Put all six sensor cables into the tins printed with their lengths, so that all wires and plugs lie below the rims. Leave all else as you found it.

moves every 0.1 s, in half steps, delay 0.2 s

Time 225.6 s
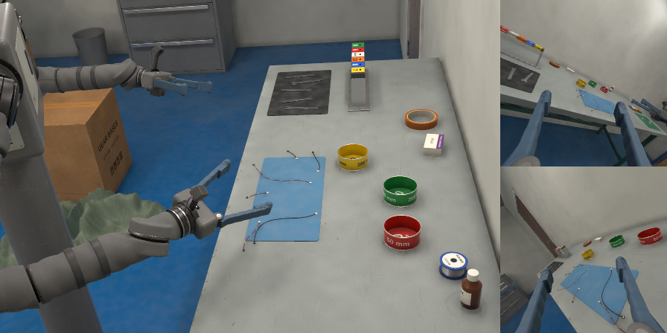C532 R481685525574507567560539430124e358674444 L444685659588507453459463417124e303679697

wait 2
R500496502498500498500
R501492506496500496500
R501484512493500491500
R502476518489500489500
R502468522486500484500
R499460530484500480500
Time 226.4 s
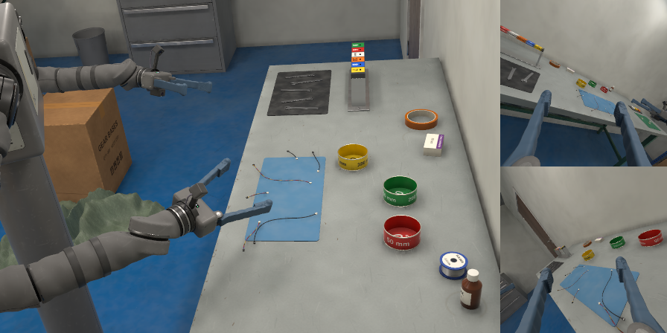C532 R481684526574507567561536430124e359674444 L444685659588507453459463417124e303679697

R495454544481498474500
R493454562479492472500
R494466574479486474500
R496484576482480480500
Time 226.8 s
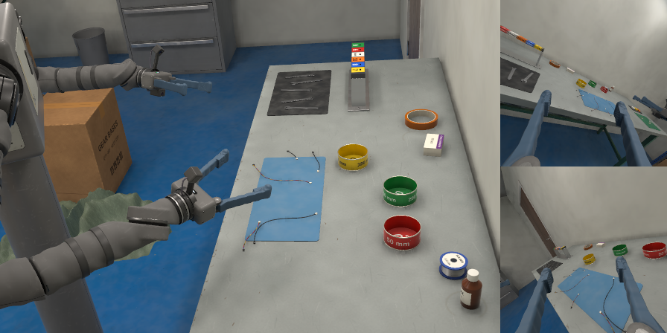C532 R481678531574505567564523427124e364668440 L444685659588507453459463417124e303679697

R500504574485476488500
R502520573488472497500
R502528575488470503500e559520527
R502534577487468505500e565518529
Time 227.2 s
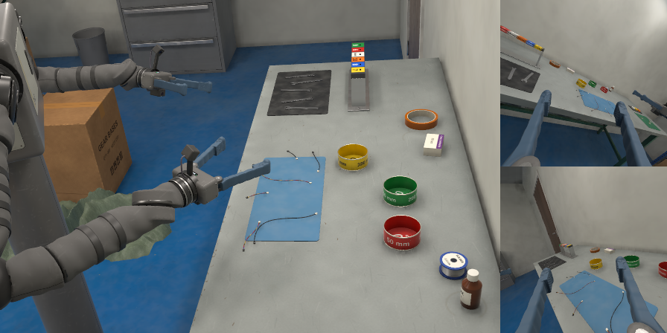C532 R480674542569503573572507431124e374665439 L444685659588507453459463417124e303679697

R501538581485466506500e573514532
R501540583485464506500
R499542582481462508500
R497542582479460508500e584508545
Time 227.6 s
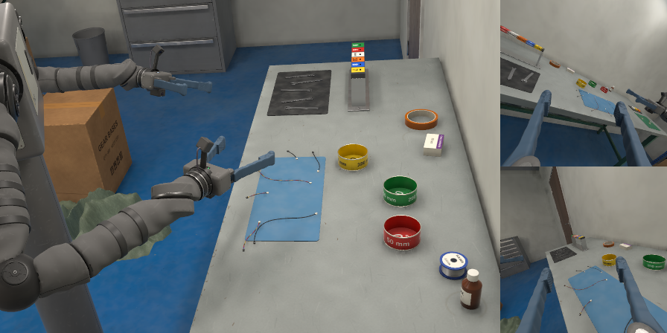C532 R481679555555509583583504444124e383669444 L444685659588507453459463417124e303679697

R496542578475460509500e589502548
R496540574471460509500e589496552
R497538566469462509500
R498538558465462508500
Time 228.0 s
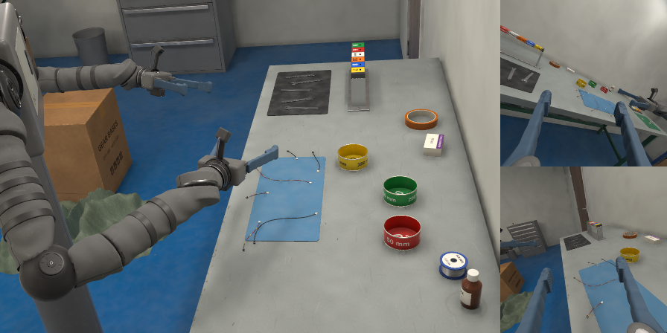C532 R480686568535520591593503463124e396672452 L444685659588507453459463417124e303679697

R501536548461464508500
R504534537459466506500
R508532521455468505500
R511530505451470505500
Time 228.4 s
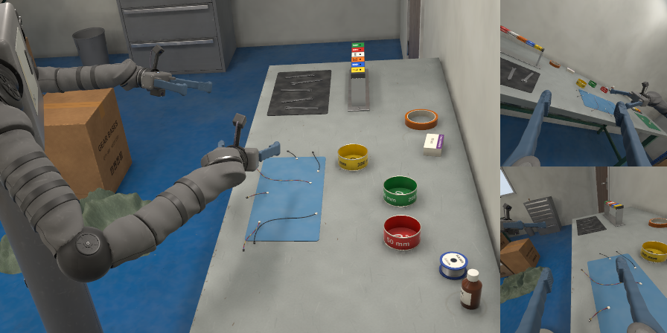C532 R480692579514538591599502484124e411669460 L444685658588507453459463417124e303679697

R517528490447474502500
R525526473445478502500
R531522455444482500500e568422538
R537516440442486498500e563416533
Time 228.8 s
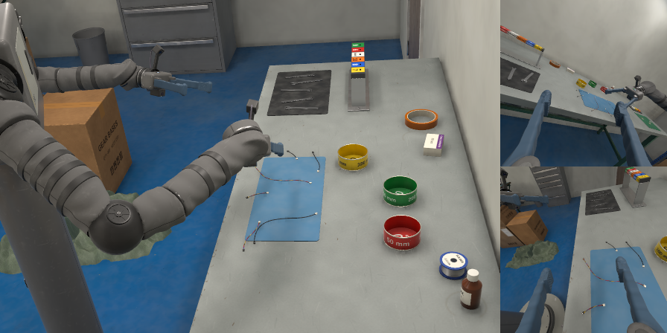C532 R482698581498560580600503500124e425661468 L444685659588507453459463417124e303679697

R542510426442490498500e555414528
R545500416444496496500e546416525
R550492411446500496500e540418522
R550484407448502494500e532420518
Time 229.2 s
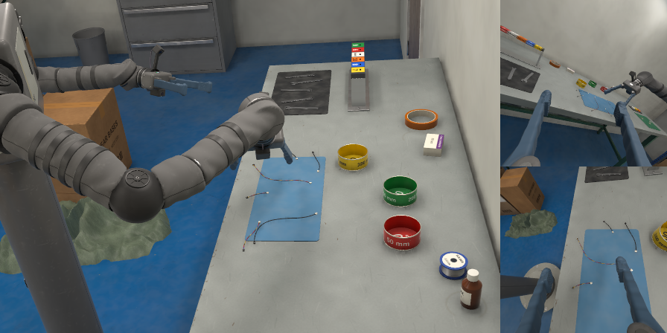C532 R487701573492582557600504508124e435649474 L444685659588507453459463417124e303679697

R549478405450504495500
R546472406454506495500
R544468410458508495500
R539466418464510496500
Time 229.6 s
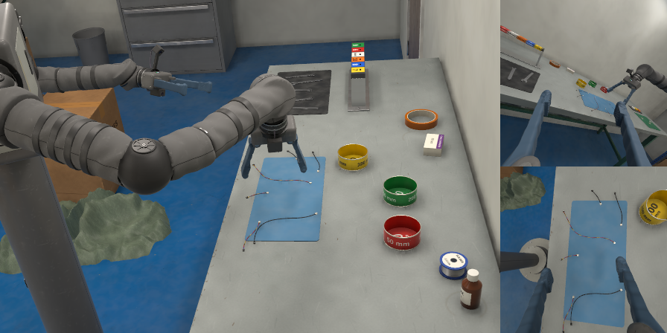C532 R494700560494593535600504507124e441636477 L444685659588507453459463417124e303678697

R534466427468510497500
R527468435474508497500
R522472446478506496500
R517476458482506496500
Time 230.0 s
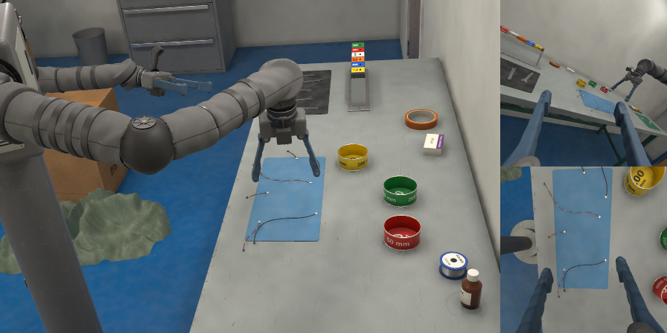C532 R501695546497599514600502502124e443627478 L444685659588507453459463417124e303678697

R511484469
R508490483492504499500
hold
hold
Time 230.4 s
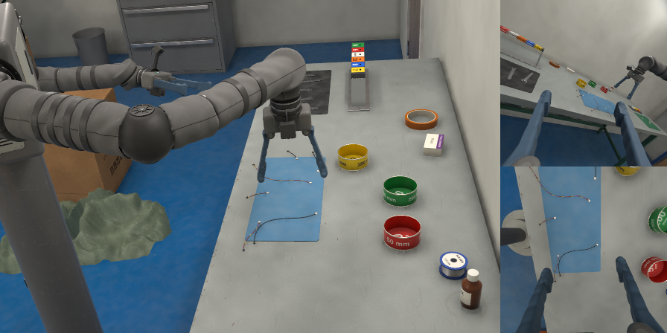C532 R504690537500600502600500497124e444622478 L444685659588507453459463417124e303679697

hold
hold
R500526500500500500460
R498554500500500500460
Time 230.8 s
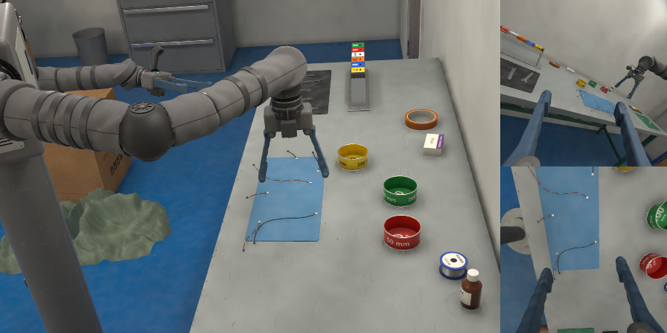C532 R505689535500600500600500496124e444622479 L444685659588507453459463417124e303679697

R498588500500500500460
R500606500
R500602500
R500586500
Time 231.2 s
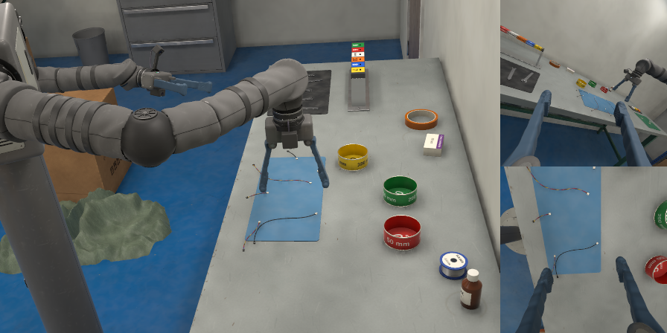C532 R505696535500600500600500496124e444625479 L444685659588507453459463417124e303679697

R500554500
R500526500500498498460
R500508500500500500460
R500502500500500500460
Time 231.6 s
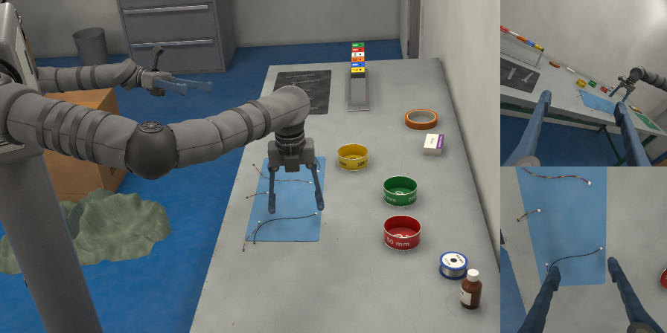C532 R505711535500600500600500496081e443632481 L444685659588507453459463417124e303679697

R500500500500500500467
R500500500
hold
hold
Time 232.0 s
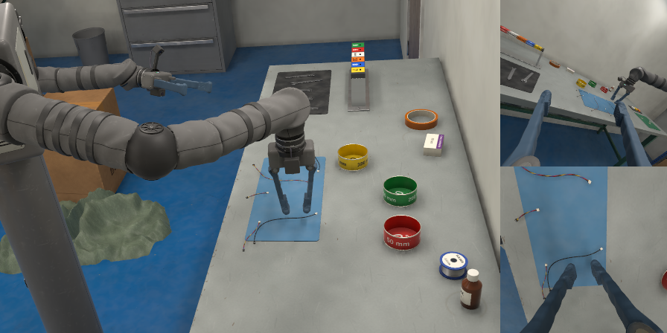C532 R505712535500600500600500497030e443633481 L444685659588507453459463417124e303679697

R499514508
R500528518500498500500
R500542520
R500542516
R499536508500498500500
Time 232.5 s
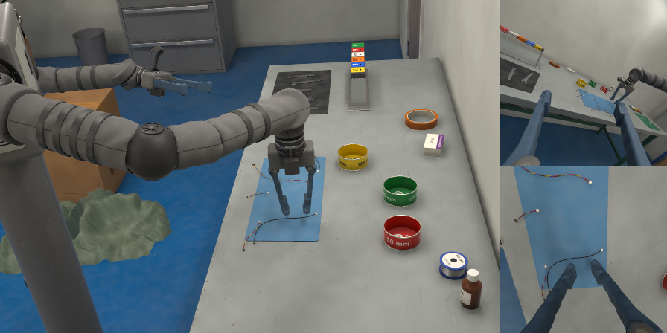C532 R505713536500600500600500497030e444634482 L444685659588507453459463417124e303679697

R500526504
R500516500
R500508500
hold
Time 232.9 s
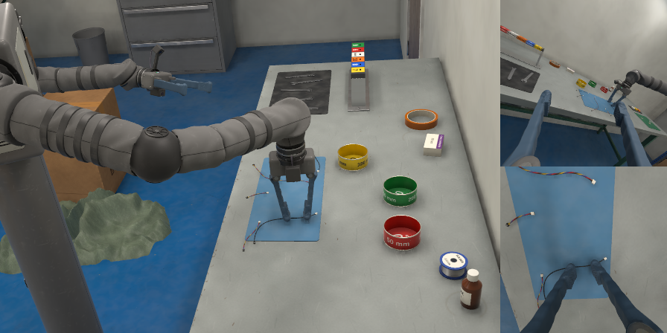C532 R505719538500600500600500498030e444637484 L444685659588507453459463417124e303679697

hold
hold
hold
R500508500500500500490
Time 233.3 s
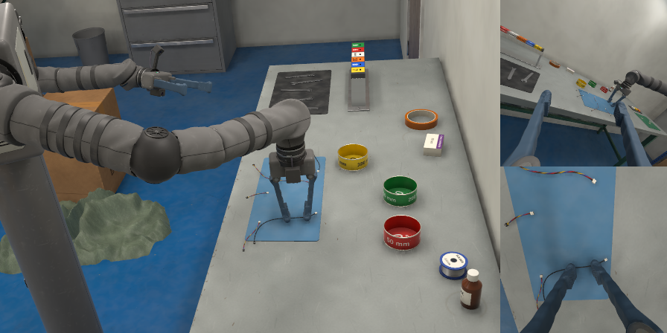C532 R505720538500600500600500498030e444637484 L444685659588507453459463417124e303679697

R500510500500500500490
R500512500500500500490
hold
R498512500500500500490
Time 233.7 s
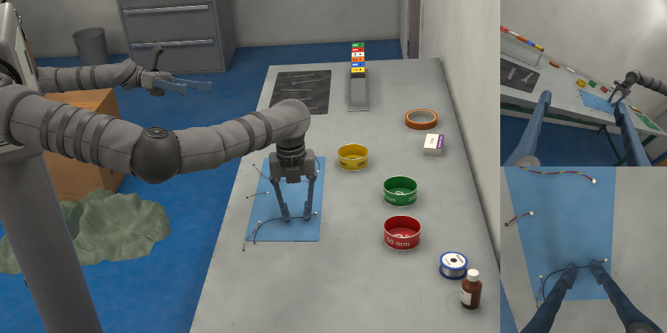C532 R505720538500600500600500498030e444637484 L443685659588507453459463417124e303679697

R498512500500500500490
R498510500500500500494
R498510500500500500494
hold
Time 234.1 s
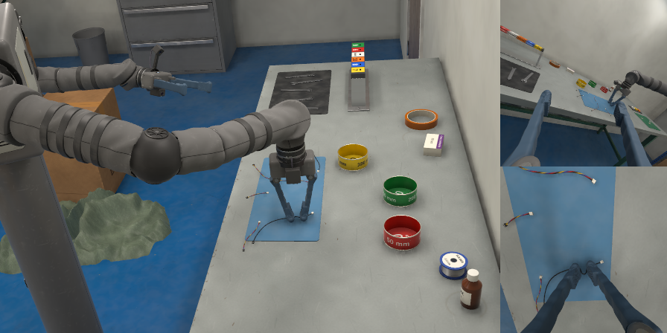C532 R505720539500600500600500498013e444637484 L444685659588507453459463417124e303679697

hold
hold
hold
R500504498
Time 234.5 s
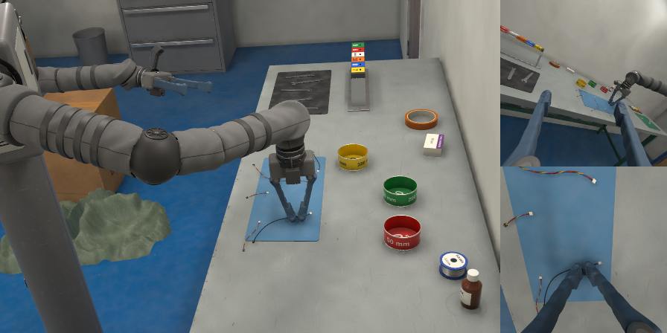C532 R505720539501600500600499498005e444637484 L444685659588507453459463417124e303679697

R498484498
R496458496
R487424489500500500495
R476396481
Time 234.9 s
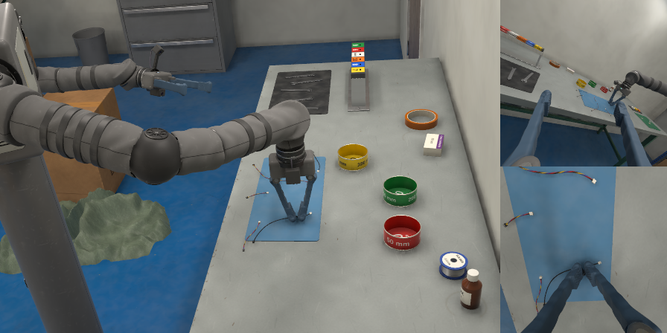C532 R505720539500600500600500498004e444637484 L444685659588507453459463417124e303679697

R463380472
R454374465500500502500
R446374458
R442380456
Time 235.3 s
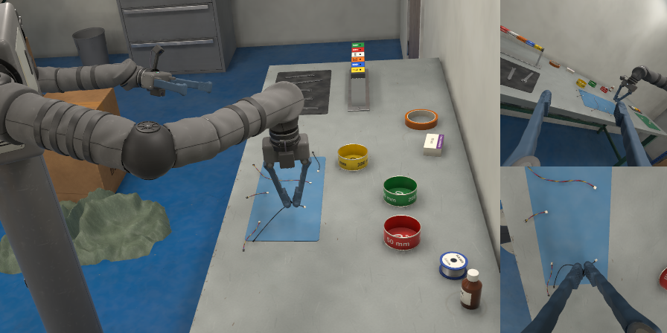C532 R502706536501600500600499498003e442630477 L444685659588507453459463417124e303679697

R444396458
R452416465
R466446476
hold
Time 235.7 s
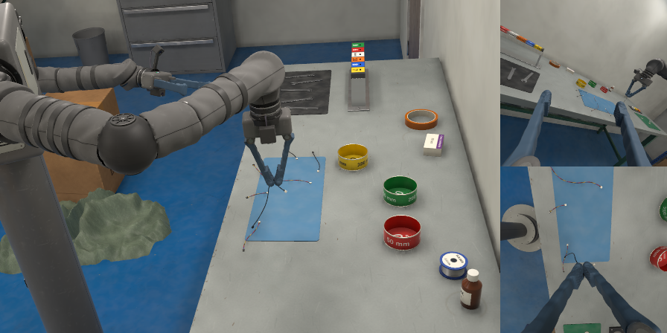C532 R494688530501600500600499498000e437620466 L444685659588507453459463417124e303679697

hold
hold
hold
hold
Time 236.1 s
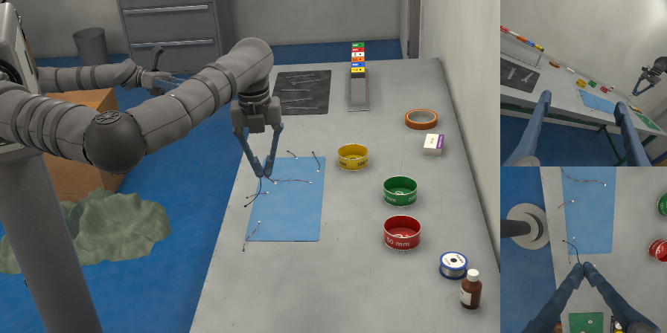C532 R489680526501600500600499498000e435617463 L444685659588507453459463417124e303679697

hold
hold
hold
hold
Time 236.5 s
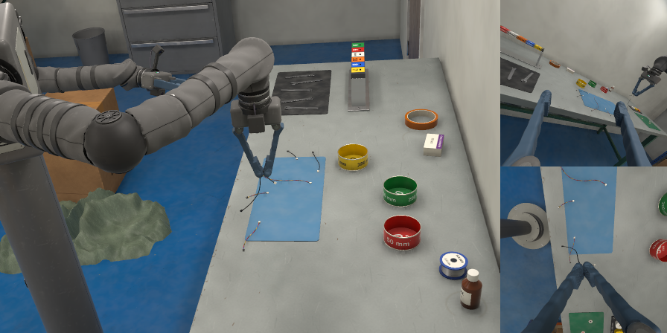C532 R489680526500600500600500498000e435617463 L444685659588507453459463417124e303679697

hold
hold
hold
hold
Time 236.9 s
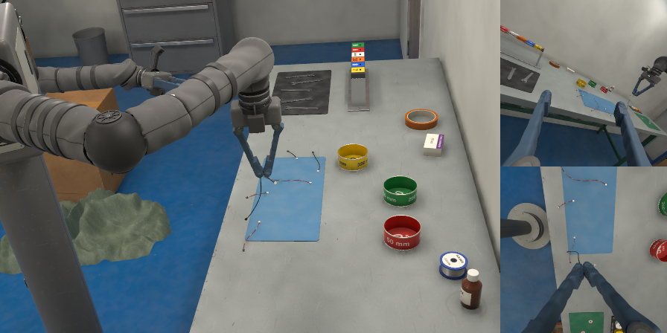C532 R489680526500600500600500498000e435617463 L444685659588507453459463417124e303679697

hold
hold
hold
hold
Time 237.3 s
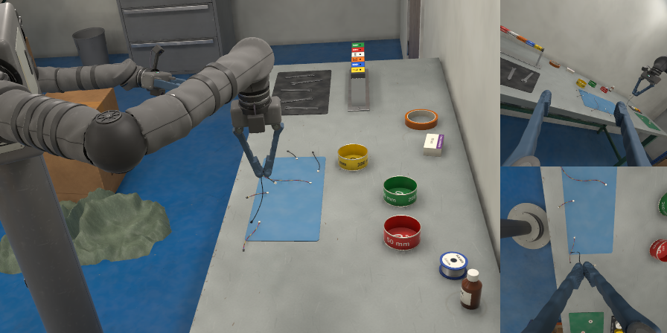C532 R489680526500600500600500498000e435617463 L444685659588507453459463417124e303679697

hold
hold
hold
hold
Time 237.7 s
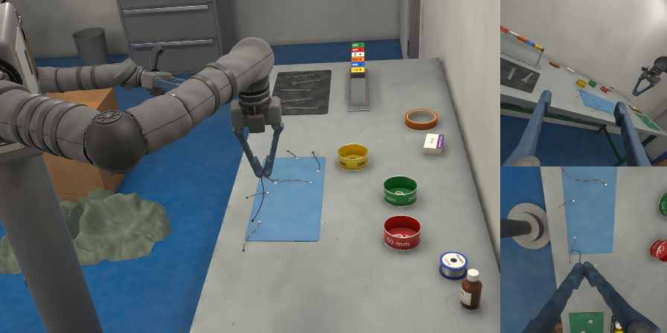C532 R489680526500600500600500498000e435617463 L444685659588507453459463417124e303679697

hold
hold
hold
hold
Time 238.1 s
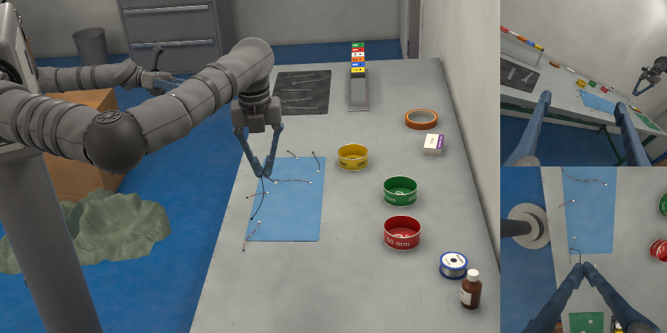C532 R489680526500600500600500498000e435617463 L444685659588507453459463417124e303679697

hold
hold
hold
hold
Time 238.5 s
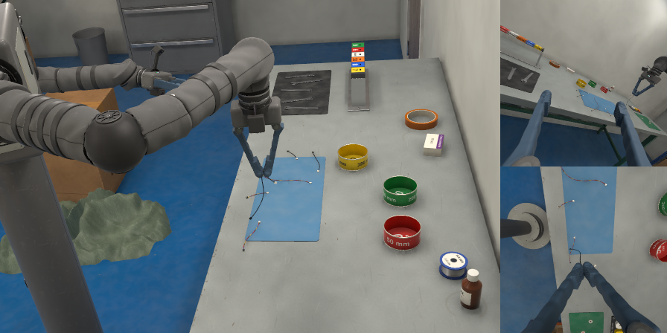C532 R489680526500600500600500498000e435617463 L444685659588507453459463417124e303679697

hold
hold
hold
hold
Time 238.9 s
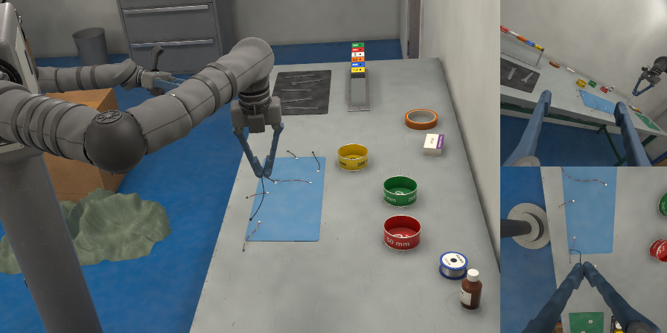C532 R489680526500600500600500498000e435617463 L444685659588507453459463417124e303679697

hold
hold
hold
hold
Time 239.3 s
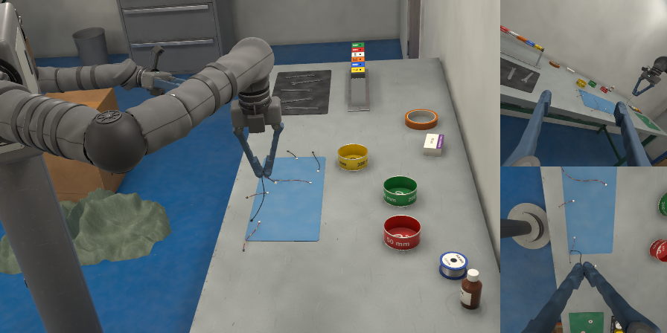C532 R489680526500600500600500498000e435617463 L444685659588507453459463417124e303679697

hold
R535494510501500488500
R572488522505500474500
R611480534506498460500
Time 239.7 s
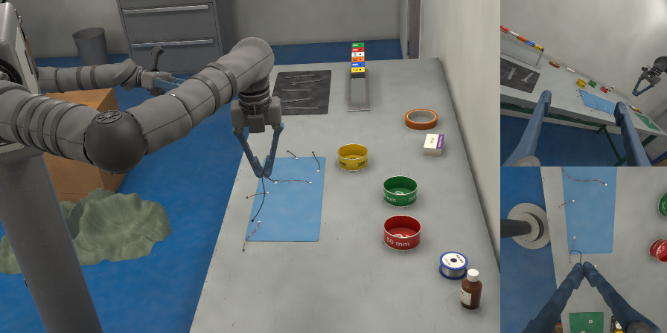C532 R489680526500600500600500498000e435617463 L444685659588507453459463417124e303679697

R636476541507498451500
R650472546508498447500
R658472547508498447500
R658476549507498451500
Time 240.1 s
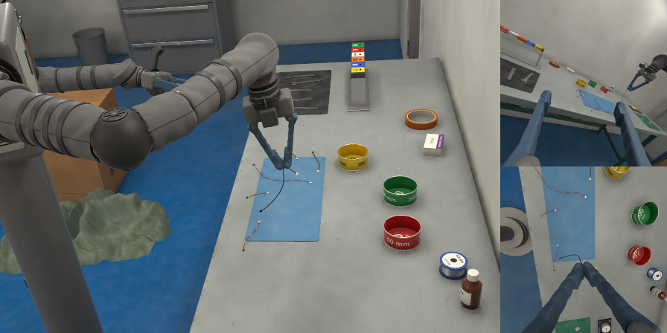C532 R503677531517599503599483499000e437617466 L444685658588507453459463417124e303679697

R658482547507496456500
R660490549506496462500
R660496547503498470500
R660500549503498476500
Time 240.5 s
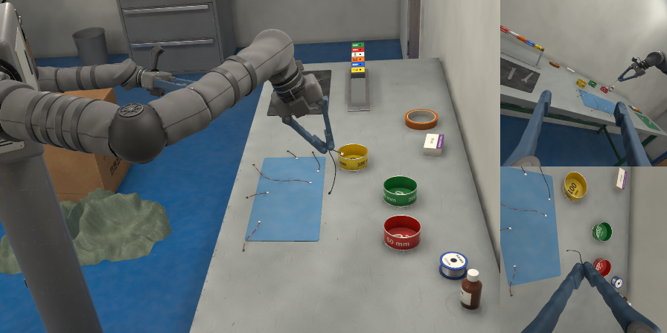C532 R528674538542591507591458499000e442620475 L444685658588507453459463417124e303678697

R656500549502498480500
R638502543500498482500
R611504534500500486500
R572502520499500490500
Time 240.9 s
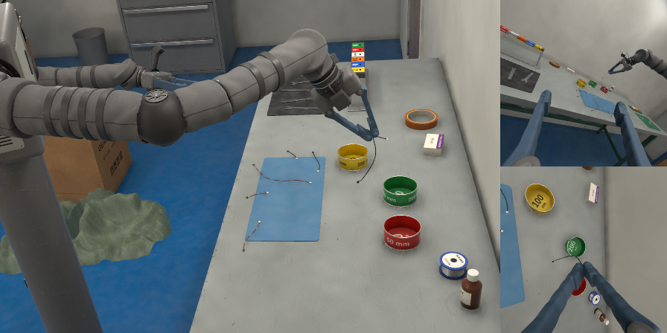C532 R554673546553584510585447499000e449622495 L444685659588507453459463417124e303678697

hold
hold
hold
hold
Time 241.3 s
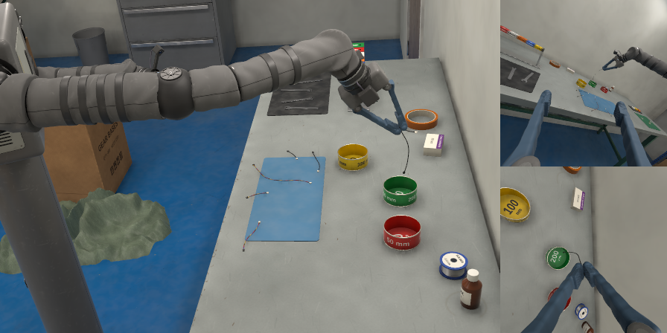C532 R567674551557582510582443500000e452622516 L444685659588507453459463417124e303678697

R500500500500500498500
R500500500
hold
hold
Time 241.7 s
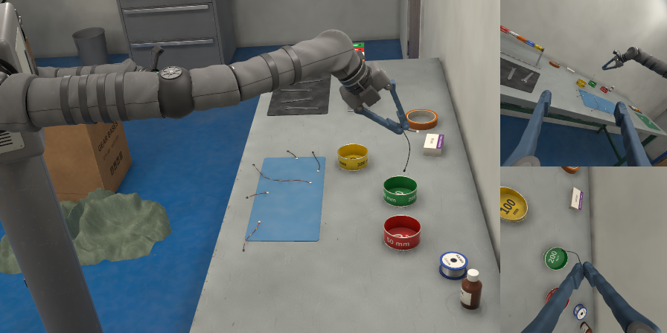C532 R568674551558581510581442500000e452622516 L444685659588507453459463417124e303679697

hold
hold
hold
hold
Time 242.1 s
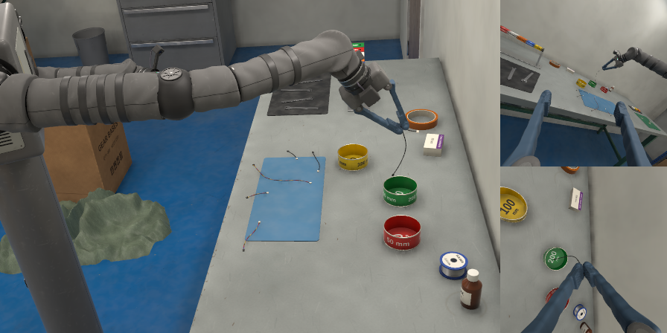C532 R568674551558581510581441500000e452622515 L444685659588507453459463417124e303679697

hold
hold
hold
hold
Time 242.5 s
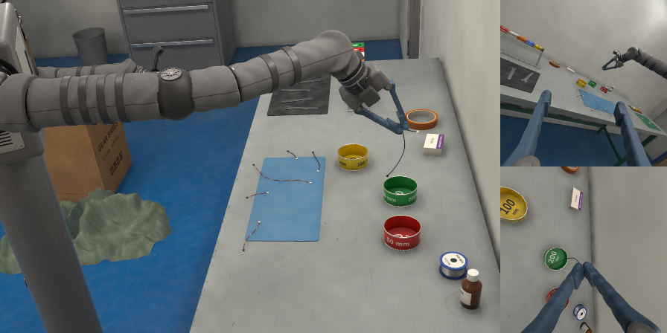C532 R568674551558581510581441500000e452622515 L444685659588507453459463417124e303679697

hold
hold
hold
hold
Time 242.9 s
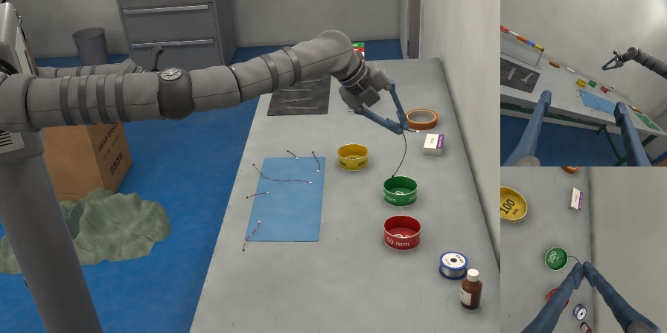C532 R568674551558581510581441500000e452622515 L444685659588507453459463417124e303679697

hold
hold
hold
hold
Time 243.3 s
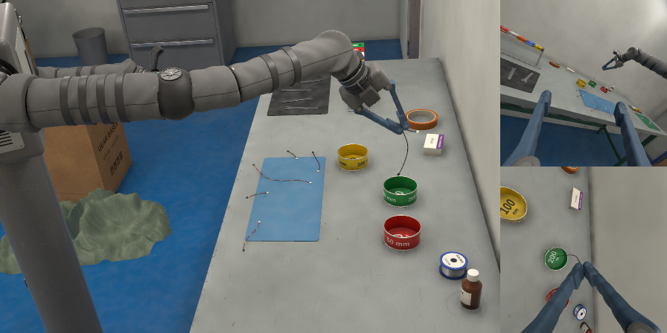C532 R568674551558581510581441500000e452622515 L444685659588507453459463417124e303679697

R485524506500500502500
R471548511500500504500
R458572516499500506500
R458578516496496504500
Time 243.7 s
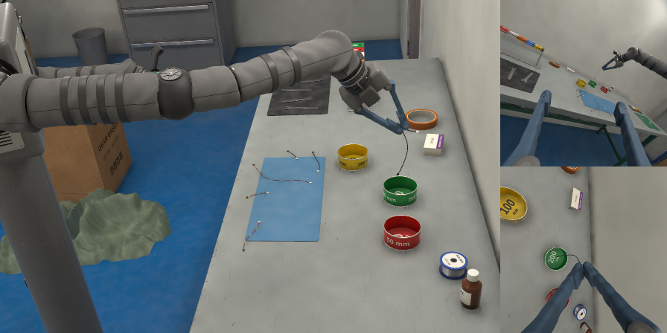C532 R568674551558581510581441500000e452623515 L444685659588507453459463417124e303679697

R484572502479472492500
R518564486460444480500
R550554467443422468500
R562548463434412463500
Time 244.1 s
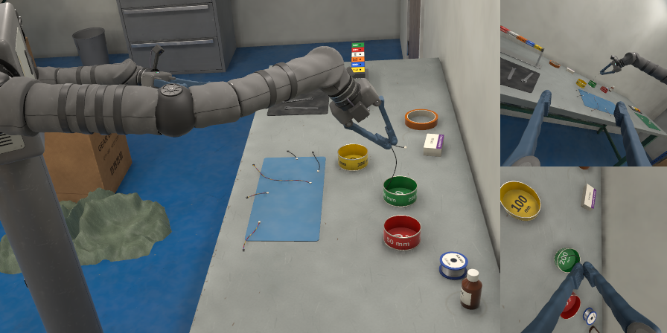C532 R562686553557582509582442504000e451629509 L444685659588507453459463417124e303679697

R550548461429412468500
R528548461430418480500
R494548465438428497500
R467548474452446515500
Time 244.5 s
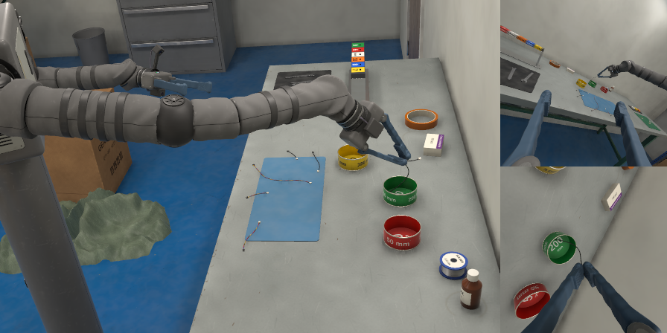C532 R570694548566574511557441557000e450634510 L444685659588507453459463417124e303679697

R457546487485486525500
R460544502519530528500
R472540515550572523500
R483534522566598519500
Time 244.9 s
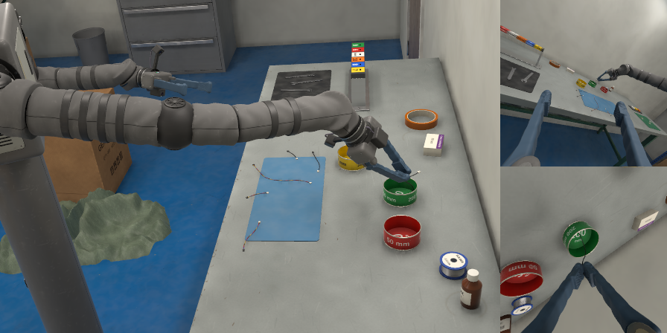C532 R569701543562578510534461586000e450635510 L444685658588507453459463417124e303679697

R493528525575612514500
R499526526579616511500
R504526523582616507500
R508522519584616505500
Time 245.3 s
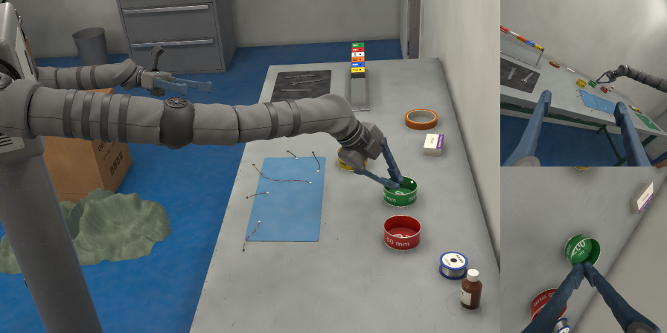C532 R564708546556583509571447546000e450638515 L444685659588507453459463417124e303679697

R512518517586614501500
R515516514589612500500
R517516514591610500500
R517514514593608500500
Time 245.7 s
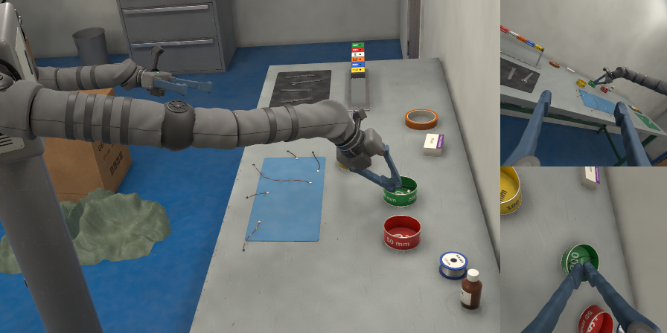C532 R565711549559580510578446469000e449641518 L444685659588507453459463417124e303679697

R517516514595606500500
R515514512593600500500
R511512507568572499500
hold
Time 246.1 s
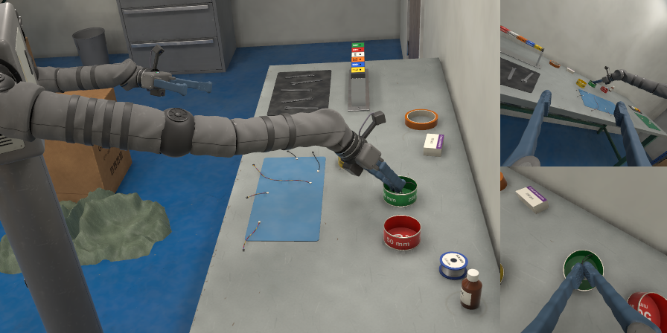C532 R568714551566575511540479411000e448645519 L444685659588507453459463417124e303679697

R502504502516516500500
hold
R500500500
hold
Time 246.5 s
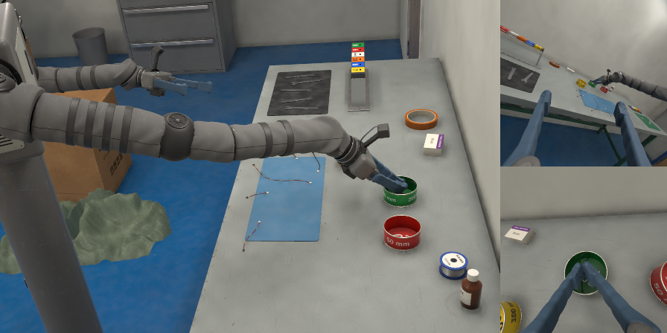C532 R569715552569571512510507401000e447648520 L444685659588507453459463417124e303679697

hold
hold
R502484514520520502500
R505468527540542506500
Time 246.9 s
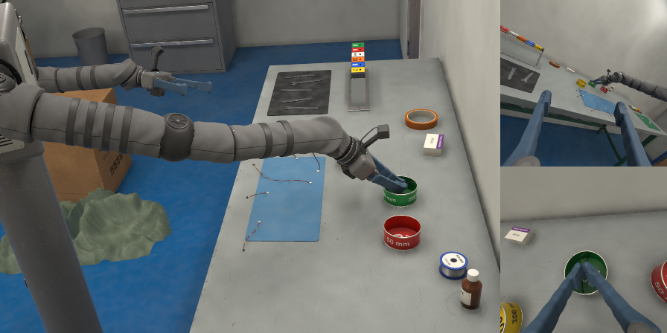C532 R569715552569571512509508401000e447648520 L444685659588507453459463417124e303679697

R508456539555558508500
R508456539563564511500
R505470529573572512500
R502484514581582513500
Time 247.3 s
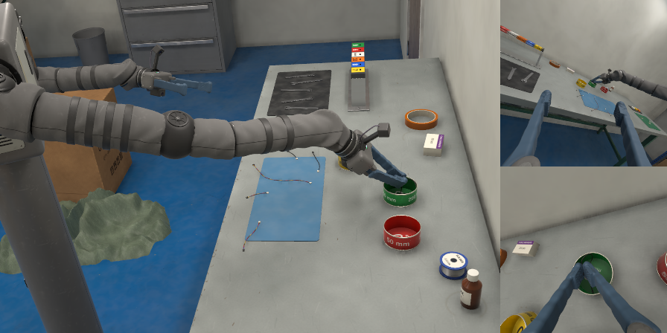C532 R570712556570571512492524403000e447647521 L444685659588507453459463417124e303679697

R500500502589590516500
R499512492593596516500e498504498
R498520486597598517500e499508494
R498524480593594516500
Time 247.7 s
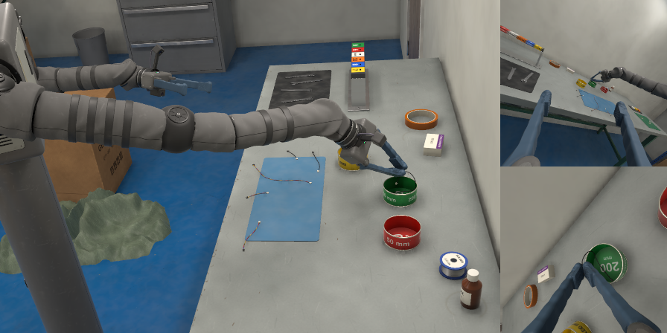C532 R570708559570570512458554427000e447646524 L444685658588507453459463417124e303679697

R495526475575576514500
R491528471553554514500
R493522475529530509500
hold
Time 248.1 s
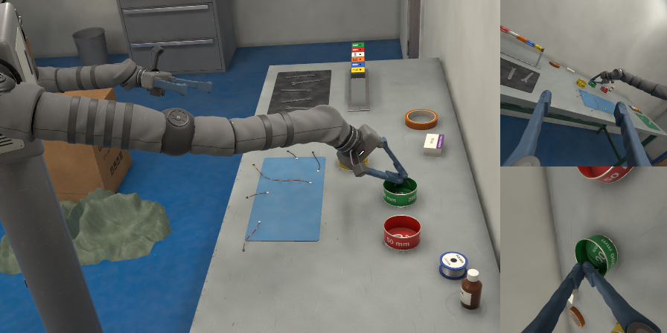C532 R570711557570570512430571493000e447647523 L444685659588507453459463417124e303679697

R499506494
hold
hold
hold
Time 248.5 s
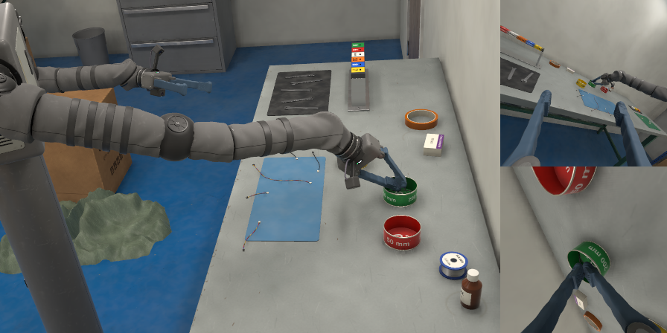C532 R569714553569572512428566519000e446649521 L444685659588507453459463417124e303679697

hold
hold
R502498500500502500513
R504496498
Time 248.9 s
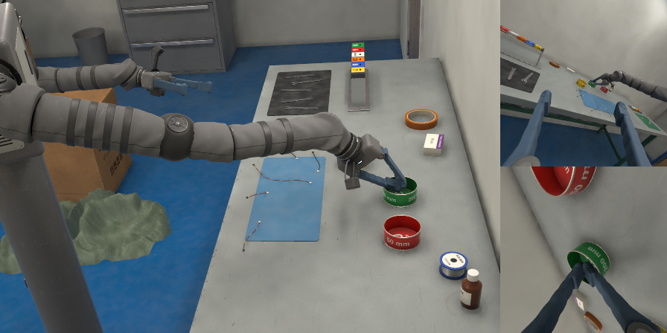C532 R569714553569572512427566518000e446649521 L444685659588507453459463417124e303679697

hold
hold
hold
hold
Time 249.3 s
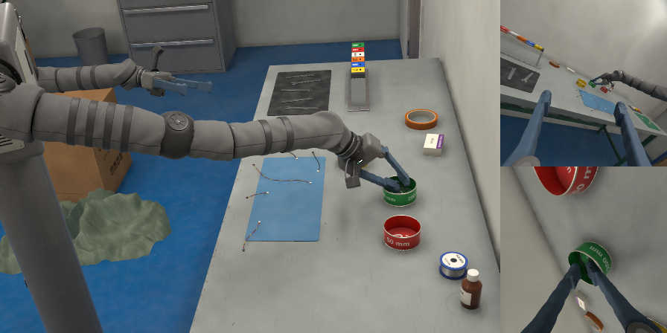C532 R569713553569572511428566519012e447648522 L444685659588507453459463417124e303679697

R488482499
R472466495e498504403
R452450493500498500500
R426446496500496504500
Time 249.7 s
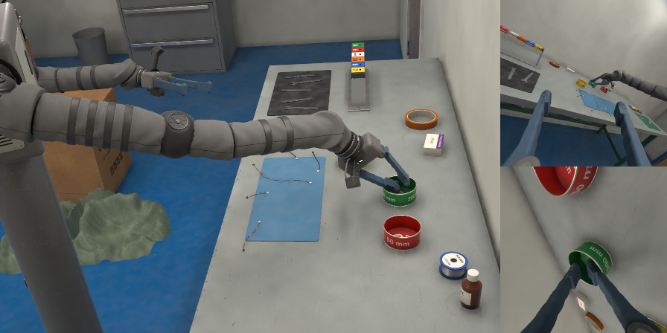C532 R569713553568572511427566519013e447648521 L444685659588507453459463417124e303679697

R397452507499492510500
R365466520498486518500
R342484533497482526500
R327498542497478530500e479480413
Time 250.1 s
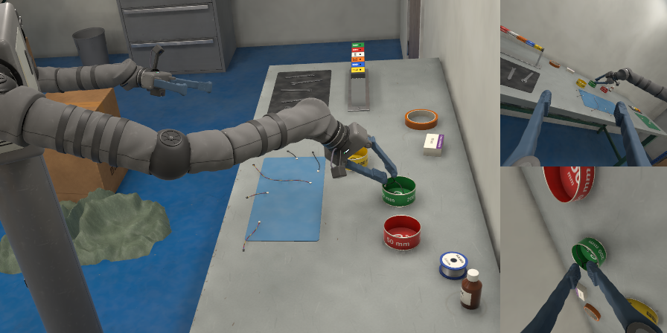C532 R559705553568573512427566518013e445648500 L444685659588507453459463417124e303679697

R322502543497476532500e481478430
R320504543496476534500e484478442
R322508543494476538500e492478465
R324518543487478545500e505476492
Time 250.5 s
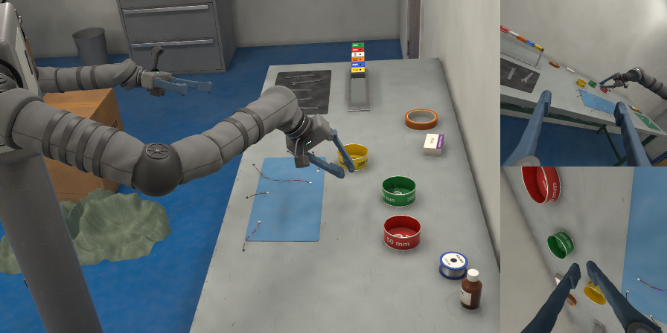C532 R534703558556581517417556509013e442645485 L444685659588507453459463417124e303679697

R327528542478478552500
R331538540469480559500
R345538536467482561500
R370536530468484555500
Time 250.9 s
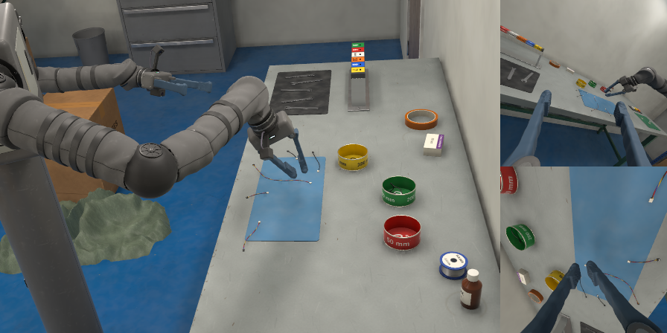C532 R506705565536592517407537496013e441642481 L444685659588507453459463417124e303679697

R405526522475488544500
R444514514
R473506507
hold
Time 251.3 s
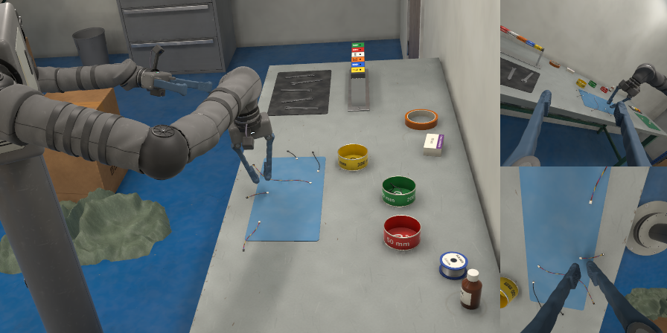C532 R484711570506600503402507484013e446639492 L444685658588507453459463417124e303679697

hold
R500500500500500502500
hold
hold
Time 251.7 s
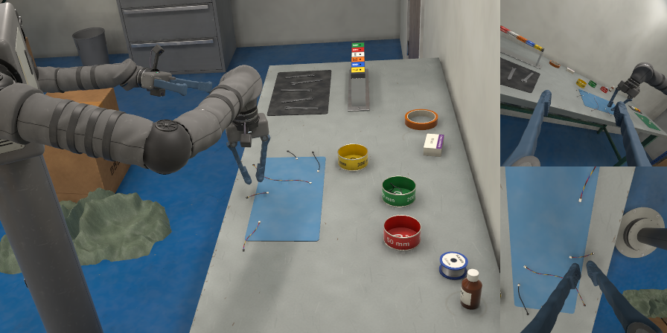C532 R480712571501600500402501482013e447639495 L444685659588507453459463417124e303678697

R501514494499498508505
R501530488497494514500
R502542486496494516500
R501542490497496512500
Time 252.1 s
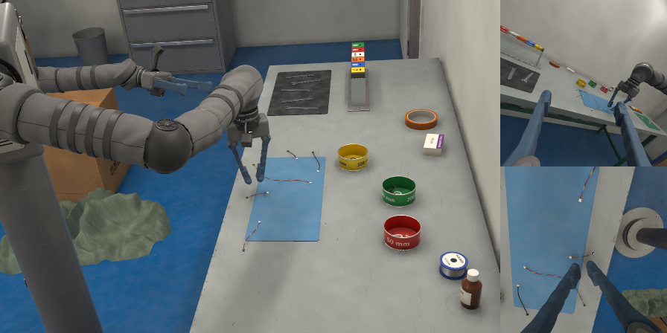C532 R480712571499600500402499482013e447639495 L444685659588507453459463417124e303679697

R501532494
R500522496
R502512498
R506504501
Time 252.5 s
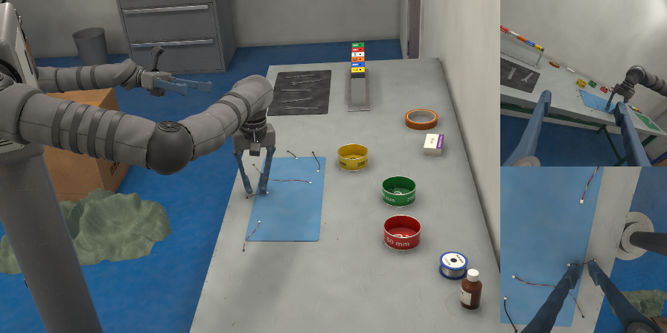C532 R481718569492600498402492479018e447641497 L444685659588507453459463417124e303679697

R512502503
R520502504
R528502505
R530502505
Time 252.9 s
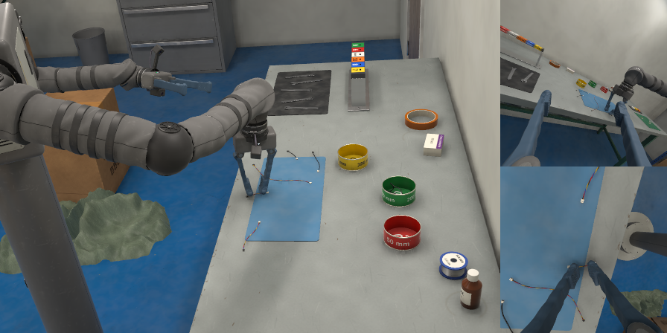C532 R481720569492600498403491479017e447642498 L444685659588507453459463417124e303679697

R522506504503500490500
R512508501504500482500
R506508501504500482500
hold
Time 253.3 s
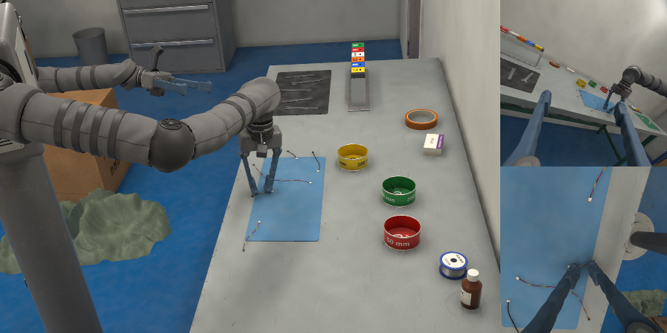C532 R484720570492600498402492480017e447642500 L444685659588507453459463417124e303679697

hold
hold
hold
hold
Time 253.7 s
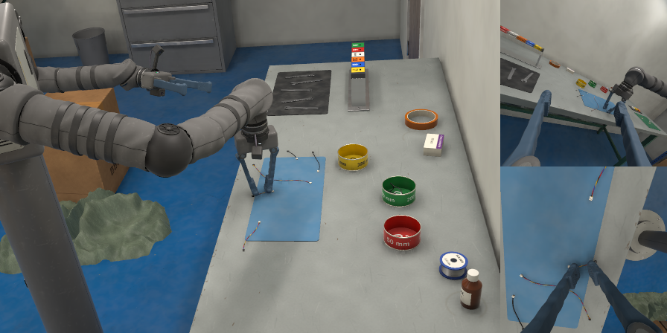C532 R484720570499600499402499480017e446643497 L443685658588507453459463417124e303679697

hold
R506508501500498498492
R506510501500498498492
R506512501502498498492
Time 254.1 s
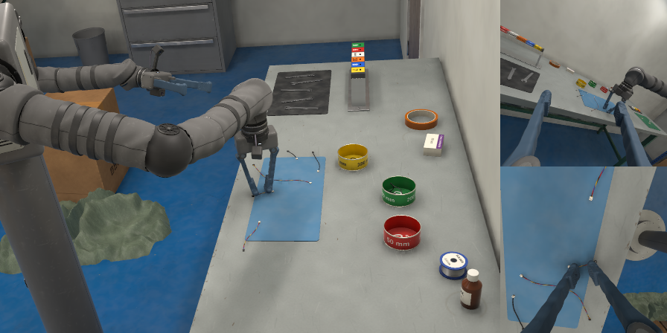C532 R484720570499600499402499480017e446643497 L443685659588507453459463417124e303679697

R506514501502500498500
hold
R500512500500500500495
R500512500500500498495
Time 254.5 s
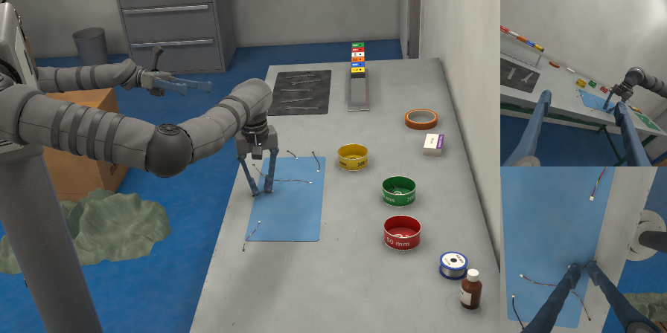C532 R485720570500600500402500479009e446643497 L443685659588507453459463417124e303679697

hold
hold
hold
hold
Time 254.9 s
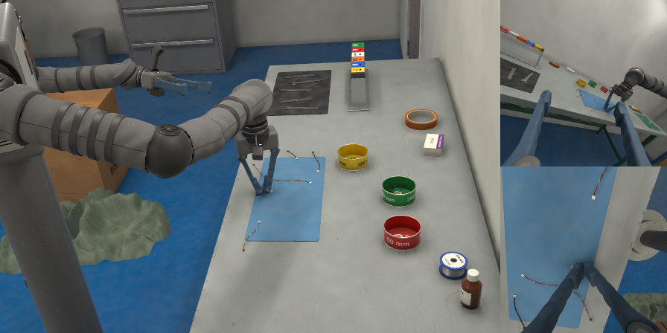C532 R485720570500600500402500479002e446643497 L443685659588507453459463417124e303679697

hold
hold
R500492498
R500470498
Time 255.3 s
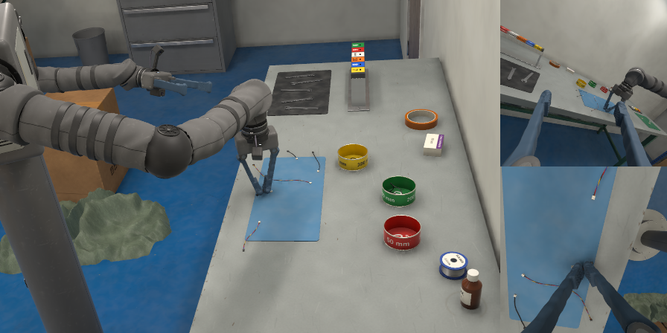C532 R485721570501600500402501479002e446643497 L444685658588507453459463417124e303679697

R500442500
R500418500
R498416500
R500426500
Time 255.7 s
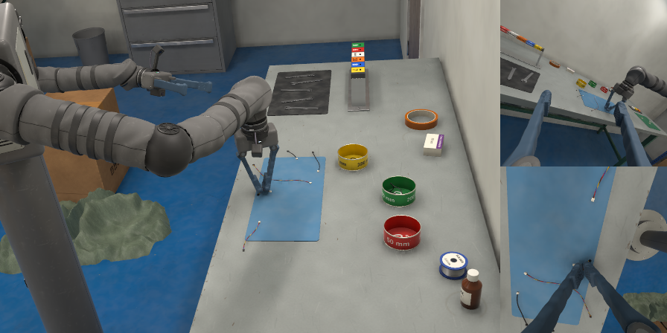C532 R485717570501600500402501479001e447641496 L444685659588507453459463417124e303679697

R500452500
R500474500
hold
hold
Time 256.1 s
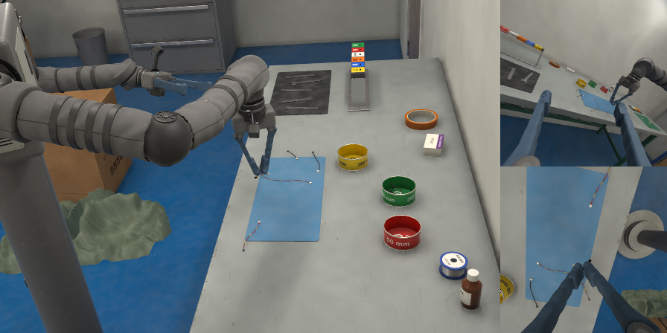C532 R485705570501600500402501479001e448634495 L444685659588507453459463417124e303679697

hold
hold
hold
R526498481506486485500
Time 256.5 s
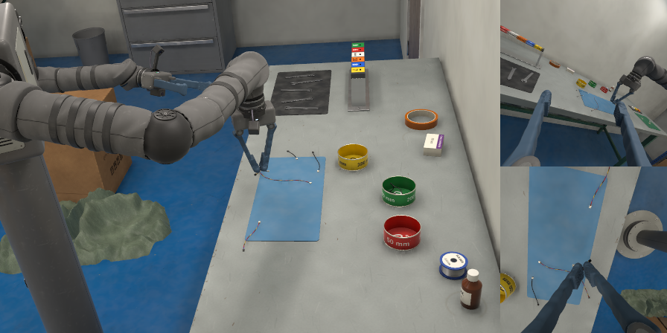C532 R485704570500600500402500479001e448634495 L444685659588507453459463417124e303679697

R555494460511470469500
R584490435518454450500
R601486424517444435500
R610484417514440427500
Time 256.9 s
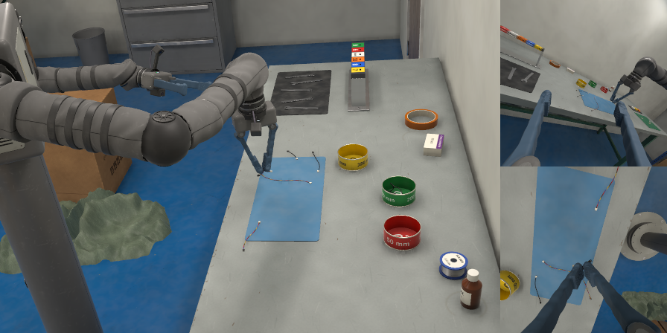C532 R487704569504600501403504476001e447634491 L444685659588507453459463417124e303679697

R614482412506440422500
R621484406496440421500
R625488401484442422500
R630496397470444428500e458504445
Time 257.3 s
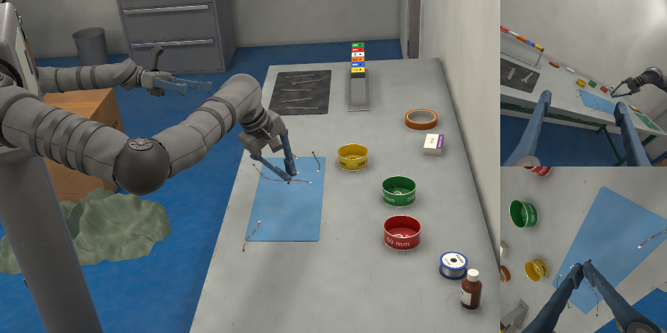C532 R505701555539590517426542448001e438636471 L444685659588507453459463417124e303679697

R632502396455448437500e479498472
R632510394441452447500
R632514392432456456500
R632518392426460462500
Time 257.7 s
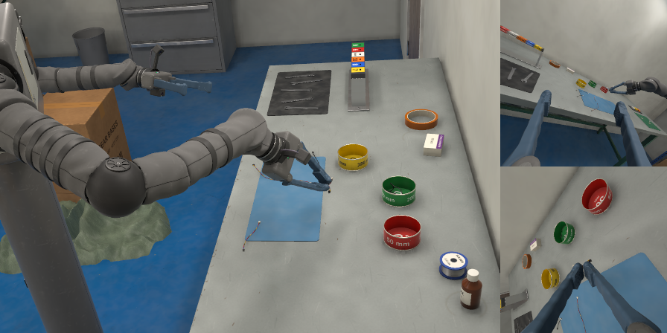C532 R526700539565572524467555423001e430637461 L444685659588507453459463417124e303679697

R628518397425464466500
R610516411433470473500e531500546
R588512429446478478500e528500543
R555506456465488486500
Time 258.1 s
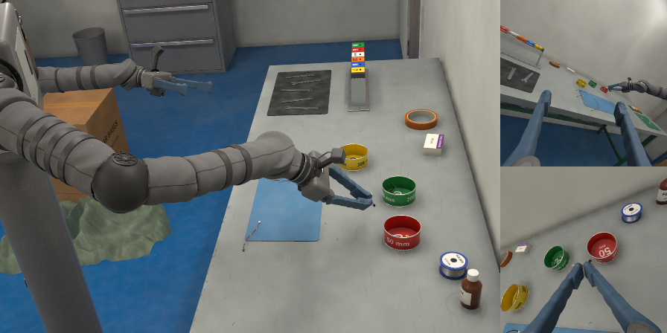C532 R547703522576564514497525403001e433637464 L444685659588507453459463417124e303678697

R529502477
hold
hold
R502500500498500500500
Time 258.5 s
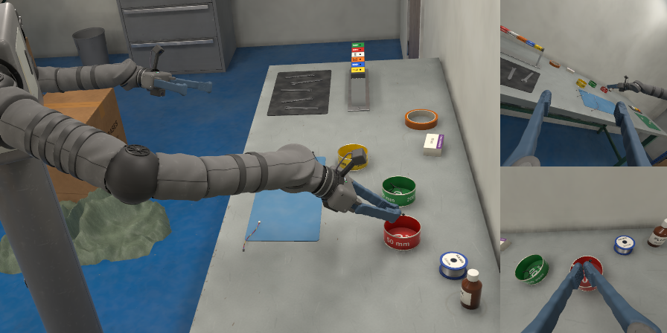C532 R558704512580559507508501400001e437637470 L444685659588507453459463417124e303678697

hold
R500500500
hold
hold
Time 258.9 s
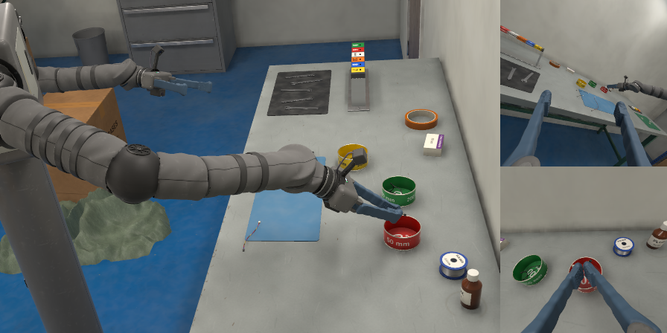C532 R558704512581559507509500400001e437637470 L444685659588507453459463417124e303679697

hold
hold
R506524501498500516500
R514542502497500530500
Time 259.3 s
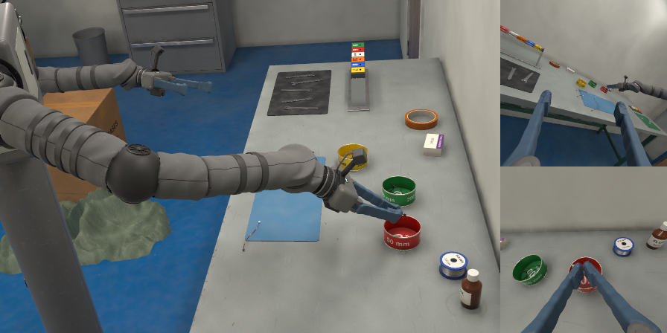C532 R558704512581559507508500400001e437637470 L444685659588507453459463417124e303679697

R522552504498500536500
R525548507498500534500
R526544505499500530500
R524540505497500524500
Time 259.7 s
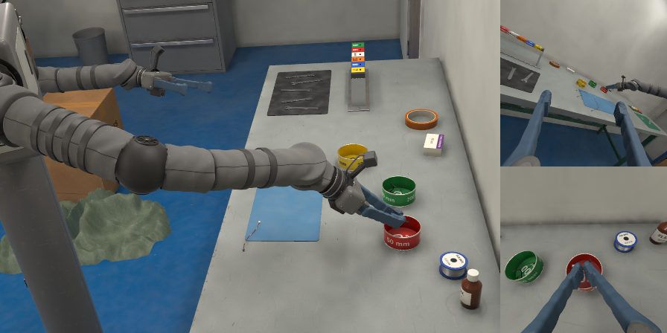C532 R560710512573568506508500400001e441636476 L444685659588507453459463417124e303678697

R515528506498500516500
hold
hold
hold
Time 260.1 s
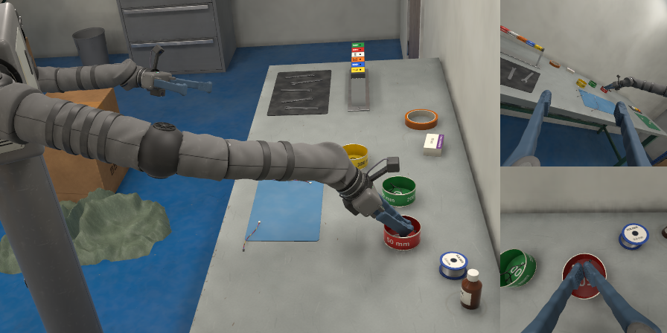C532 R563716513563577506509500400001e446638491 L444685659588507453459463417124e303678697

hold
hold
R500500500500500500513
hold
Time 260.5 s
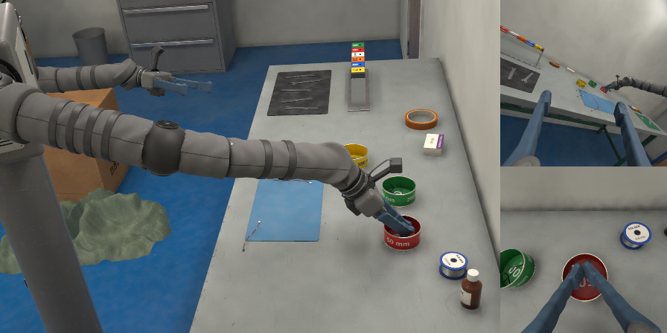C532 R564717513562579505508500400001e446639493 L444685659588507453459463417124e303678697

hold
hold
hold
hold
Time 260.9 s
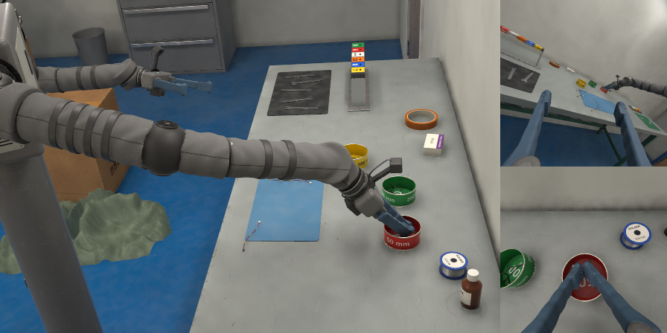C532 R564717513562579505508500400001e446639493 L444685659588507453459463417124e303679697

hold
hold
hold
hold
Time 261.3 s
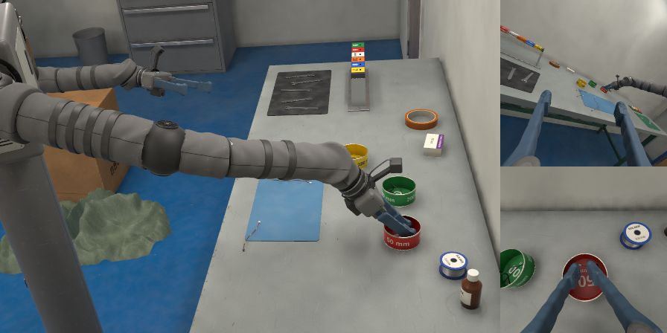C532 R564717513562579505508500400014e446639493 L444685659588507453459463417124e303679697

hold
hold
hold
hold
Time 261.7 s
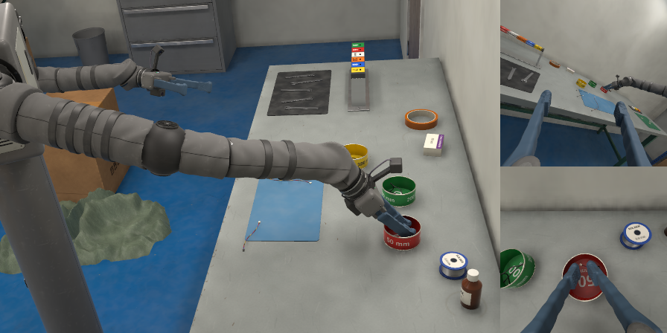C532 R564717513562579505508500400014e446639493 L444685659588507453459463417124e303679697

hold
hold
hold
hold
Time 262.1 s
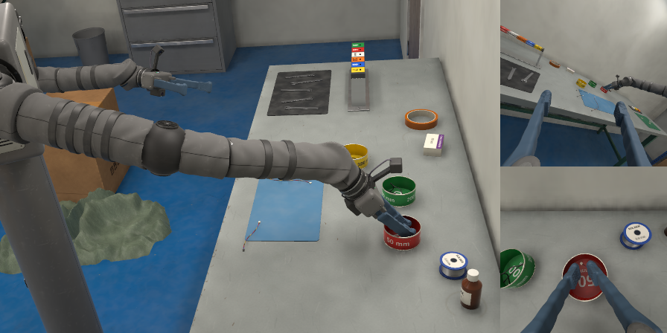C532 R564717513562579505508500400014e446639493 L444685659588507453459463417124e303679697

hold
hold
hold
hold
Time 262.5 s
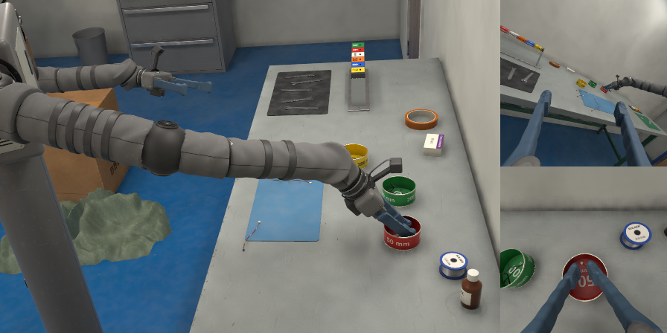C532 R564717513562579505508500400014e446639493 L444685659588507453459463417124e303679697

R492474499500500500486
R484446500
R477422510500500502500
R475422527500498504500
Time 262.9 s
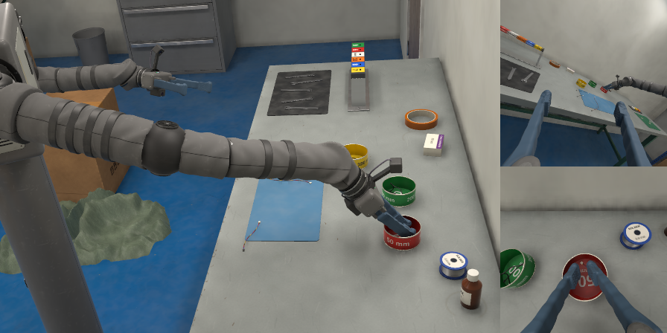C532 R564717513562579505508500400014e446638492 L444685659588507453459463417124e303679697

R483446569499496510500
R491474606498492514500
R497498637498490516500
R500508645498490516500
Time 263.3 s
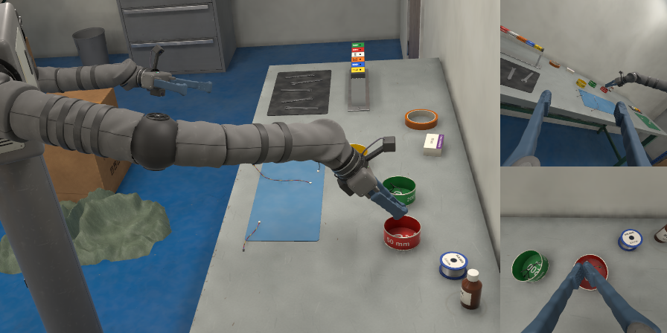C532 R561706515561579505509500400000e446630485 L444685659588507453459463417124e303679697

R505514643498492514500
R510524632499492508500
R520538597500494496500
R528550555502498482500
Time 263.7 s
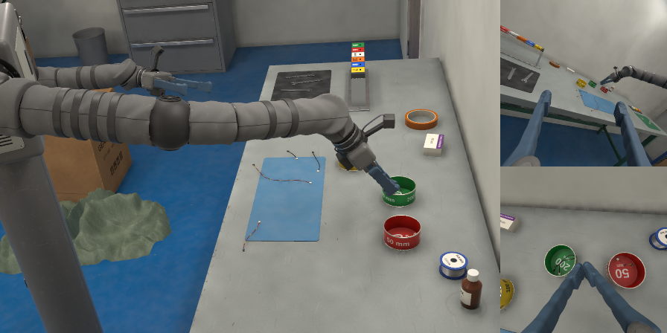C532 R560705539553584508514500401000e450630504 L444685658588507453459463417124e303679697

R535546526505500470500
R538534518506500464500
R540522520506500460500
R538516520506500462500
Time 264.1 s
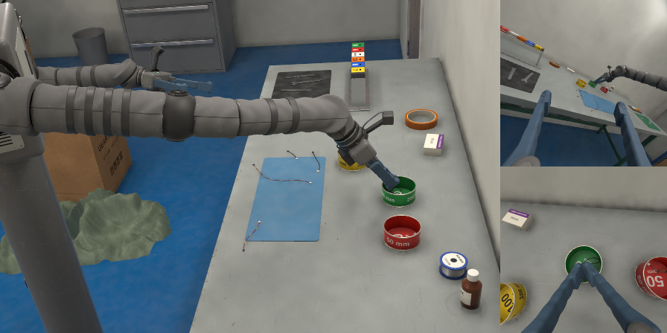C532 R564712551557581509516500401000e450637520 L444685658588507453459463417124e303678697

R529512515505498472500
hold
hold
hold
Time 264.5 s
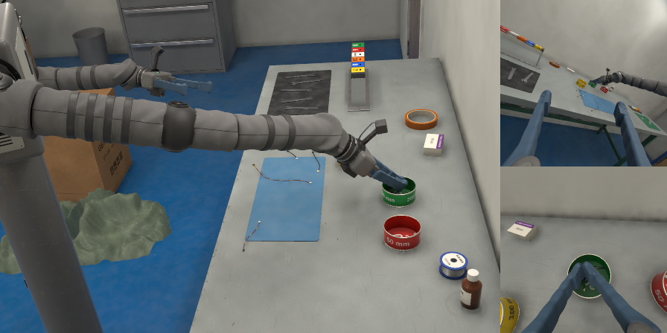C532 R570715554572568512517500401000e448643520 L444685659588507453459463417124e303678697

R500500502
hold
hold
hold
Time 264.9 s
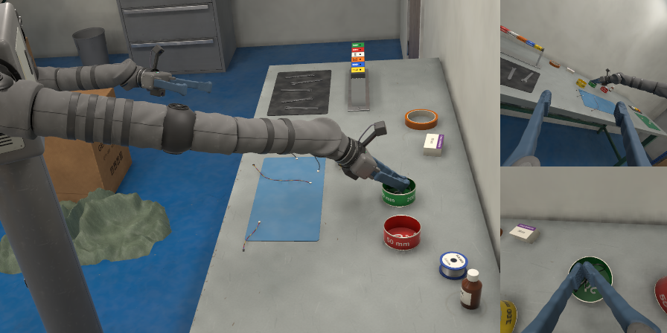C532 R571715554574566513517500401000e448644521 L444685659588507453459463417124e303679697

hold
hold
hold
hold
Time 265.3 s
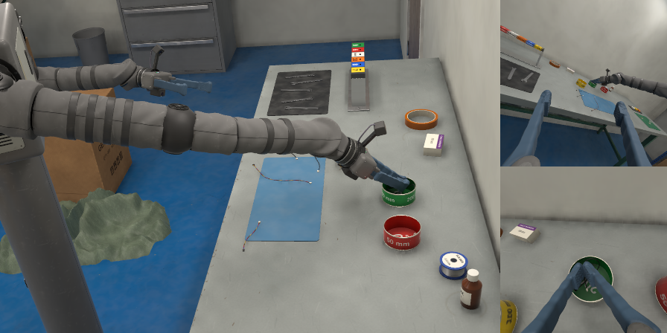C532 R571715555574566513517500401000e448644521 L444685659588507453459463417124e303679697

hold
hold
hold
hold
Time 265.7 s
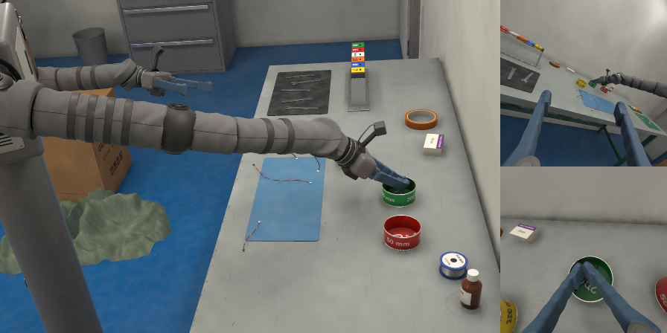C532 R571715555574566513517500401000e448644521 L444685659588507453459463417124e303679697

hold
R486482498500500500534
R470464495
R453442489
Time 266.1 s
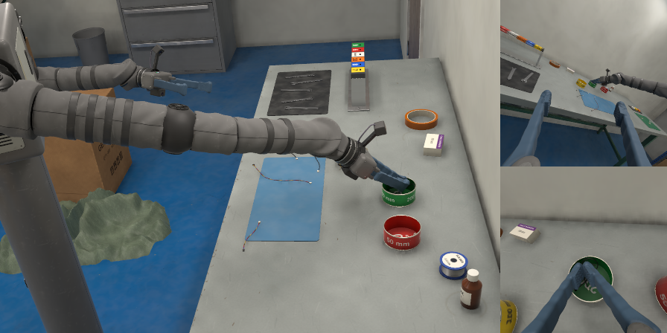C532 R571715554574566513517500401000e448644521 L444685659588507453459463417124e303679697

R435434485502502502500
R410442480507506509500e494424373
R381462469514514520500e482432371
R355482460521520530500e472442370
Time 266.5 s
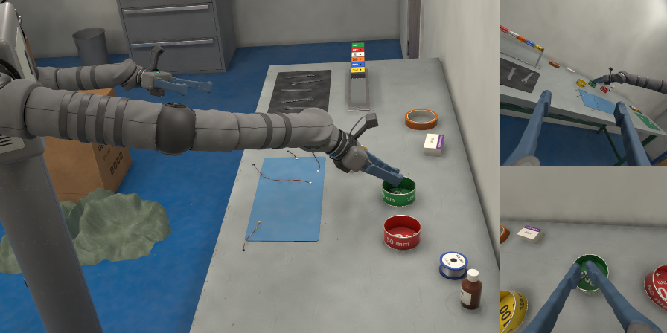C532 R565708554574566512517500401023e450635505 L444685659588507453459463417124e303679697

R340496455524524537500e461456375
R334500454524526539500e456464385
R330502453524528541500e451470394
R330504455522530543500e452474404
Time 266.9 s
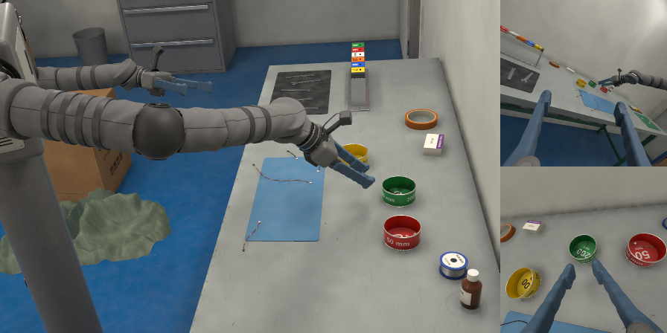C532 R544703548567573512507511401034e446626484 L444685659588507453459463417124e303679697

R330508453519532546500e451478416
R334514454513532550500e459480433
R336522454506532557500
R340532456499534562500
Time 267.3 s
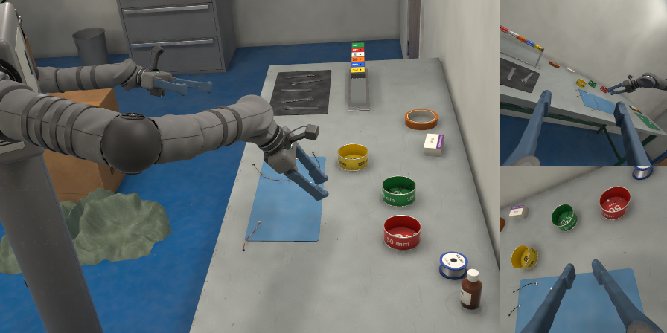C532 R518703541552584513487523403034e438621468 L444685659588507453459463417124e303679697

R344538457493534568500
R361538463489530565500
R385534469488526557500
R422524479490518541500
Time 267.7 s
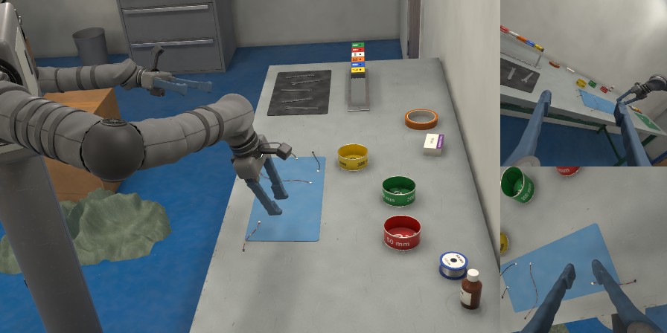C532 R492707533526596507463517409034e433619461 L444685659588507453459463417124e303679697

R457514489
hold
hold
hold
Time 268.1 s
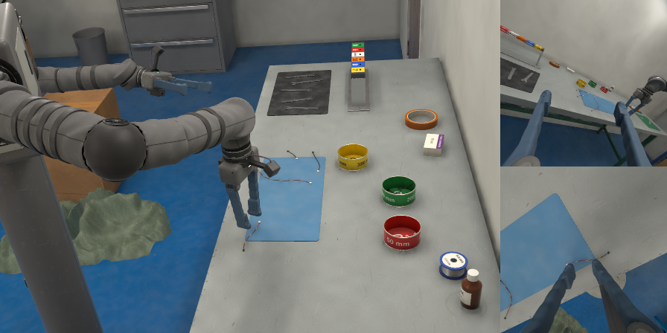C532 R478712529503600501451502413034e434620462 L444685659588507453459463417124e303679697

R506516497
R511530495
R511540493
R509540495
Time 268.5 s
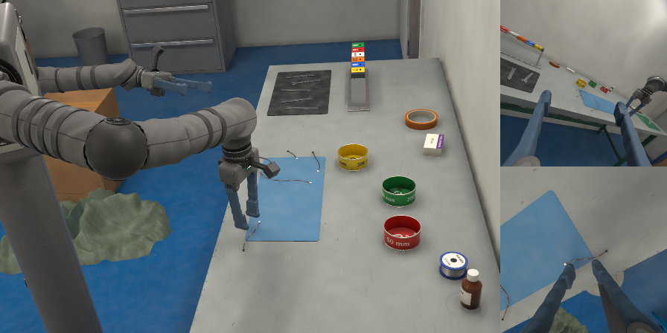C532 R477712529500600500450500413034e434620462 L444685659588507453459463417124e303679697

R504534496
R502526498
hold
R500508500
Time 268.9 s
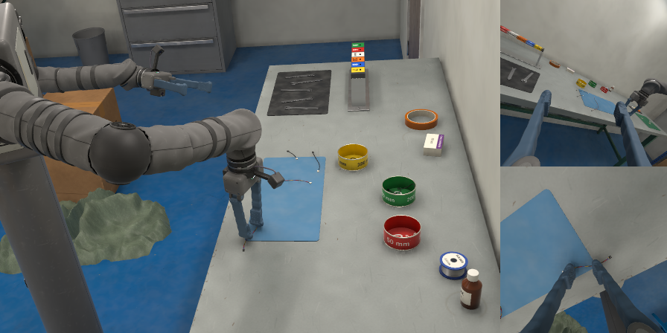C532 R478719528500600500450499413034e435623464 L444685659588507453459463417124e303679697

hold
hold
hold
hold
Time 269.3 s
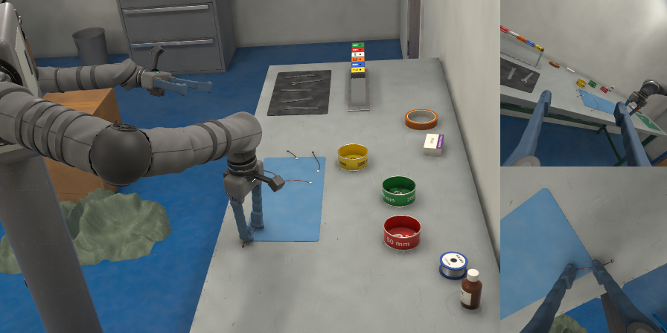C532 R478720528500600500450500413034e435624464 L444685659588507453459463417124e303679697

R500508500500500500466
R500510500
R500512500
R500514500
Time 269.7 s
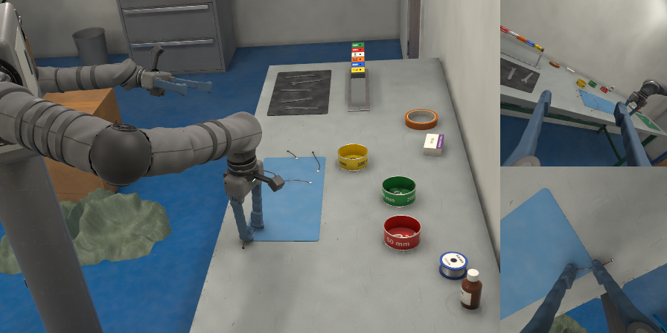C532 R478720528500600500450500413034e435624464 L444685659588507453459463417124e303679697

hold
hold
hold
hold
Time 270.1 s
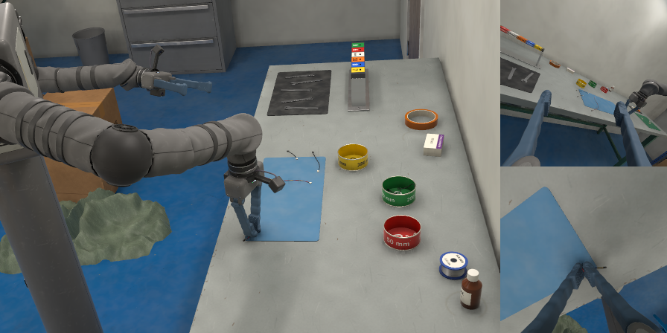C532 R478721528500600500450500413000e435624464 L444685659588507453459463417124e303679697

hold
hold
R500488498e500488498
R500466498e497478494
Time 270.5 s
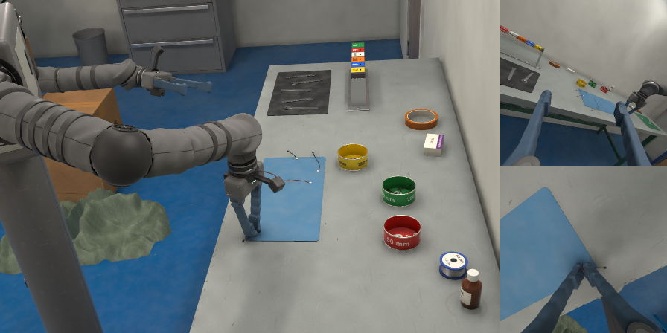C532 R478721528500600500450500413000e435624464 L444685659588507453459463417124e303679697

R500436498e493464489
R498414500
R498410500
R500422500
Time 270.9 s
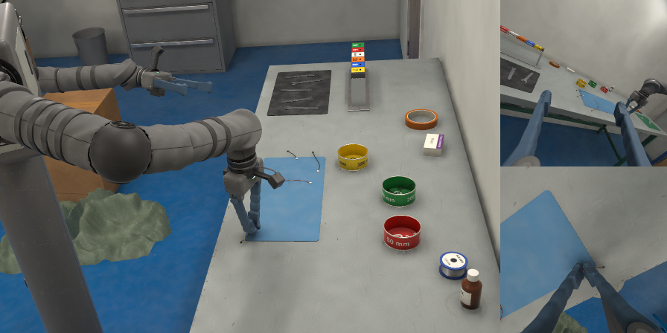C532 R478716528500600500450500413000e435621463 L444685659588507453459463417124e303679697

R500446500
hold
hold
hold
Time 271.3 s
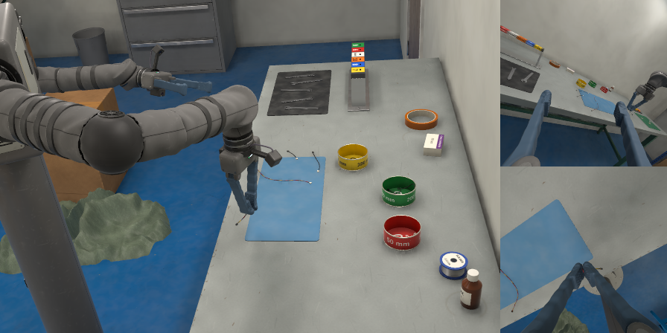C532 R478703528500600500450500413000e434616461 L444685659588507453459463417124e303679697

hold
hold
hold
hold
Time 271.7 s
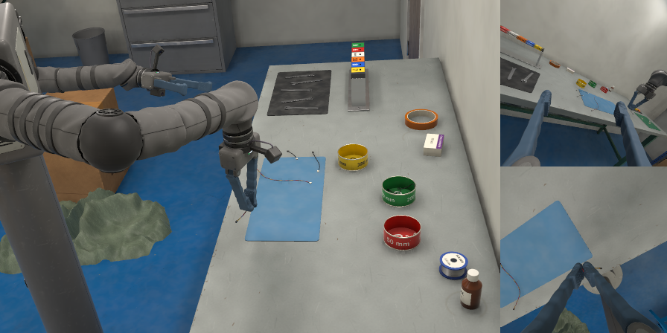C532 R478702528500600500450500413000e433615461 L444685659588507453459463417124e303679697

hold
hold
hold
R522496522513486489500
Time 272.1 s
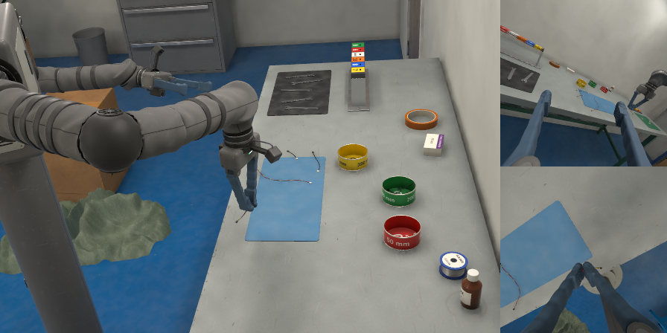C532 R478702528500600500450500413000e434615461 L444685659588507453459463417124e303679697

R545494547525472477500
R572490574536456462500
R589486592542448450500
R598484601543442440500
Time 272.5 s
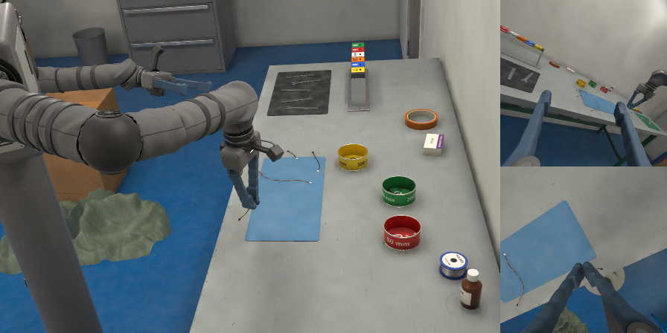C532 R481702531504600505455506411000e433616460 L444685659588507453459463417124e303679697

R603482606541442434500e493536493
R607484610536442429500e505538509
R612486615528442429500
R614492619516442429500
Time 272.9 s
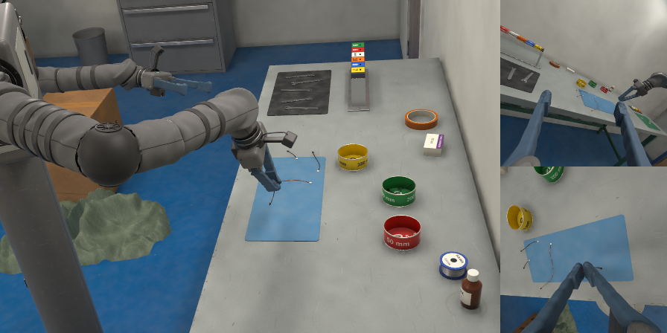C532 R494700544524593527484531406000e432621459 L444685659588507453459463417124e303679697

R616498621505444432500
R616504621495448437500e555534601
R616510621486450440500e559526621
R614512619480454444500e558522635
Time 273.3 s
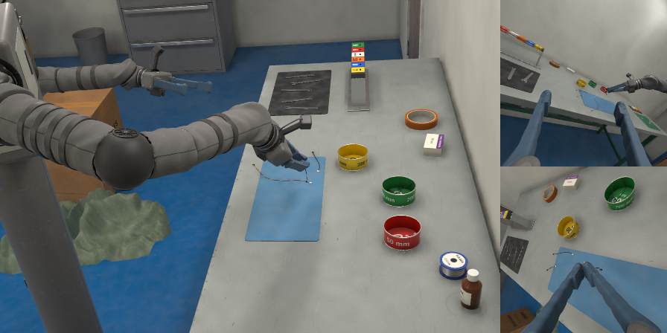C532 R512698562543575550528542414000e437627467 L444685658588507453459463417124e303678697

R610510615478456445500e549524640
R596510599479464451500
R576508577484472462500
R549504548491484475500
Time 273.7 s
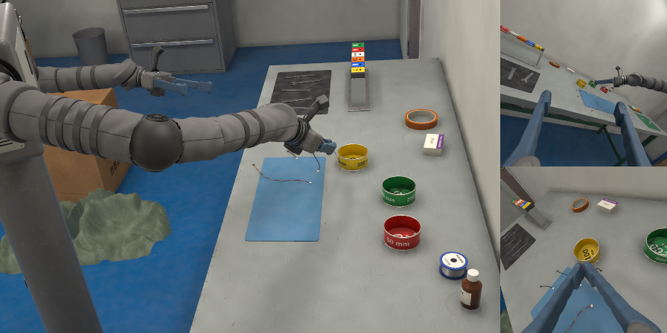C532 R532700583550563559565518426000e446631487 L444685659588507453459463417124e303678697

R526504523
hold
hold
hold
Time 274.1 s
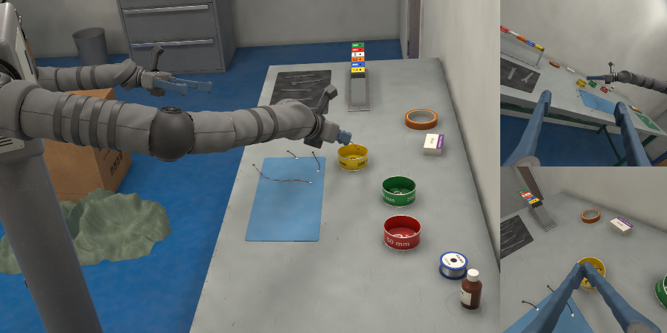C532 R542701593553559561575501434000e449635500 L444685659588507453459463417124e303678697

hold
hold
hold
hold
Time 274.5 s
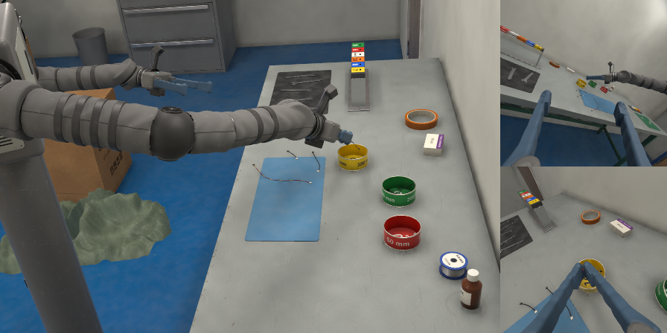C532 R542701594553559561575501434000e449636501 L444685659588507453459463417124e303679697

hold
hold
hold
hold
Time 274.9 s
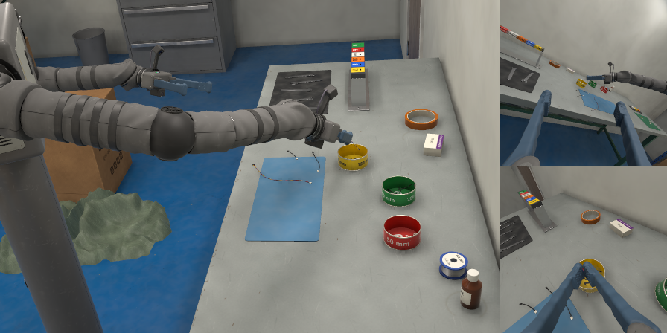C532 R542701594553559561575501434000e449636501 L444685659588507453459463417124e303679697

hold
hold
hold
hold
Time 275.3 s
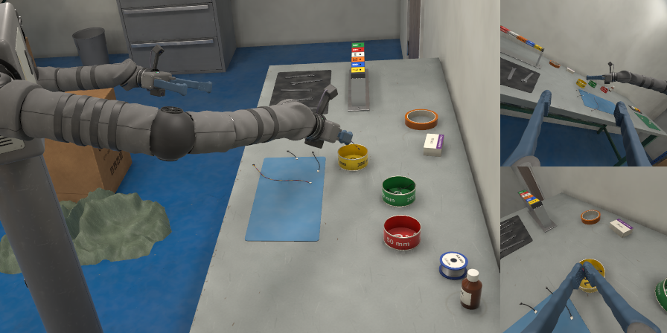C532 R542701594553559561575501434000e449636501 L444685659588507453459463417124e303679697

hold
R504528504480500514500
R507554507465500528500
R511570513458500536500
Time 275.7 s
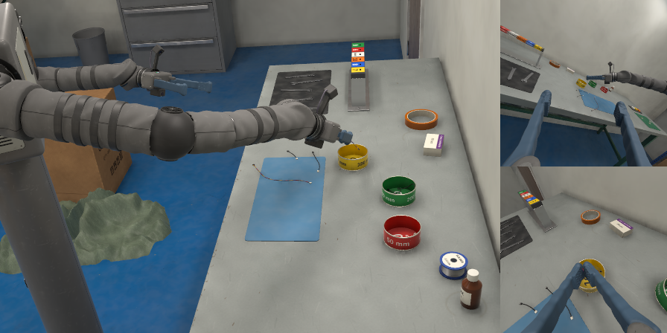C532 R542701594553559561575501434000e449636501 L444685659588507453459463417124e303679697

R514568516467500531500
R518558520487500513500
R521546524504500496500
R518532518511500489500
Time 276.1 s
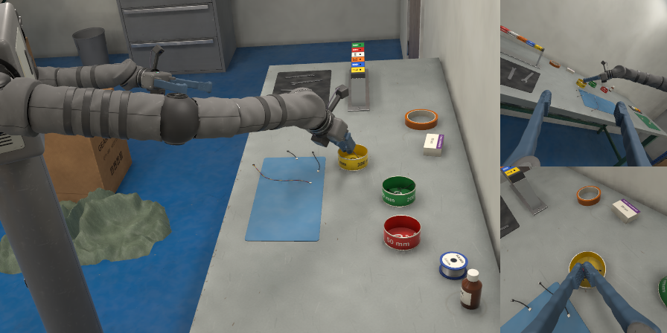C532 R544710595542576549575500434000e450636518 L444685659588507453459463417124e303678697

hold
hold
hold
hold
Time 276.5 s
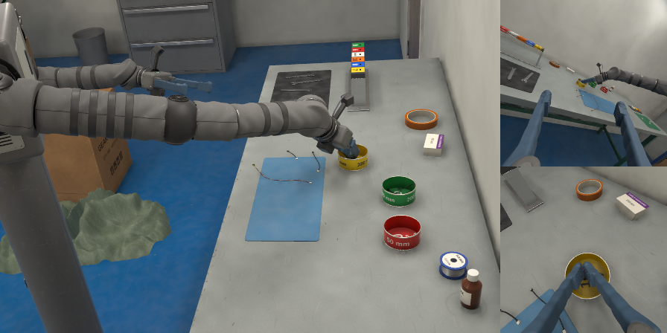C532 R547716598543574551576501434000e448643527 L444685659588507453459463417124e303678697

hold
hold
R500500500500500500514
hold
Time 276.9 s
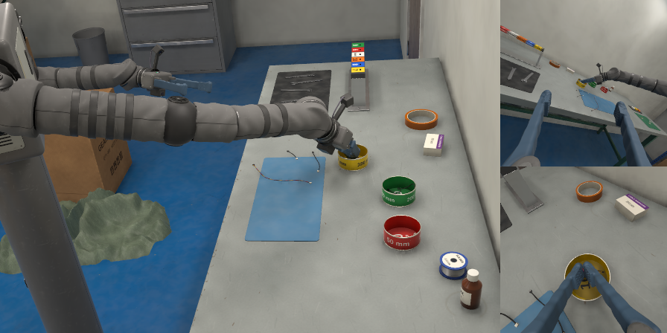C532 R547716598544574551575500434000e448643527 L444685659588507453459463417124e303679697

hold
hold
hold
hold
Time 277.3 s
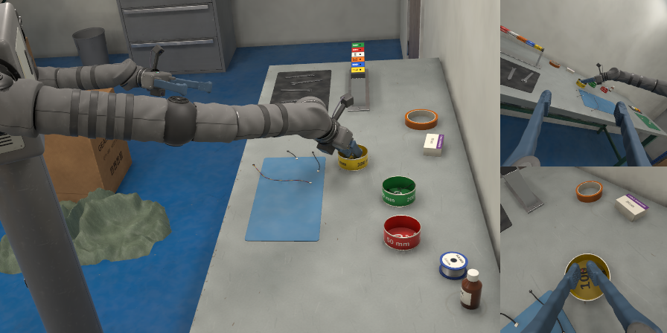C532 R547717598544574551575500434014e448643527 L444685659588507453459463417124e303679697

hold
hold
hold
hold
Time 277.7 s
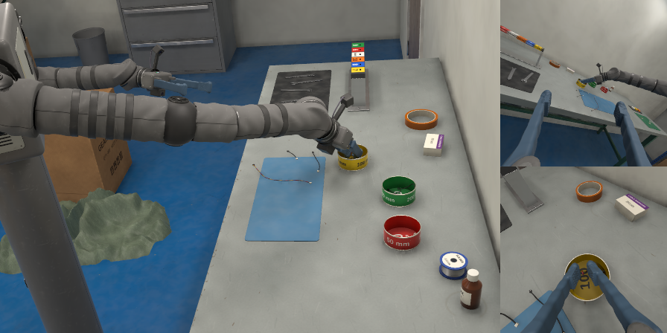C532 R547716598544574551575500434014e448643527 L444685659588507453459463417124e303679697

hold
hold
hold
hold
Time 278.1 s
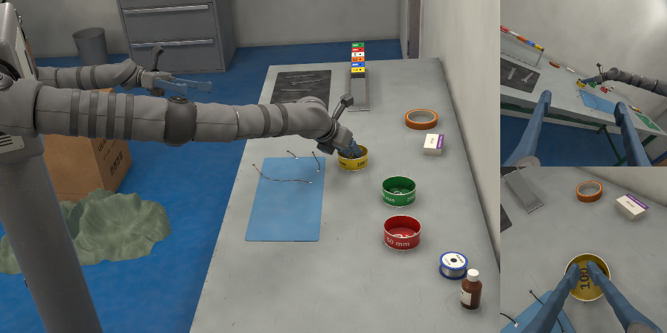C532 R547716598544574551575500434014e448643527 L444685659588507453459463417124e303679697

hold
hold
hold
hold
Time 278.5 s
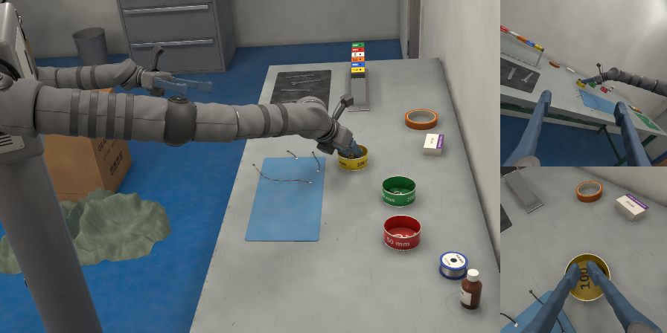C532 R547716598544574551575500434014e448643527 L444685659588507453459463417124e303679697

hold
hold
hold
hold
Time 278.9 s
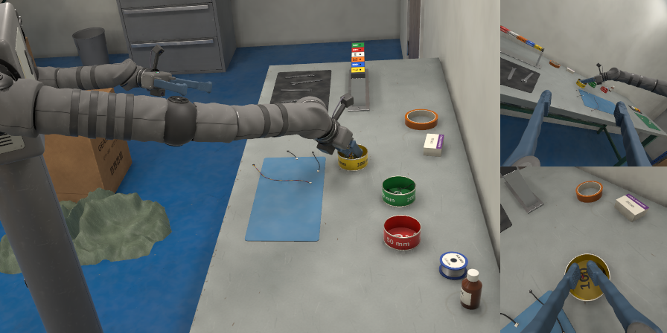C532 R547716598544574551575500434014e448643527 L444685659588507453459463417124e303679697

hold
hold
hold
hold
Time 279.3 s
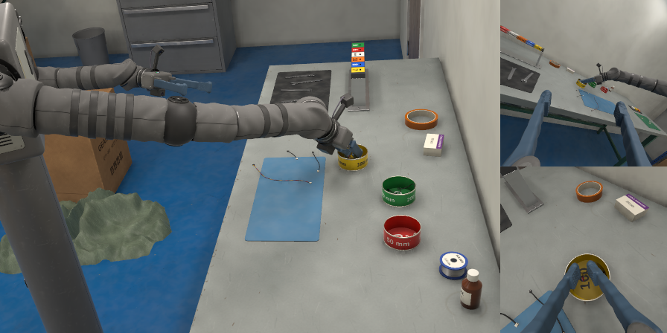C532 R547716598544574551575500434014e448643527 L444685659588507453459463417124e303679697

hold
hold
hold
hold
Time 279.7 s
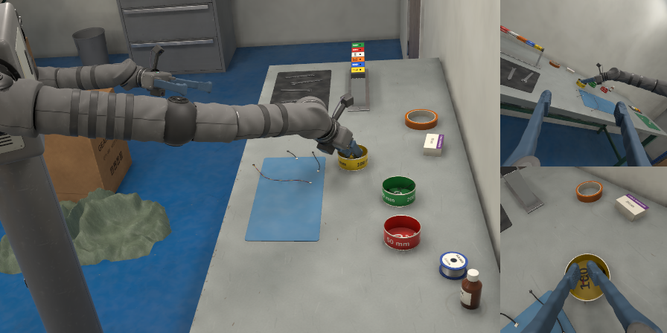C532 R547716598544574551575500434014e448643527 L444685659588507453459463417124e303679697

hold
R491476489
R480452476
R470430463498500500500
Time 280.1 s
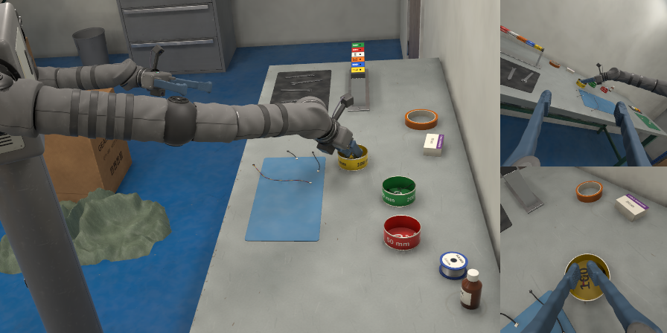C532 R547716598544574551575500434014e448643527 L444685659588507453459463417124e303679697

R456426457496496504500
R431444454484480516500
R405468451470464531500
R383494451455450539500
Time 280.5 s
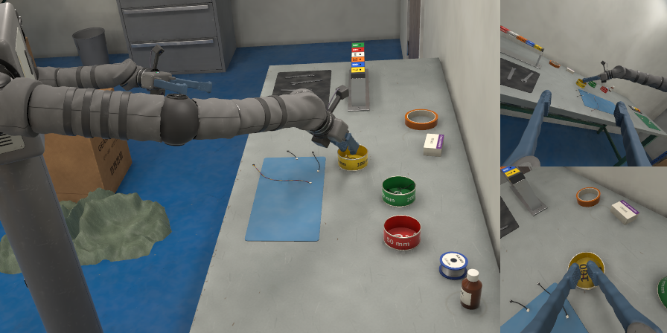C532 R543708594545574550575499434014e450634513 L444685659588507453459463417124e303679697

R370510452445444540500
R366524451436442535500
R370534452431444529500
R386538455432450519500
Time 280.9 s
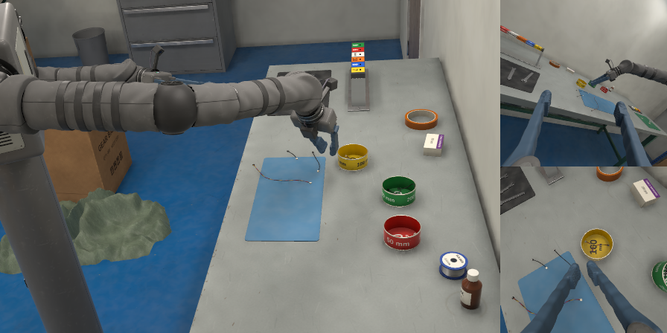C532 R527705586521589541588501452014e451624508 L444685659588507453459463417124e303679697

R410534462440460514500
R443522474459474508500
hold
hold
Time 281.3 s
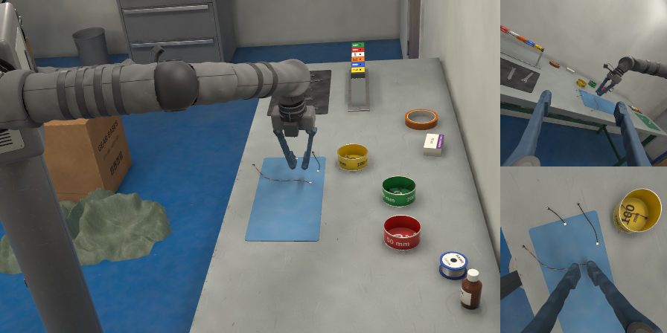C532 R508710579502599510598500478014e452617515 L444685659588507453459463417124e303679697

hold
hold
hold
hold
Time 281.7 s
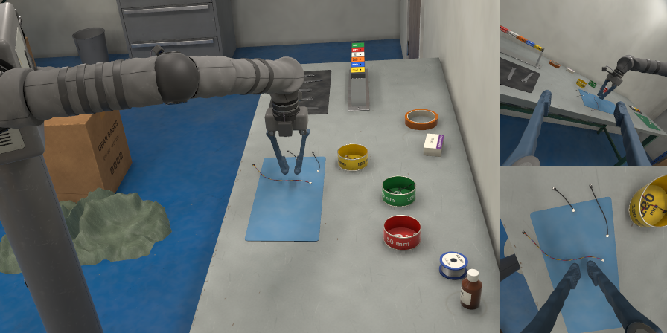C532 R504712577500600500599500484014e452616519 L444685659588507453459463417124e303678697

R498502502
hold
hold
hold
R501516510500500500516
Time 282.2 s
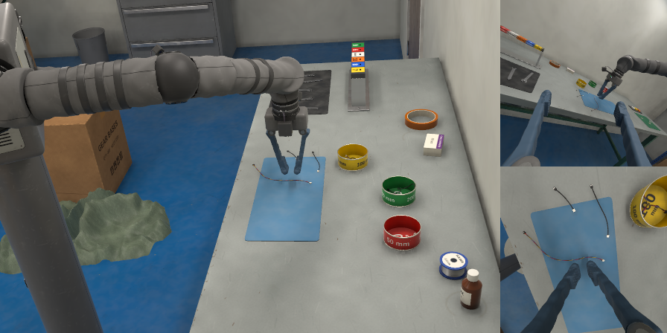C532 R504712577500600500599500484014e452616519 L444685659588507453459463417124e303679697

R502530518
R502542520
R502542516
R499536508
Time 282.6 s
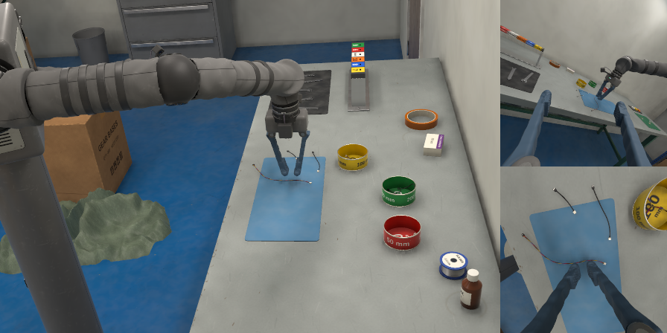C532 R504715579500600500599500484014e452617521 L444685659588507453459463417124e303679697

R502526504
hold
hold
R500508500
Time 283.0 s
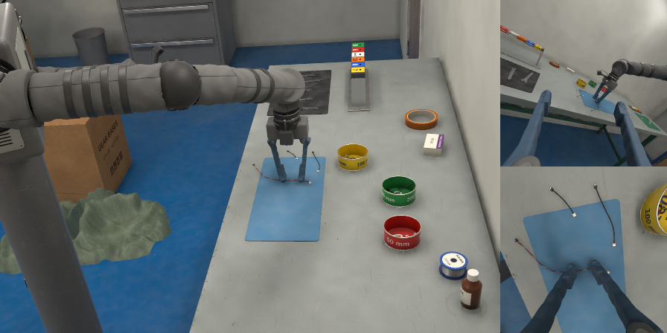C532 R504720580500600500599500484030e452622524 L444685658588507453459463417124e303678697

hold
hold
hold
hold
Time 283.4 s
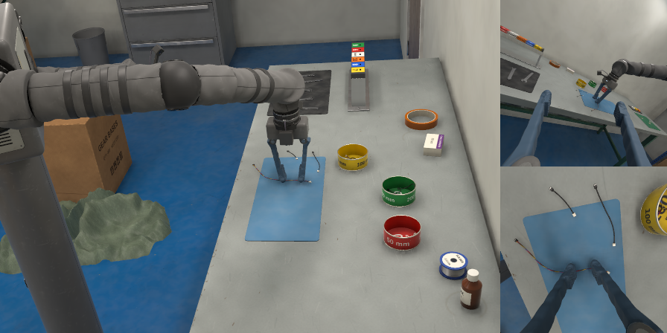C532 R504720580500600500599500484030e452622524 L443685659588507453459463417124e303679697

R500510500500500500470
R500512500
R500514500
hold
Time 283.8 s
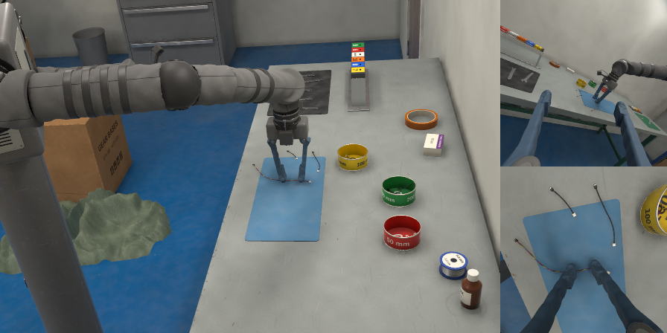C532 R504720580500600500599500484030e452622524 L443685659588507453459463417124e303679697

hold
R498510500
hold
hold
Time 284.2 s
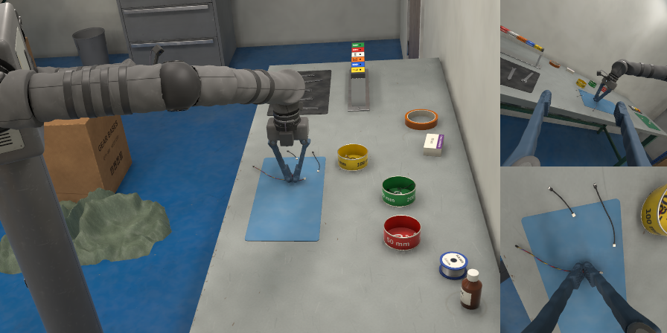C532 R505721580500600500599500484000e452623525 L443685659588507453459463417124e303679697

hold
hold
hold
R498484500
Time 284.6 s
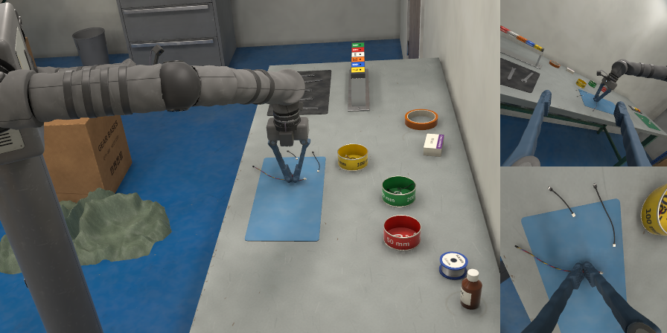C532 R505721580500600500599500484000e452623525 L444685658588507453459463417124e303679697

R496458504
R487422513
R475396523
R464382534
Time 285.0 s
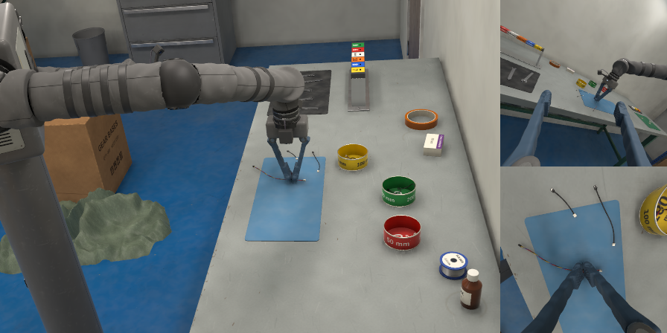C532 R504717581500600500599500484000e452621524 L444685659588507453459463417124e303679697

R455376541
R446376549e489410507
R444382552
R446398551
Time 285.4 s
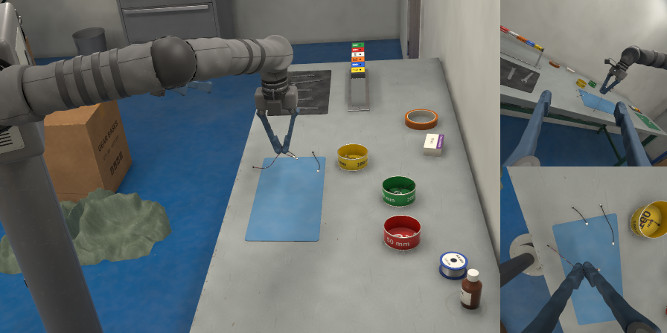C532 R499699586501600500599499484000e452609522 L444685659588507453459463417124e303679697

R455418543
R469448529
hold
hold
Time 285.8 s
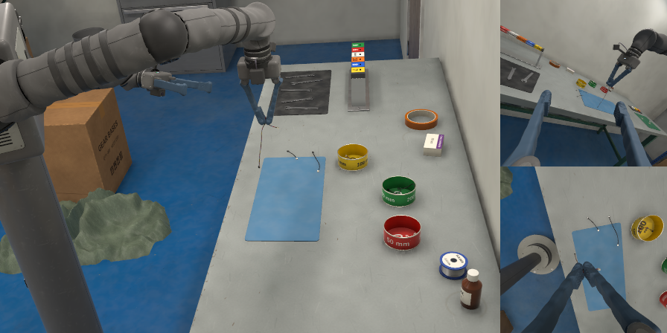C532 R490683594501600500599499484000e449597524 L444685659588507453459463417124e303679697

hold
hold
hold
hold
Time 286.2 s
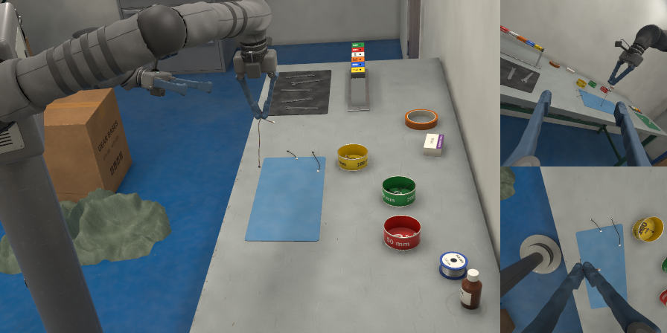C532 R489681595500600500599500484000e449595525 L444685659588507453459463417124e303679697

R502500498
hold
hold
hold
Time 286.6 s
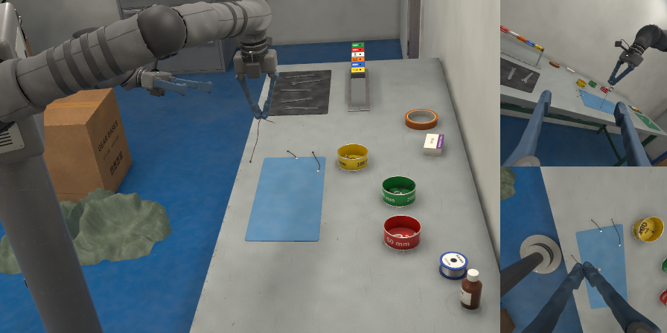C532 R489681595500600500599500484000e449595525 L444685659588507453459463417124e303679697

hold
hold
hold
hold
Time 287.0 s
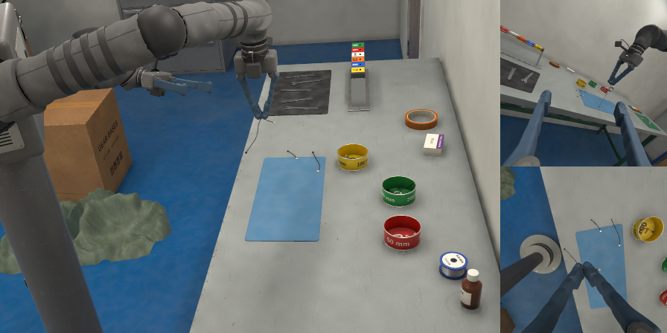C532 R489681595500600500599500484000e449595525 L444685659588507453459463417124e303679697

hold
hold
hold
hold
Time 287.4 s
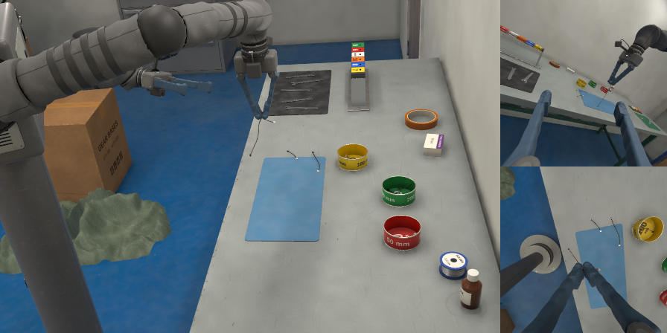C532 R489681595500600500599500484000e449595525 L444685659588507453459463417124e303679697

hold
hold
hold
hold
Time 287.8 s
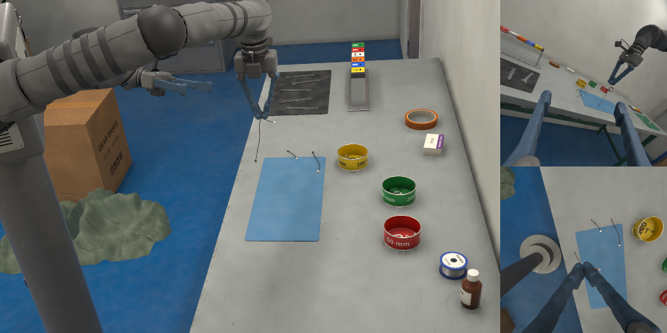C532 R489681595500600500599500484000e449595525 L444685659588507453459463417124e303679697

hold
hold
hold
hold
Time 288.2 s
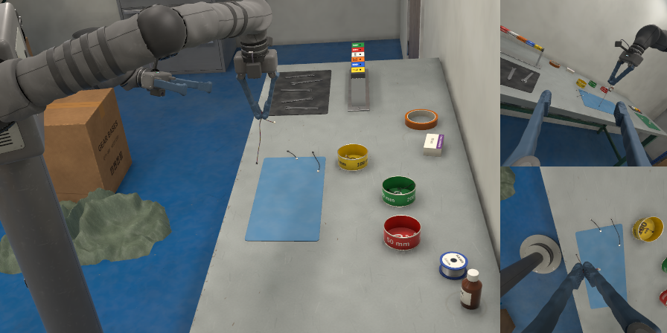C532 R489681595500600500599500484000e449595525 L444685659588507453459463417124e303679697

hold
hold
hold
hold
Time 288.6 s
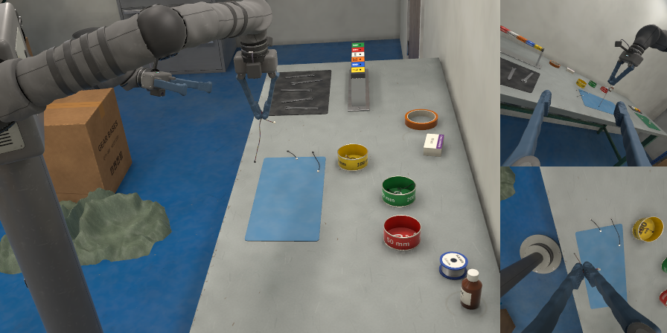C532 R489681595500600500599500484000e449595525 L444685659588507453459463417124e303679697

hold
hold
hold
hold
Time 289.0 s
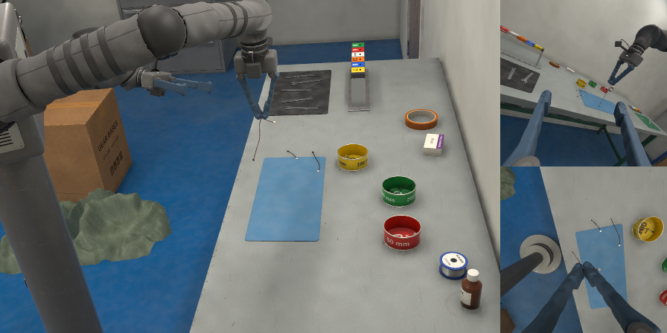C532 R489681595500600500599500484000e449595525 L444685659588507453459463417124e303679697

hold
hold
hold
hold
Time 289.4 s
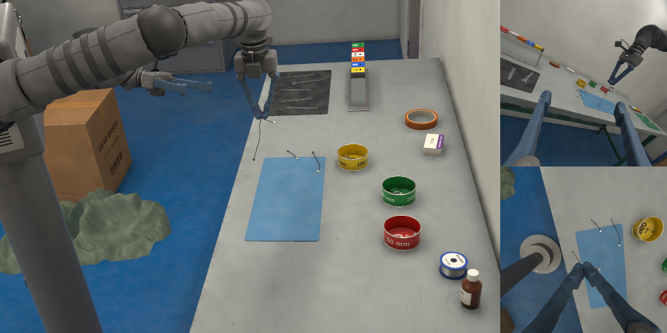C532 R489681595500600500599500484000e449595525 L444685659588507453459463417124e303679697

hold
hold
hold
hold
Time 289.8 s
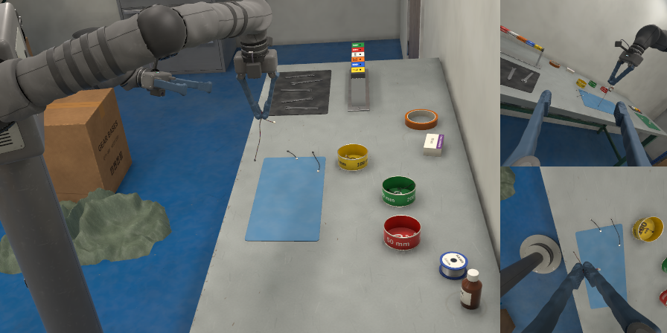C532 R489681595500600500599500484000e449595525 L444685659588507453459463417124e303679697

hold
hold
hold
R524496486503534492500
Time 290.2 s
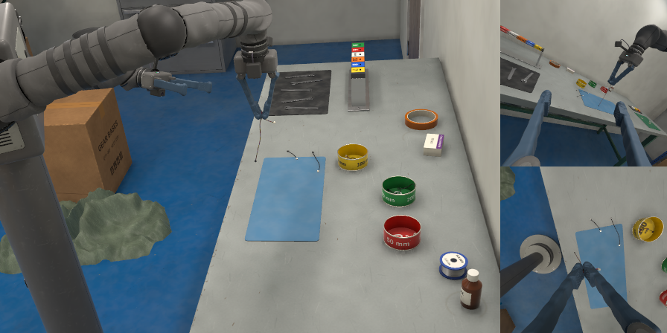C532 R489681595500600500599500484000e449595525 L444685659588507453459463417124e303679697

R545490473506570485500
R567486459511600477500
R573484454515612475500
R577484454521616474500
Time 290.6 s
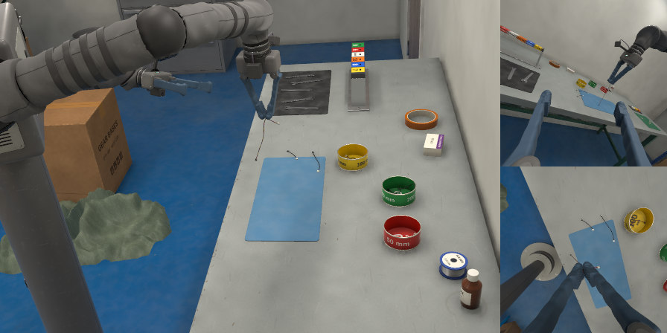C532 R493680592505600501593496463000e449594523 L444685659588507453459463417124e303679697

R580484452525616475500
R578484452529616477500
R580484452535616478500
R578486452538616480500
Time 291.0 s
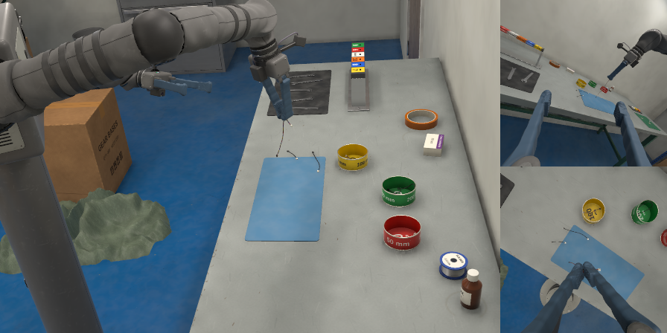C532 R506677585521598504551493415000e449593515 L444685659588507453459463417124e303679697

R578488452542614482500
R580490452546614485500
R580490452547612489500
R580494452549612491500
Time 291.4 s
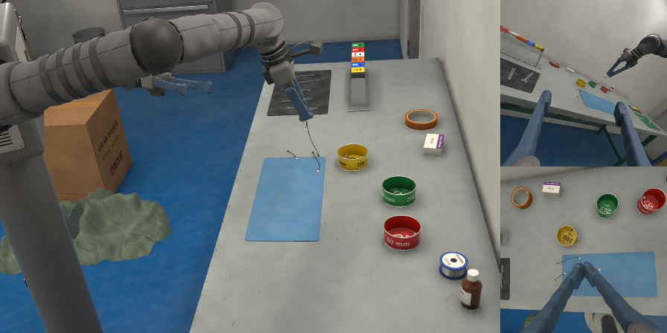C532 R518675577534594506490510401000e449595507 L444685659588507453459463417124e303679697

R580496452553612496500
R580500450555610498500
R580502448554610500500e505532494
R580504448556610502500
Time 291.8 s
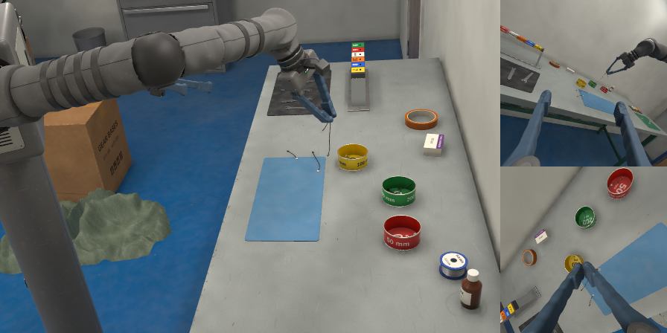C532 R531674570543590508436536432000e449600503 L444685659588507453459463417124e303679697

R580504452556608504500
R578504452558608504500
R578504452558606504500
R576504452556602504500
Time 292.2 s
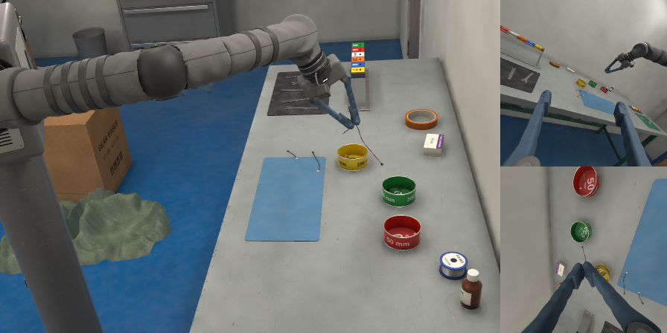C532 R544674561546588508412546494000e450605503 L444685659588507453459463417124e303678697

R569504457550592503500
R547504471536564502500
R524504484518536500500
R509500495
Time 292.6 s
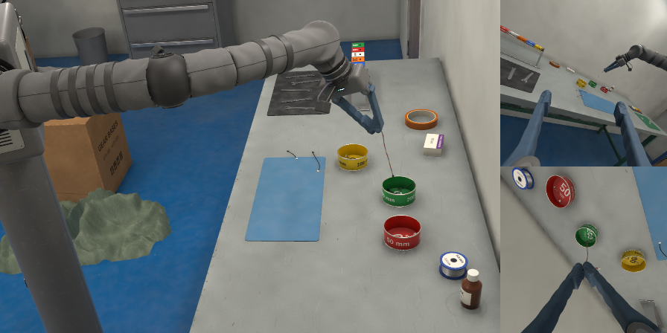C532 R556675554548587509424536554000e451612508 L444685659588507453459463417124e303678697

hold
hold
R500500500500500498500
hold
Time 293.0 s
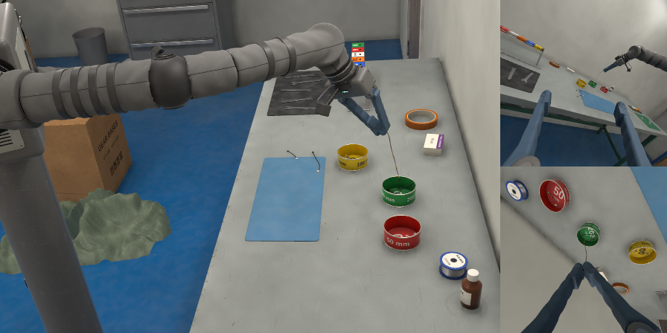C532 R558675553549587508430533564000e452613510 L444685659588507453459463417124e303678697

hold
hold
R500500500
hold
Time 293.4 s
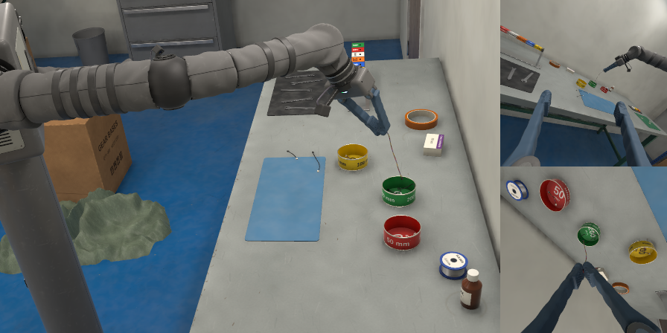C532 R558675553550586508431534564000e452613509 L444685659588507453459463417124e303679697

hold
hold
hold
hold
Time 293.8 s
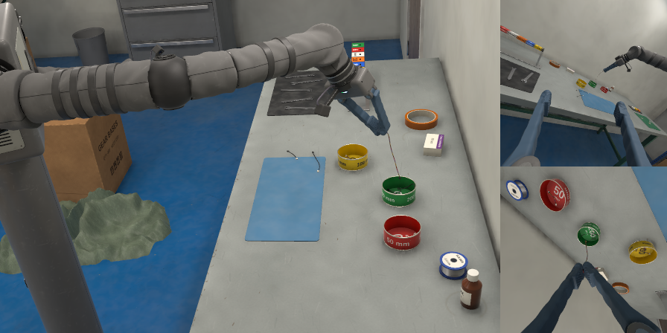C532 R558675553550586508431534564000e452613509 L444685659588507453459463417124e303679697

hold
hold
hold
hold
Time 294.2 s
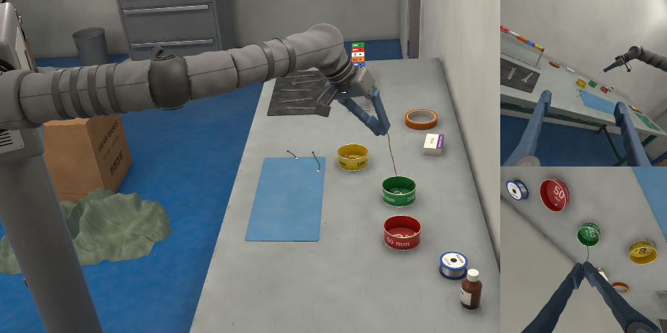C532 R558675553550586508431534564000e452613509 L444685659588507453459463417124e303679697

hold
hold
hold
hold
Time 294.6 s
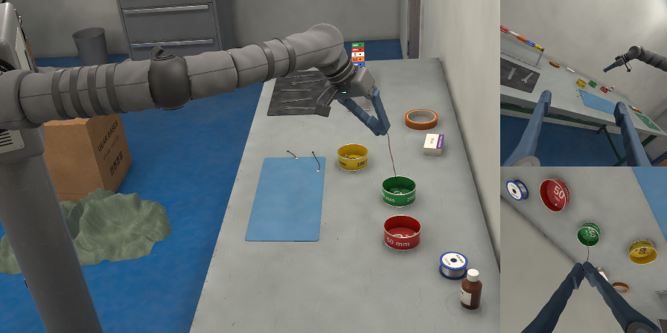C532 R558675553550586508431534564000e452613509 L444685659588507453459463417124e303679697

hold
hold
hold
hold
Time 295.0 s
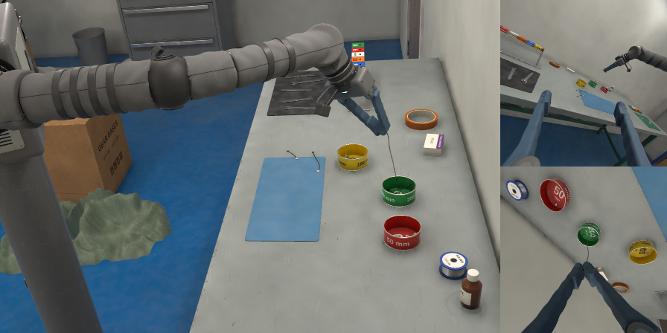C532 R558675553550586508431534564000e452613509 L444685659588507453459463417124e303679697

hold
hold
R498522486
R495544471
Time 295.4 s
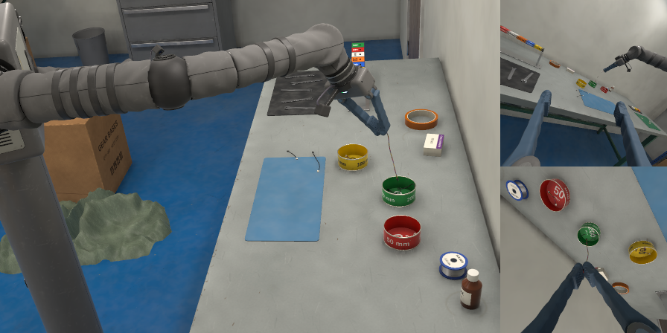C532 R558675553550586508431534564000e452613509 L444685659588507453459463417124e303679697

R491564457
R493570453
R506572464
R522572478500498498500
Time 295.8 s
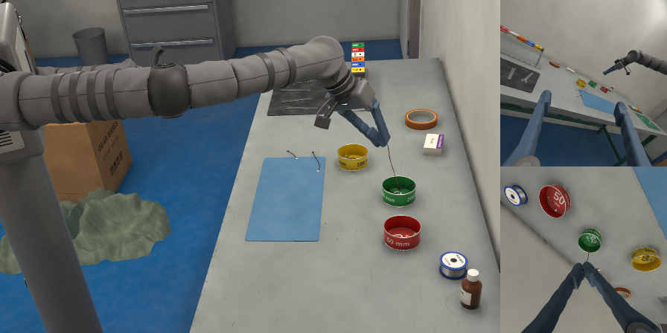C532 R557682548550586508431534564000e451616505 L444685659588507453459463417124e303679697

R541568496491482491500
R548562505478462483500
R547552509460434476500
R541542510445414470500
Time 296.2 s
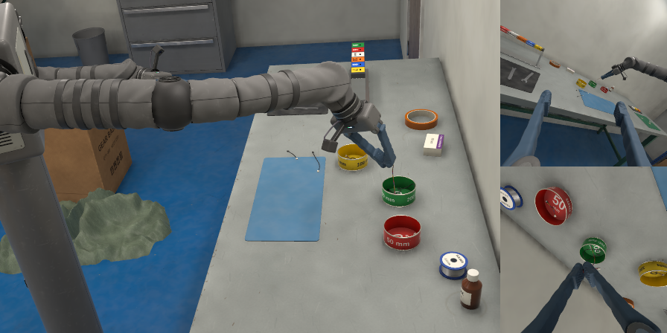C532 R560692545550586509430535562000e451623506 L444685659588507453459463417124e303678697

R535534510433400467500
R531532509425396464500
R527534511421398465500
R523536513419400467500
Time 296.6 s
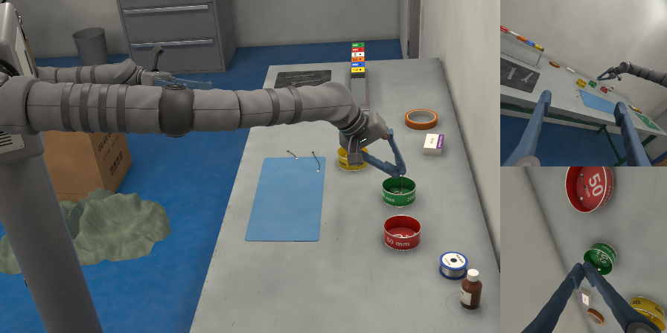C532 R567700546559580510420559509000e451630513 L444685658588507453459463417124e303678697

R515538512416400473500
R507536511414400477500
R495534511411400484500
R484530514411402490500
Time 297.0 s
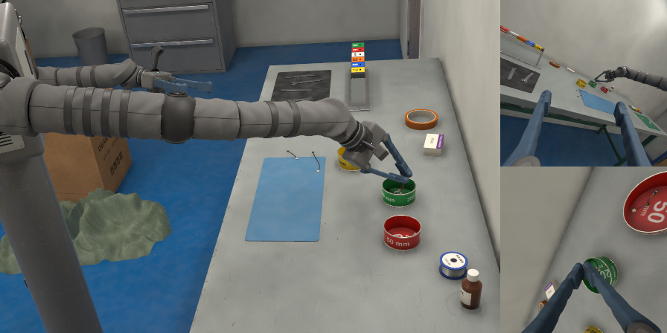C532 R570706548566574512445559440000e450635516 L444685659588507453459463417124e303678697

R478526514412402494500
R476526516414402495500
R491528507425414488500
R504530500442432480500
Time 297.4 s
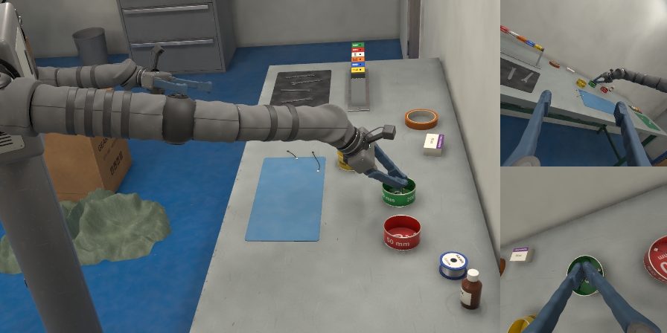C532 R569711550565575511487526404000e450638519 L444685659588507453459463417124e303678697

R511526495464456482500
hold
hold
hold
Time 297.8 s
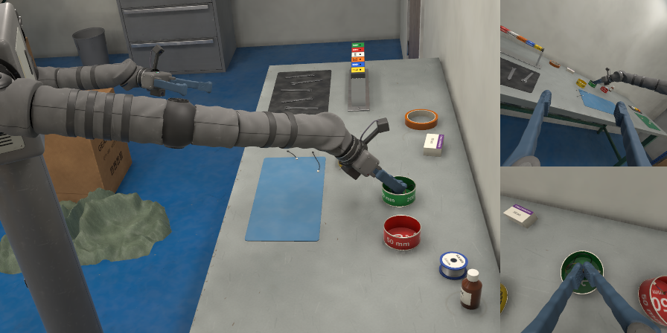C532 R568716551567573511530488405000e449640520 L444685658588507453459463417124e303679697

hold
hold
hold
hold
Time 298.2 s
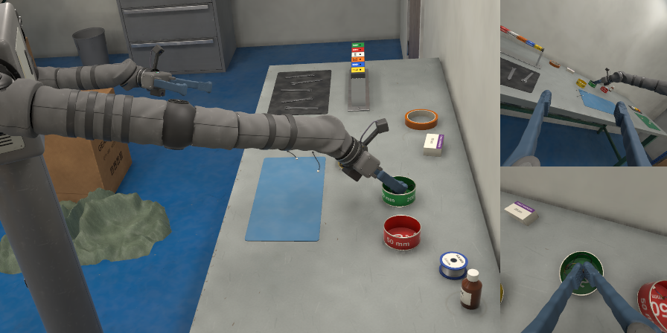C532 R568716551567573512531486406000e449641520 L444685659588507453459463417124e303679697

hold
R500500500500500500513
hold
hold
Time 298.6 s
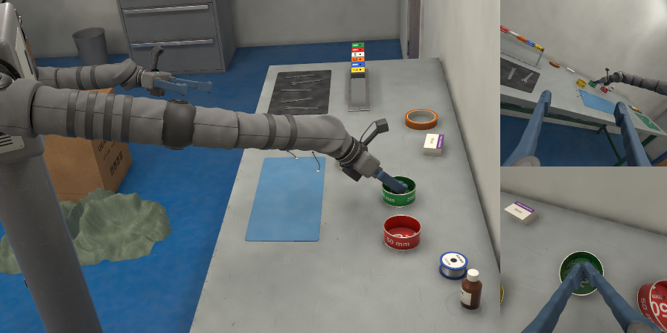C532 R568716551567573512531486406000e449641520 L444685659588507453459463417124e303679697

hold
hold
hold
hold
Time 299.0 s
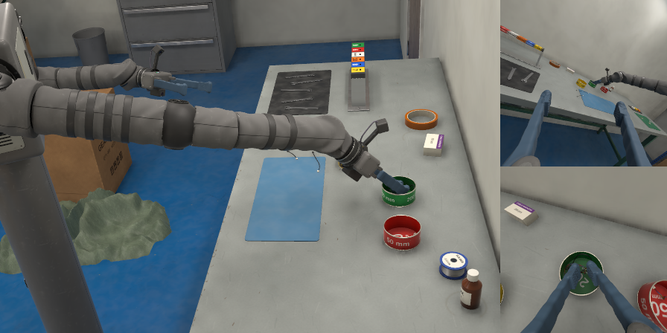C532 R568716551567573512531486406013e449641520 L444685659588507453459463417124e303679697

R488478499
R472458495
R454436493502500500500
R438430497506502503500
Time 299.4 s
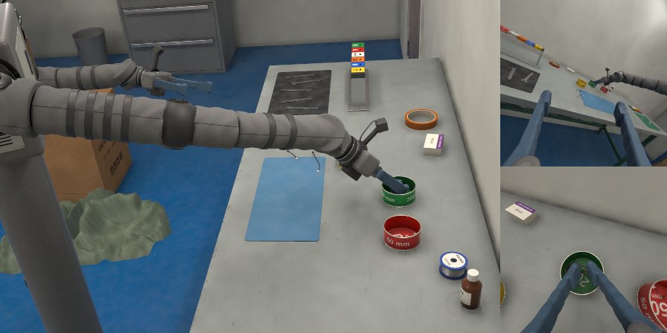C532 R568714551568573512531486406013e449640519 L444685659588507453459463417124e303679697

R422442530520514516500e500420424
R408464568537528530500e500444462
R398486606552540544500e502470496
R394502623559548553500e502490516
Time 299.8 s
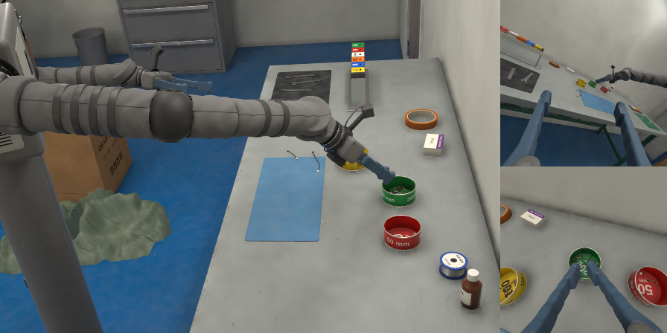C532 R558704552566574513528492404013e450627502 L444685658588507453459463417124e303679697

R393508629558552557500
R393516631556554560500
R393524631552554560500
R398528624546552559500
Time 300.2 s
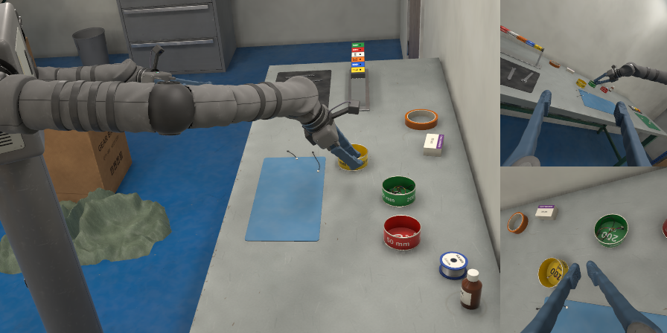C532 R544704568552583521504523403013e451623502 L444685658588507453459463417124e303679697

R412528607539546552500
R430522587529538543500
R454514557519524530500
R474508531
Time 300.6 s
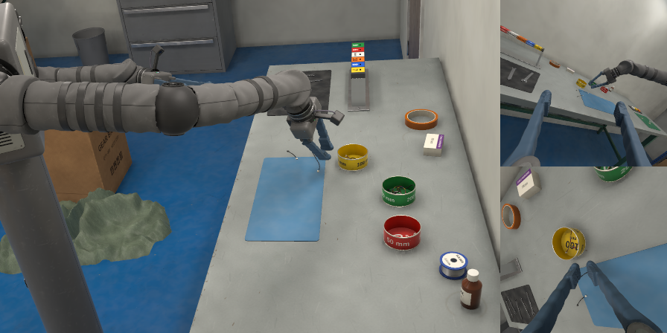C532 R526708590530589534462543418013e451627509 L444685659588507453459463417124e303678697

hold
hold
R500500500
hold
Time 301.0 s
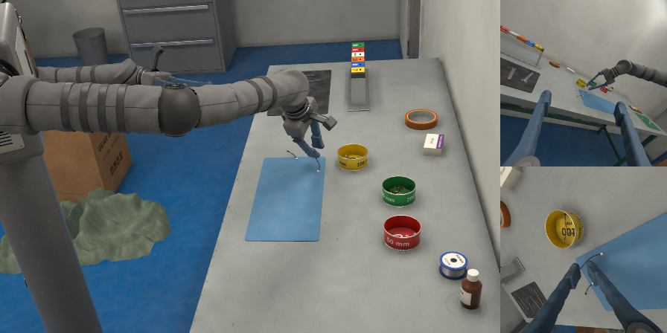C532 R522710595524590537452544424013e451630513 L444685659588507453459463417124e303678697

R504504500500500500521
R516516502500498500500
R522530504
R521538506500496500500
R516538504
R508530503
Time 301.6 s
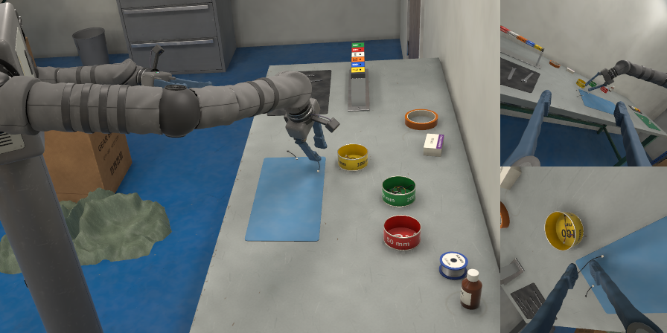C532 R524712596523590537452544424034e451631515 L444685659588507453459463417124e303678697

R505520494500506500500
R500510482496520502500
R497506468494536503500
R497506455491550507500
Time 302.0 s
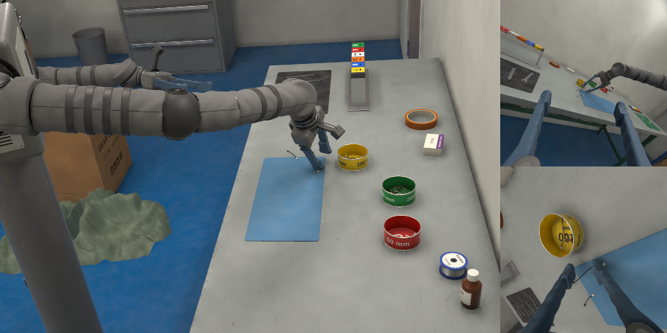C532 R526717596522590537453544423034e450635519 L444685659588507453459463417124e303678697

R493506449491560509500
R489506449491564509500
R483506450491558509500
R479506453491546511500
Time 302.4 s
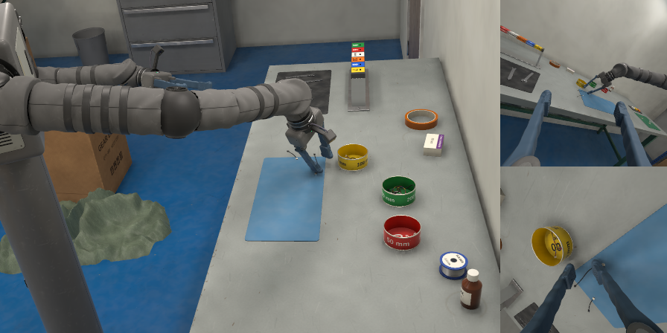C532 R525717591528592529435540435033e451632516 L444685659588507453459463417124e303679697

R475506455491534511500
R471506457491520513500
R466506458493510513500
R466510460493502513500
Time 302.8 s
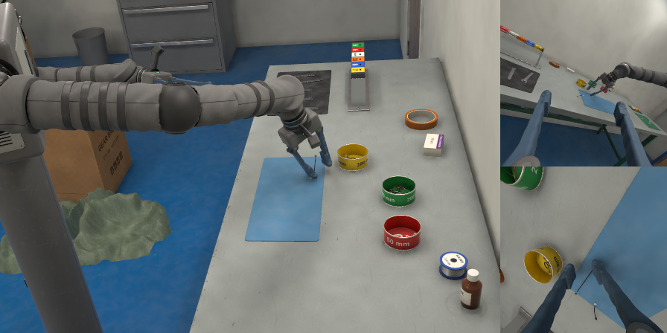C532 R523718584529594517418534455033e451629514 L444685659588507453459463417124e303679697

R468504464493500513500
R468504464493500513500
R471498471493494511500
R479480486491480511500
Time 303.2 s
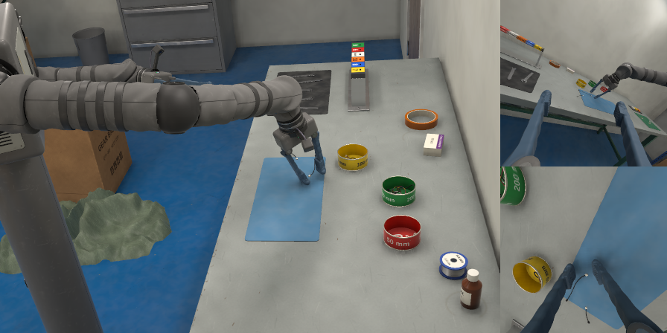C532 R517718578523597512414526457034e451627510 L444685659588507453459463417124e303679697

R486466502487458511500
R488464519482434514500
R487474527478414518500
R487482531480404522500
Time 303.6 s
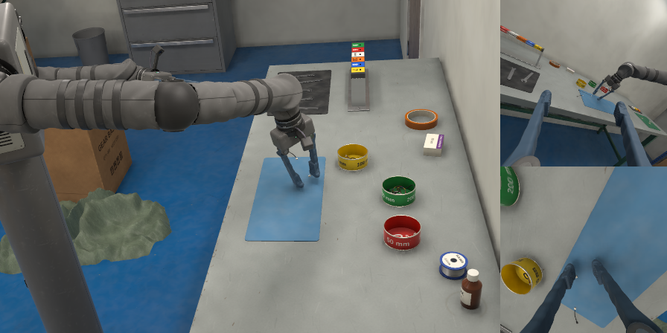C532 R513716575516598508417518448034e451624509 L444685658588507453459463417124e303679697

R487486531484410520500
R490490521490438515500
hold
hold
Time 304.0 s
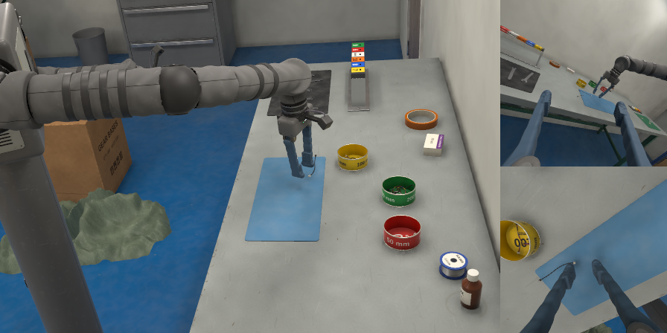C532 R511713579503600502450503414034e452623523 L444685659588507453459463417124e303678697

hold
hold
R498498518493474491500
R496496538488448483500
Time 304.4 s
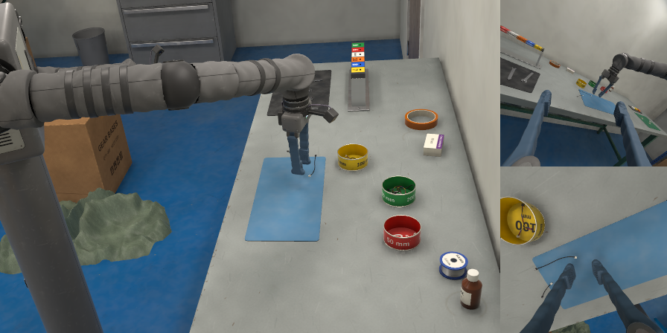C532 R511712580500600500463500407034e451623527 L444685659588507453459463417124e303678697

R494492556482424478500
R494492560478416478500
R496492560474414479500
R493494562470416481500
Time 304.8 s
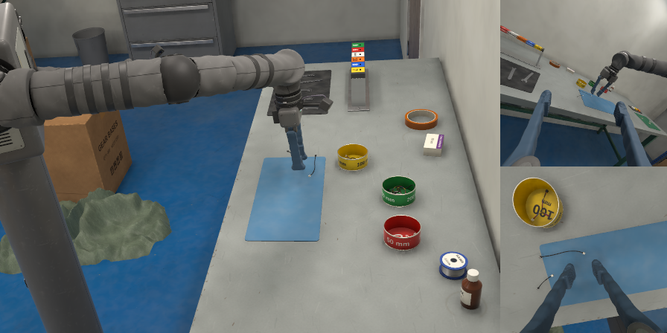C532 R510711586509599495489496401034e451621530 L444685659588507453459463417124e303678697

R493492564466416482500
R493490562464418484500
R493492562459418488500
R493492562457420489500
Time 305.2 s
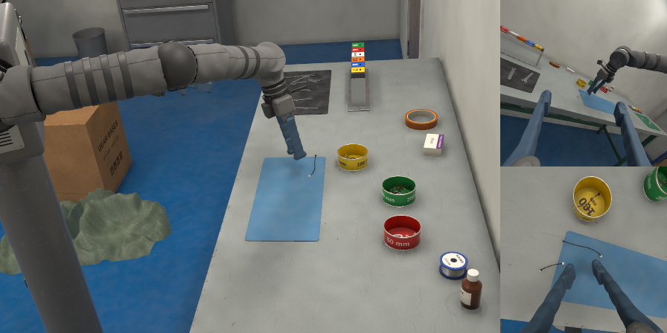C532 R509710596524596486535478409034e449618540 L444685658588507453459463417124e303678697

R494492560457424491500
R494492556459430491500e468510571
R496492540468450495500e477510548
hold
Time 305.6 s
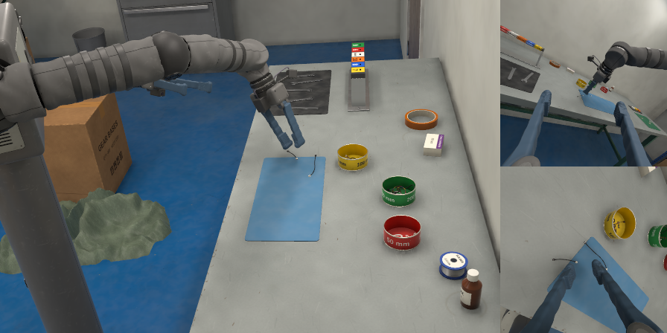C532 R508709606537590478567457440034e444617553 L444685659588507453459463417124e303678697

R499498508
hold
hold
hold
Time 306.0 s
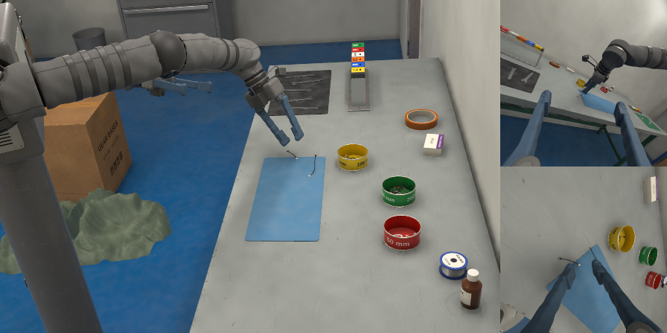C532 R508708609543587475575450457034e441618559 L444685659588507453459463417124e303678697

R503520508500500498485
R506540515e486552519
R508554517500500500500
R509554513
R505542507
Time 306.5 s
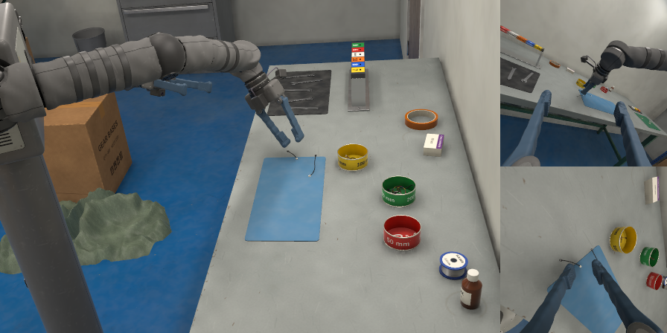C532 R508711611543587475575450457034e441621561 L444685659588507453459463417124e303678697

R501528506502498500500
R493514511502486502500
R482506520505474507500
R471504527505462511500
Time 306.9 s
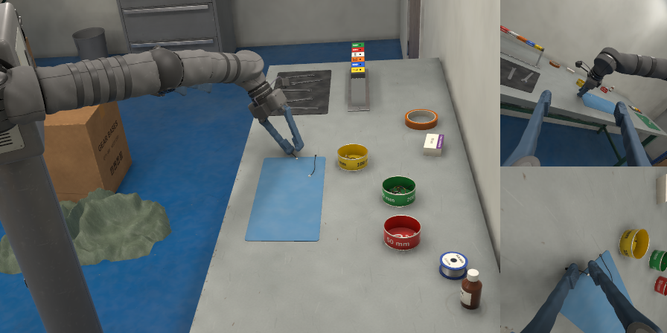C532 R509718612543587475575450457019e437630564 L444685659588507453459463417124e303678697

R465504528507454513500
R461506526504450515500
R457506522504452517500
R456506515504464517500
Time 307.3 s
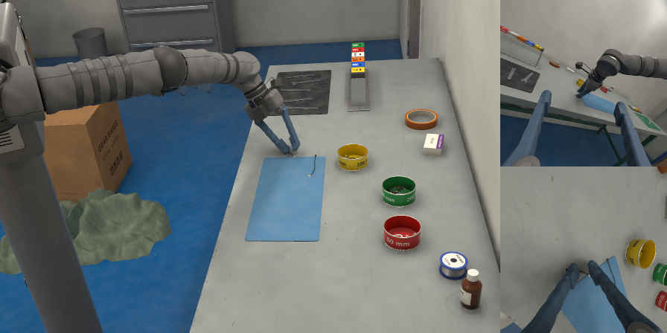C532 R506718616543589484584454469019e441627559 L444685659588507453459463417124e303679697

R455504511504480517500
R455506507502492516500
R453506505502498516500
R453506505502498516500
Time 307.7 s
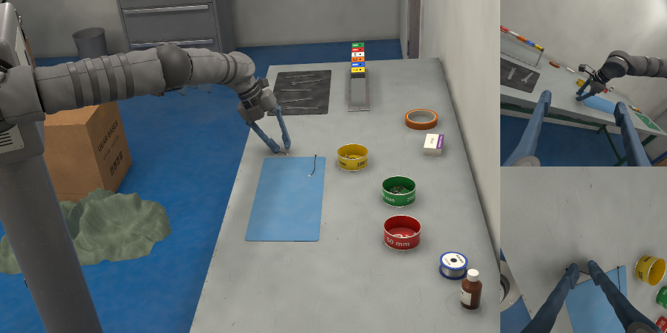C532 R500719618539592494591461487018e445624552 L444685659588507453459463417124e303679697

R455502503502502516500
R466486500506510521500
R477466493509524527500
R483458486512544540500
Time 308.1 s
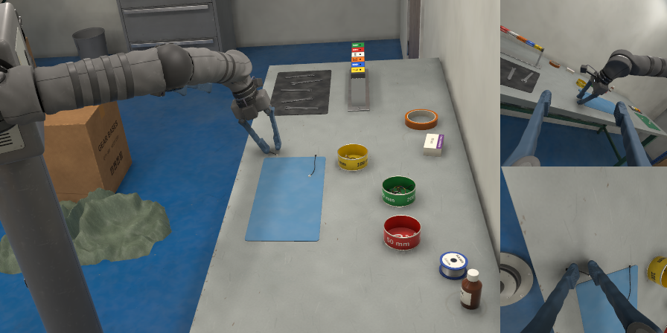C532 R492719619530595497595470488019e445623551 L444685658588507453459463417124e303679697

R486462482513556550500
R489476487510546541500
hold
R496496498503510510500
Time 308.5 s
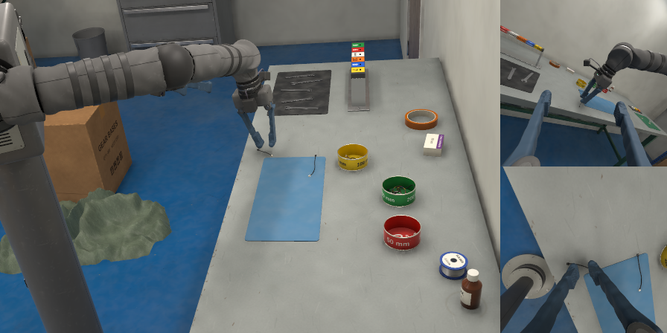C532 R489714618511599498594488469019e446622548 L444685659588507453459463417124e303679697

hold
hold
hold
R500512504500522500500
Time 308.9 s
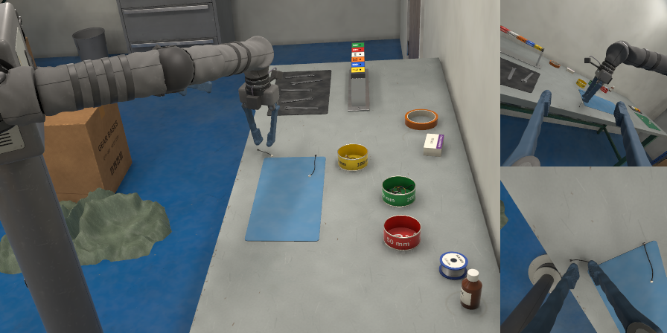C532 R488712617500600500591500458019e446623549 L444685659588507453459463417124e303678697

R499526508500544500500
R499540510500554500500
R499546510500550500500
R499540506500532500500
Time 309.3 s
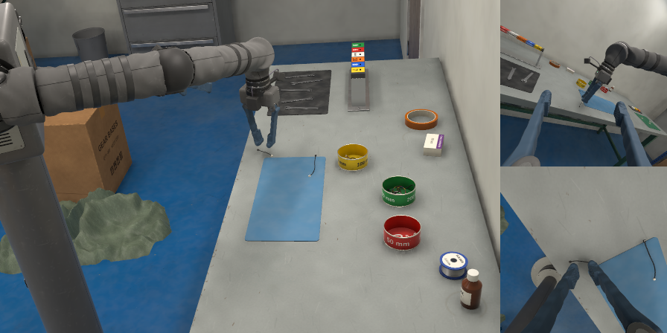C532 R488714617500600500586500449019e446625549 L444685659588507453459463417124e303678697

R500530502
hold
R500508500
hold
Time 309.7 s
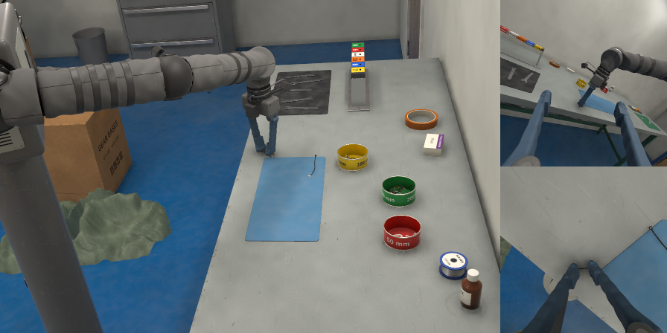C532 R488720618500600500573500432019e444630552 L444685659588507453459463417124e303678697

hold
hold
hold
hold
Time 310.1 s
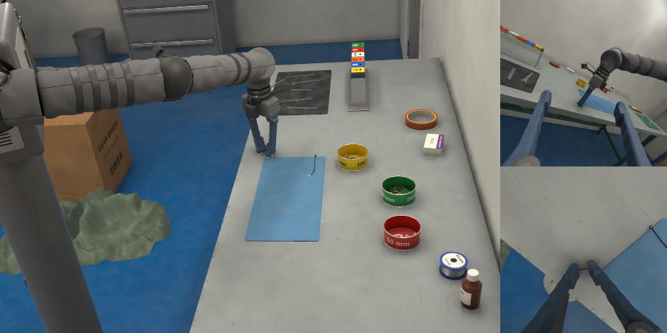C532 R488720618500600500573500431019e444630552 L444685658588507453459463417124e303678697

R500508500500500500491
R500510500500500500491
R500512500500500500491
R500514500
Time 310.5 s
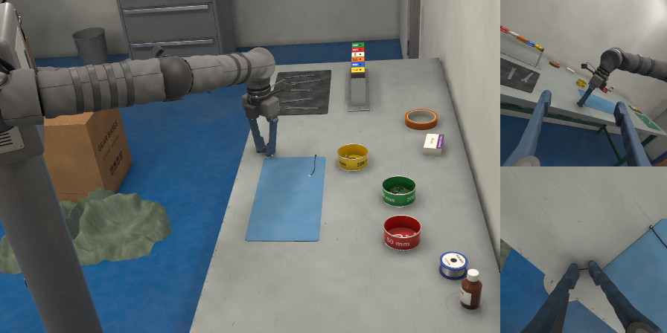C532 R488720618500600500573500431019e444630552 L444685659588507453459463417124e303678697

R498512500500500500495
R498512500500500500495
hold
hold
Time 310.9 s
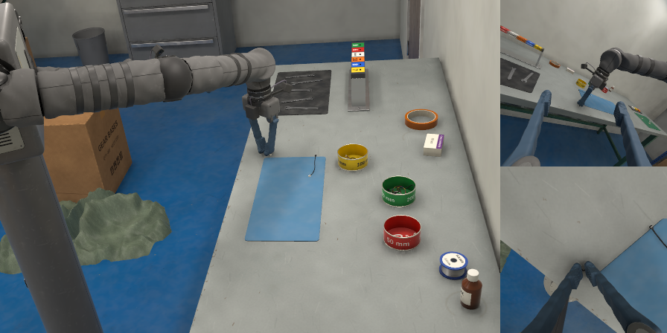C532 R488721619500600500572500431002e444630553 L444685658588507453459463417124e303678697

hold
hold
hold
R498490500
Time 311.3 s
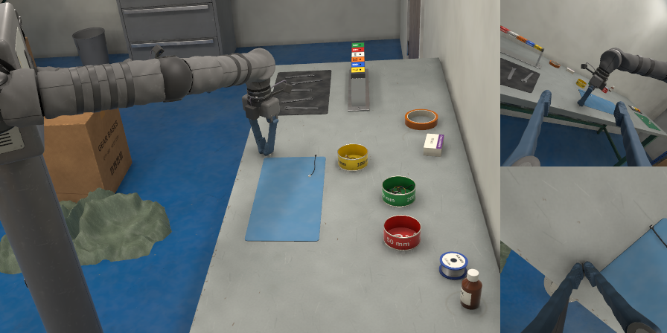C532 R488721619500600500572500431002e444630552 L443685658588507453459463417124e303678697

R498470500
R498440500
R500418500
R500414500
R500424500
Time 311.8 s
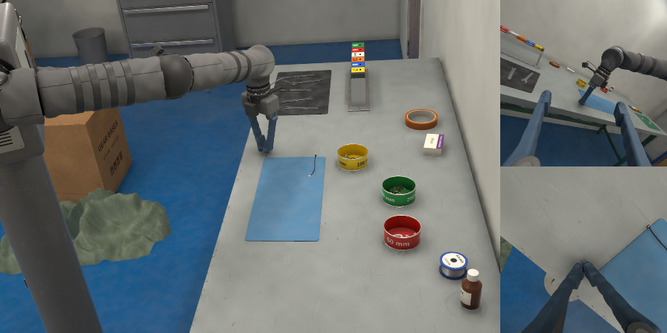C532 R488717619500600500572500431002e445627551 L444685659588507453459463417124e303679697

R498448500
hold
hold
hold
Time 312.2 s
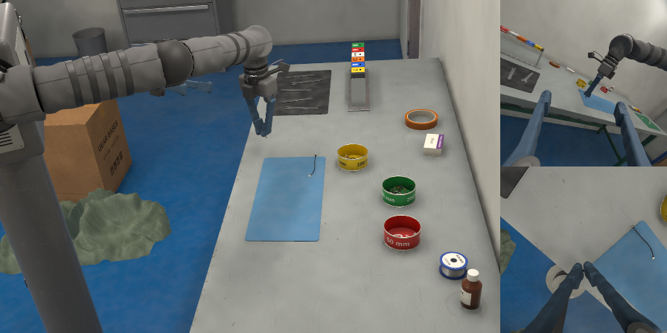C532 R488705619500600501572500431002e446619549 L444685659588507453459463417124e303679697

hold
hold
hold
R521498472513502489500
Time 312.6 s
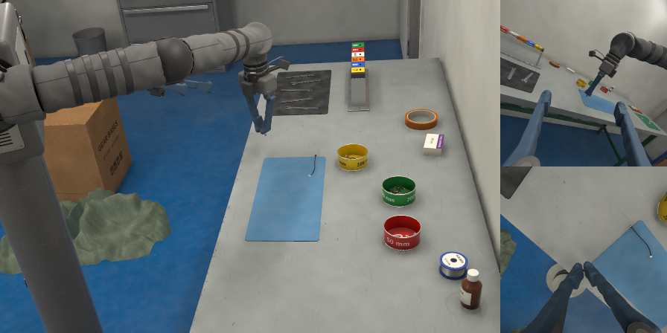C532 R488704618500600500572500431002e446618549 L444685659588507453459463417124e303679697

R542494442530506479500
R569488403552512467500
R579482382567514461500
R587480369575516458500
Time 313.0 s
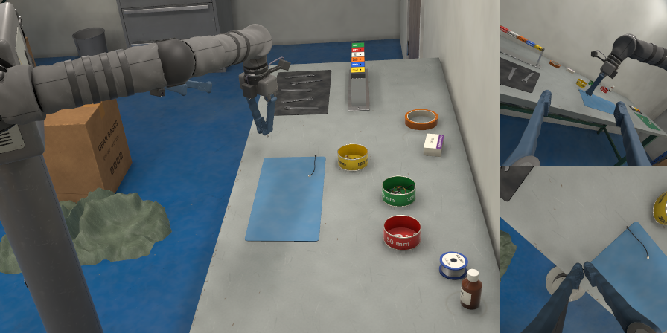C532 R490704615505600505572500430002e449618541 L444685659588507453459463417124e303678697

R589478363573516458500
R590482357563516461500e441558280
R592486355550516465500e436550326
R593494351531518471500
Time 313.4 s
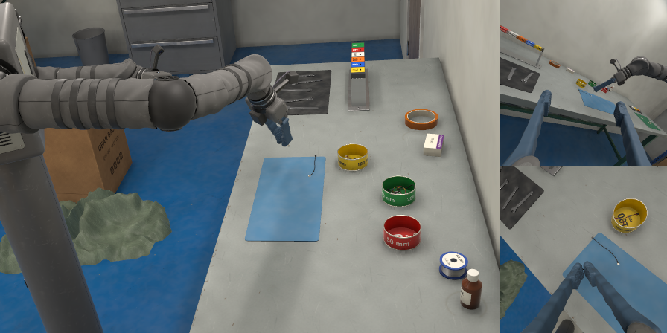C532 R504701596528588539567511426002e450622498 L444685659588507453459463417124e303678697

R595504349517520478500
R595508351504522480500
R597512350498524484500
R597512352494524483500e478504465
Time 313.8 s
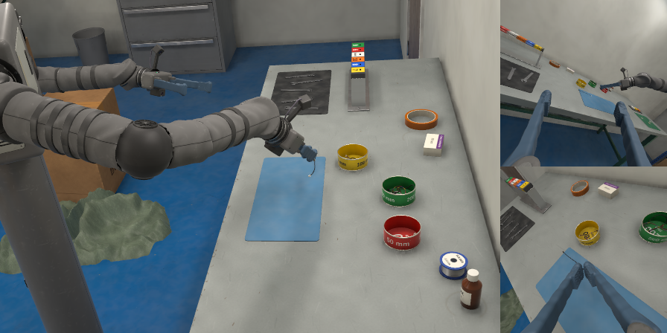C532 R519700572546571553562516423002e441629474 L444685658588507453459463417124e303678697

R595512349494524485500e483504472
R595512351494524483500e486506480
R595512351496524483500e489512487
R594512353496524483500e493516493
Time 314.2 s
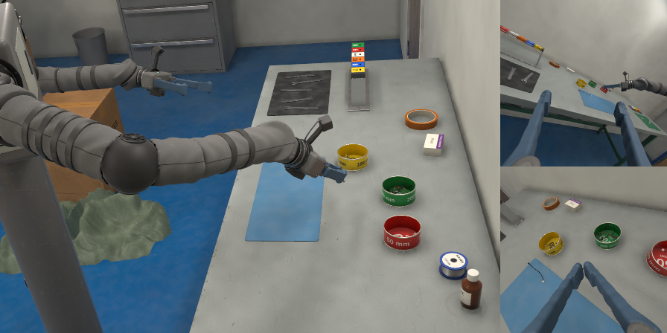C532 R534702548559568545553510416002e437631467 L444685659588507453459463417124e303679697

R592512357496524483500e498518502
R580508376496520483500e501518506
R563506402498516486500
R539504438
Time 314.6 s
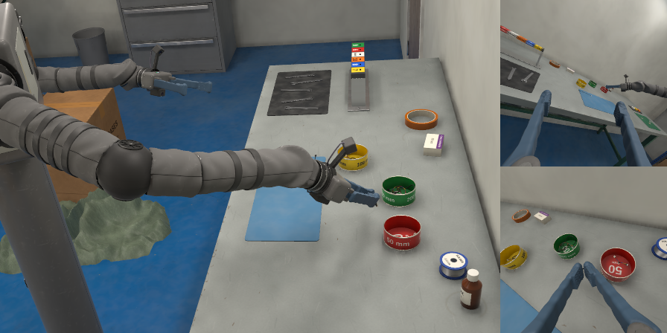C532 R549704525569563535542504409002e435632466 L444685659588507453459463417124e303678697

R522502468498506496500
hold
hold
hold
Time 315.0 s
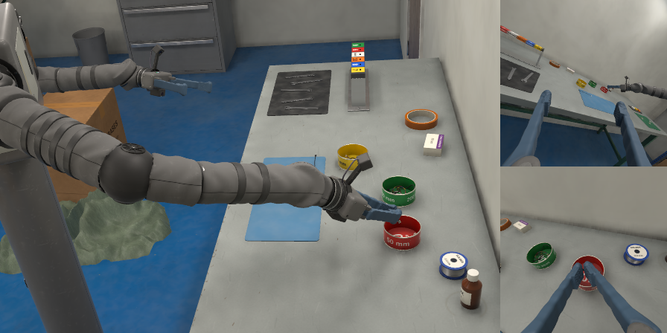C532 R557704512575559530536500407002e435634467 L444685658588507453459463417124e303678697

hold
hold
R510522501495502513500
R518540504489500527500
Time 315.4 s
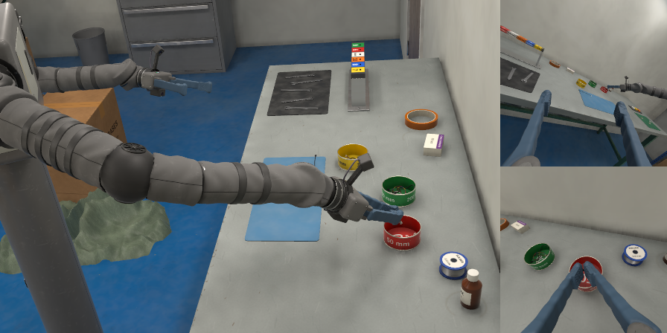C532 R558704512575559529536500407002e436635467 L444685659588507453459463417124e303678697

R523550509489500531500
R523550511489500529500
R523546511491500523500
R523542511492500519500
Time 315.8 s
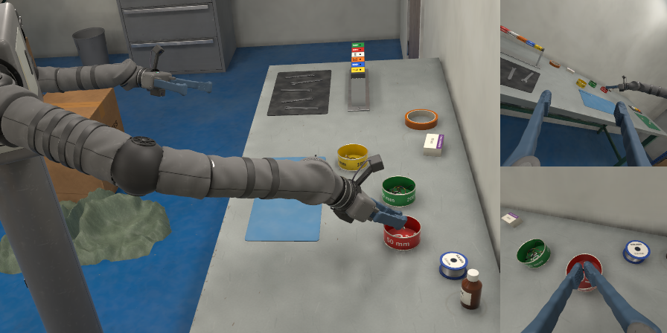C532 R560709512569568526535500406002e440635474 L444685659588507453459463417124e303678697

R515530508495500513500
hold
hold
R502502500
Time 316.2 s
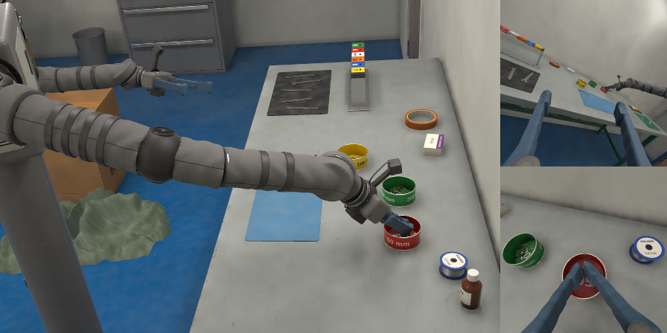C532 R563716514560576523536500407002e445640490 L444685659588507453459463417124e303678697

hold
hold
R500500500
hold
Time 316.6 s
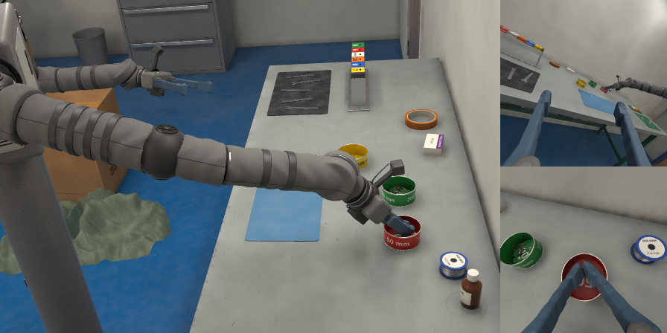C532 R564717514559577523535500407002e446641493 L444685659588507453459463417124e303678697

R500500500500500500512
hold
hold
hold
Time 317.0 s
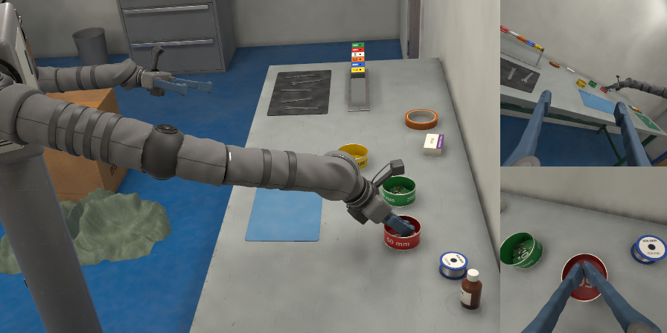C532 R564717514560577522535500406002e446641493 L444685659588507453459463417124e303678697

hold
hold
hold
hold
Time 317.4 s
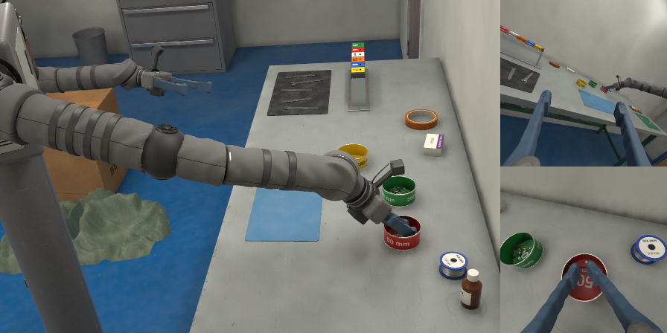C532 R564717514559577522535500406014e446641493 L444685659588507453459463417124e303678697

hold
hold
hold
hold
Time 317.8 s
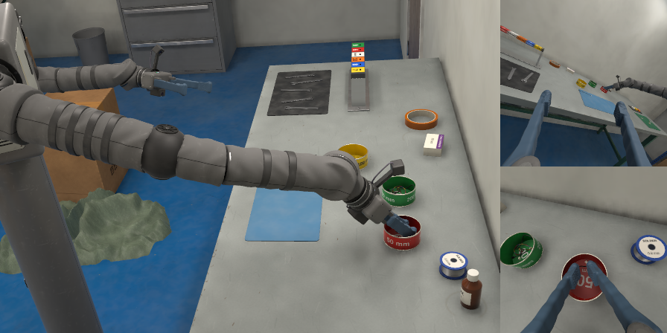C532 R564717514559577522535500406014e446641493 L444685659588507453459463417124e303678697

hold
hold
hold
hold
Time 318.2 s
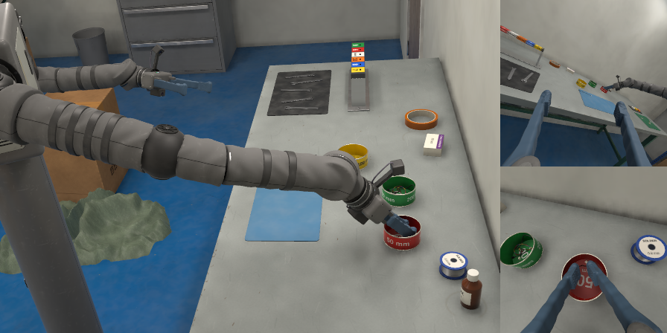C532 R564717514559577522535500406014e446641493 L444685659588507453459463417124e303678697

hold
hold
hold
hold
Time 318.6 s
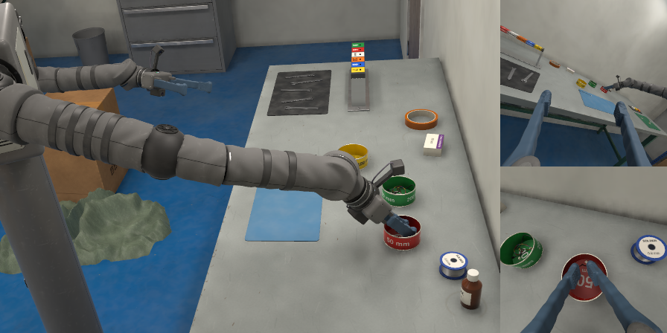C532 R564717514559577522535500406014e446641493 L444685659588507453459463417124e303678697

hold
hold
hold
hold
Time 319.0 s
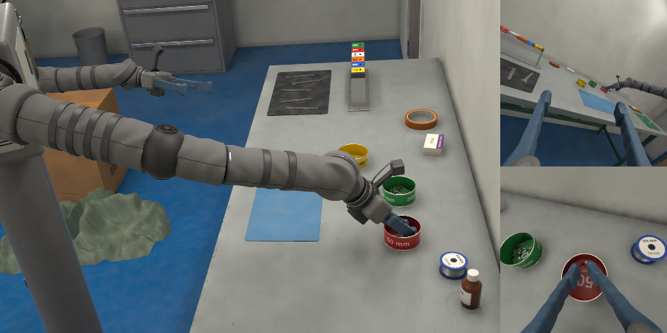C532 R564717514559577522535500406014e446641493 L444685659588507453459463417124e303678697

hold
hold
hold
R492470497500500500486
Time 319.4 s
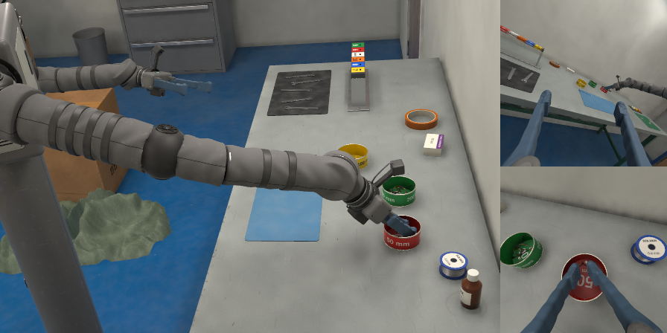C532 R564717514559577522535500406014e446641493 L444685659588507453459463417124e303678697

R484442496
R477420510500502502500
R474424533497504506500
R483452579495508511500
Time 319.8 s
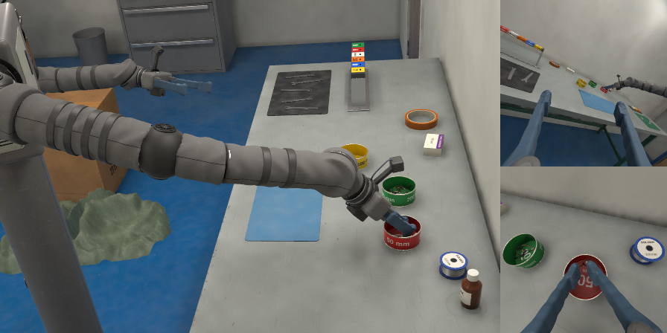C532 R563713514560577522535500406012e445638489 L444685659588507453459463417124e303679697

R493480616492512515500
R502504645492516519500
R508514652490516517500
R514526634493514507500
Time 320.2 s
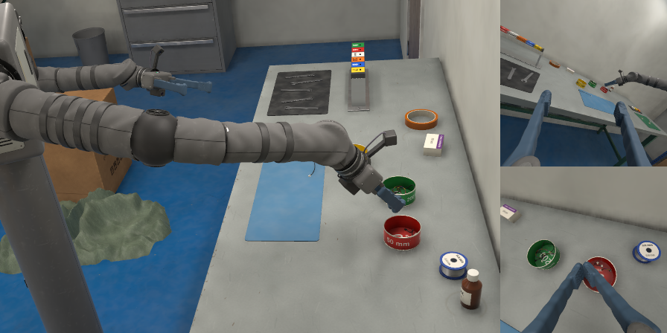C532 R560704520558579520533499406000e447628487 L444685658588507453459463417124e303679697

R521540605494512495500
R531548568500508482500
R538548538503504470500
R542540519506502462500
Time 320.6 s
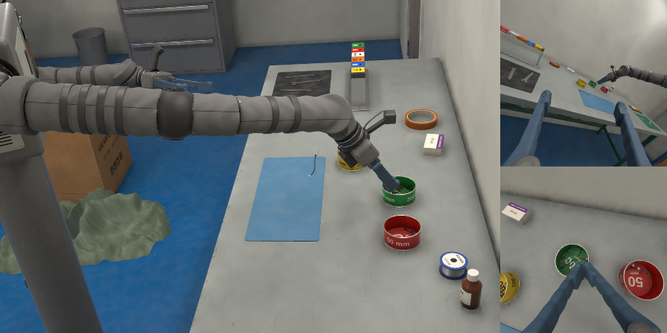C532 R562708545553584511524497403000e451631512 L444685659588507453459463417124e303678697

R541532510506500462500
R529520509505500470500
hold
R508504501
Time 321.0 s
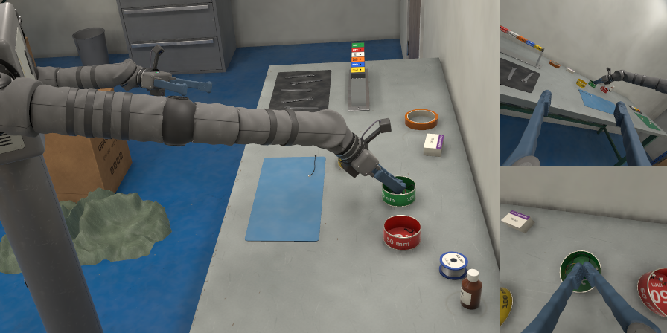C532 R568715550567574511522495402000e449639519 L444685659588507453459463417124e303678697

hold
hold
hold
hold
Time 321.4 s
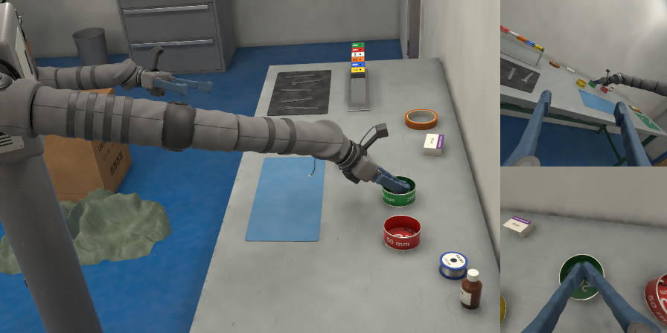C532 R570716551572568512521495402000e449642520 L444685659588507453459463417124e303678697

hold
hold
R486478498500500500534
R470458495e517424421
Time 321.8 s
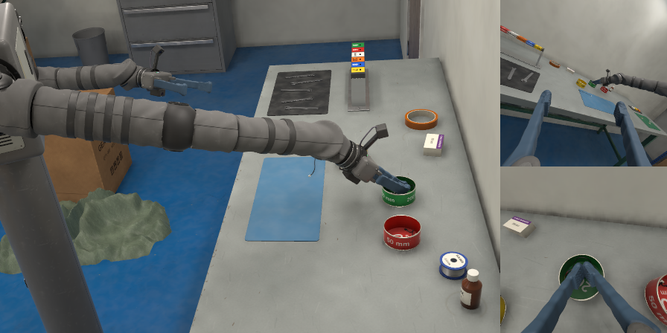C532 R570716551572568512521495402000e449642520 L444685659588507453459463417124e303678697

R452438493500500502500
R436430495504500504500
R419438527514506516500
R404458570531514531500
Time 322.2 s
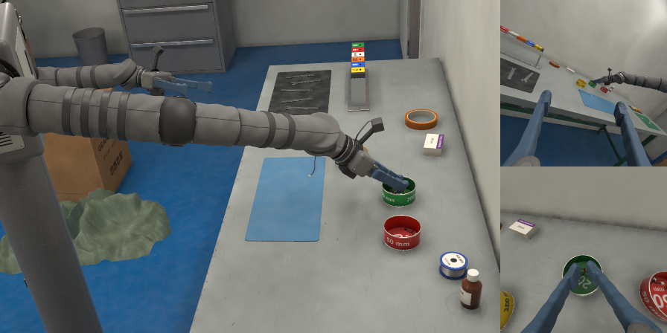C532 R567711551572568512521495402026e450633511 L444685658588507453459463417124e303679697

R393482613545522547500
R387498637550526556500
R386506645552528560500e504496535
R385510649550530562500
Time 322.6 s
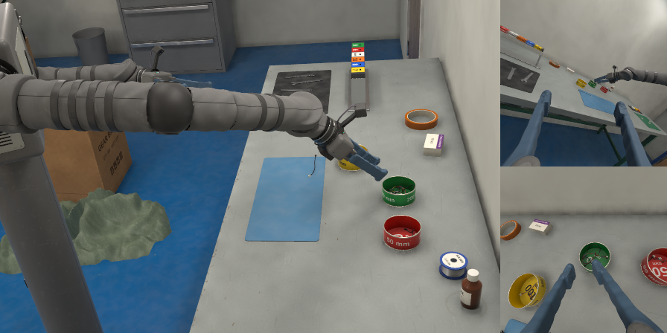C532 R554703559564574517515510402034e451622501 L444685659588507453459463417124e303679697

R388514647545530563500
R390520643541532563500
R400520628536528558500
R416520608529524549500
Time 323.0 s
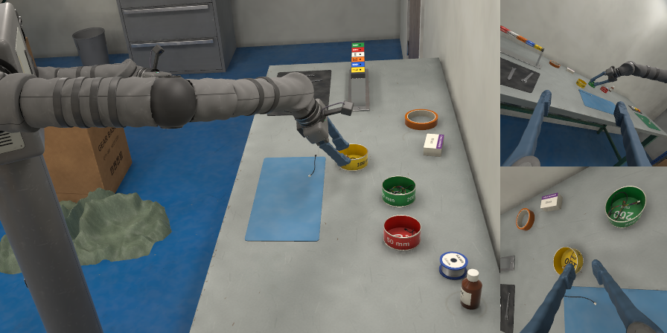C532 R536705581542585530490538408034e451622506 L444685658588507453459463417124e303679697

R442512574520516534500
R467508543
R486502519
hold
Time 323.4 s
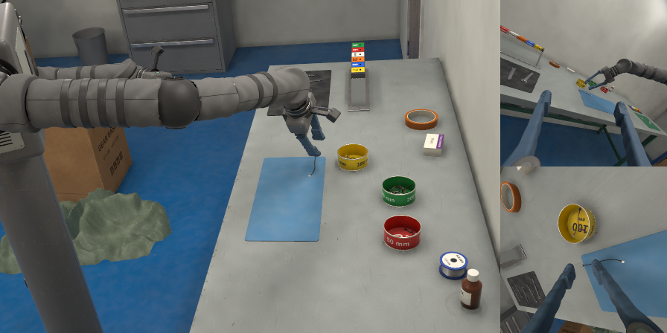C532 R522708599522588541465546418034e452627515 L444685659588507453459463417124e303678697

hold
R502502500
R511516495
R519534492
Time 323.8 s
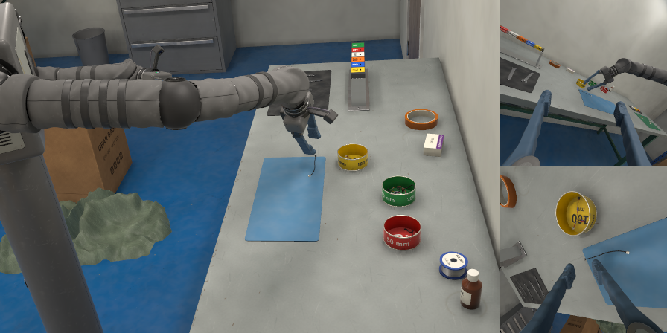C532 R520708602520588543463547420034e451628516 L444685659588507453459463417124e303678697

R519546492
R517548496
R508538497
R502524498
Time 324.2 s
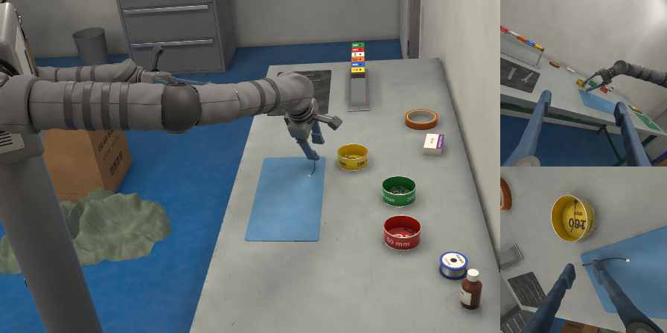C532 R522713601520588543463547420034e451631518 L444685659588507453459463417124e303678697

R490514503496500502500
R477506510492500503500
R464506514487500507500
R456506515487500509500
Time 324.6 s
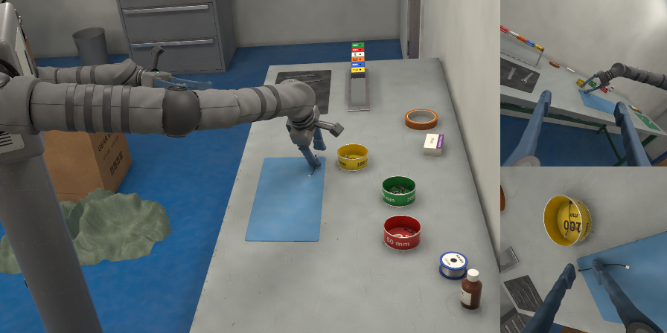C532 R523717601520589542463546420034e450634520 L444685658588507453459463417124e303678697

R454506513485500508500
R453506511485500508500
R450506513485500506500
R451506511487500507500
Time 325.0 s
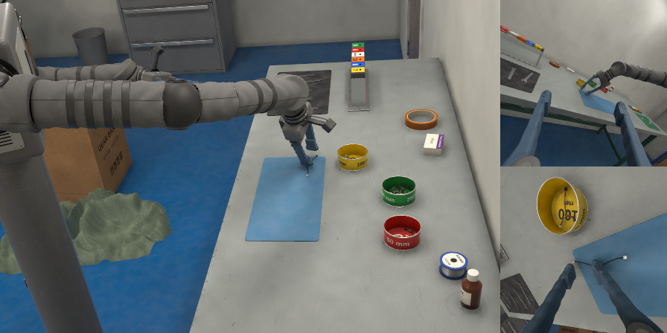C532 R518717602517592536462540417034e451631522 L444685659588507453459463417124e303678697

R453506511487502509500
R455504507485500508500
R458486499479490508500
R461470490471476509500
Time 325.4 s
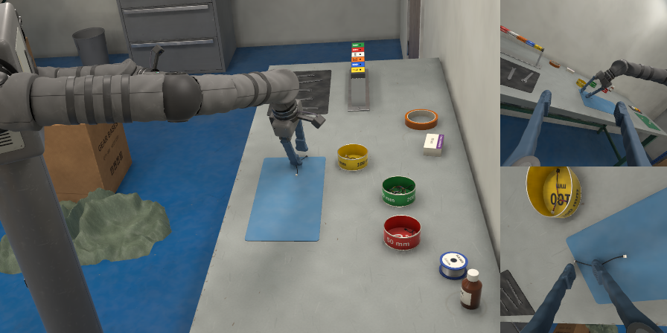C532 R510718604514595528460531414034e451628524 L444685659588507453459463417124e303678697

R463462474459456512500
R461468466452446515500
R469480472460454514500
R482488484
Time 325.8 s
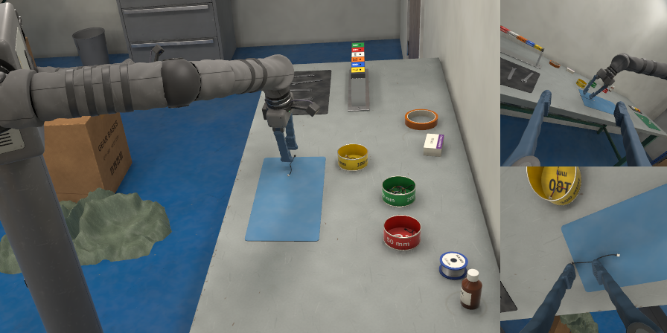C532 R503714602506599513473515405034e451623530 L444685659588507453459463417124e303678697

hold
hold
hold
hold
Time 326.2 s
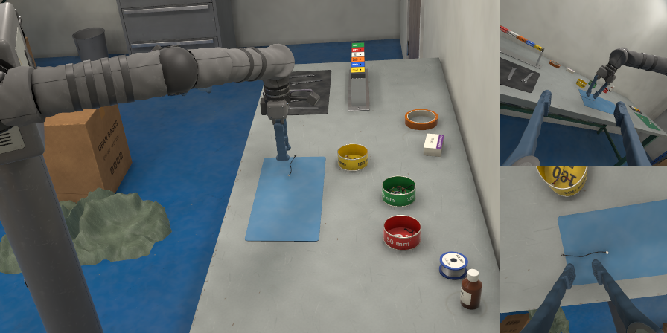C532 R500712599500600500488501401034e449620538 L444685659588507453459463417124e303678697

hold
hold
hold
R511514495
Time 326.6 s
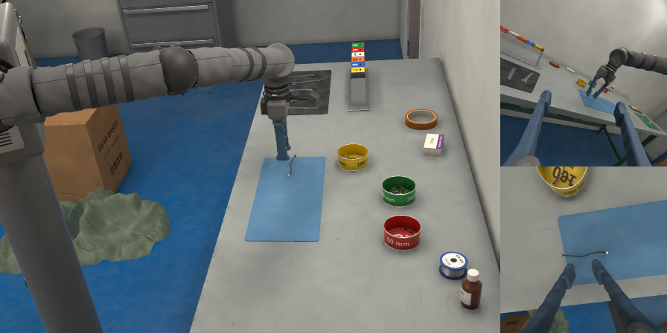C532 R500712599500600500488500401034e449620539 L444685659588507453459463417124e303678697

R521528490
R523540488
R519542490500498500500
R511536495
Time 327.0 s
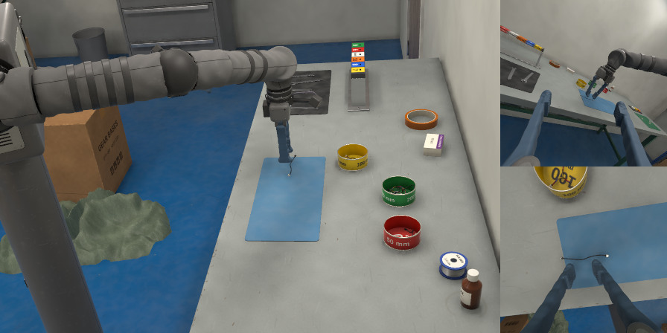C532 R502714599500600500488500401034e449622540 L444685659588507453459463417124e303678697

R504528498
R502516500
hold
hold
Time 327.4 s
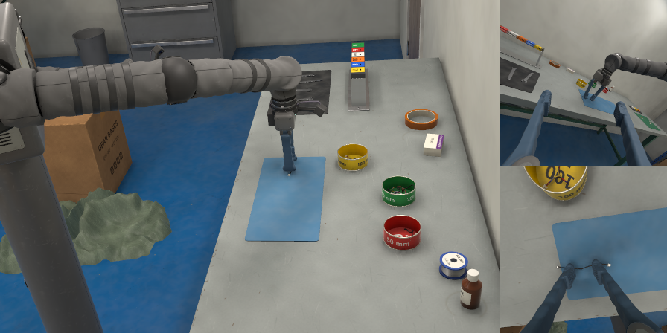C532 R504720598500600500489500401034e448627542 L444685659588507453459463417124e303678697

hold
hold
R500500500
hold
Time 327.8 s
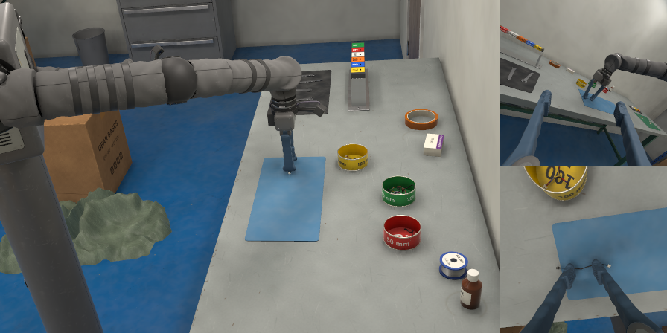C532 R504720598500600500489500401034e448627542 L443685658588507453459463417124e303678697

hold
hold
R500500500
hold
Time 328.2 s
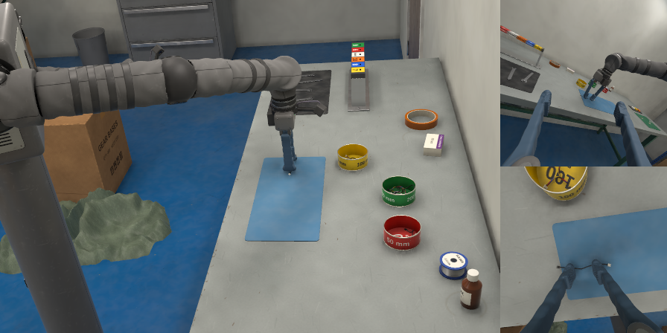C532 R504720598500600500489500401034e448627542 L444685659588507453459463417124e303678697

hold
hold
R500502500500500500504
R500504500
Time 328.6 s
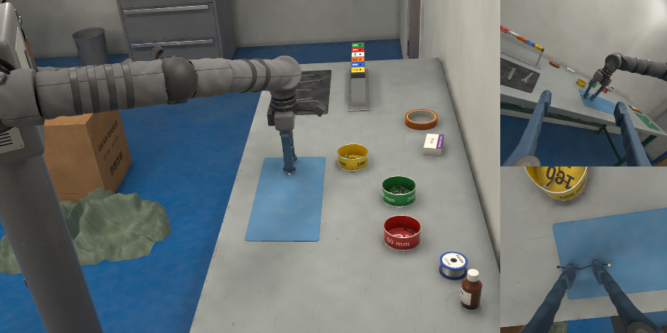C532 R504719598500600500489500401034e448627542 L444685659588507453459463417124e303678697

R500508500
hold
hold
hold
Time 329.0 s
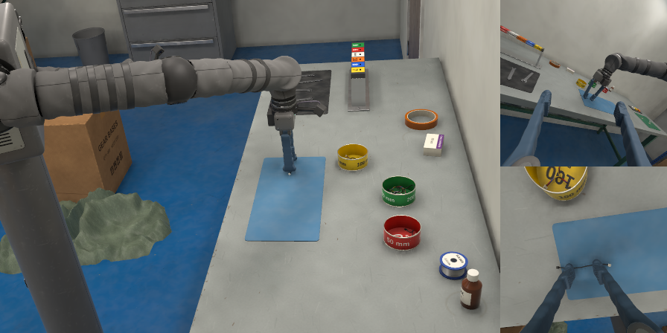C532 R504720598500600500489500401037e448627542 L444685659588507453459463417124e303678697

hold
hold
hold
hold
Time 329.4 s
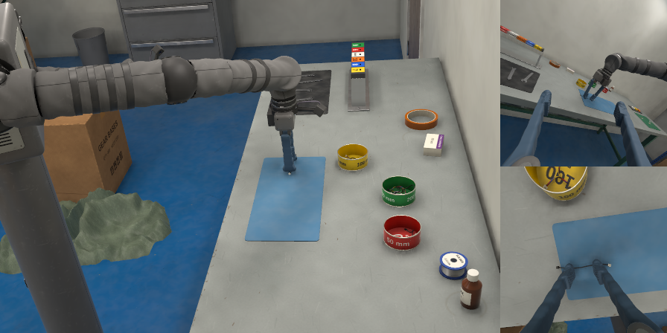C532 R504720598500600500489500401037e448627542 L444685658588507453459463417124e303678697

R500508500500500500463
R500510500
R500512500
R500514500
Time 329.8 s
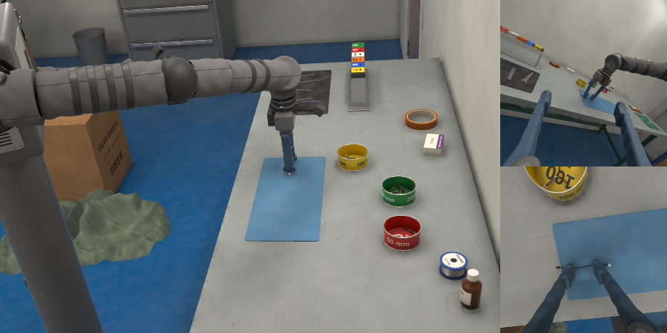C532 R504720598500600500489500401037e448627542 L444685658588507453459463417124e303678697

R500514498
hold
hold
R500508498
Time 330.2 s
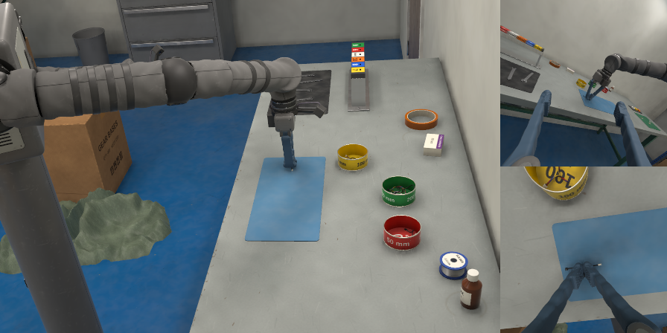C532 R504721598500600500489500401000e448628543 L443685659588507453459463417124e303678697

hold
hold
hold
hold
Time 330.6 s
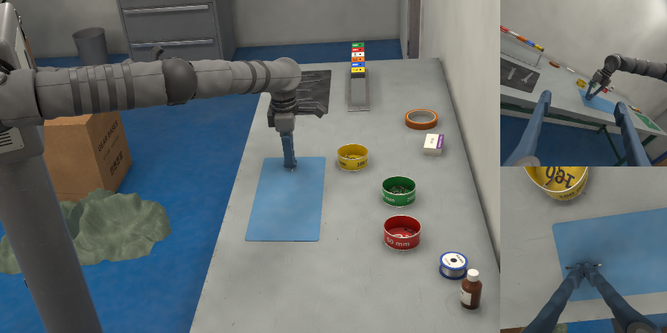C532 R504721598500600500489500401000e448628543 L443685659588507453459463417124e303678697

hold
R500490498
R500470498
R500442498
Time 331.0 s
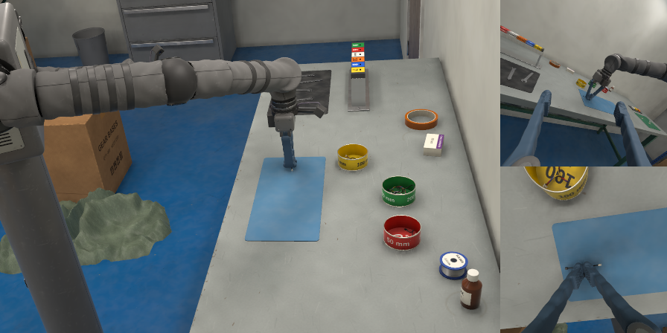C532 R504721598500600500489500401000e448628543 L444685659588507453459463417124e303678697

R500420500
R500416500
R500426500
R500450500
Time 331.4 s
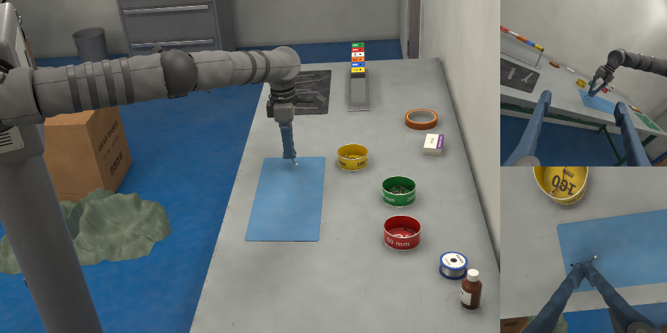C532 R504713598501600500489500401000e449622540 L444685659588507453459463417124e303679697

hold
R498492500500500502500
hold
hold
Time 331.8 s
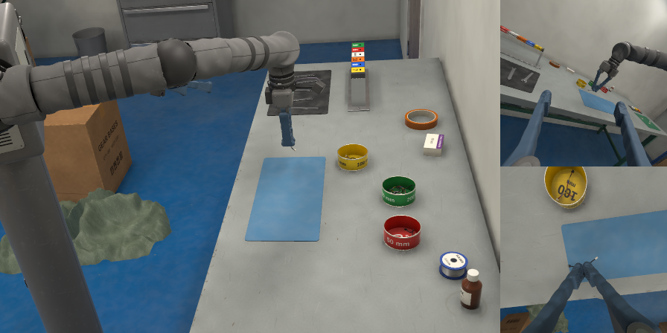C532 R504704598500600500489500401000e449616538 L444685659588507453459463417124e303679697

hold
hold
hold
hold
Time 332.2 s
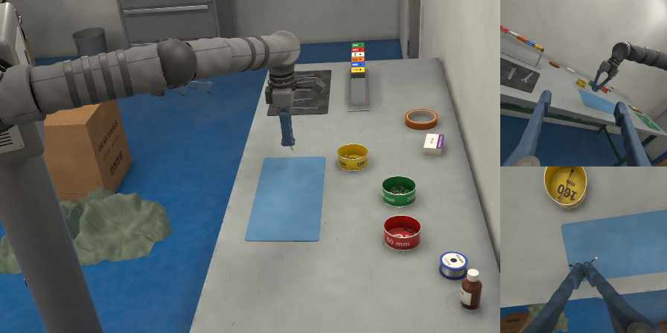C532 R504704598500600500489500401000e449616539 L444685659588507453459463417124e303678697

hold
hold
hold
hold
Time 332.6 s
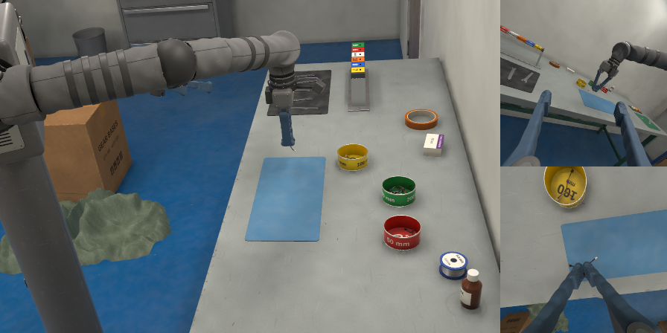C532 R504704598500600500489500401000e449616539 L444685659588507453459463417124e303678697

hold
hold
R530496497515480488500
R559490492531458473500
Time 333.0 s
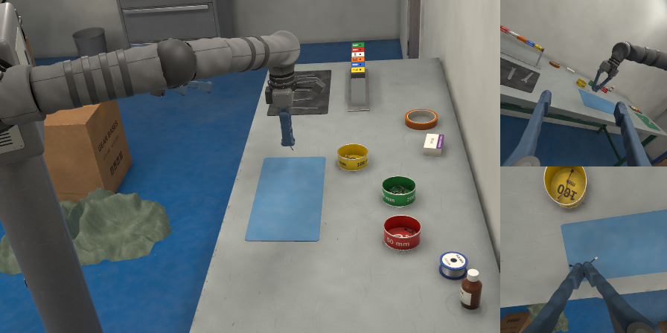C532 R504704598500600500489500401000e449616539 L444685659588507453459463417124e303678697

R588484487543440458500
R598482486546432449500
R604484489545430440500
R606488487540432432500
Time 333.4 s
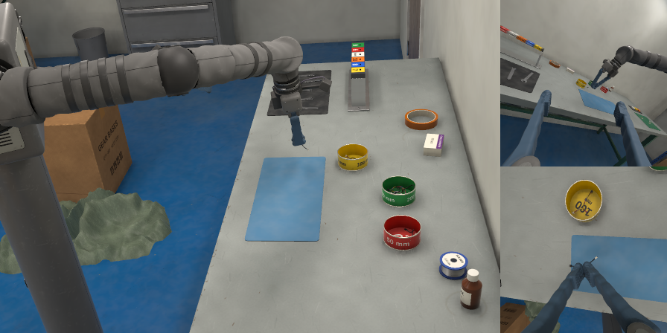C532 R513703596512598516511515402000e451616528 L444685658588507453459463417124e303679697

R606496485534436423500
R604500487529442417500
R598506486523450414500
R588510487517460419500
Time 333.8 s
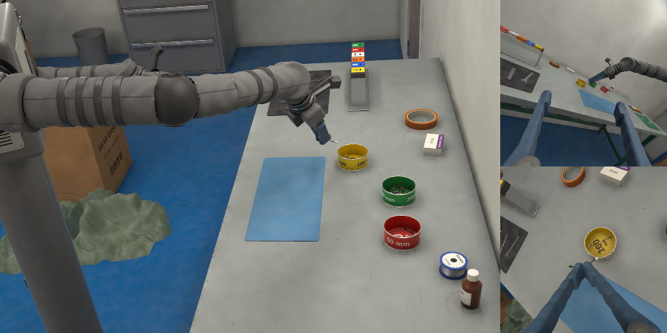C532 R528701595531586541549523416000e452623510 L444685659588507453459463417124e303679697

R562510489510474441500
hold
R515502496
hold
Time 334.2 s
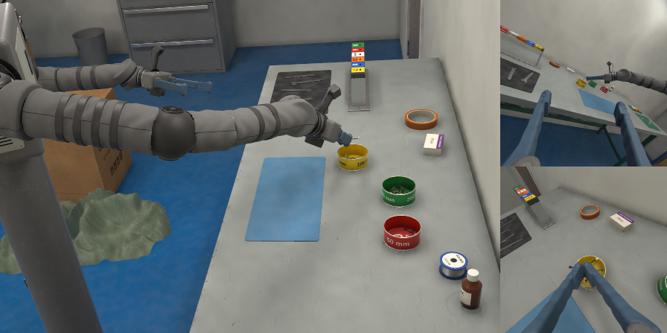C532 R542702593551562560575503434000e449636502 L444685659588507453459463417124e303679697

hold
hold
hold
hold
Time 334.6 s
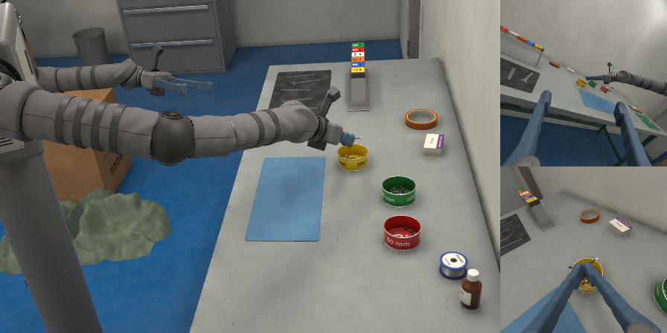C532 R543702593553559561575500434000e448638501 L444685658588507453459463417124e303678697

hold
hold
hold
hold
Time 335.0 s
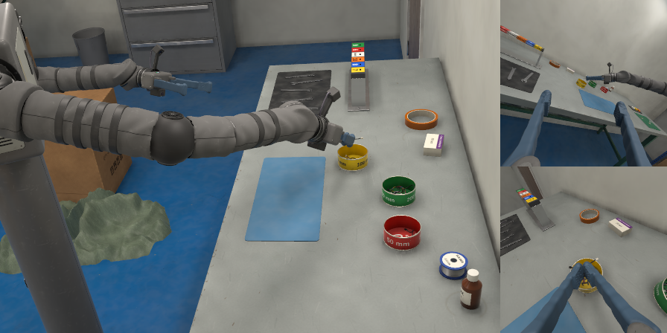C532 R543702593553559561575500434000e448638501 L444685659588507453459463417124e303678697

hold
hold
hold
R498512502488512515500
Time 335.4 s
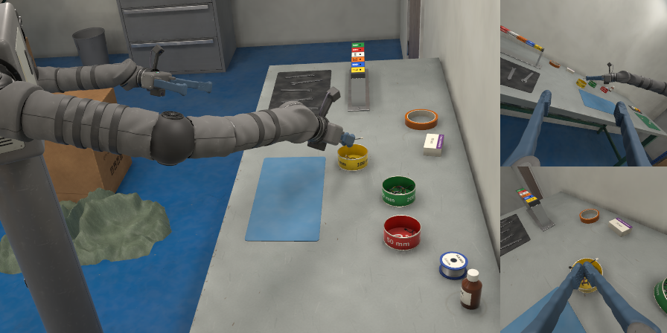C532 R543702593553559561575500434000e448638501 L444685659588507453459463417124e303678697

R496522504476526532500
R494528503465540543500
R496532500461548544500
R500538498461552540500
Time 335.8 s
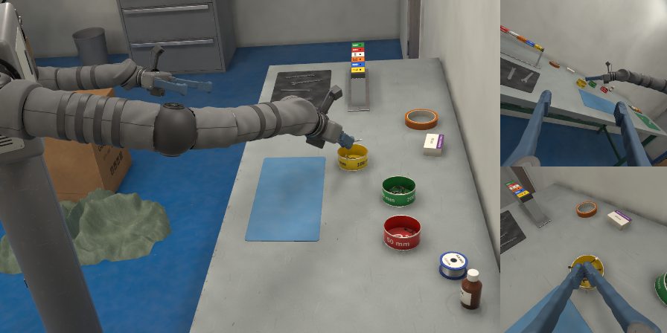C532 R543705593551568553570503429000e449636505 L444685659588507453459463417124e303678697

R506544501466550535500
R511548507480542520500
R517548510493530505500
R515536508500518498500
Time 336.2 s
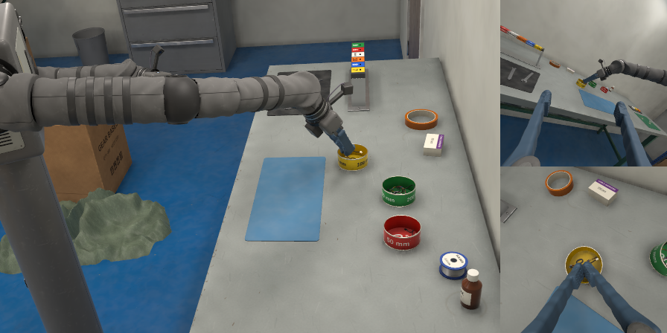C532 R543711593544586525548501413000e451630526 L444685659588507453459463417124e303678697

hold
R506508503
hold
R500502500500500498500
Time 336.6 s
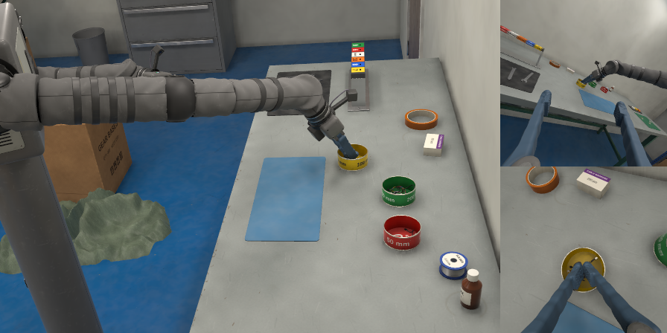C532 R545717595546587520539500408000e447636539 L444685659588507453459463417124e303678697

hold
hold
hold
hold
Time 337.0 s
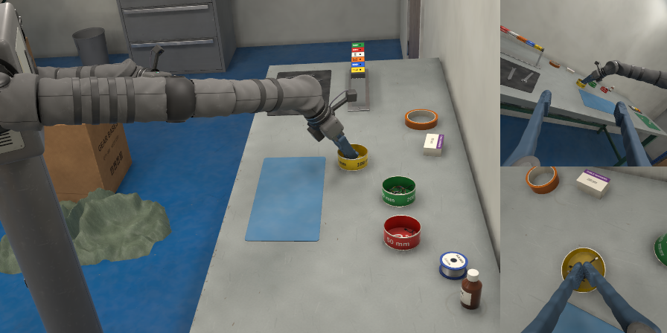C532 R545717595547586520539500408000e447636539 L444685659588507453459463417124e303678697

hold
hold
hold
hold
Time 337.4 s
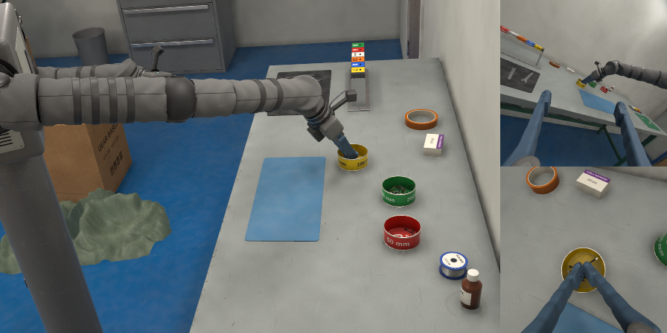C532 R545717595547586520539500408000e447636539 L444685659588507453459463417124e303678697

R500500500500500500514
hold
hold
hold
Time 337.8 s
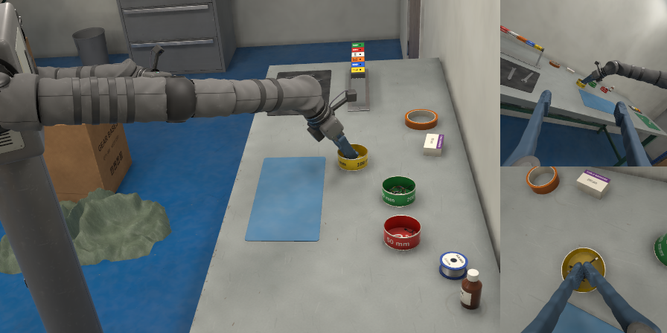C532 R545717595547586520539500408000e447636539 L444685659588507453459463417124e303678697

hold
hold
hold
hold
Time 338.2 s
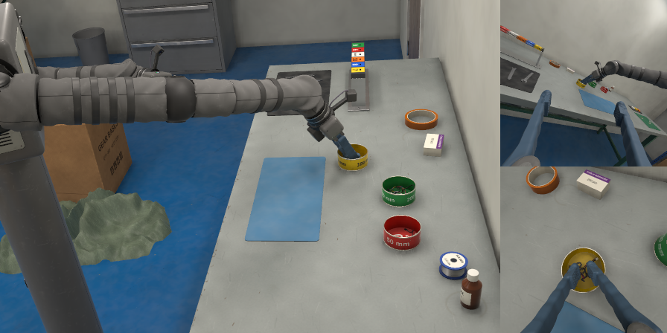C532 R545717595547586520539500408014e447636539 L444685659588507453459463417124e303678697

hold
R494472497
R487442495
R474414483502496498500
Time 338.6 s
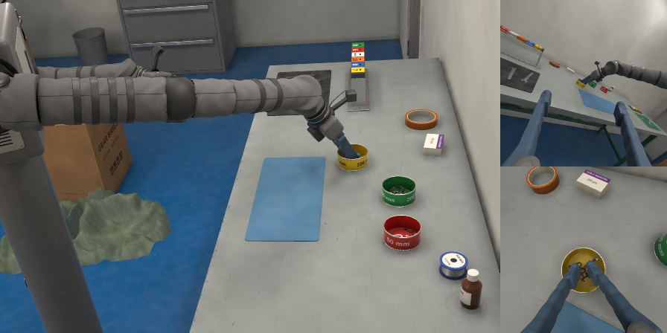C532 R545717595547586520539500408014e447636539 L444685659588507453459463417124e303678697

R459406469502490498500
R439412449507478495500
R423420431511468493500
R405428415515458490500
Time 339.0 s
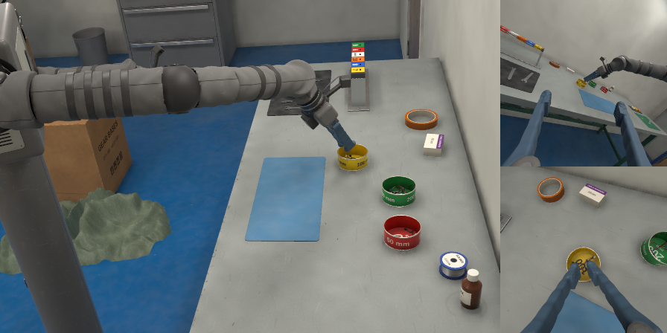C532 R542706593548585521541500409014e451625526 L444685659588507453459463417124e303679697

R393426408518454486500
R386422403520450482500e433468284
R384420401520450478500e416480294
R395428410518456478500e411490323
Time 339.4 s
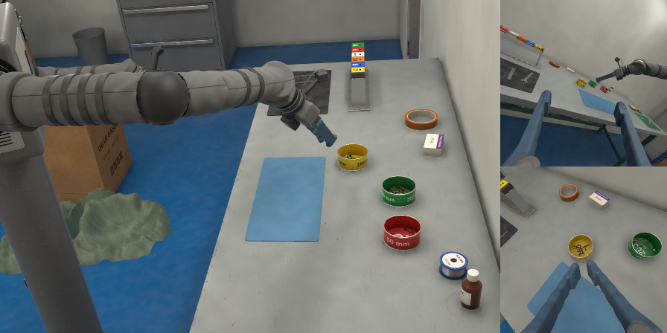C532 R527692579547579538560502420014e449614495 L444685659588507453459463417124e303679697

R411440426516464480500
R439458451512474485500
R467478472
hold
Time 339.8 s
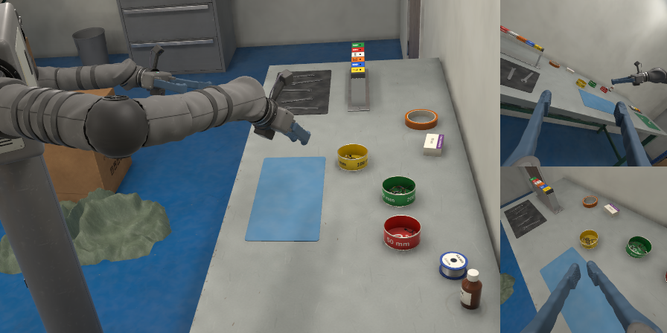C532 R511680565546569556577501436014e436611465 L444685659588507453459463417124e303678697

hold
hold
hold
hold
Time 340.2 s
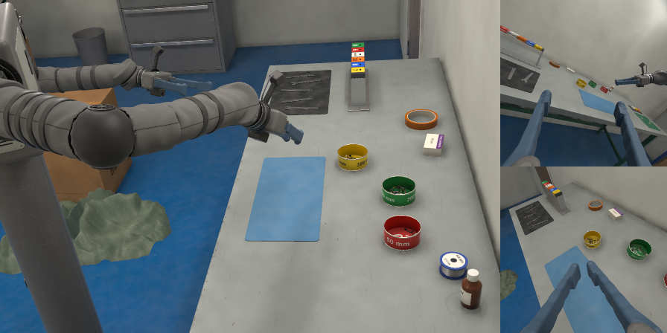C532 R508679563545567560580500440014e432612459 L444685659588507453459463417124e303679697

hold
hold
hold
hold
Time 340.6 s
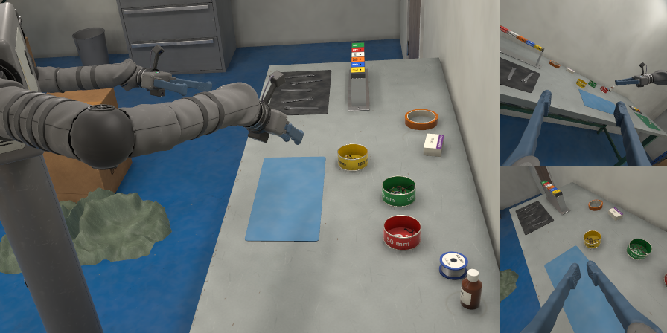C532 R508679562545567560580500440014e431612459 L444685658588507453459463417124e303678697

hold
hold
hold
hold
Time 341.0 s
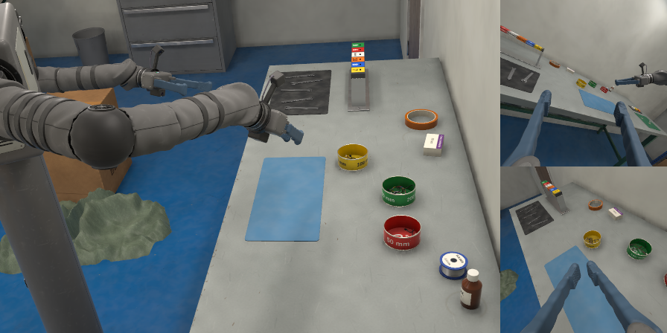C532 R508679562545567560580500440014e431612459 L444685659588507453459463417124e303678697

done
